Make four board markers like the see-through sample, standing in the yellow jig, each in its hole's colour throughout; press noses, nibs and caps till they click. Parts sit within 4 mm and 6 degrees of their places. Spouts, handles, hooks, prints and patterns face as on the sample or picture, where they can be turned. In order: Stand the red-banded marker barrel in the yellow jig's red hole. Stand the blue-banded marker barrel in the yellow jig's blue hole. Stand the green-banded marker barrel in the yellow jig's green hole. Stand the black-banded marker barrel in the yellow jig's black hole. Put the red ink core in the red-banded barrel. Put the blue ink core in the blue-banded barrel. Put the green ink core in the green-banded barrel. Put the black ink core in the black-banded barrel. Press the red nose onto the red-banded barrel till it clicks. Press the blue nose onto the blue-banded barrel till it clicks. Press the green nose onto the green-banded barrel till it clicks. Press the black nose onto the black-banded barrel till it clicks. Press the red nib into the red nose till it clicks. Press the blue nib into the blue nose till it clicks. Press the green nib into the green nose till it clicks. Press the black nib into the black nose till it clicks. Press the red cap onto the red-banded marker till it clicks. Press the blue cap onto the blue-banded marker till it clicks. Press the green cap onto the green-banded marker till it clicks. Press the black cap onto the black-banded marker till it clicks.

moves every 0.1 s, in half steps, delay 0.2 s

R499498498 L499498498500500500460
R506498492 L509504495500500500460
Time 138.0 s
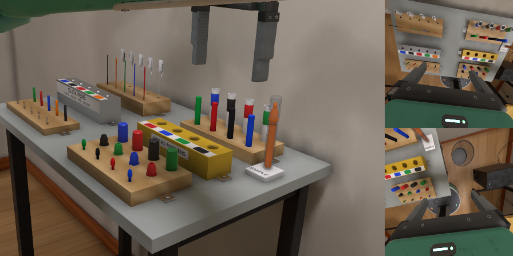C519 R513528388500600500561501421110e544484302 L469509489501600501562500421110e379467509

R514498480 L524512490500500500460
R524500464 L545524484500500500460
R536500451 L566534477500498500475
R539498448 L577540473
R536498451 L581544472e582508480
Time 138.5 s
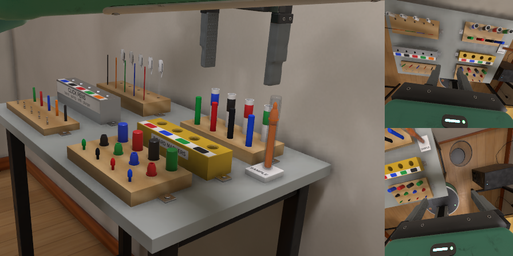C519 R520528380499600500561501421110e542486293 L481515485500600500562500422038e389468507

R527498463 L582546474
R517498475 L582546474501498497500
R508498487 L582550474
L580550474
L580550474
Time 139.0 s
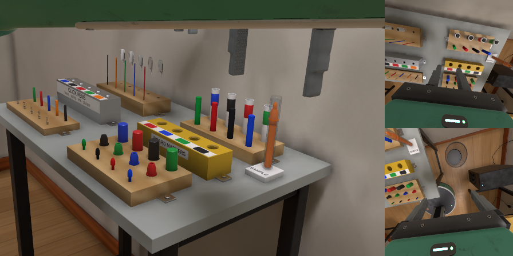C519 R525528372499600501561501421110e539488282 L502527478500600500563500422038e412473501

L578550475501498497500e580530457
L578554475e578530452
L576556476e577536448
L567554479e565538450
L554552485
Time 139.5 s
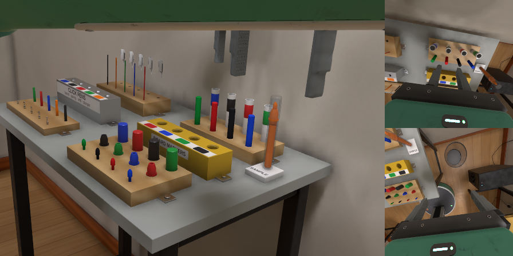C519 R526528372500600500561501421110e539488282 L527544470500600501564500423038e433481488

L535542490501498497500
L517530494
L504516499
L498504501500500500500
L498498501
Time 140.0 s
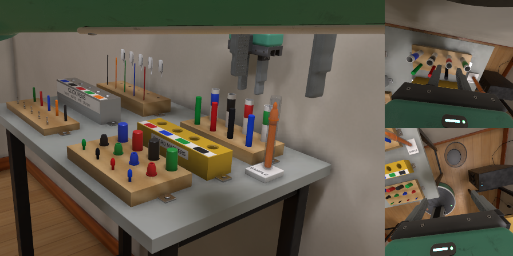C519 R526528372500600500561501421110e539488282 L534553468501600501564500424038e441488481

hold
hold
hold
R496498499
R494496500e501494502 L494496500
hold
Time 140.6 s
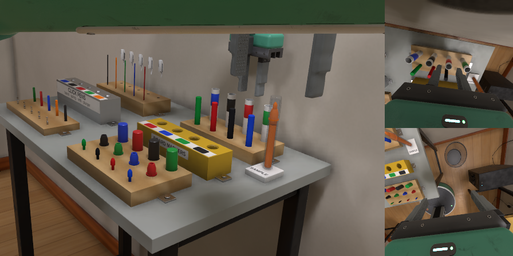C519 R525528372499600500561501421110e539488282 L534553468501600501564500423038e442489481

L496496501
hold
hold
L497510499
L497520499
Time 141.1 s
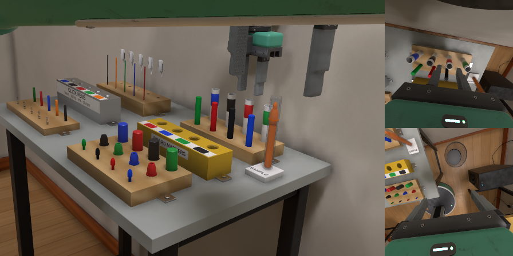C519 R525527372499600500561501421110e539487282 L534553468501600501564500424038e442488481

L498528501
L499532503
L498532501
L498524501
L496512501
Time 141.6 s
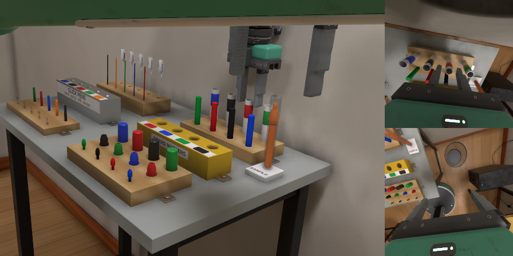C519 R525527372499600500561501421110e539487282 L534561468501600501564500423038e442493481

L496502501
hold
hold
L497498499500500500462
hold
hold
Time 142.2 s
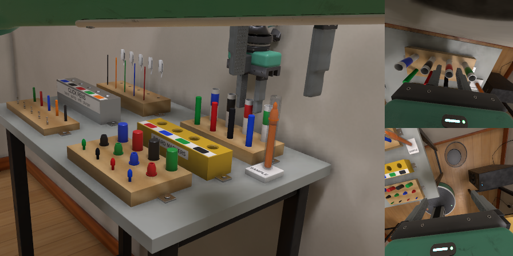C519 R525527372500600500561501421110e539487282 L534563468501600501564500423034e442494481

hold
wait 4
L496476501
L496452501e501476497
L494438500e499466498
L487430498e495468504
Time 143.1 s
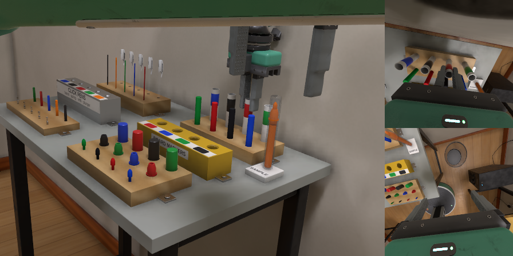C519 R525527372499600500561501421110e539487282 L534558468501600501564500424018e442491481

L472430497e482464515
L454434497e467462526
L435444495e452466538
L419460492498500501500e441470544
L406484490
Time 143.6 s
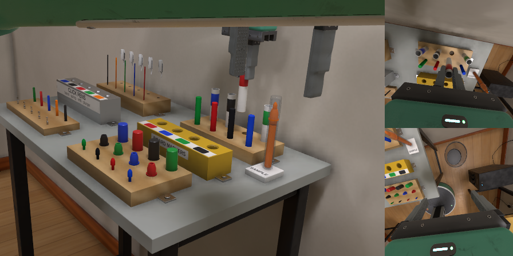C519 R525527372499600500561501421110e539487282 L527542468501600502564500423018e433480488

L397504489
L395524490
L399536490
L412542490e442516533
L427542491e453514525
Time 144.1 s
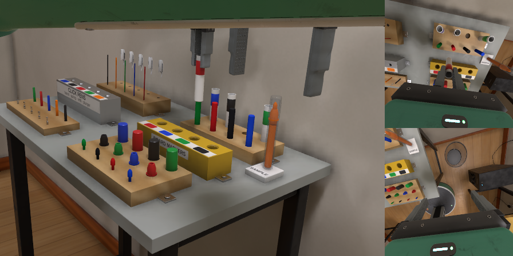C519 R525527372499600501561501421110e539487282 L499543465501600501564500423018e413479501

L451534494e473512514
L475526496
L491512499
hold
hold
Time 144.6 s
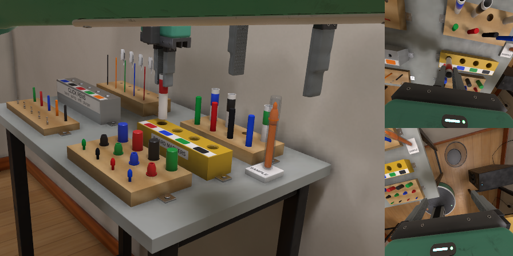C519 R525527372500600500561501421110e539487282 L487551464501600501564500424018e405481505

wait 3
L500500500
hold
hold
L497498499
hold
L497500499
L497502499
L497508499
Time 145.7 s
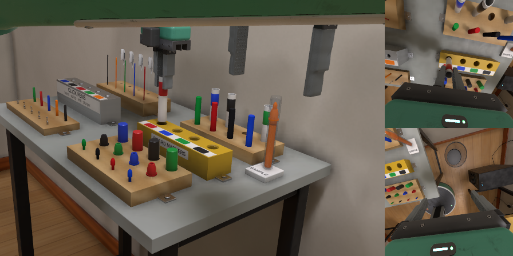C519 R525527372500600500561501421110e539487282 L488552464501600501564500423018e405481505

L498512501
L498522501
L497538499
L497542499
L498532501
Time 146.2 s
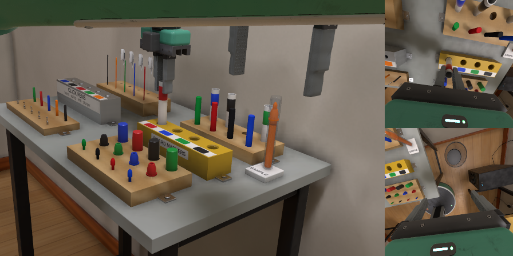C519 R525527372500600500561501421110e539487282 L488556464501600501564500423018e406485505

L497518499
hold
hold
hold
L498498501500500500520
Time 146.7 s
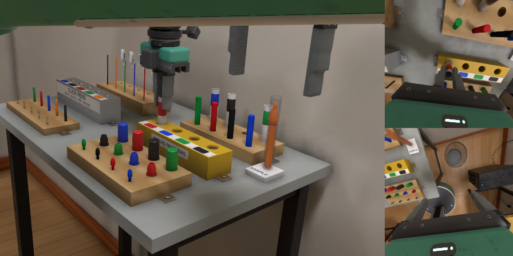C519 R525527372500600500561501421110e539487282 L488563464501600501564500423018e407487505

hold
hold
hold
hold
hold
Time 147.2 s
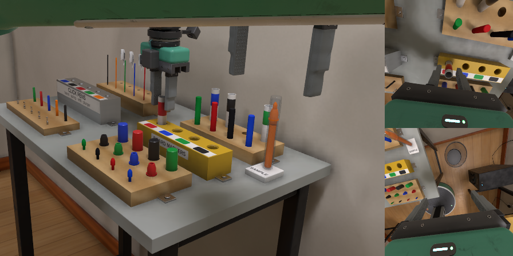C519 R525527372500600500561501421110e539487282 L488563464501600501564500423038e407487505

hold
L497478499
L498456501
L503448503e501470496
L510454509
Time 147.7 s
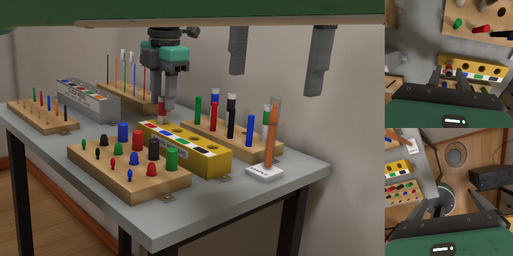C519 R525527372500600500561501421110e539487282 L488558464501600501564500423038e406485505

L528462526
L547476543
L562488557
L573496564e548510479
L577504569e557514474
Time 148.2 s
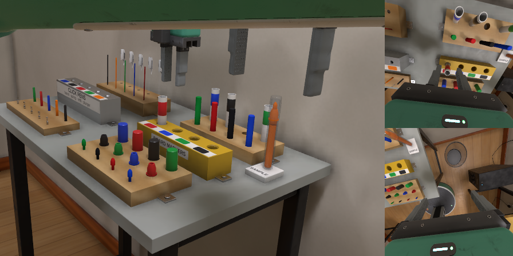C519 R525527372500600500561501421110e539488282 L496550471501600501564500423038e411482503

L574512566e558522471
L558522552e552528473
L540530535e539524478
L519536519
L502540506
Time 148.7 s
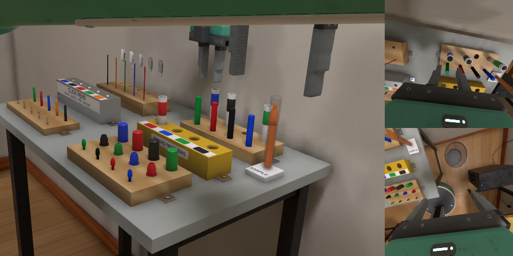C519 R525527372500600500561501421110e539487282 L515553487500600500564500424038e424487496

L496538501
L498530501
L497516499
hold
hold
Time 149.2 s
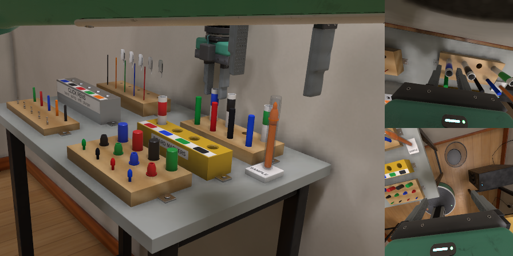C519 R525527372500600500561501421110e539487282 L517563489500600501564500423038e425492496

hold
L498498501500500500462
hold
hold
hold
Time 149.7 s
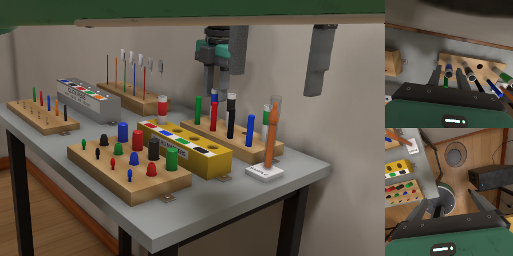C519 R525527372500600500561501421110e539487282 L517563489500600501564500423020e425492496

hold
hold
L497474499
L497446499
L495430498e499468498
L494424494e497460497
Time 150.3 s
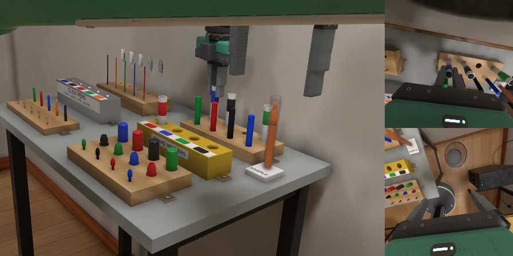C519 R525527373499600500561501421110e539487282 L517557489500600501564501423018e424490496

L488424483e493460498
L479432471
L472450457
L466470444
L461494435
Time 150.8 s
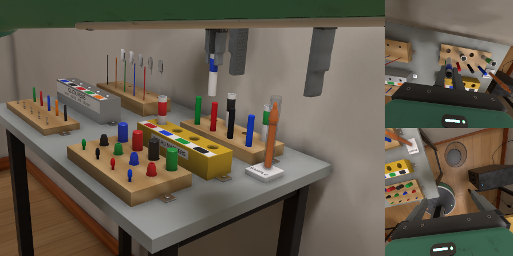C519 R525527372499600500561501421110e539487282 L513539482501600501564500424018e421479497

L457514432e484500510
L457528430e493500505
L457536430
L460540433
L463538441
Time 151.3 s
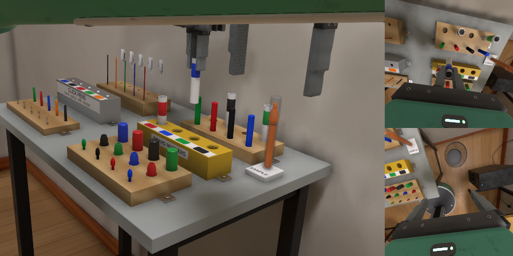C519 R525527372499600500561501421110e539487282 L501545461501600501564501423018e417478499

L472532457
L485520476
L492510490
hold
hold
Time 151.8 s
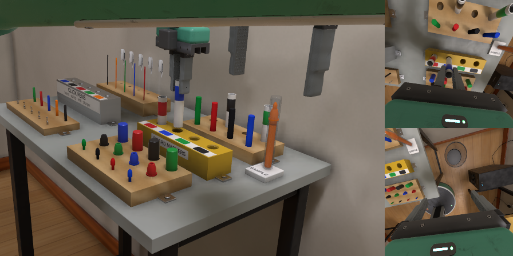C519 R525527372500600500561501421110e539487282 L496552453501600501564500423018e417482500

hold
L498502501
L498506501
L498510501
L498516501
L498530501
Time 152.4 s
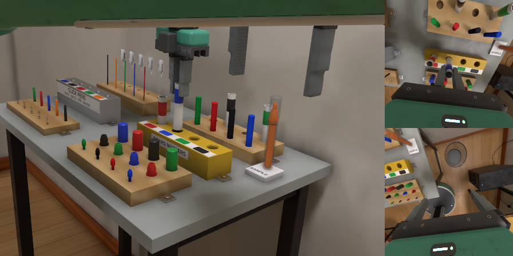C519 R525527372500600500561501421110e539487282 L496553453501600501564500423018e417483500

L498542501e504520501
L498536501e508514497
L497524499
L497512499
hold
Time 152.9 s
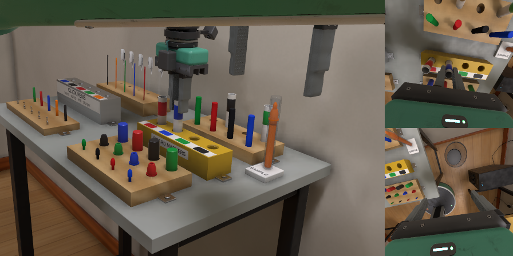C519 R525527372499600500561501421110e539487282 L497562453500600501564500423018e418486500

hold
hold
hold
L496500501500500500520
hold
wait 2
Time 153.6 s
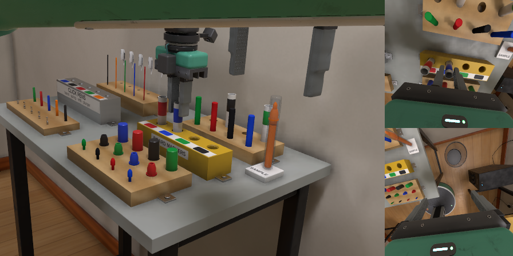C519 R525527372499600500561501421110e539487282 L496563453501600501564500423038e418487500

hold
hold
hold
hold
hold
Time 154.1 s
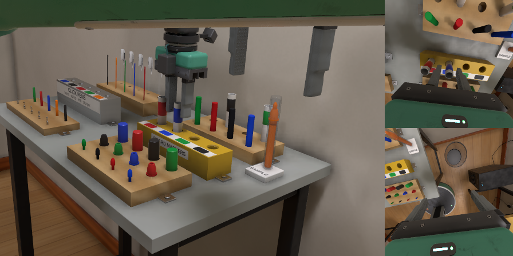C519 R525527372500600500561501421110e539487282 L496563454501600501564500423038e418487500

L498476501
L500454500
L504446501
L513452500
L535462503
L558474508e543492472
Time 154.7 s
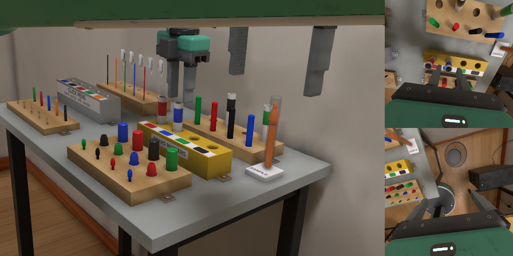C519 R525527372500600500561501421110e539487282 L498553454501600501564500423038e418482499

L577486509e555502464
L590492509e566508454
L594500508e570514446
L596506509e572520439
L597512511
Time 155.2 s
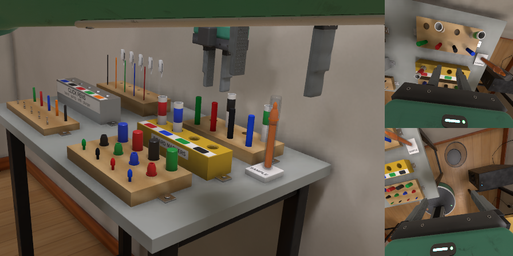C519 R525527372500600500561501421110e539487282 L520549456500600501564501423038e433483488

L592516510
L573524509
L546528505
L523534505
L505538502
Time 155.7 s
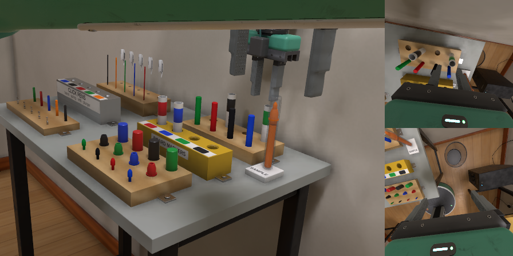C519 R525527372499600500561501421110e539487282 L542555458500600500564501423038e450491471

L498534501
L497528499499500498500
L496516499
L496502501
hold
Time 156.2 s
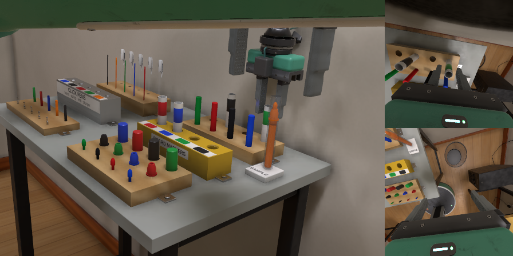C519 R525527372500600500561501421110e539487282 L543563458500600500564500423038e451496470

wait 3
L496498499
hold
L496498501
hold
hold
L496498499500500500462
hold
hold
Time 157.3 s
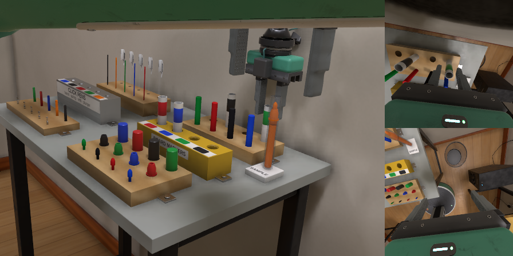C519 R525527372499600500561501421110e539487282 L543563458500600500564500423032e451496470

hold
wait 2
Re501500502 L498472501e502482495
L496444499
L490414497
L483404495
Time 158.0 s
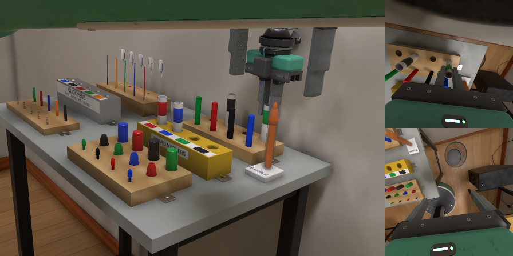C519 R525527372499600500561501421110e539487282 L543559458501600500564500423018e450492470

L464412489e477446521
L444436479e464454536
L427468472e453474548
L414500466e450488551
L410526466
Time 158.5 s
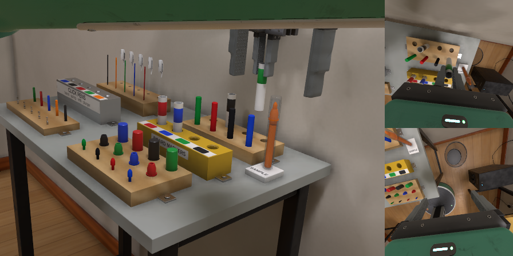C519 R525527372499600501561501421110e539487282 L534538455501600501564500423018e441479479

L410540466
L414546466
L421546468e464514531
L444536479e481510517
L468522488
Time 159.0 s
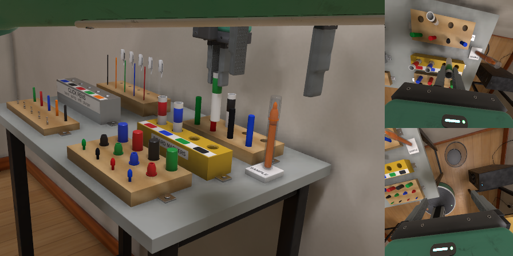C519 R525527372499600500561501421110e539487282 L509549445501600501564500423018e429481492

L486510496
hold
L497498499
hold
hold
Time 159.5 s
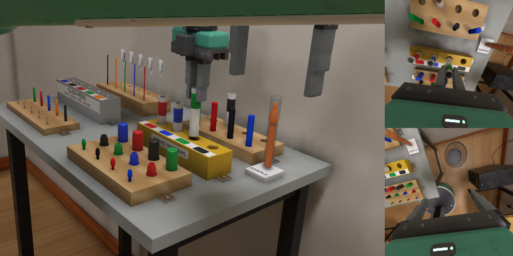C519 R525527372499600500561501421110e539487282 L505552443501600501564500423018e427481493

hold
L498502501
L500506500
L500512500
L498516501
L496530501
L498540501
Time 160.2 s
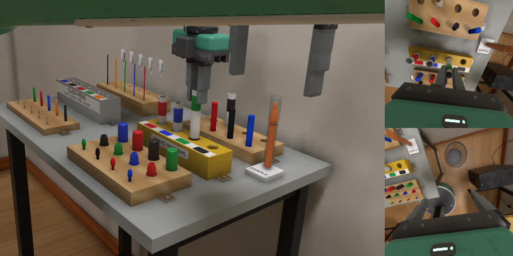C519 R525527372500600500561501421110e539487282 L505554443501600501564500423018e428483493

L498538501
L497524499
L497512499
hold
hold
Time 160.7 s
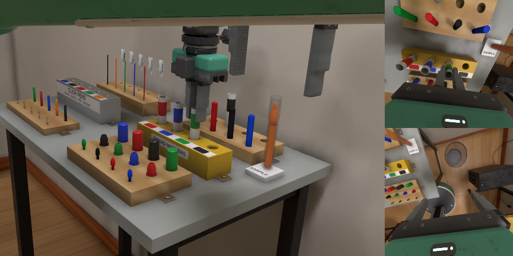C519 R525527372499600500561501421110e539487282 L505563443501600501564500423018e429488493

hold
L496500501500500500520
hold
hold
L498498501
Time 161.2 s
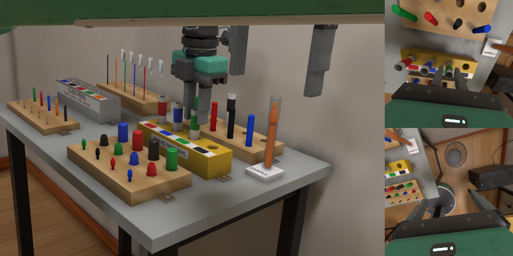C519 R525527372499600500561501421110e539487282 L505563443501600501564500423038e429488493

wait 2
L498472501e499482498
L499446503e496470499
L503432509e494468500
L510432522e494472500
L525438548e494478500
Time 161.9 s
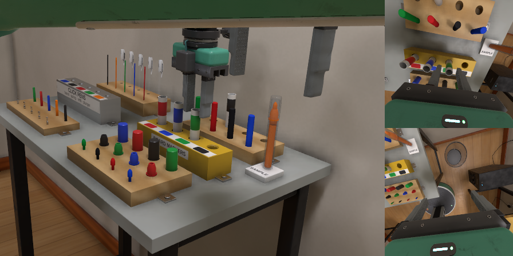C519 R525527372500600501561501421110e539487282 L506554444501600501564500423038e428482493

L540450573e499490498
L547472585e507504495
L547496587e514512491
L543516582e519522489
L538530574e523530488
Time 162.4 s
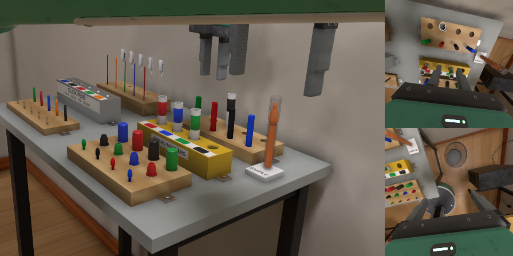C519 R525527372500600500561501421110e539487282 L515543461500600500564500423038e428480492

L532542561e523532486
L524550545
L513554525
L504554511
L499546504
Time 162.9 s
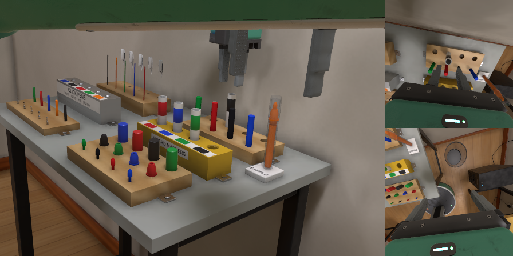C519 R525527372500600500561501421110e539488282 L525554478500600500564500423038e433489489

L498532501
L496516501
hold
hold
L497498499
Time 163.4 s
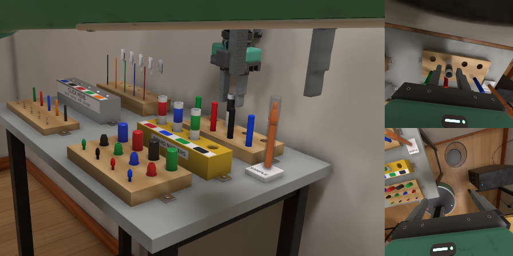C519 R525527372500600500561501421110e539487282 L526563479500600501564500423038e434493489

hold
hold
L497498499500500500462
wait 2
L496498501
hold
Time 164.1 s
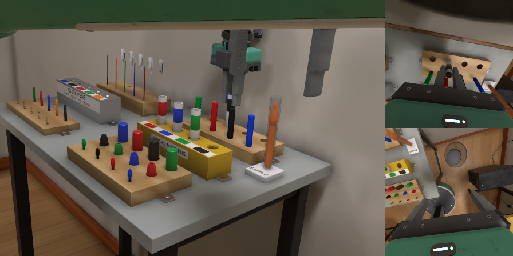C519 R525527372499600500561501421110e539488282 L526563478500600501564500423018e434493489

hold
L498476501
L497452499e501476497
L496436495e501468497
L494432489e499464496
L490432476
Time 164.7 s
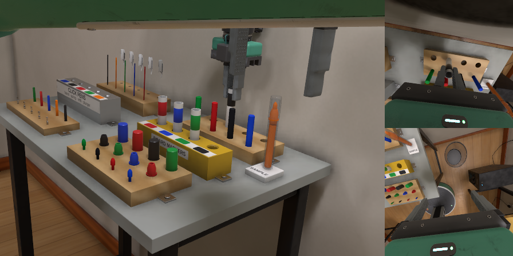C519 R525527372500600500561501421110e539487282 L526556478500600501564500423018e433488489

L488434460
L483446440
L478460423
L474484412e504482492
L474506405
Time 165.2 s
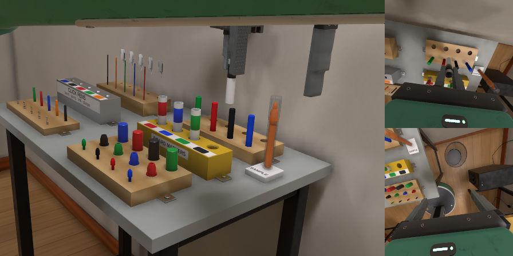C519 R525527372499600500561501421110e539487282 L523540467501600501564501423018e432479489

L473524404
L474534405
L477540415
L481540433e520514485
L486534458
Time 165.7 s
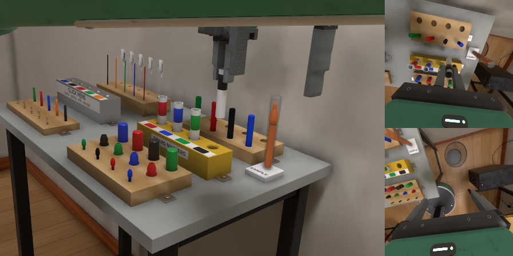C519 R525527372499600500561501421110e539487282 L515546439500600501564501423018e436480486

L491522480
L495512491
hold
hold
hold
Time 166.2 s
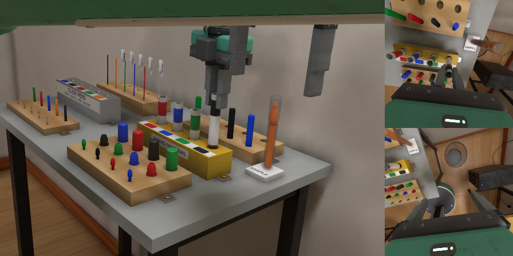C519 R525527372500600500561501421110e539487282 L514552433500600501564500423018e438482484

L499500503
L499504503
L498508501
L498514501
L496530501
L496542501
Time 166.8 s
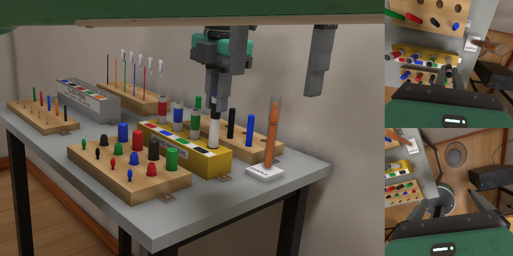C519 R525527372500600500561501421110e539487282 L514555433500600501564500423018e438483484

L498538501
L498526501
hold
L498502501
hold
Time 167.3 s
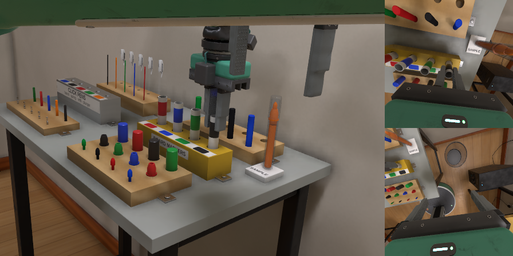C519 R525527372499600500561501421110e539487282 L514563433500600501564500423018e439488484

hold
L498498501499500498513
hold
hold
L496498499
Le504494494
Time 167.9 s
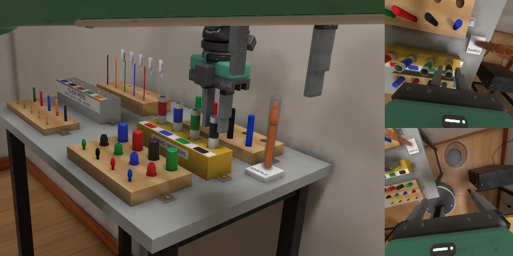C519 R525527372499600500561501421110e539487282 L514563433501600500564500423031e438489484

hold
hold
hold
hold
hold
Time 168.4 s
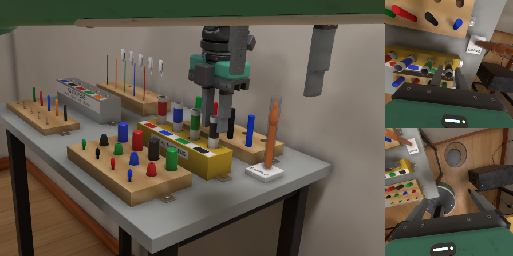C519 R525527372500600500561501421110e539487282 L514563433501600500564500423031e438488484

hold
hold
hold
hold
L498474501
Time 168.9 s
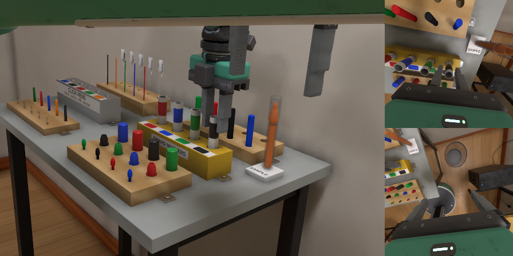C519 R525527372500600500561501421110e539487282 L514563433501600500564500423031e438488484

L498452501
L498448507
L497454516e492474503
L500468538
L501482563
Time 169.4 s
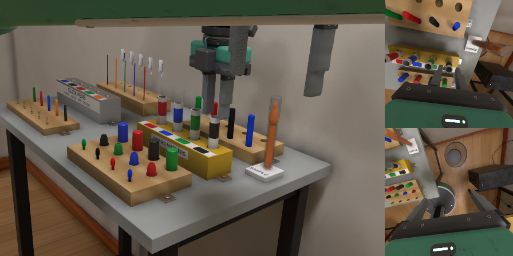C519 R525527372500600500561501421110e539487282 L514554434501600500564500423031e437482485

L500494585
L501504595
L503514601
L502522599e481514517
L501530576e491514510
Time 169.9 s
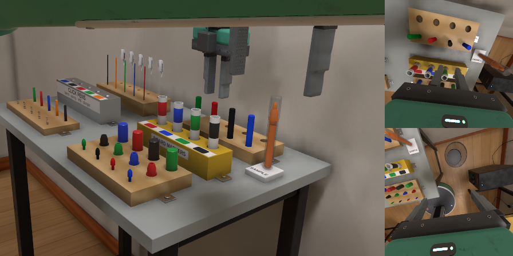C519 R525527372500600500561501421110e539487282 L515552458501600500564500423031e429485492

L499534553e494526508
L498534526e501522502
L496528508e504516499
L498514501e504516499
Le504508499
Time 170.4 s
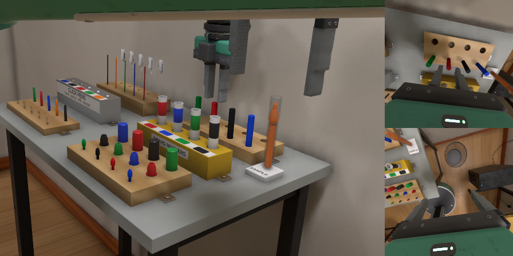C519 R525528372500600500561501421110e539487282 L516561470501600500564500423031e427489494

hold
hold
L497498499500500500469
hold
hold
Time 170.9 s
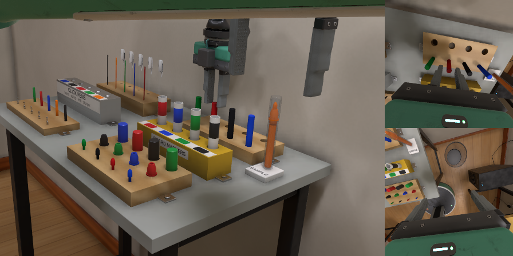C519 R525527372500600500561501421110e539487282 L516562470501600500564500423025e427490494

hold
hold
hold
L498474501
L496448499
L493432498
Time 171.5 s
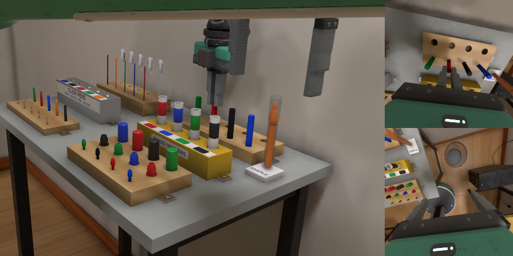C519 R525527372499600500561501421110e539487282 L516560470501600500564500423011e427489494

L487430498e492466501
L473430495e479462507
L454434490e467462514
L433440485
L417452480
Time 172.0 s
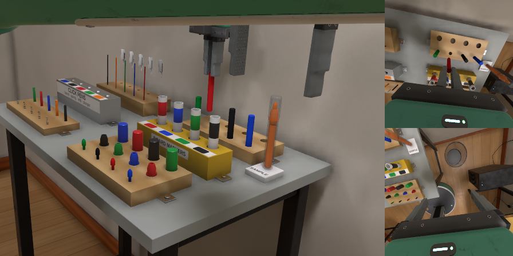C519 R525527372499600500561501421110e539487282 L510541469501600501564500423011e421478497

L411468480
L413486481
L436500486e459494516
L463508492
L485506494
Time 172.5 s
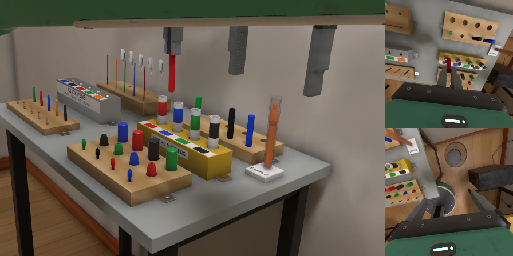C519 R525527372500600500561501421110e539487282 L489534464501600501564500423011e405473504

L495502498
hold
hold
L498500501
L500504500
L500508500
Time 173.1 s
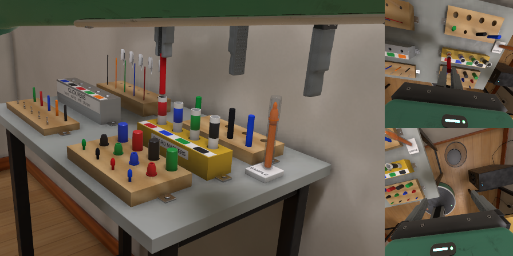C519 R525527372500600500561501421110e539487282 L487535464501600500564500423011e403474504

L498510501
L498510501
L497506499
hold
hold
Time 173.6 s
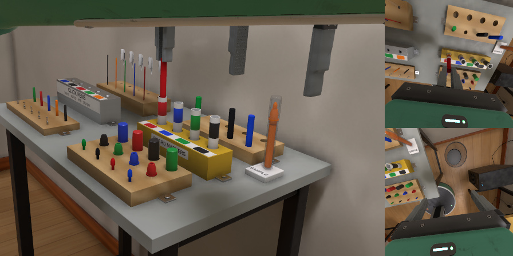C519 R525527372500600500561501421110e539487282 L488538464501600500564500423011e404475505

L498512501
L498528501
L497544499
L497554499
L497556499
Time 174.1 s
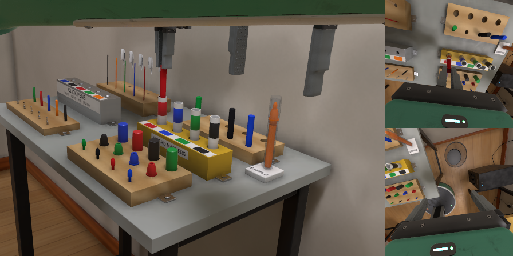C519 R525527372500600500561501421110e539487282 L488544464501600500564500423011e404478505

L498548501e510518499
L498534501e506514500
L498520501e503514501
L497510499
hold
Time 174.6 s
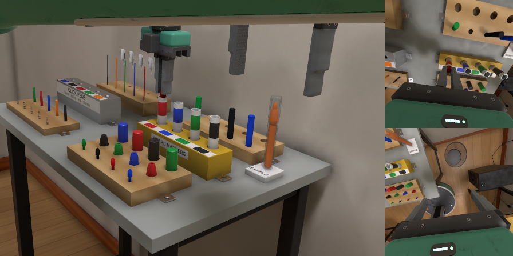C519 R525527372500600500561501421110e539487282 L488556464501600500564500423011e406483505

hold
hold
L498498501500500500520
hold
hold
hold
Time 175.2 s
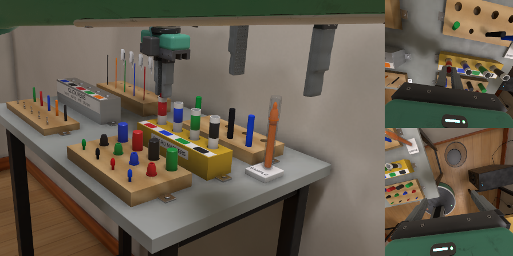C519 R525527372500600500561501421110e539487282 L488556464501600500564500423031e406484505

hold
hold
hold
hold
hold
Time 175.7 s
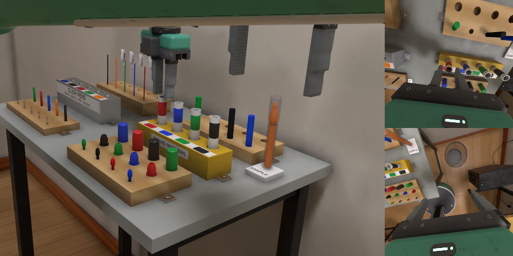C519 R525527372500600500561501421110e539487282 L488556464501600500564500423031e406484505

hold
hold
hold
L513492495
L532486489
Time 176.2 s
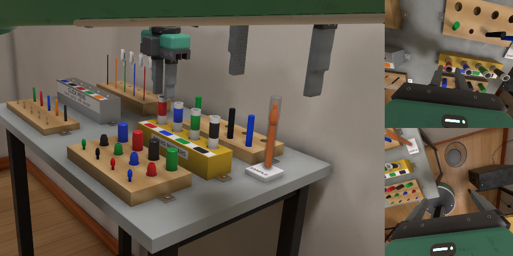C519 R525527372500600500561501421110e539487282 L488556464501600500564500423031e406484505

L557484480
L574486476
L583488476e578498456
L582490474
L582492474
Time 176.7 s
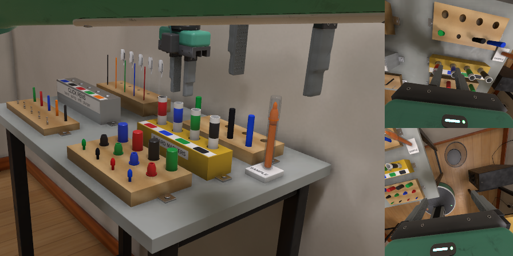C519 R525527372500600500561501421110e539487282 L502553459500600500564500423031e421483498

L581498476
L581506476
L576514476
L561524481e554522447
L540534488e541520458
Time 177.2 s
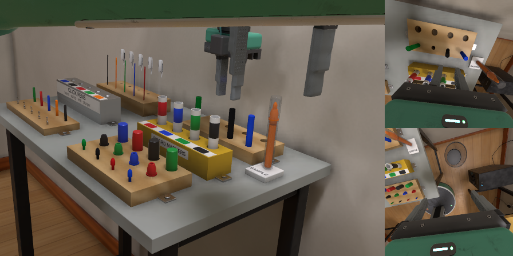C519 R525527372500600500561501421110e539487282 L525553452500600500564500423031e440487483

L517534494e522520478
L504526499e508524493
L498514501501498497500e505512496
L496506501e503506497
hold
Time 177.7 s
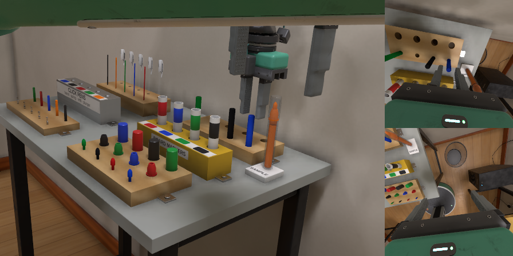C519 R525527373500600500561501421110e539487282 L533562450501600500565500424031e445491477

hold
L496496501
L496496499500500500469
L497496499
hold
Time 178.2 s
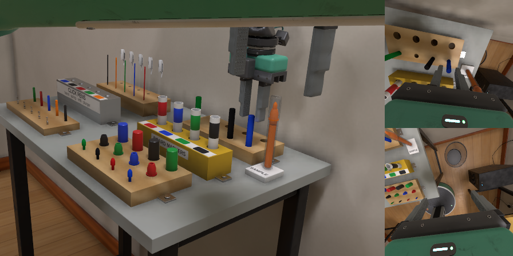C519 R525527372500600500561501421110e539487282 L533562450501600501565500424031e445491477

hold
hold
hold
L496482501
L496466501
L497456499
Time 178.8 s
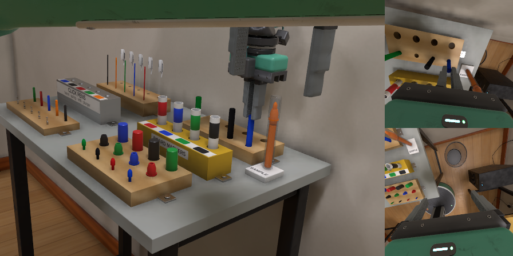C519 R525527372499600500561501421110e539487282 L534560450501600501565500424011e445491477

L494450500
L479442501
L459440504e472462524
L432442507
L410444510
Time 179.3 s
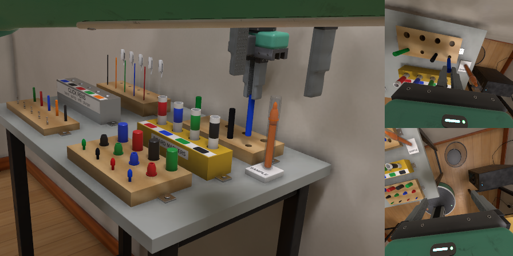C519 R525527372499600500561501421110e539487282 L529546450501600501565500424011e441483481

L404452510
L403458508
L407472507e435476539
L416484508
L441498506
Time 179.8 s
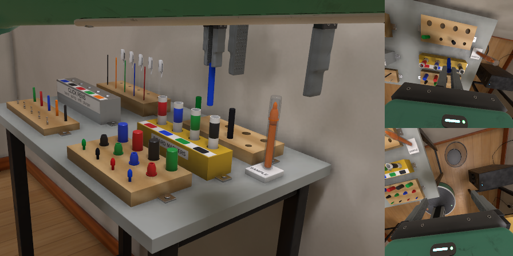C519 R525527372499600500561501421110e539487282 L507535452502600501565500424011e421474495

L467508503
L485508501
L496502499
hold
hold
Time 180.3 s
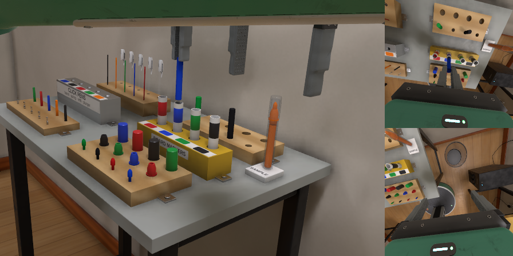C519 R525527372499600500561501421110e539487282 L496535453501600501565500424011e415473499

L498500501
L498504501
L500508500
L500508500
L497508499
L496508499
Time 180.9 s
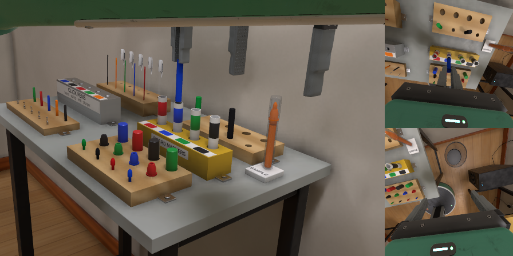C519 R525527372500600500561501421110e539487282 L496537453501600501565500424011e415474499

hold
L498500501
hold
hold
L497512499
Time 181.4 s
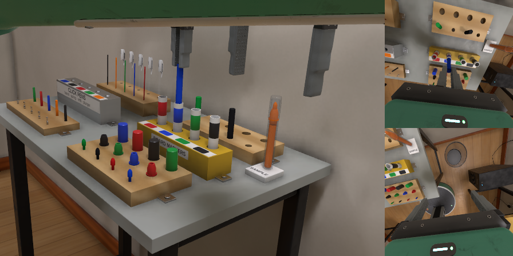C519 R525527372500600500561501421110e539487282 L496538453501600501565500424011e415475499

L497528499
L496544501
L496554501
L498554501e510524499
L498548501
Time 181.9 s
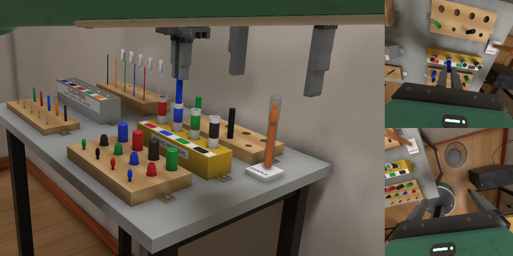C519 R525527372500600500561501421110e539487282 L496547453501600501565500424011e416480500

L497534499
L497522499
hold
L498500501
hold
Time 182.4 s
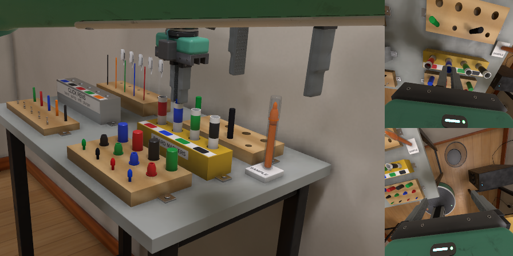C519 R525527372500600500561501421110e539487282 L497556453501600501565500424011e417484500

hold
L496498501500500500520
hold
L497498499
hold
hold
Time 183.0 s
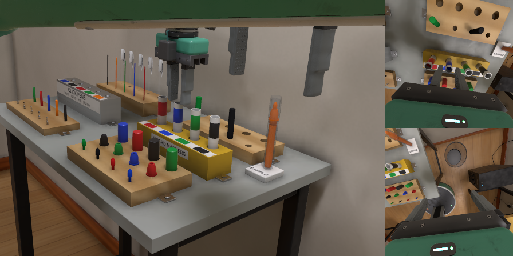C519 R525527372500600500561501421110e539487282 L496556453501600501565500424031e417484500

hold
hold
hold
hold
hold
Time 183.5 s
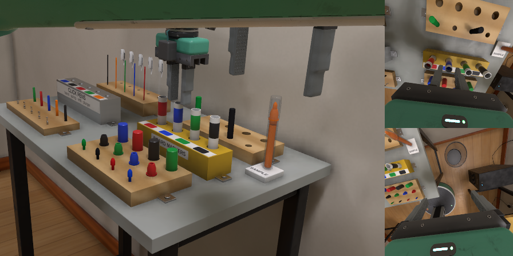C519 R525527372500600500561501421110e539487282 L497556453501600501565500424031e417484500

L503492516
L511486537
L520484559
L528488575
L529496583e504504499
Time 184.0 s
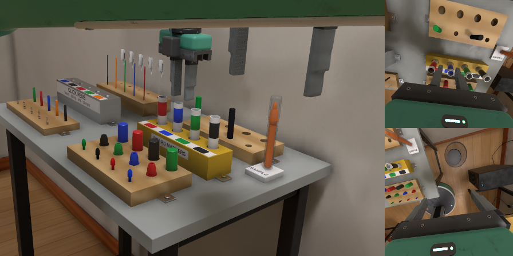C519 R525527372500600500561501421110e539487282 L499554461501600501565500424031e416484500

L528506581
L522518564
L514530542
L505534521
L500528506
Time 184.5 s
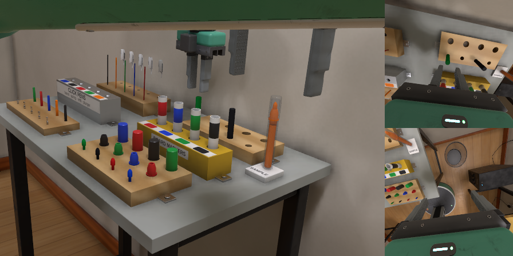C519 R525527372500600500561501421110e539488282 L507558480500600500565500424031e417488500

L497516499
hold
hold
L497496499500500500469
hold
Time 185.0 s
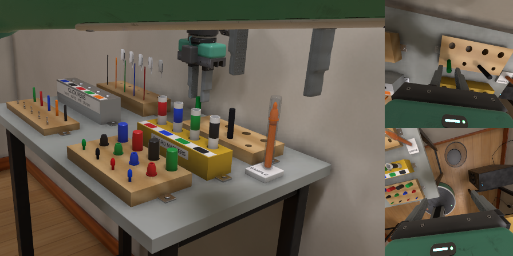C519 R525527372500600500561501421110e539488282 L507562480501600501565500424031e417490501

hold
hold
L498498501
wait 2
L497484499
L497468499
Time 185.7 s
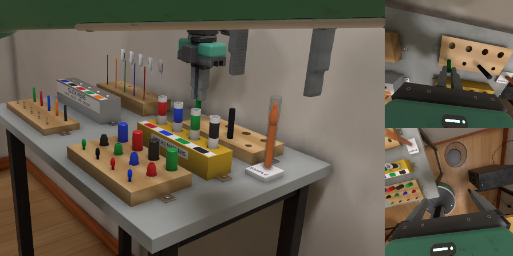C519 R525527372500600500561501421110e539488282 L507562480501600501565500424011e417490500

L498456501e501476497
L497450497
L495446480
L495444461
L495442436
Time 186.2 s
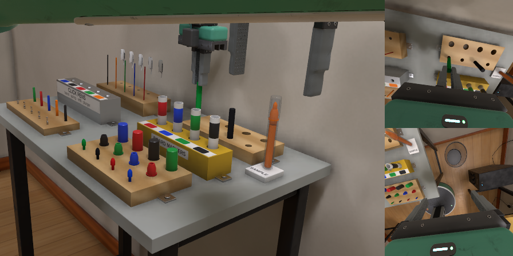C519 R525527372500600500561501421110e539487282 L507550479501600501565500424011e416484500

L495444413e519468483
L493450405e524468479
L493456407e528472476
L495470411e529478475
L494482422
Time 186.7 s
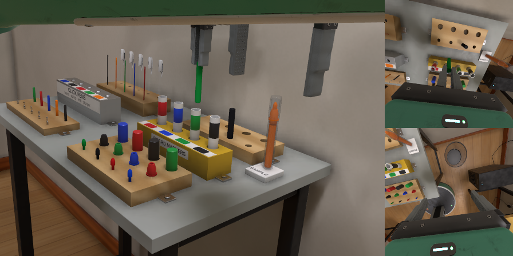C519 R525527372499600500561501421110e539487282 L506536456501600501565500424011e421475496

L494496445
L496508470
hold
L497500499
hold
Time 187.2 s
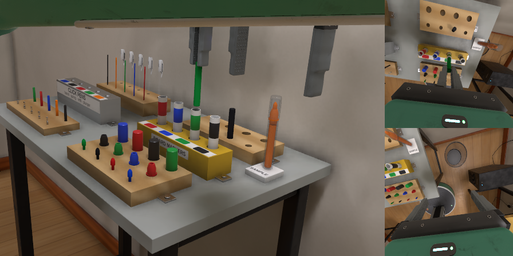C519 R525527372499600500561501421110e539487282 L505535443501600501565500424011e426473492

hold
L498500501
L498504501
L496508501
L496510501
L496508501
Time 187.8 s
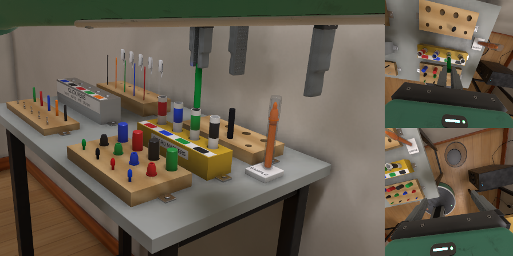C519 R525527372500600500561501421110e539487282 L505536443501600501565500424011e426474492

L497506499
hold
hold
L496512501
L496528501
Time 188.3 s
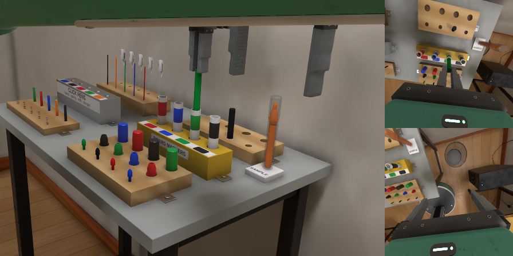C519 R525527372499600500561501421110e539487282 L505538443501600501565500424011e426475492

L498544501
L497554499
L497556499e508526499
L498548501
L498532501
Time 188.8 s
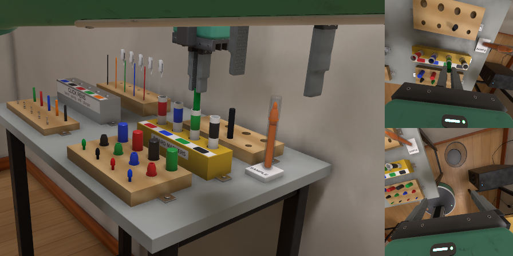C519 R525527372499600500561501421110e539487282 L505552443501600501565500424011e428481493

L496522501
hold
L497500499
L497498499
hold
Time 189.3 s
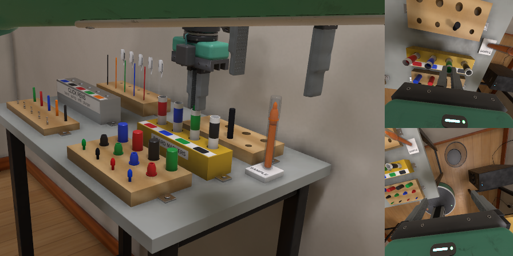C519 R525527372500600500561501421110e539487282 L505556443501600501565500424011e428484493

L498498501500500500520
hold
hold
hold
hold
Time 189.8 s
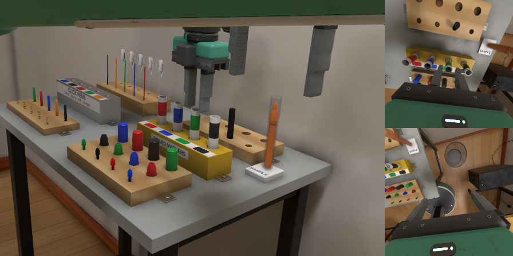C519 R525527372500600500561501421110e539487282 L505556443501600501565500424031e428484493

hold
L508492510
L522486522
L540486537
L552490547e520504485
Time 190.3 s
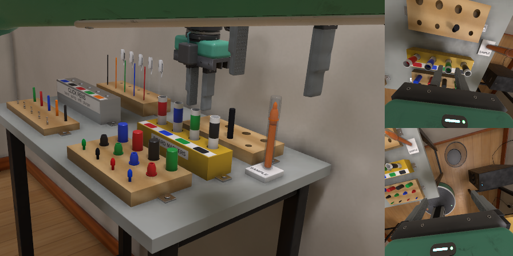C519 R525527372500600500561501421110e539487282 L508555445501600501565500424031e429484492

L556496551e525508481
L553502549e525516481
L542518541e527522480
L529530528
L513534512
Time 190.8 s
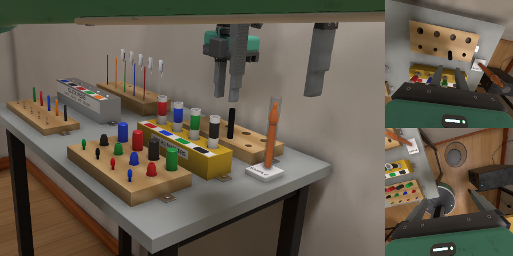C519 R525528372500600500561501421110e539487282 L523557459500600500565500424031e435487487

L501528504
L498514501
hold
hold
L496498501499502498469
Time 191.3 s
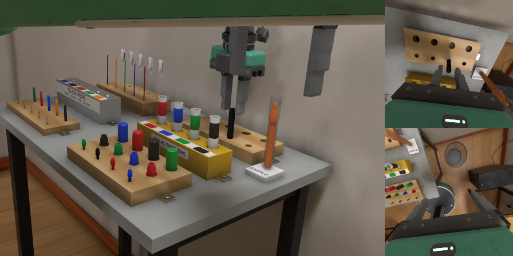C519 R525527372500600500561501421110e539487282 L525562460500600501565500424031e437491486

L496498501
L498498501500500500500
L497498499
hold
hold
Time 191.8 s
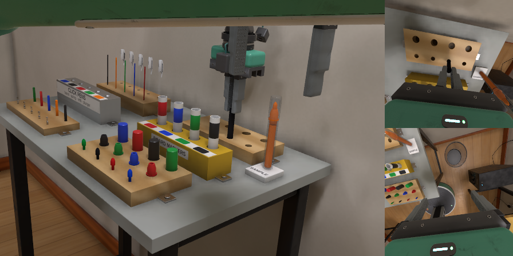C519 R525527372500600500561501421110e539487282 L525562460501600501564500423011e436491486

hold
L498474501
L498448501
L494434496e501464496
L492430490
L488430477
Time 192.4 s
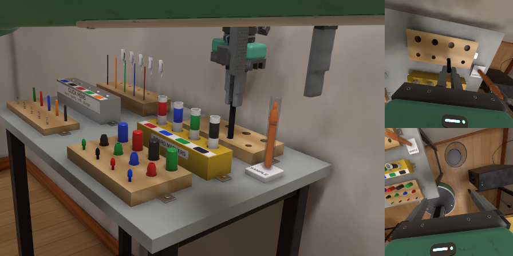C519 R525527372499600500561501421110e539487282 L525555460501600501564500423011e436486487

L482434460
L473442440
L467450424e503468490
L465468417e506472487
L466484419
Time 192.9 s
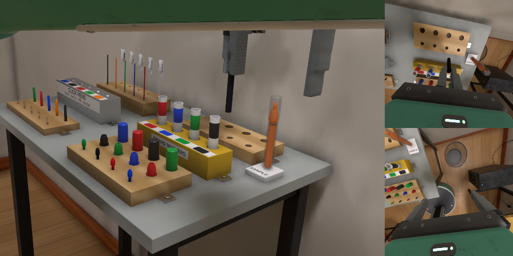C519 R525527372499600500561501421110e539487282 L520537448501600501564500423011e434476486

L474500443
L485504469
L492504488
hold
hold
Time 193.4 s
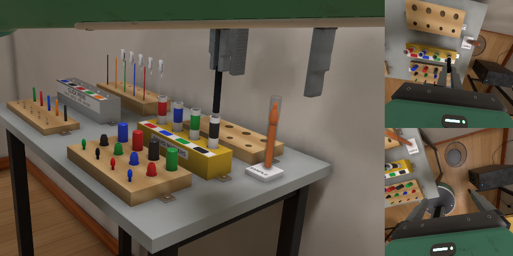C519 R525527372499600500561501421110e539487282 L514535433501600501564500423011e436474484

hold
L498502501
L498506501
L498508501
L498508501
L497508499
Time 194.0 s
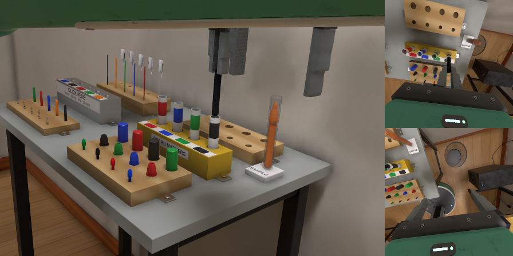C519 R525527372500600500561501421110e539487282 L514537433501600501564500423011e436474484

hold
hold
hold
L496512501
L496528501
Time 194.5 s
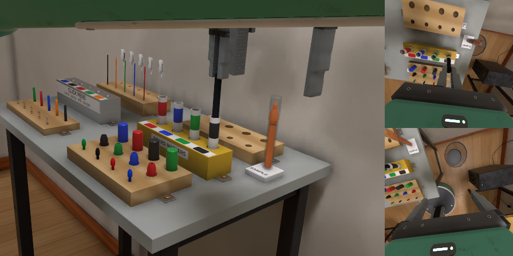C519 R525527372500600500561501421110e539487282 L514538433501600501564500423011e436475484

L498546501
L498554501e508526499
L498554501e506526500
L498546501e504526501
L496536499e508522497
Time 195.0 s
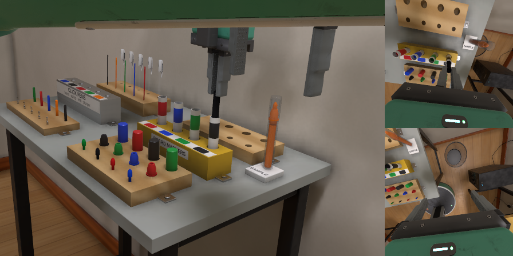C519 R525527372500600500561501421110e539487282 L514551433501600501564500423011e437481484

L496520501
L498508501
hold
hold
hold
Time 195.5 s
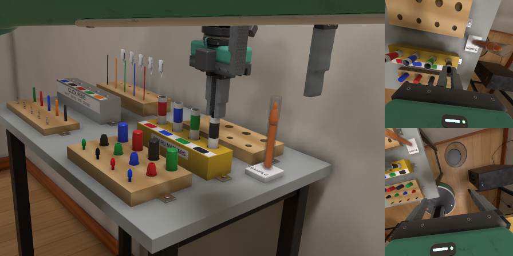C519 R525527372500600500561501421110e539487282 L514556433501600501564500423011e438484484

L496498501500500500520
hold
hold
hold
hold
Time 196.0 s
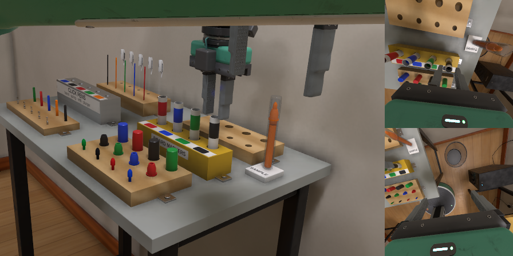C519 R525527372499600500561501421110e539487282 L514556433501600501564500423031e438484484

hold
L483488487
L465482472
L446490455
L432506443e495496504
L425524437
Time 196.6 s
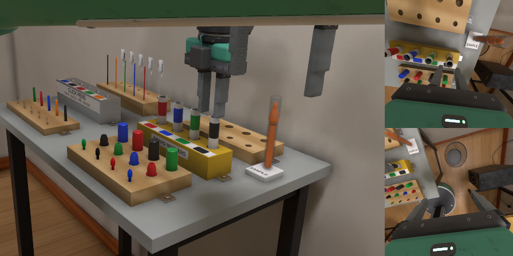C519 R525527372499600500561501421110e539487282 L509554429501600501564500423031e436482485

L425538437
L434548444e509516495
L447552457
L466552474
L480550486
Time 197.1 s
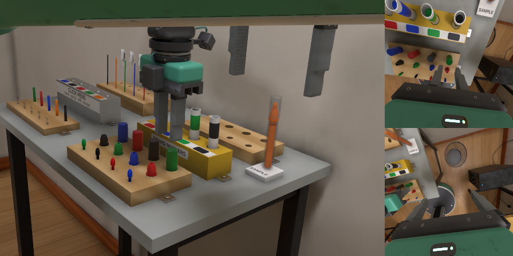C519 R525527372499600500561501421110e539487282 L490564413501600501564500423031e438485484

L492540496
L496530499
L497514499
hold
L498498501
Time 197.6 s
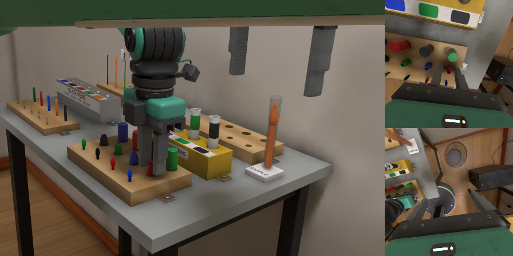C519 R525527372499600500561501421110e539487282 L487576410501600501564500423031e439491484

hold
L498498501500500500469
hold
hold
hold
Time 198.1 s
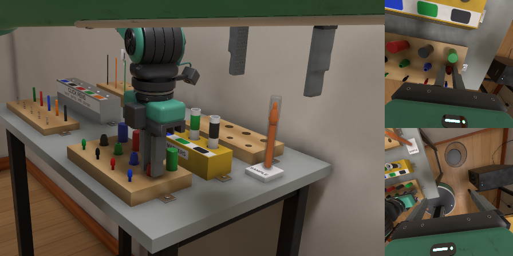C519 R525527372500600500561501421110e539487282 L487576410501600501564500423013e439491484

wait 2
L498474501
L497448503
L496436520e481460513
L498436543
L498448573
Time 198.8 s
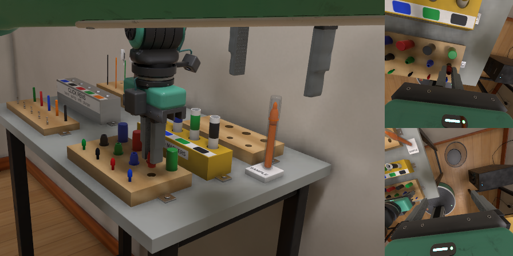C519 R525527372499600501561501421110e539487282 L487565413501600501564500423013e437486485

L496464599
L497470607
L499472606e432484543
L499470606
L498470604
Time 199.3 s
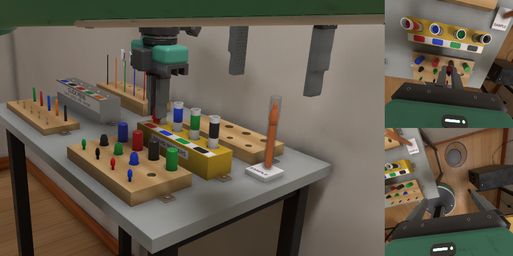C519 R525527373500600500561501421110e539487282 L487555440501600500564500423013e420480498

L498478598
L497488590
L497498565
L497506533
L498504511
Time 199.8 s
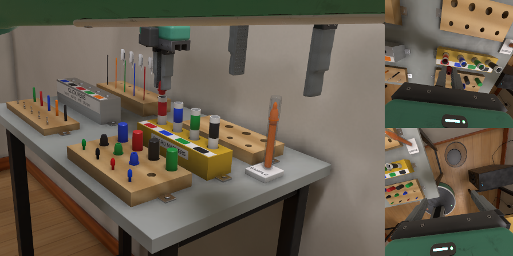C519 R525527373500600500561501421110e539487282 L487551462501600500564500423013e406480505

hold
hold
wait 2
L500500500
L499500498
hold
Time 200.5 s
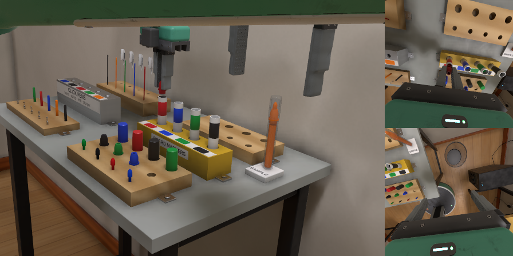C519 R525527372500600500561501421110e539487282 L487552464501600501564500423013e406481505

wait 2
L498500501
L498502501
L498506501
L498508501
L498510501e504500499
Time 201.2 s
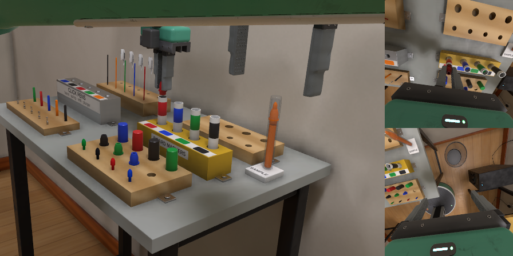C519 R525527372500600500561501421110e539487282 L488553464500600501564500423013e406481505

hold
L499500498
hold
hold
L496504501
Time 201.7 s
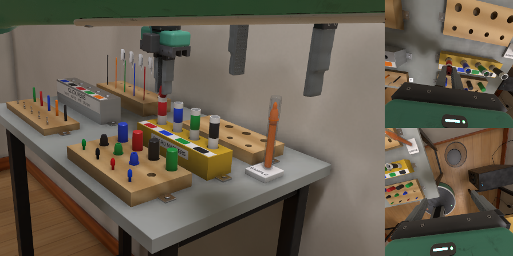C519 R525527372500600500561501421110e539487282 L488555463501600501564500423013e406481505

L496510501
L498516501
L497524499
L496526499
hold
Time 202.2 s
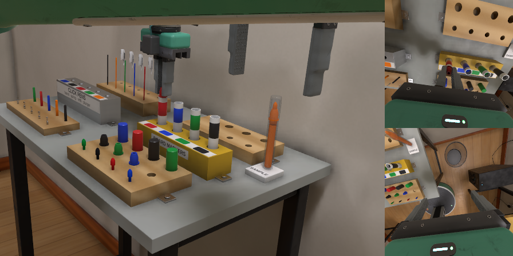C519 R525527372500600501561501421110e539487282 L488556464501600501564500423013e406482505

hold
hold
L496508499
L496498499500500500518
hold
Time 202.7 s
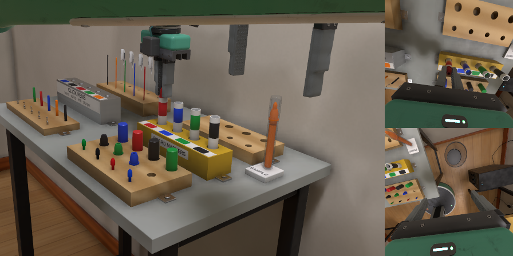C519 R525527372500600500561501421110e539487282 L488556464501600501564500423013e406482505

L496496499
hold
L497496499
hold
hold
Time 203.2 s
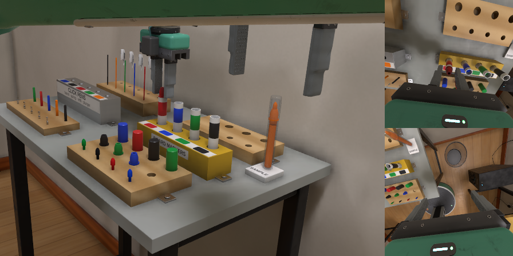C519 R525527372500600500561501421110e539487282 L488556464501600501564500423032e406482505

L498474501
L497450497
L493450481
L491466461e510480492
L487488437e521486488
L482510417e535496484
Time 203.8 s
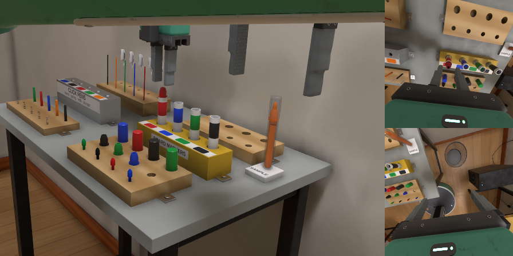C519 R525527372500600500561501421110e539487282 L487548461501600501564500423032e406477504

L479530408e544506480
L478540406e548514479
L479550408e555522475
L480556412
L482556424
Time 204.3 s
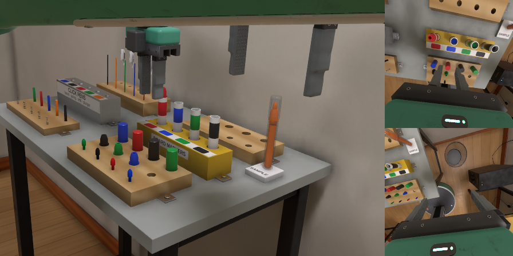C519 R525527372500600500561501421110e539487282 L482554437501600501564500423032e418479499

L485556438
L488556460
L493550481
L495540493e511522494
L496528499
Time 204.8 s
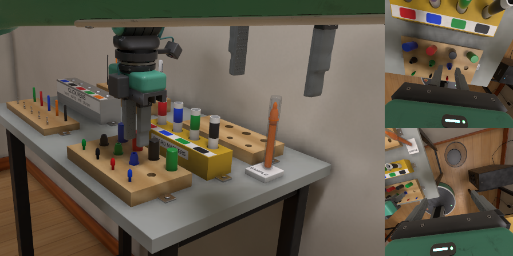C519 R525527372499600500561501421110e539487282 L479571420501600501564500423032e428488493

L498514501
hold
hold
hold
hold
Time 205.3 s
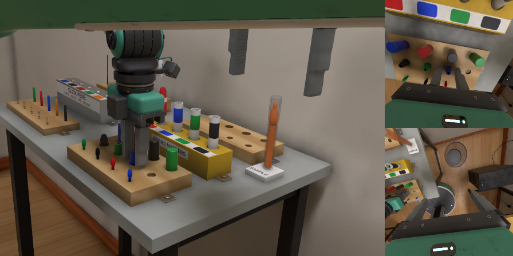C519 R525527372500600500561501421110e539487282 L479575420501600501564500423032e429490492

hold
L497498503
hold
hold
hold
L497498499500500500469
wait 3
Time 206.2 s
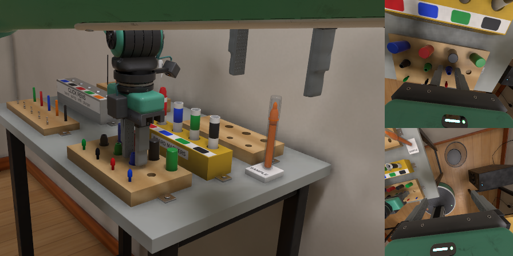C519 R525527372499600500561501421110e539488282 L478575420501600501564500423019e429490493

hold
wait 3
L498474501
L499448504
L506434517
L516430533
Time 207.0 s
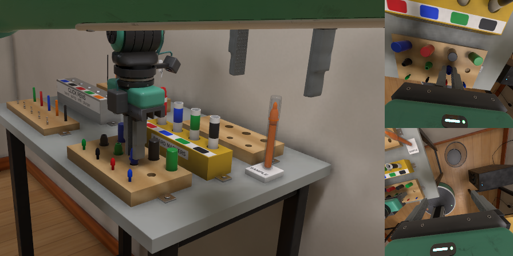C519 R525527372499600500561501421110e539487282 L479568421501600501564500423013e428487493

L528436556e471466514
L540444577e466472518
L542456585e468484517
L542466585e477494512
L540480579e484502510
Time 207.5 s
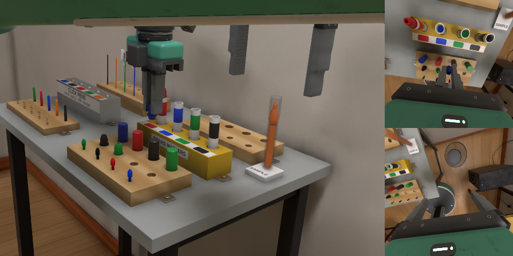C519 R525527372500600500561501421110e539487282 L488554437501600501564500423013e419479498

L535490570e493504505
L524500551
L512504528
L504504511
hold
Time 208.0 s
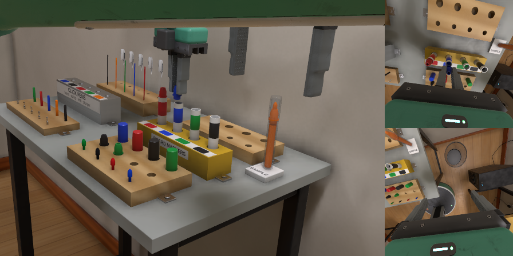C519 R525527372500600500561501421110e539487282 L496552453501600501564500423013e417480499

hold
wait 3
L497502499
L497506499
L497508499
L497508499
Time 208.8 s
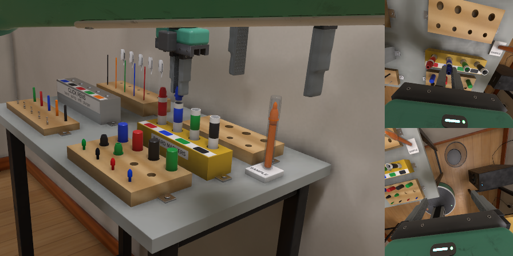C519 R525527372500600500561501421110e539487282 L496552454501600501564500423013e417480499

L497508499
hold
hold
L498502501
L498508501
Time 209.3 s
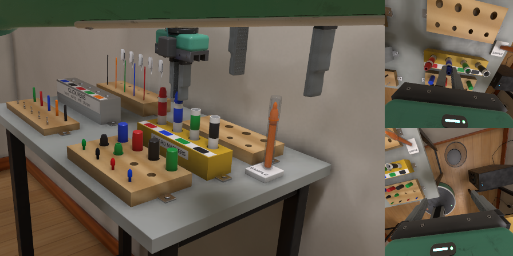C519 R525527372500600500561501421110e539487282 L496555453501600501564500423013e417481499

L498516501
L498524501
L496524501
hold
hold
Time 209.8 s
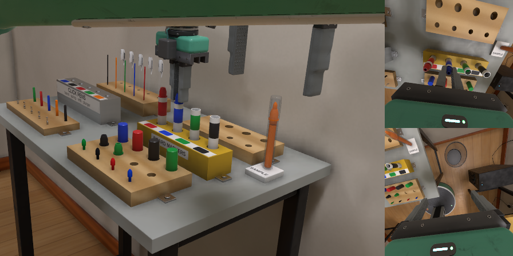C519 R525527372500600501561501421110e539487282 L497556453502600501564500423014e418482499

hold
L496510501
L496498501499500503518
L496496499
hold
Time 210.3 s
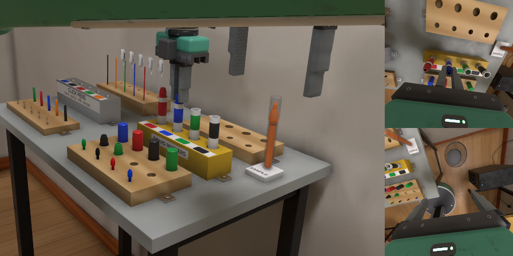C519 R525528372499600500561501421110e539488282 L497556454501600501564500423019e418482499

hold
hold
hold
hold
L498476501
L496454499e497472497
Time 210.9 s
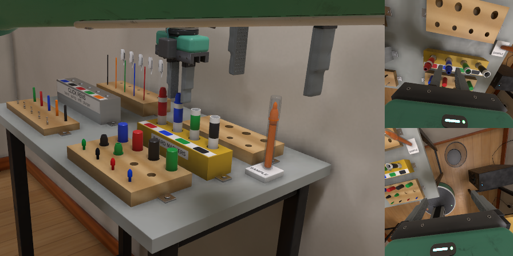C519 R525527372500600500561501421110e539487282 L497555453500600501564500423032e418482499

L483458489e490476501
L470478474e491488503
L452504459e487496506
L437522448
L432538443
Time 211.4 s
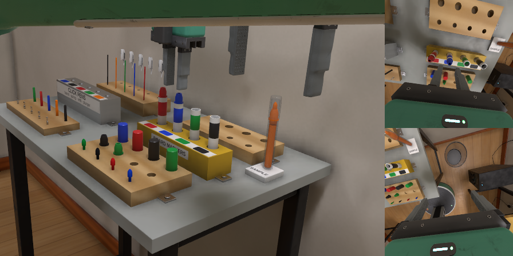C519 R525527372500600500561501421110e539487282 L492548450501600501564500423032e415477500

L430550444
L432560445
L440564449e512528498
L458564464
L476562481
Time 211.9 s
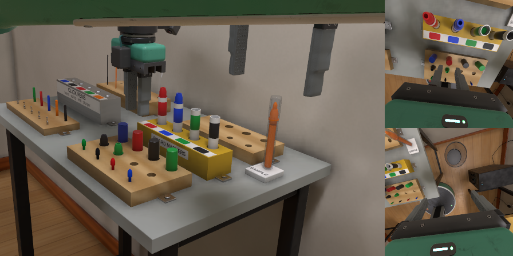C519 R525527372500600500561501421110e539487282 L472564433501600501564500423032e415483501

L489550493
L495534498
L497514499
L498502501
hold
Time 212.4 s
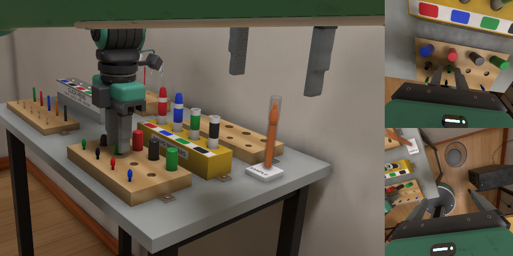C519 R525527372500600500561501421110e539487282 L469575430500600501564500423032e417490501

hold
L498498501500498500469
hold
hold
hold
hold
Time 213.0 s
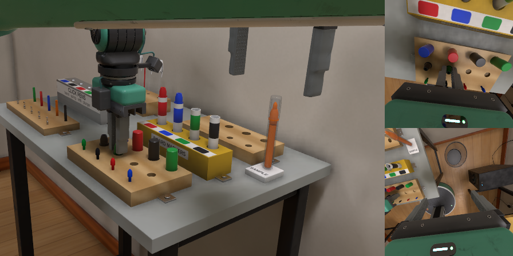C519 R525527372500600500561501421110e539487282 L470575431500600501565500424013e417490501

hold
L498474501
L501448502e494466500
L515434506
L534430512
L558436522
L580446529
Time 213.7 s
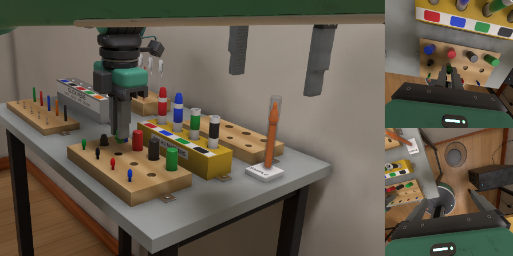C519 R525527372500600500561501421110e539487282 L472564431500600501565500424013e416482500

L587456531e531482479
L587466531501500497500
L581480531
L571490528
L550498521
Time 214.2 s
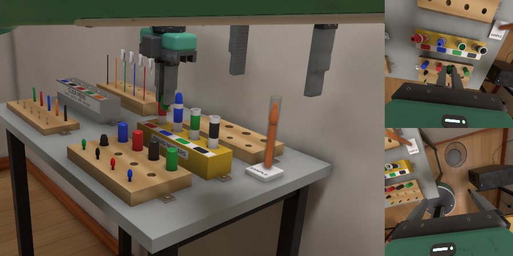C519 R525527372500600500561501421110e539487282 L495552439500600501565500424013e424479495

L527506510
L508504504
hold
hold
hold
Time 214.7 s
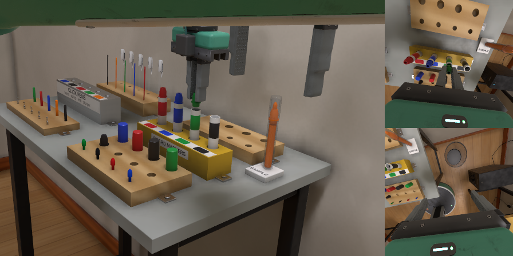C519 R525527372500600500561501421110e539487282 L505552443501600501565500424013e427481493

L498500501
L498502501
L499506498
L497508499
L498510501
L498508501
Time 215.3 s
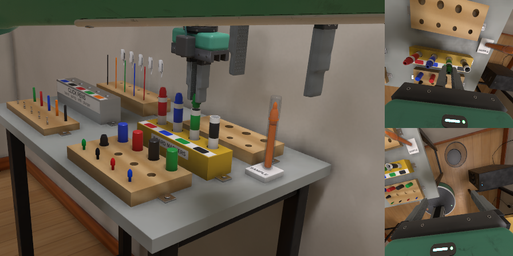C519 R525527372500600500561501421110e539487282 L505553443501600501565500424013e428481492

hold
L496500499
hold
hold
L498502501e503496497
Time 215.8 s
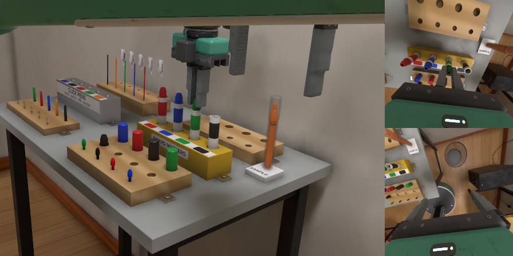C519 R525527372499600500561501421110e539487282 L505555443501600501565500424013e428482493

L498508501
L498518501
L496526501
L496528501
L496526501
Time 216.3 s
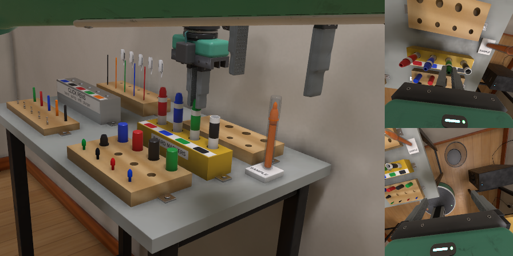C519 R525527372500600501561501421110e539487282 L505556443501600501565500424014e428482492

hold
hold
L494510502
L494500502499500503517
L496498499
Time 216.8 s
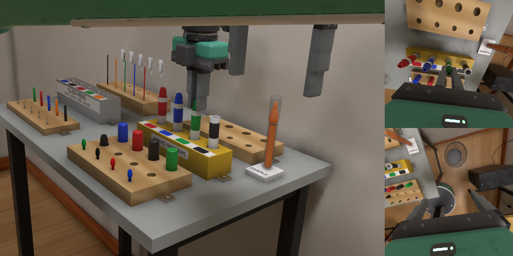C519 R525527372500600500561501421110e539487282 L505556443501600501565500424014e428482492

L497496499500500500500
hold
hold
hold
hold
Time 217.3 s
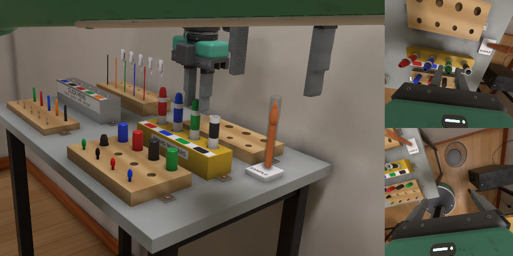C519 R525527372500600501561501421110e539487282 L505556443501600501565500424031e428482492

L496474501
L494450500
L478452499
L459470497
L434492498e458486525
L414512496e449492530
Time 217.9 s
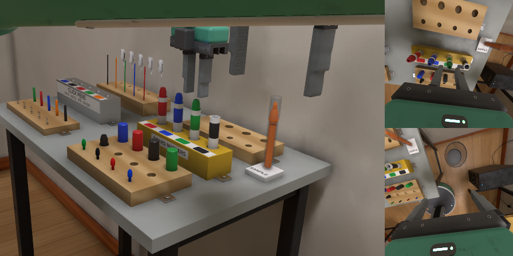C519 R525527372499600501561501421110e539487282 L502548443501600501565500424031e424478494

L403528495
L403540494
L403550494
L407554494
L420556496
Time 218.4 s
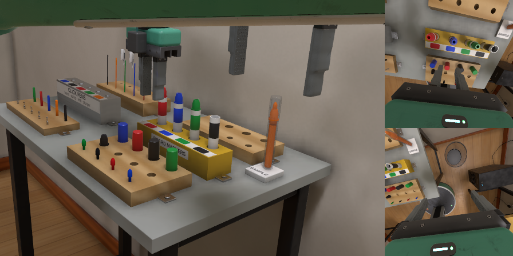C519 R525527372499600501561501421110e539487282 L478554442501600501565500424031e409480503

L435556495e470526517
L456554496e486524509
L478550497
L491540499
L496530501
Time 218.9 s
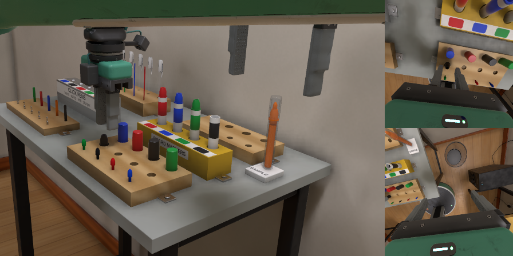C519 R525527372500600500561501421110e539487282 L461570441501600501565500424031e403487507

L498514501
hold
hold
L500498500500500500469
hold
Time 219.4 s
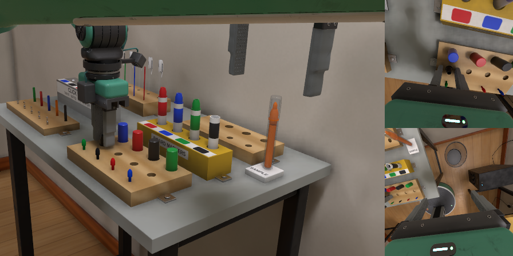C519 R525527372500600500561501421110e539487282 L461576441501600501565500424031e403490507

hold
hold
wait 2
L497476499
L499452498
L518438496
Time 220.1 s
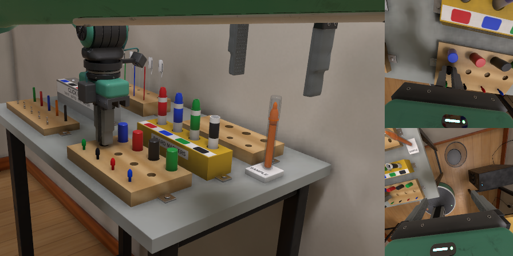C519 R525527372500600500561501421110e539487282 L461575441500600501565500424013e403489507

L542438494e523462488
L571452490e549472477
L593464487e565482469
L603468485
L602468484
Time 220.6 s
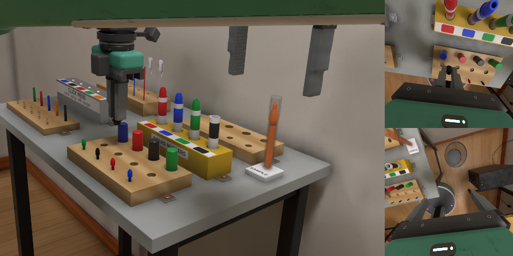C519 R525527372500600500561501421110e539487282 L473560439500600501565500424013e412481502

L602468484
L603470485
L597478487
L586486487e558502453
L559496492
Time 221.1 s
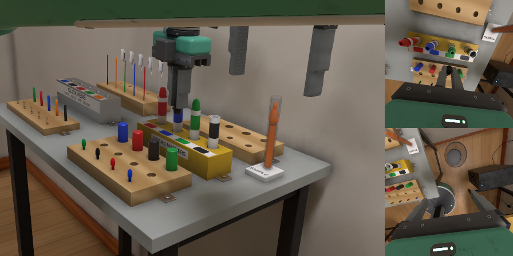C519 R525527372500600500561501421110e539487282 L502552435500600501565501424013e432481489

L531504498
L509504501
L500502500
hold
hold
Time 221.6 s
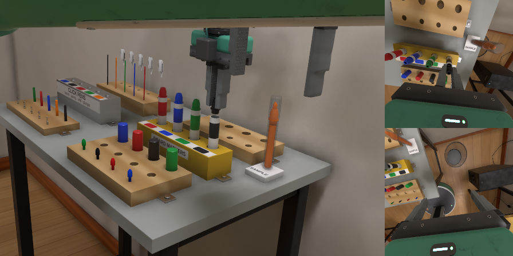C519 R525527372500600500561501421110e539487282 L514552433500600501565500424013e438481484

hold
L496500501
L496504501
L498506501
L498508501
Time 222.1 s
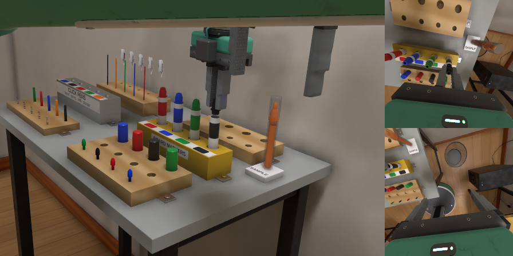C519 R525527372500600500561501421110e539487282 L514553433500600501565500424013e438482484

L498508501
hold
hold
L496502499
L496510499
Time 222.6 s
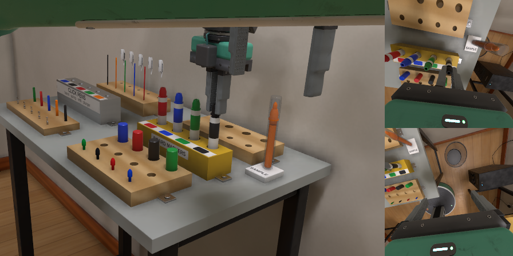C519 R525527372499600500561501421110e539487282 L514554433500600501565500424013e438483484

L498518501
L498522501
L496524501
hold
hold
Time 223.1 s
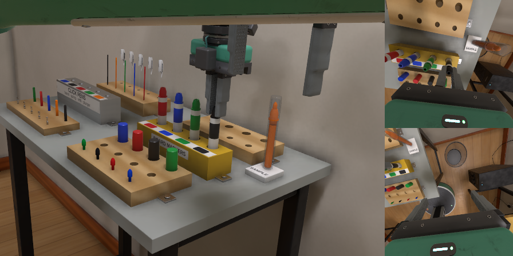C519 R525527372500600501561501421110e539487282 L514556433501600501565500424013e438484484

L496510501
L496498501500500500512
L496496499
L496496499
hold
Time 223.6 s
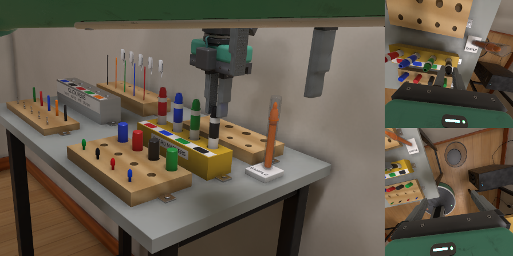C519 R525528373499600500561501421110e539487282 L514556433501600501565500424026e438484484

hold
hold
hold
L498474501e499486498
L493452498e499472496
L480458492
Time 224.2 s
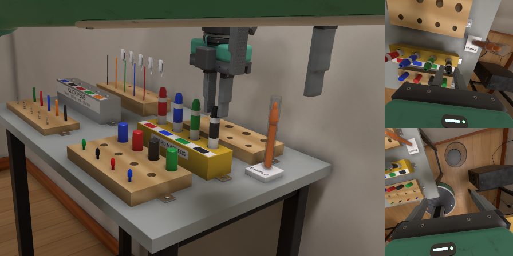C519 R525527372499600500561501421110e539487282 L514555433501600501565500424026e438482484

L461476484
L438494475
L421512466
L412528461e481502517
L412538461e484504514
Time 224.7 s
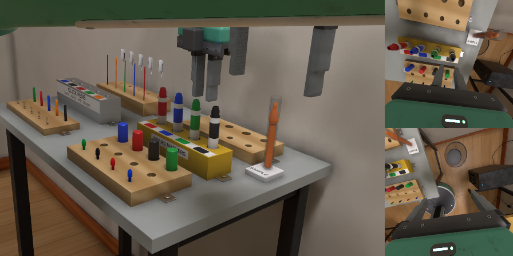C519 R525527372499600500561501421110e539487282 L504548428501600501565500424026e432478488

L412544461
L412550461
L415552464
L425550467
L447548476
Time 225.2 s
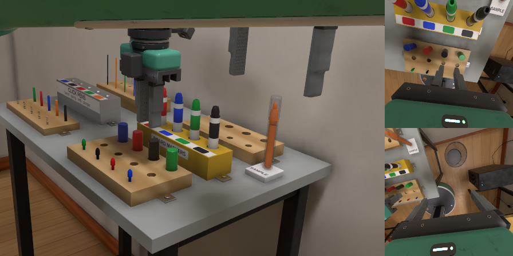C519 R525527372499600500561501421110e539487282 L478562417502600501565500424026e429482492

L470544487e508522497
L486538496
L496528499
L498514501
L498504501
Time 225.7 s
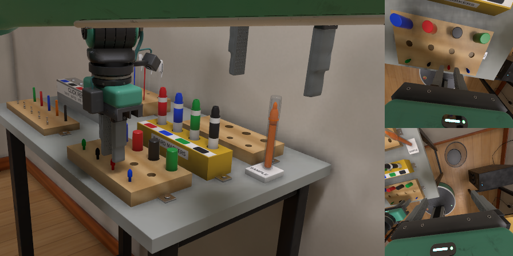C519 R525527372499600500561501421110e539487282 L470573413501600501565500424026e431488491

hold
hold
L498498501500502500475
hold
L497498499500500500500
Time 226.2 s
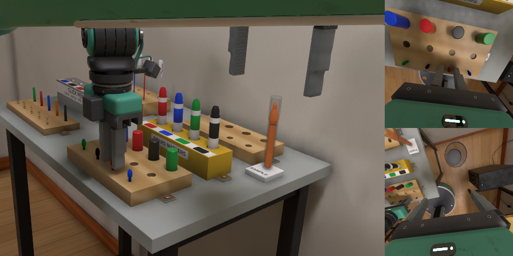C519 R525527372500600500561501421110e539487282 L470574413501600501564500423022e431488491

hold
hold
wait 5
L497474499
L497450499
L498438505
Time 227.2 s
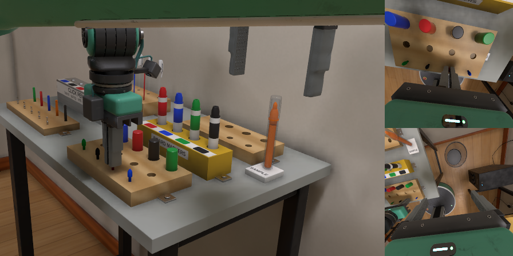C519 R525527372499600500561501421110e539487282 L470574413501600501564500423004e431487491

L503438514
L511442537
L518446557e454468526
L522450575e447472529
L526452586e446480527
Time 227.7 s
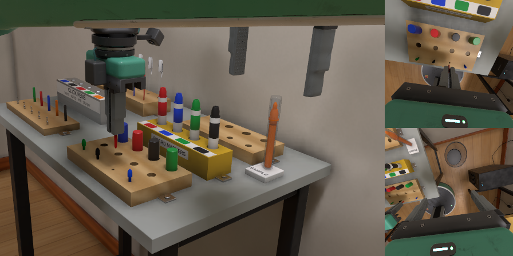C519 R525527372499600501561501421110e539487282 L472558419501600501564500423004e423478495

L530456591e448488527
L530462593e455492522
L528466594e460496518
L528470592e465502516
L528480586e476500510
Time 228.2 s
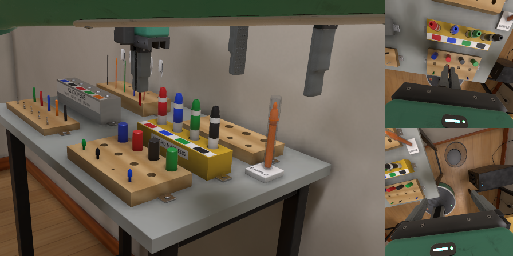C519 R525527372500600500561501421110e539487282 L481545446501600501564500423004e409474502

L524488576
L516498554
L508504529
L502504512
hold
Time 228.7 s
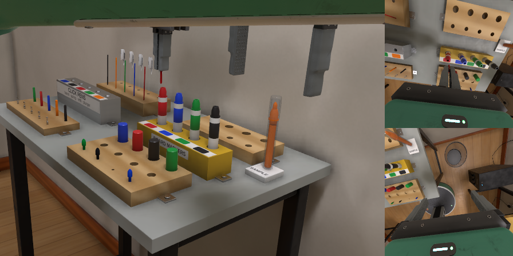C519 R525527372500600500561501421110e539487282 L487542463501600501564500423004e404475504

hold
hold
hold
L498502501
L500506500
L500508500
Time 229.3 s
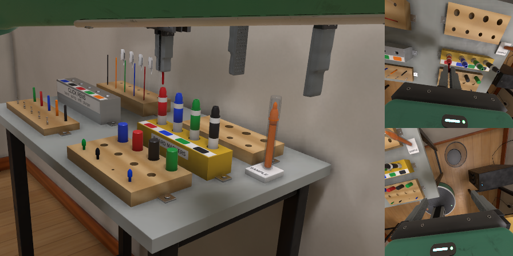C519 R525527372500600500561501421110e539487282 L487543464501600501564500423006e404476504

L497510499
L497508499
hold
hold
L498512501
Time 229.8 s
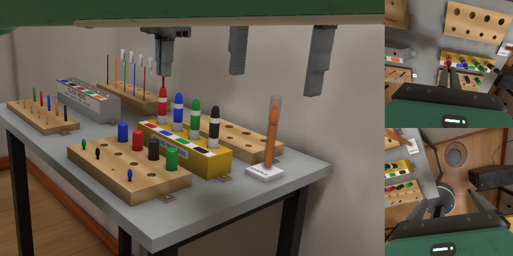C519 R525527372500600500561501421110e539487282 L488545464501600501564500423006e405477505

L498524501
L496526499
L496524499
L498526501
L497526499
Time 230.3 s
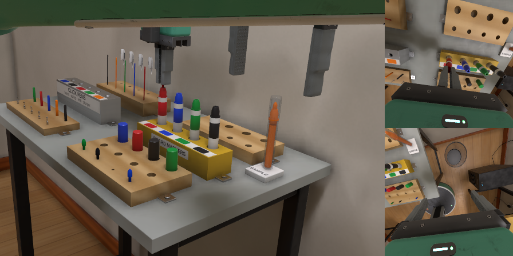C519 R525527372500600500561501421110e539487282 L487551464501600501564500423007e405480505

L497528499
hold
L497526503
hold
hold
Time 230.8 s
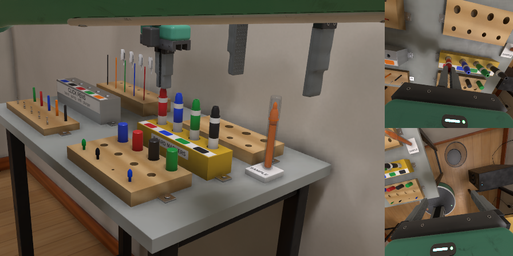C519 R525527372500600501561501421110e539487282 L488552463501600501564500423007e406481505

L494512502
L494500502498500501520e499492498
L496498501e503492497
Le504500499
hold
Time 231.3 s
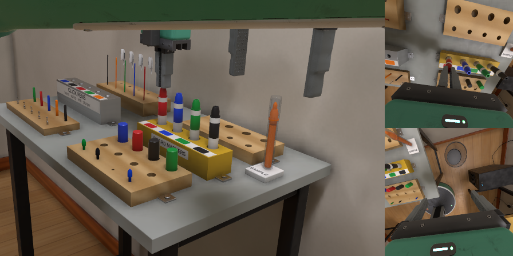C519 R525528373499600500561501421110e539488282 L488552464501600500564500423026e405479505

hold
L497496499
hold
hold
hold
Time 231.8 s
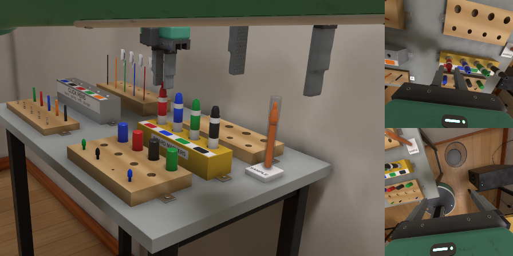C519 R525527372500600500561501421110e539487282 L488551464501600500564500423027e405479505

L497476499
L499456496
L495460480
L492478458
L490494434
L486506412
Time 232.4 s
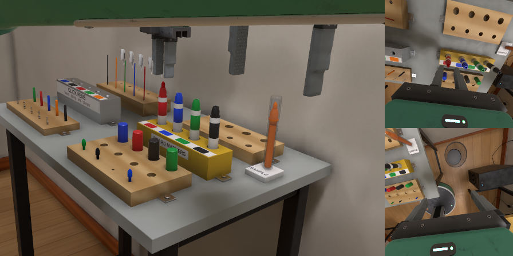C519 R525527372500600500561501421110e539487282 L487544459501600500564500423027e406476504

L485518402e549498477
L485528402e554500473
L485536402500500500500
L484540404
L483542402
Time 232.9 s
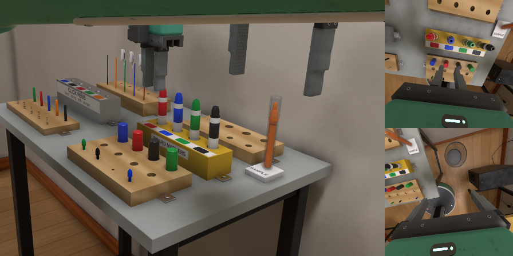C519 R525527372500600500561501421110e539487282 L484549436501600501564500423027e419476497

L484544404
L484548406
L486552416e561528451
L489554444500500500500
L491554469
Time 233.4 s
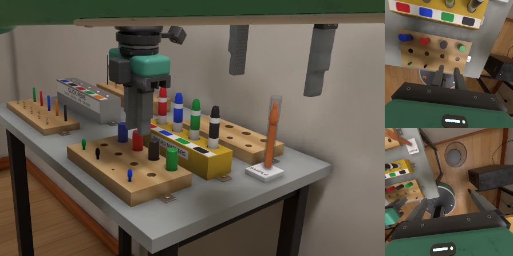C519 R525527372499600500561501421110e539487282 L480564407501600501564500423027e437482485

L496544489
L497530499
L498514501
hold
hold
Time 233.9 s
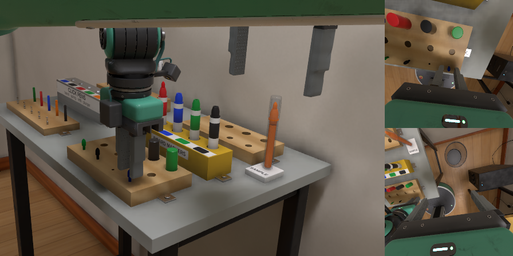C519 R525527373500600500561501421110e539487283 L479574403501600501564500423027e441489482

hold
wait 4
L498498501500500500474
hold
hold
hold
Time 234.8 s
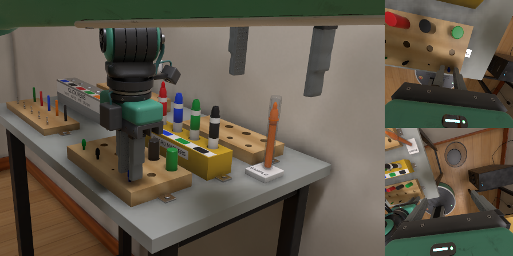C519 R525527372499600500561501421110e539487282 L479574403501600501564500423007e441489482

hold
hold
L496474501
L499448503
L500438506e486462509
L501440515e481462513
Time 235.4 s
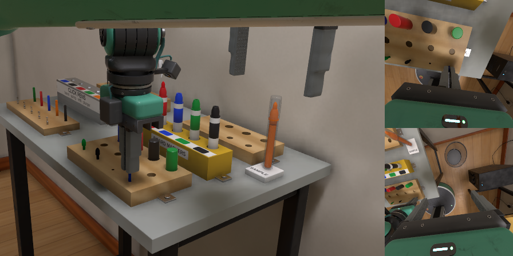C519 R525527372499600500561501421110e539487282 L479569403501600501564500423004e440486482

L508442535e470468523
L517444555e462474530
L524450574e455480535
L528454586e451484536
L528456592e450486534
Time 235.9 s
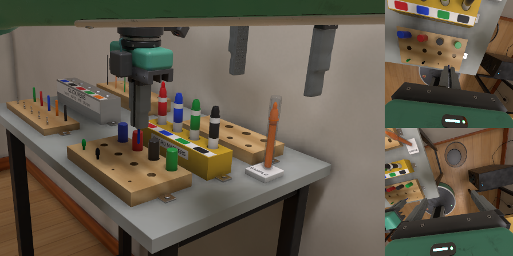C519 R525527372500600501561501421110e539487282 L483553415501600501564500423004e431477489

L528460592e454490531
L530466591e464496523
L530472591e467498520
L528480588e470502519
L523488579e479506514
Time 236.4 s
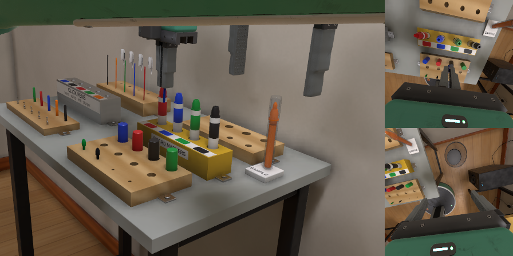C519 R525527372500600500561501421110e539487282 L493543443500600501564500423004e419474497

L515498554e490508508
L506504530e497506503
L502504512
hold
hold
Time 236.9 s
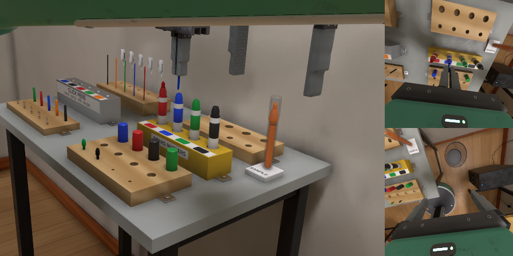C519 R525527372500600500561501421110e539487282 L496543454500600501564500423005e416475499

L497498499
hold
hold
L497498499
hold
L497498499
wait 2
L497500499
L497504499
L498508501
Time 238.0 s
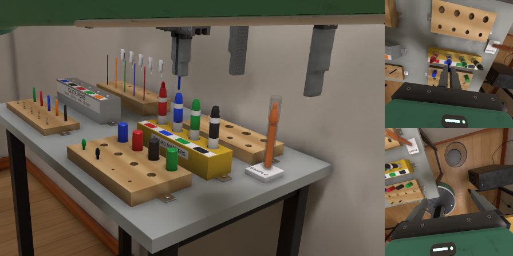C519 R525527372500600500561501421110e539487282 L496543453501600501564501423006e416475499

L498510501
L498510501
L498506501
hold
hold
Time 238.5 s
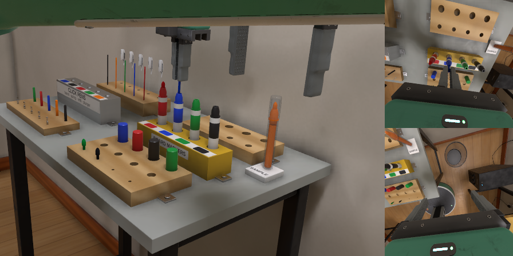C519 R525527372500600500561501421110e539487282 L496545454500600501564501423006e416477499

L497510499
L497524499
L498526501
L498522501
L496524499
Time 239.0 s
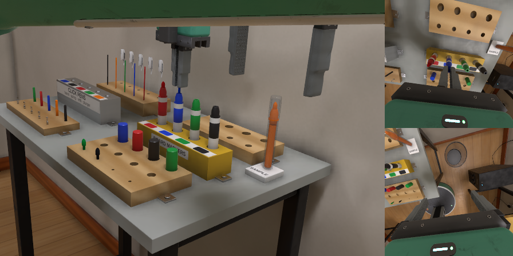C519 R525527372500600500561501421110e539487282 L497549453500600501564501423006e417479499

L496524499
L496522501
L496524501498500501500
hold
hold
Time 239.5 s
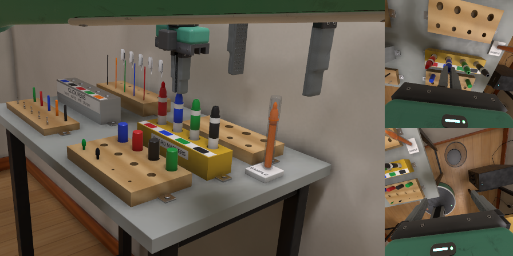C519 R525527372500600501561501421110e539487282 L497551453502600501564500424006e417481499

L496510501
L496500501499500503520
L496498501
L496496499
hold
hold
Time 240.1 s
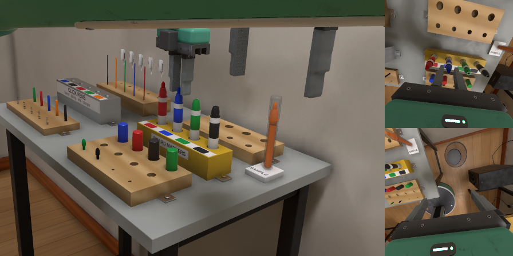C519 R525528373499600500561501421110e539487282 L497552454500600500564500423026e417481500

hold
hold
L498478501e499486498
L495460498e497476497
L480466492
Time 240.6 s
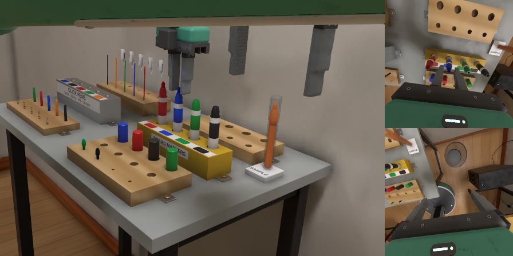C519 R525527373499600500561501421110e539487282 L497549454501600500564500423026e417479499

L462484483
L438504473
L418522465
L410536461e466510518
L410544461e471510514
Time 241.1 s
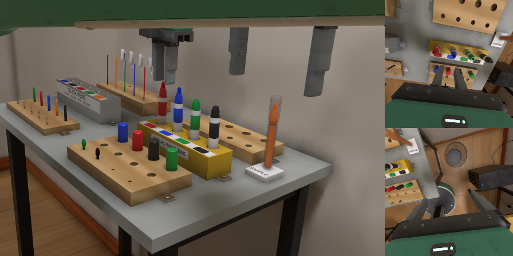C519 R525527372499600500561501421110e539487282 L482548447501600501564500424026e410477502

L412548461
L412552461
L415554462
L424554465
L447552476
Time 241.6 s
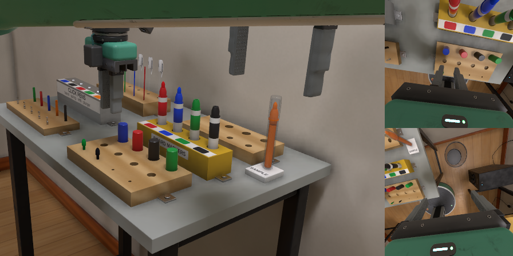C519 R525527372499600500561501421110e539487282 L460561437501600501564500423026e403483506

L472546486e506526500
L487540494e508518499
L495530498
L498516501
hold
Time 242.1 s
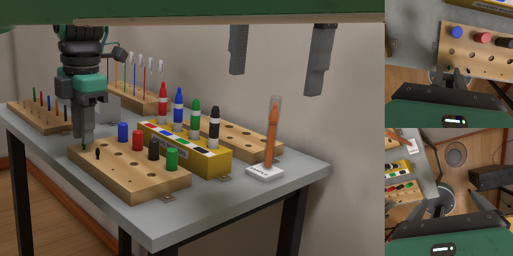C519 R525527372500600500561501421110e539487282 L453574434501600500564500423026e404489507

hold
hold
L498498501500500500474
hold
hold
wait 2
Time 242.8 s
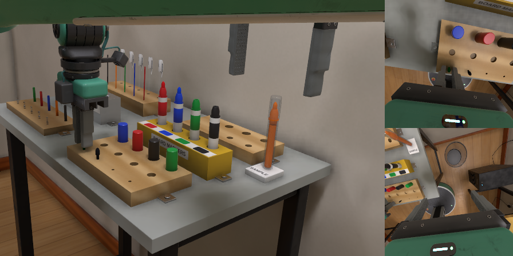C519 R525527372500600500561501421110e539487282 L453574434501600500564500423006e404490507

hold
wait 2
L497474499
L499448498
L504438501
L511440502
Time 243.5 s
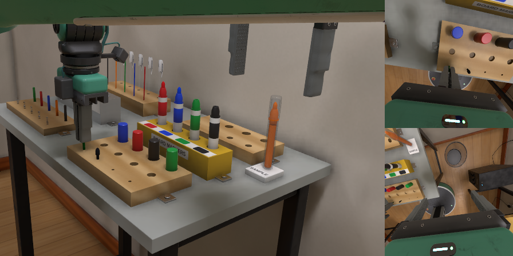C519 R525527373500600500561501421110e539487282 L453569434501600500564500424004e403487507

L534442507
L556446510
L577450514e532472483
L588452516e541474477
L593456517e545482476
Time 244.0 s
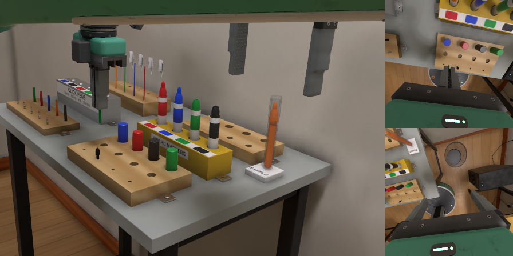C519 R525527372500600500561501421110e539487282 L465553436500600500564500423004e406478504

L595462518e547488475
L593468517
L591472517
L587480519
L579486515501500497500
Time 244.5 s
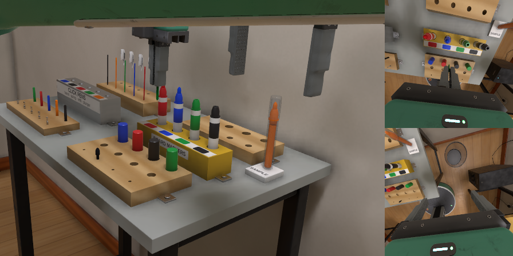C519 R525527372500600500561501421110e539487282 L494543441500600500564500423004e419475497

L552496509
L525504506
L508504504e507502495
Le505498496
hold
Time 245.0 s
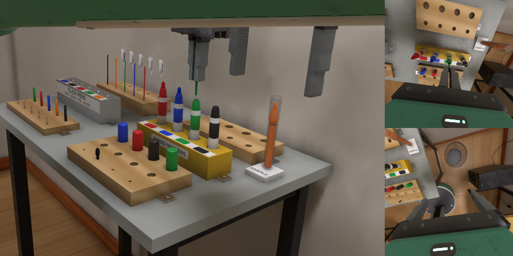C519 R525527372500600500561501421110e539487282 L505543443501600501564500424004e426476492

L497500499
hold
hold
L498500501
L498504501
L498508501
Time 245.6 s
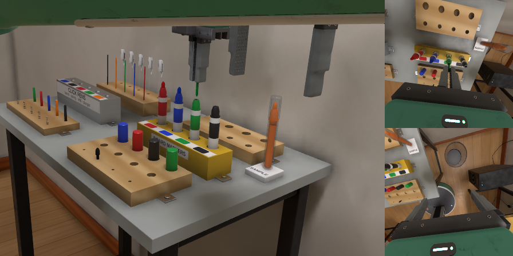C519 R525527372500600500561501421110e539487282 L505543443501600501564500423006e427476492

L498508501
L498508501
L496506501
hold
hold
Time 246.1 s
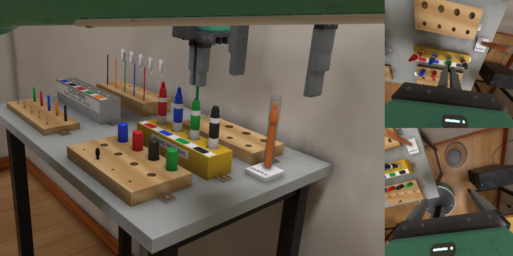C519 R525527372499600500561501421110e539487282 L505545443501600501564500423006e427477492

L497510499
L498522501
L498526501
L498524501
L497524499
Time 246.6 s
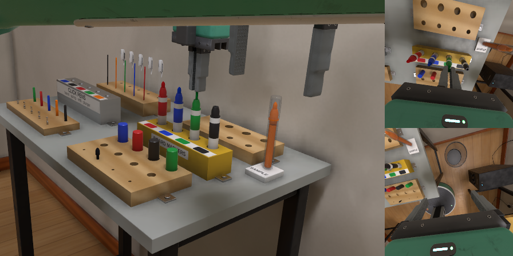C519 R525527372500600500561501421110e539487282 L505550443501600501564500423006e427480493

L498522501
L496522501
hold
L497522503
hold
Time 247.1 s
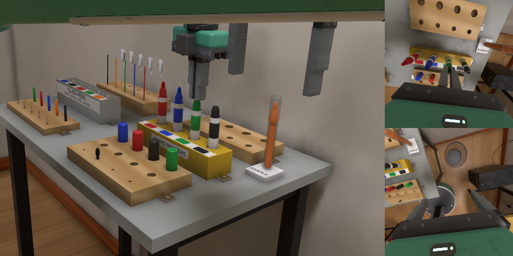C519 R525527372500600501561501421110e539487282 L505551443501600501564500423007e428481492

hold
L494510502e503496497
L494498502500500500520e501492497
L496496501500500500500
hold
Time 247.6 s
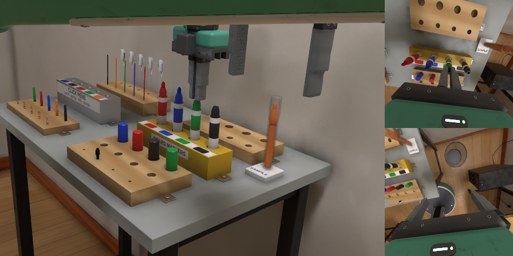C519 R525528372499600500561501421110e539487282 L505551443501600501564500423008e428480492

hold
hold
hold
hold
L498478501
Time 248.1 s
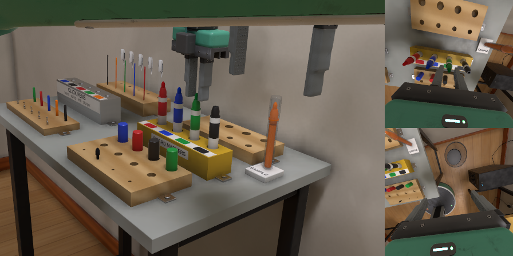C519 R525527372500600500561501421110e539487282 L505551443501600501564500423027e427480492

L495460498
L480466492
L461484484
L440504474
L421520466e472500518
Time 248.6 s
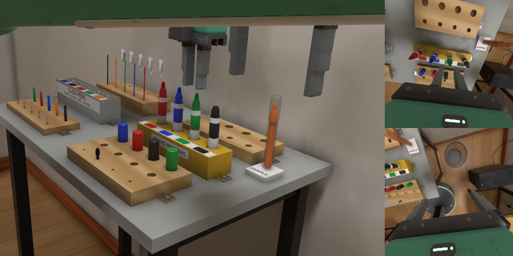C519 R525527372499600500561501421110e539487282 L501545441501600501564500423027e425477494

L412534461e474504517
L412542461e478512516
L412550461
L413554462
L415554464
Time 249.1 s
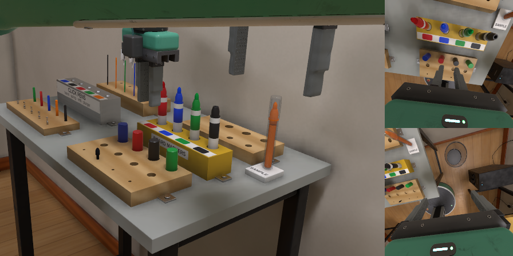C519 R525527372499600500561501421110e539487282 L478555431501600501564500423027e418478498

L423554467
L445552477e504526501
L470548487
L487538494
L495528498
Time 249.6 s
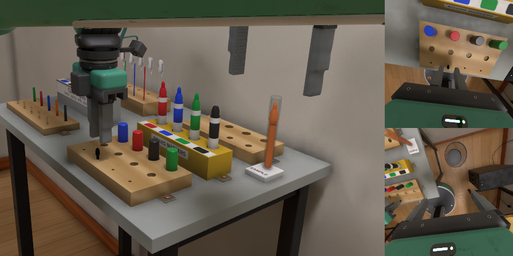C519 R525527372500600500561501421110e539487282 L462570424501600501564500423027e418486500

L498516501
hold
hold
hold
L498498501500500500474
hold
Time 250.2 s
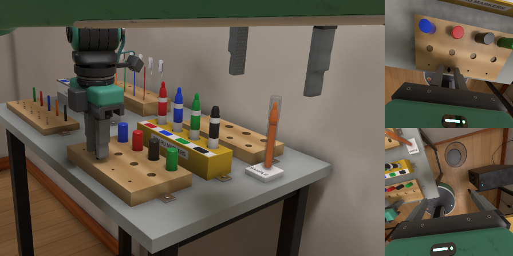C519 R525527372500600500561501421110e539487282 L461574424501600501564500423027e418489500

hold
hold
hold
hold
L497474499
L498448501
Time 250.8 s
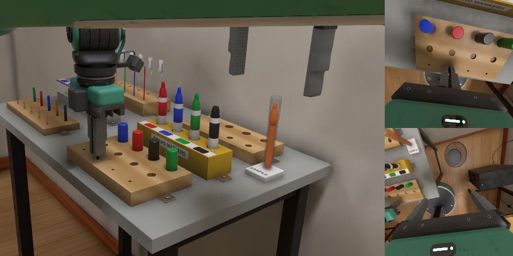C519 R525527372500600500561501421110e539487282 L461574424501600501564500423004e418489500

L504438501
L513438502
L534442507e502462493
L556446510
L575450514
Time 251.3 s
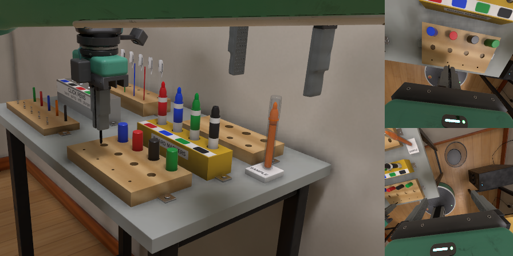C519 R525527372500600500561501421110e539487282 L467557425501600501564500423004e417480499

L588454516
L593458517
L593460517
L591466519e540492469
L591472519e543494466
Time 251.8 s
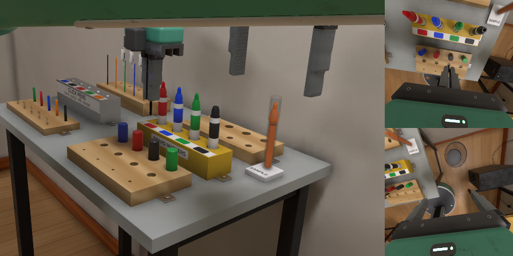C519 R525527372500600500561501421110e539487282 L493545429500600500564500423004e425476493

L587480519e543502466
L579488515
L555498511
L525504506
L508504504
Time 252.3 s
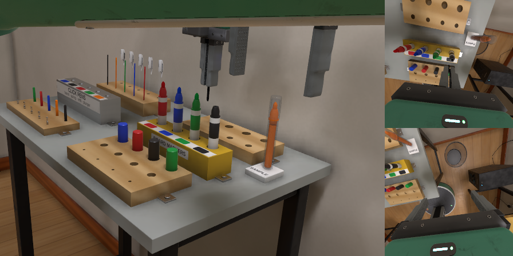C519 R525527372499600500561501421110e539487282 L512542433500600501564500423004e436476484

hold
hold
hold
hold
L497502499
L497506499
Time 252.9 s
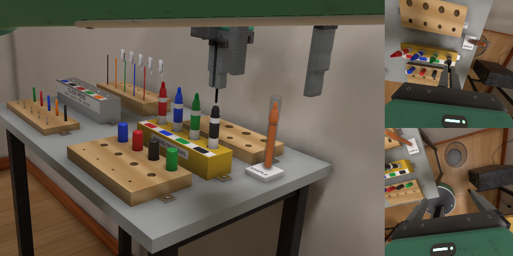C519 R525527372500600500561501421110e539487282 L514543433501600501564500423006e436476484

L498510501
L498510501
L496506501
hold
hold
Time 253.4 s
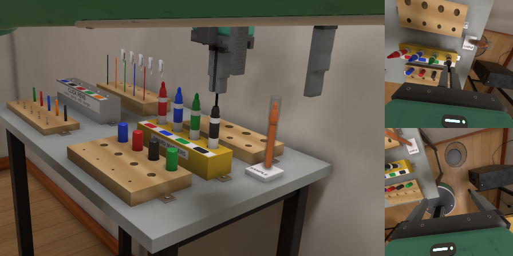C519 R525527372499600500561501421110e539487282 L514545433501600501564500423006e437478484

L497498499
hold
L497508499
L498520501
L498524501
L498522501
L496524501
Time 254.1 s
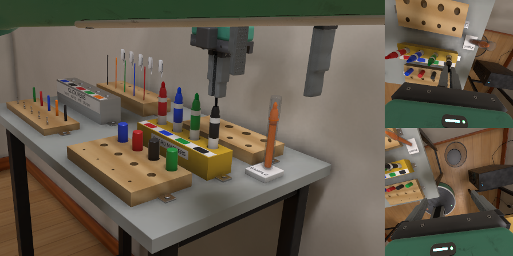C519 R525527372500600500561501421110e539487282 L514548433501600501564500423007e437480484

L496526499e504512499
L496524499
hold
hold
hold
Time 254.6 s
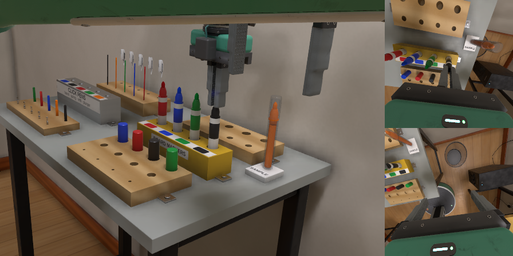C519 R525527372500600501561501421110e539487282 L514551433502600501564500423007e438481484

hold
hold
L496510501
L496498501501500502532
L496496501
hold
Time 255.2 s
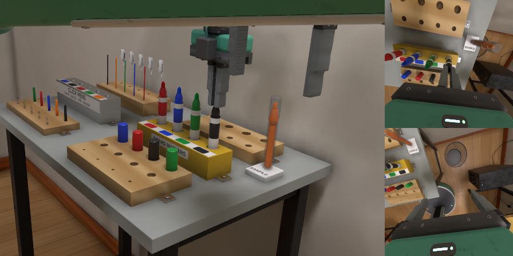C519 R525528372499600500561501421110e539487282 L514551433500600501564500423012e438481484

hold
hold
hold
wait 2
L498484501
L496468501
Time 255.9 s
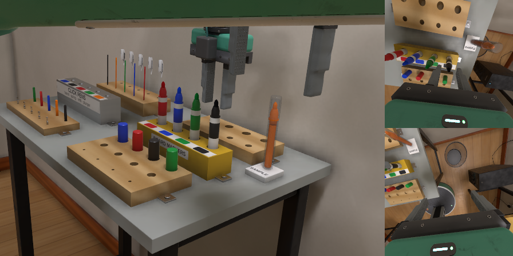C519 R525527372500600500561501421110e539487282 L514551433500600501564501423039e438481484

L490466501
L482476502
L459494504
L435508508e461494533
L415520511e449498541
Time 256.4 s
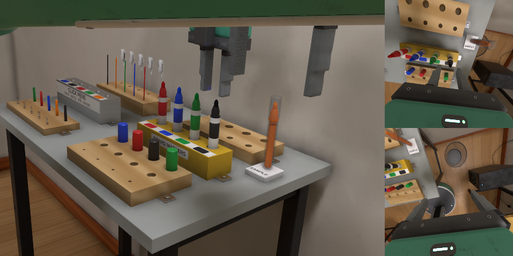C519 R525527372499600500561501421110e539487282 L511545433501600501564501423039e434478486

L404530510e444508545
L405542512e445516542
L413548511e449518537
L429556508
L449560505
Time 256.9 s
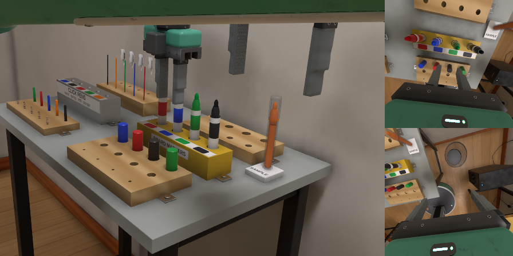C519 R525527372500600501561501421110e539487282 L488554436501600501564500423039e419479498

L467566503
L484564501
L492552501
L496534499
L497514499
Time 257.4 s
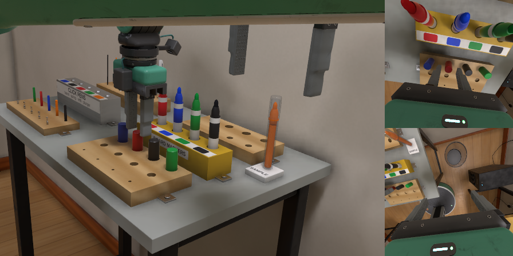C519 R525527372499600500561501421110e539487282 L478571438500600501564501423039e416489501

L498502501
hold
hold
L499498498500500500462
Le502496499
hold
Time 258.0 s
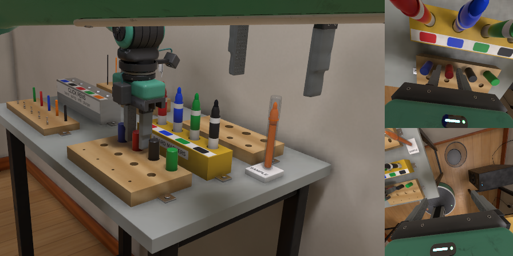C519 R525527372500600500561501421110e539487282 L478574438500600501564501423038e417490501

hold
hold
hold
L498476501
L499450503
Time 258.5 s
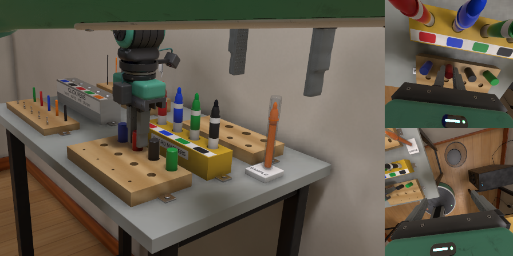C519 R525527372500600500561501421110e539487282 L478574437500600501564501423019e417489501

L503434514
L507424527e475458509
L514418546e471456508
L521418560e467462509
L521428567e469472509
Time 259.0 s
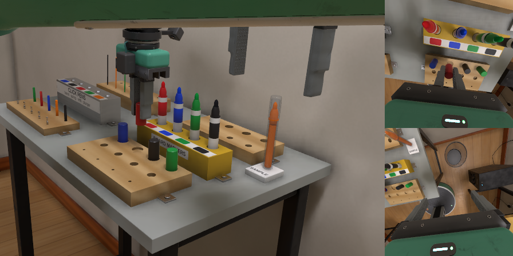C519 R525527372500600500561501421110e539487282 L481554445501600501564500423019e411480502

L523436566e475478507
L522456562e484486503
L517474555
L511494538
L505508521
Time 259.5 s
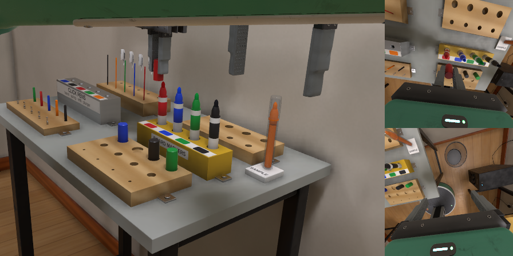C519 R525527372500600500561501421110e539487282 L486542461500600501564501423019e405474504

L501510508
hold
hold
hold
L497502499
L499506498
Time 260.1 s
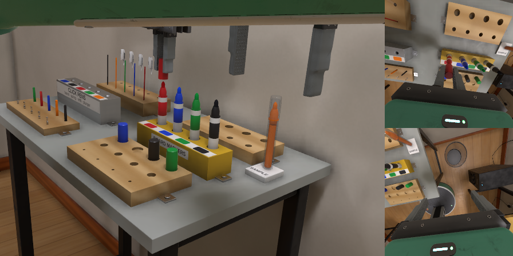C519 R525527372500600500561501421110e539487282 L487543464500600501564501423019e405475504

L499520498
L498534501
L498536501499500498500
L496534499
L496534499
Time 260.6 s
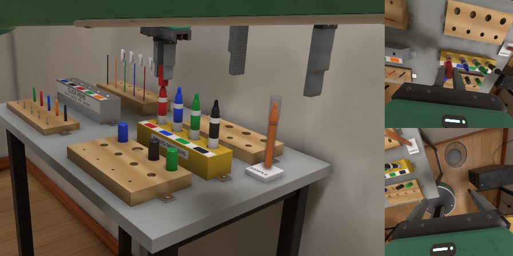C519 R525527372500600500561501421110e539487282 L488549464500600501564501423019e406479505

L497532499
L497530499
L496530501
hold
hold
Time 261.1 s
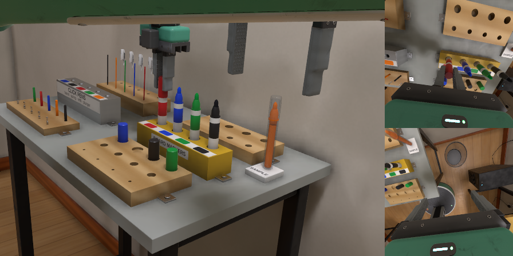C519 R525527372500600501561501421110e539487282 L488553463502600502564500423019e406481505

hold
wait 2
L496526501
L496514501e504500499
L496500501499500503519
L496496501
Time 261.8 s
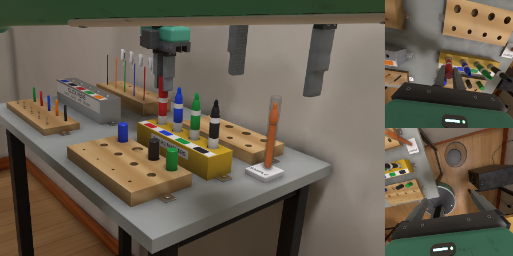C519 R525527372500600500561501421110e539487282 L488553463501600501564500423019e406480505

hold
hold
hold
L497498499
hold
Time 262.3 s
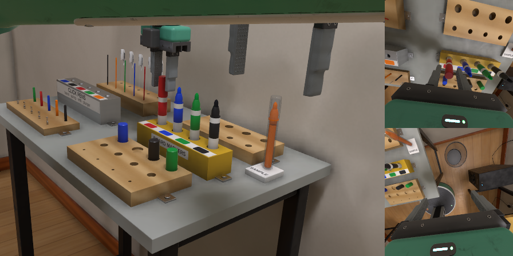C519 R525527372500600500561501421110e539487282 L488552464500600501564500423038e406480505

hold
L497474499
L497452499
L495448498
L489458491
L476480479
L461506467e487498505
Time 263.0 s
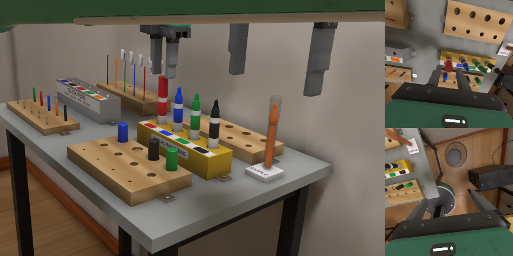C519 R525527372500600500561501421110e539487282 L487542463500600501564500423038e404476505

L446536455e486506507
L438560450e490520508
L442580455e498536507
L453590461e503542508
L470590474
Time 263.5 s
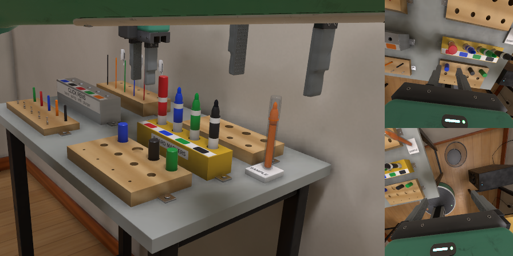C519 R525527372500600500561501421110e539487282 L474552452501600501564500423038e401479506

L485582488
L494560496
L497536499
L497514499
L497504499
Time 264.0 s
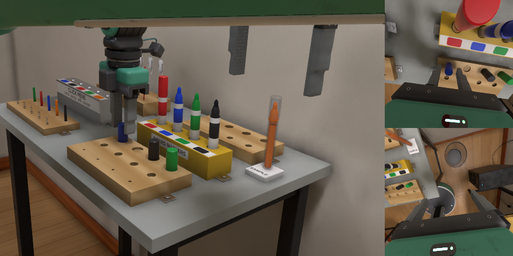C519 R525527373500600500561501421110e539487282 L469573448500600501564500423038e404489507

hold
L498498501
L498498501499500498462
hold
hold
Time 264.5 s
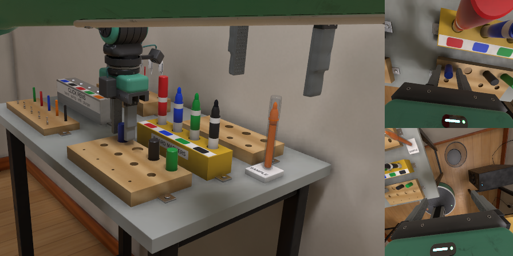C519 R525527372500600500561501421110e539487282 L469574448501600501564500423038e403490507

hold
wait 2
L498476501
L500450500e496472499
L511432502e501462496
L525424506e507460491
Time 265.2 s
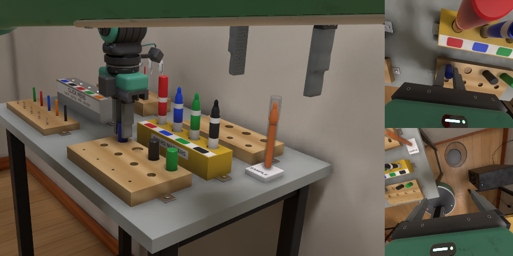C519 R525527373499600500561501421110e539487282 L469571448501600500564500423019e402487507

L546420510e522462484
L562420513
L567426515
L567436515
L562456513
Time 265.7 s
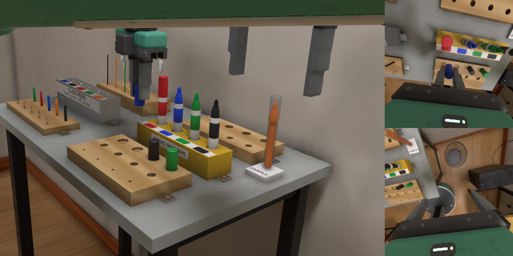C519 R525527372500600500561501421110e539487282 L483548451501600500564500423019e408477503

L555474513
L539494510
L521508505
L505508502e511500494
hold
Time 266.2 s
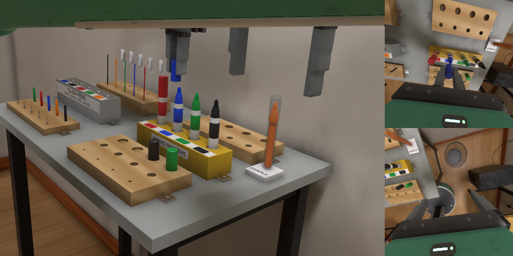C519 R525527372500600500561501421110e539487282 L496543453501600500564500423019e415476499

hold
hold
L498502501
L498508501
L497522499
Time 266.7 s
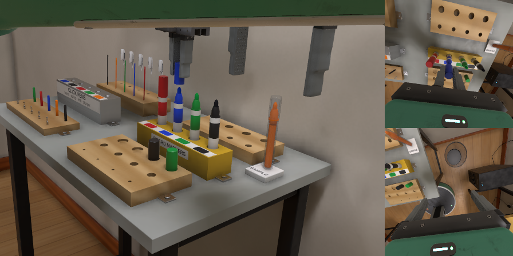C519 R525527372500600500561501421110e539487282 L496543453501600500564500423019e416475499

L497534499
L498536501
L498534501
L497532499
L496532499
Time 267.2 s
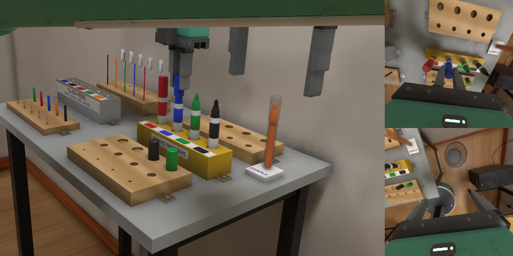C519 R525527372499600500561501421110e539487282 L496551453501600500564500423019e417480499

L496528501
hold
hold
hold
hold
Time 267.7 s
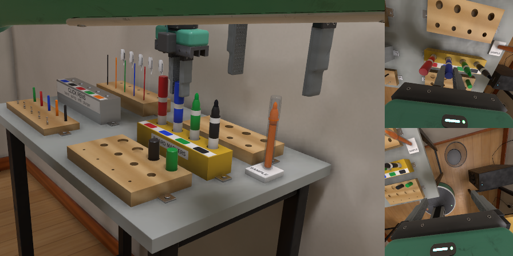C519 R525527372500600501561501421110e539487282 L497552453502600501564499423019e417481499

hold
hold
L496512501
L496500501501500502519
L496496501e503490497
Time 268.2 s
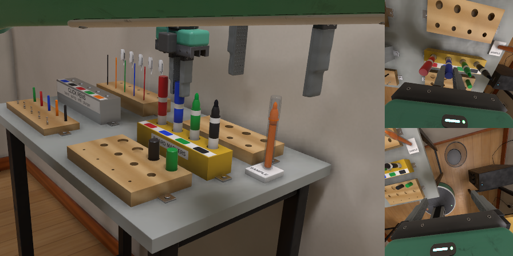C519 R525527372500600501561501421110e539488283 L497553453501600501564500423019e417481499

Le500494500
hold
hold
hold
hold
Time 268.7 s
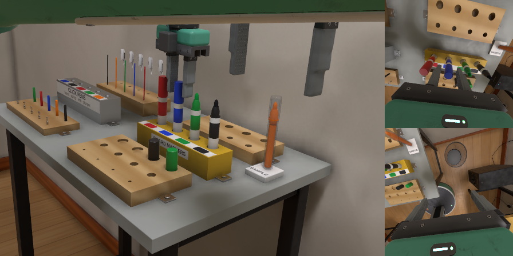C519 R525527372500600501561501421110e539487282 L496552453501600501564500423038e417480499

L498474501
L497448499
L498444494
L497456484
L496478465e516484486
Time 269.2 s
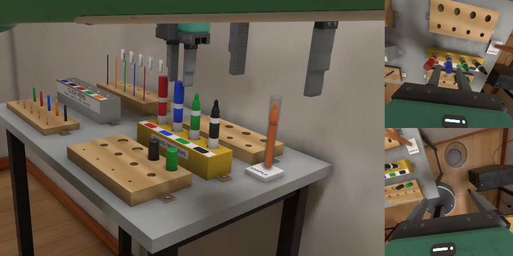C519 R525527372500600500561501421110e539487282 L496544453501600501564500423038e416476499

L496500444e526492483
L496522427e537506479
L496538415e548514473
L496550408e556520466
L495558413
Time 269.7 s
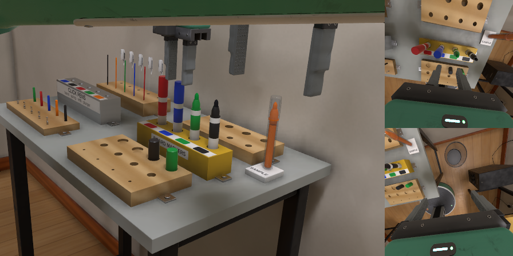C519 R525527372500600500561501421110e539487282 L496546436500600501564500423038e424475494

L495566424
L496570440
L495576461
L497576480e523544486
L498558494e514532491
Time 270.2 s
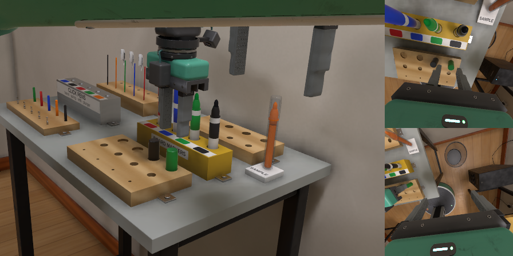C519 R525527372500600500561501421110e539487282 L495567417500600501564501423038e437485485

L497534499e507522495
L496516501e502510499
hold
hold
hold
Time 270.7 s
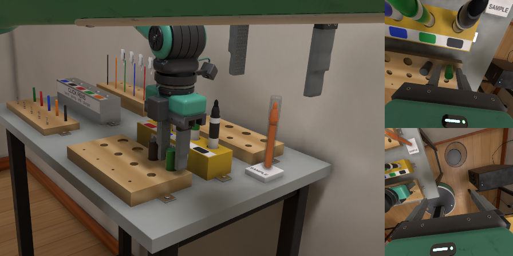C519 R525527372500600500561501421110e539487282 L495574417501600501564500423038e439489484

L497498499500500500462
hold
hold
L498498501
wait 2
L498474501
L499448503
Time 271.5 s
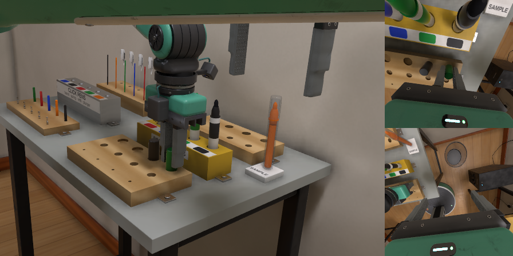C519 R525527372499600500561501421110e539487282 L495574417500600501564500423019e439489484

L502432512
L507426527
L514418546
L519420561e467460520
L523426566e473464514
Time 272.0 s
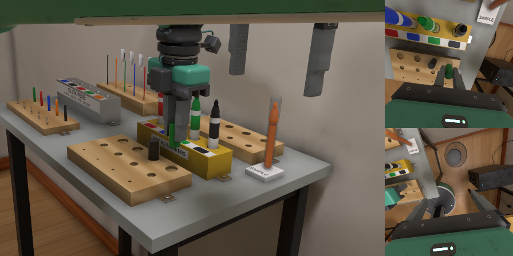C519 R525527372500600501561501421110e539487282 L497558421501600501564500423019e434480487

L523434566
L520454563
L518478557
L514498540
L505508521
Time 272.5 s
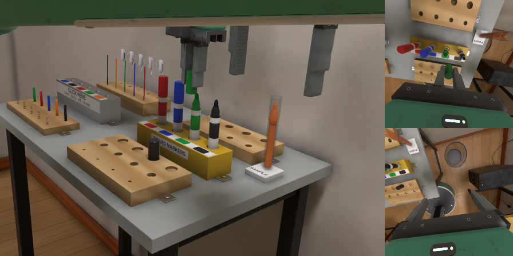C519 R525527372500600500561501421110e539487282 L503542439500600501564500423019e427475491

L501508508
hold
hold
hold
L496502499
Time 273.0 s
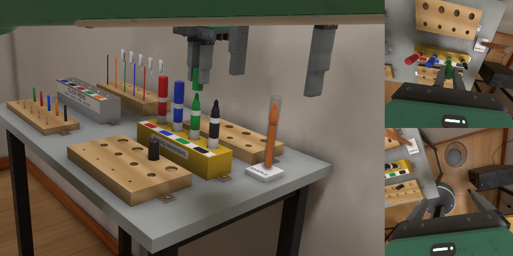C519 R525527372500600500561501421110e539487282 L505543443500600501564500423019e427476492

L496508499
L496522499
L497532499
L498536501e508514497
L498534501
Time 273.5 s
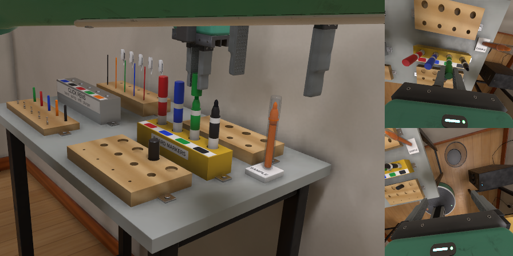C519 R525527372500600500561501421110e539487282 L505549443500600501564500423019e427478492

L497532499
L496530499
L494528502
hold
L497528503
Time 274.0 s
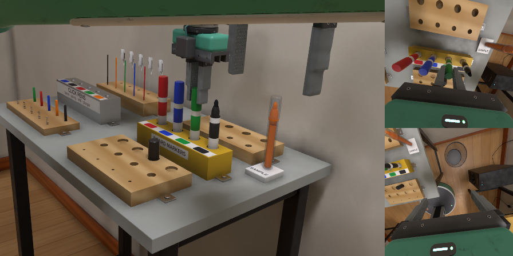C519 R525527372500600501561501421110e539487282 L505553443501600501564500423019e428480492

hold
hold
hold
L494512502
L494500502500500500519
L496496501
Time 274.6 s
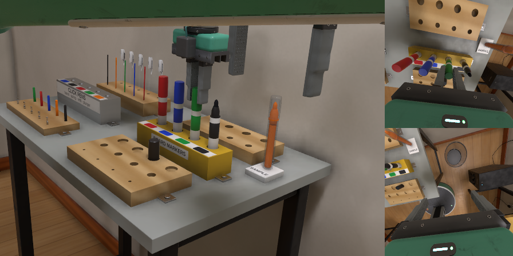C519 R525527372500600501561501421110e539487282 L505553443501600501564500423019e428480492

hold
hold
hold
hold
hold
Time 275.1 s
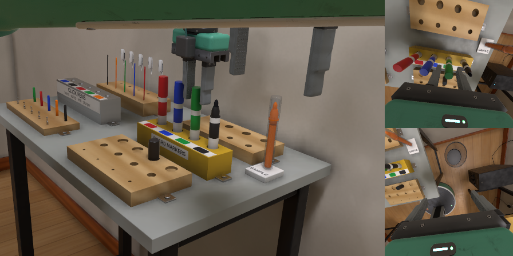C519 R525527372500600501561501421110e539487282 L505552443501600501564500423038e428480492

hold
L498474501
L497450499
L494446496
L487458492e495476498
L474480481e494484500
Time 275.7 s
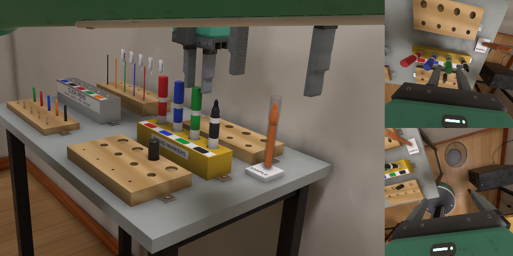C519 R525527372500600500561501421110e539487282 L505544443501600501564500423038e427476492

L459506468e493498505
L446536455e498512505
L438560450e500522506
L441580453e506536504
L453588463e513544500
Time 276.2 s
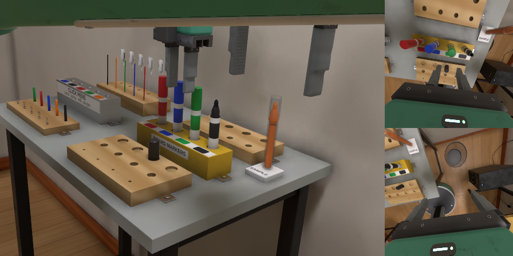C519 R525527372499600500561501421110e539487282 L493550433501600501564500423038e425476493

L469590477e515550499
L483584489e514546497
L492562494
L497536499
L498514501
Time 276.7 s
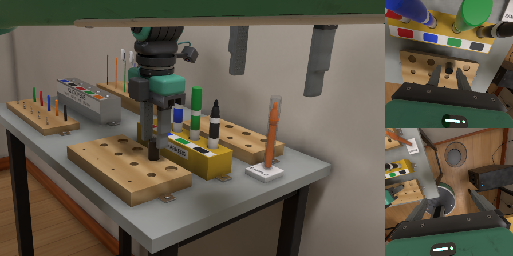C519 R525527372499600500561501421110e539487282 L486573427501600501564500423038e428487493

hold
hold
L498498501
hold
hold
L498498501500500500462
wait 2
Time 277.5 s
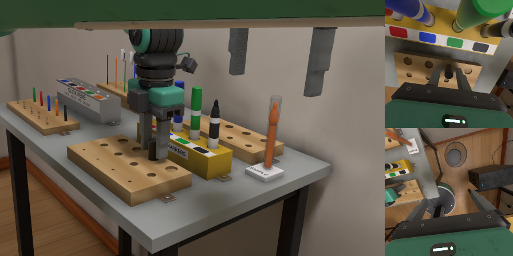C519 R525527372500600500561501421110e539487282 L487574427501600501564500423028e429489493

hold
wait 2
L497476499
L500450500
L510434505
L525424506
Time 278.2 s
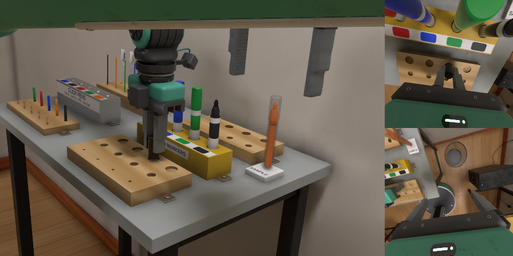C519 R525527372499600500561501421110e539487282 L487569427501600501564500423019e428486493

L546420510e510462486
L562418513e518462479
L567426515e523472475
L565438516e525480474
L562456514
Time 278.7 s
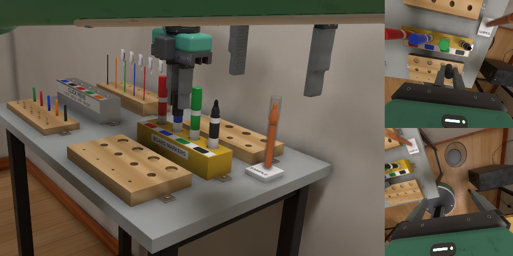C519 R525527372500600500561501421110e539487282 L501548430500600501564500423019e431476489

L557474512
L539494510
L517508507
L503508503
hold
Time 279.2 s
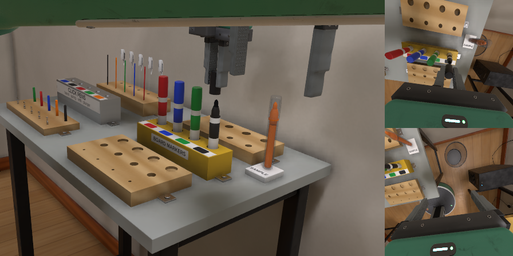C519 R525527372499600500561501421110e539487282 L514543433501600501564500423019e436476484

L498498501
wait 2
L497502499
L497508499
L497520499
L498532501
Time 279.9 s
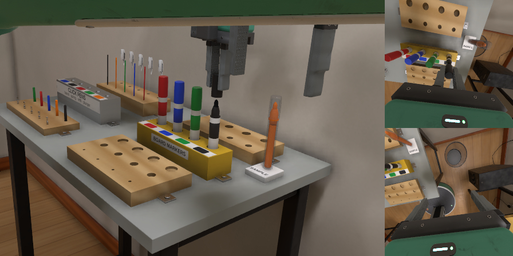C519 R525527372500600500561501421110e539487282 L514544433501600501564500423019e437477484

L498536501
L498534501e506516498
L496532499e506516498
L496530499e506518498
L496530501
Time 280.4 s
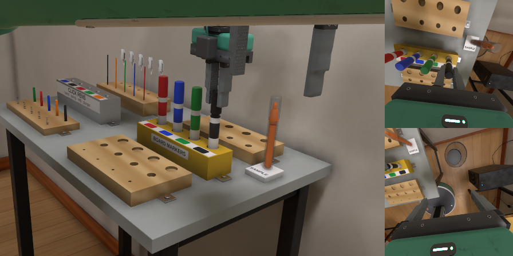C519 R525527372499600500561501421110e539487282 L514552433501600501564500423019e438481484

hold
L496530501
hold
hold
L496514501
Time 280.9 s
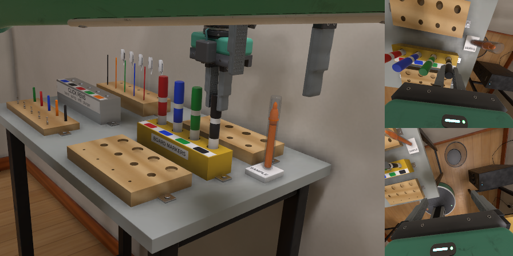C519 R525527372500600501561501421110e539487283 L514553433502600501564500423019e438481484

L496500501499500503519
L496498501
L496494499
hold
L496492499
L498478501
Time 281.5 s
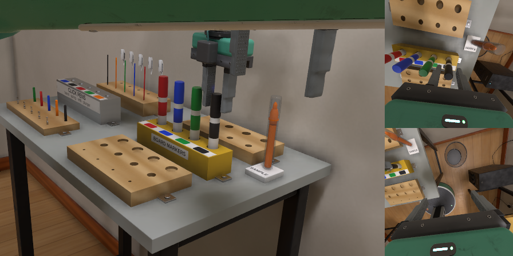C519 R525527372500600500561501421110e539487282 L514552433500600501564500423038e438481484

L498460501
L498440501e493468498
L495426498e494462496
L483426489e492464496
L471434478e487468500
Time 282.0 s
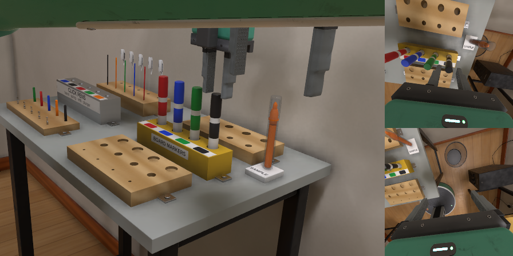C519 R525527372499600500561501421110e539487282 L514542433501600501564500423038e436474483

L464446470e487470500
L461460467e489474499
L465474472
L474486481
L485496493
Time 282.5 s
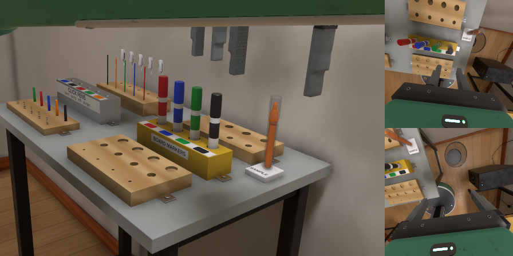C519 R525527372500600500561501421110e539487282 L505527425501600501564500423038e433466484

L493498498
hold
hold
hold
hold
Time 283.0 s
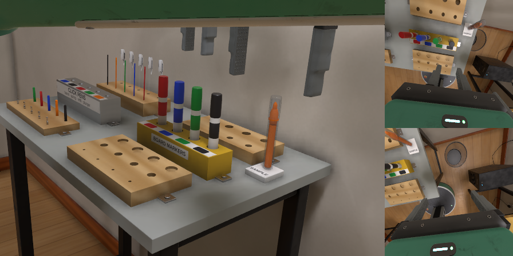C519 R525527372499600500561501421110e539487282 L503526424500600501564500423038e432465484

hold
hold
hold
hold
hold
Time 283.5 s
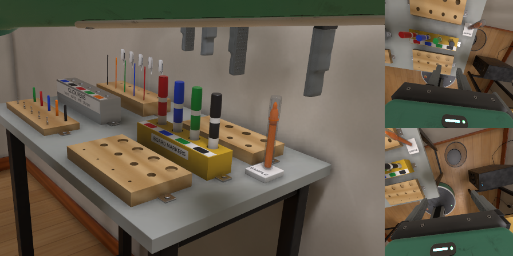C519 R525527372500600500561501421110e539487282 L504526424500600501564500423038e432465484

done
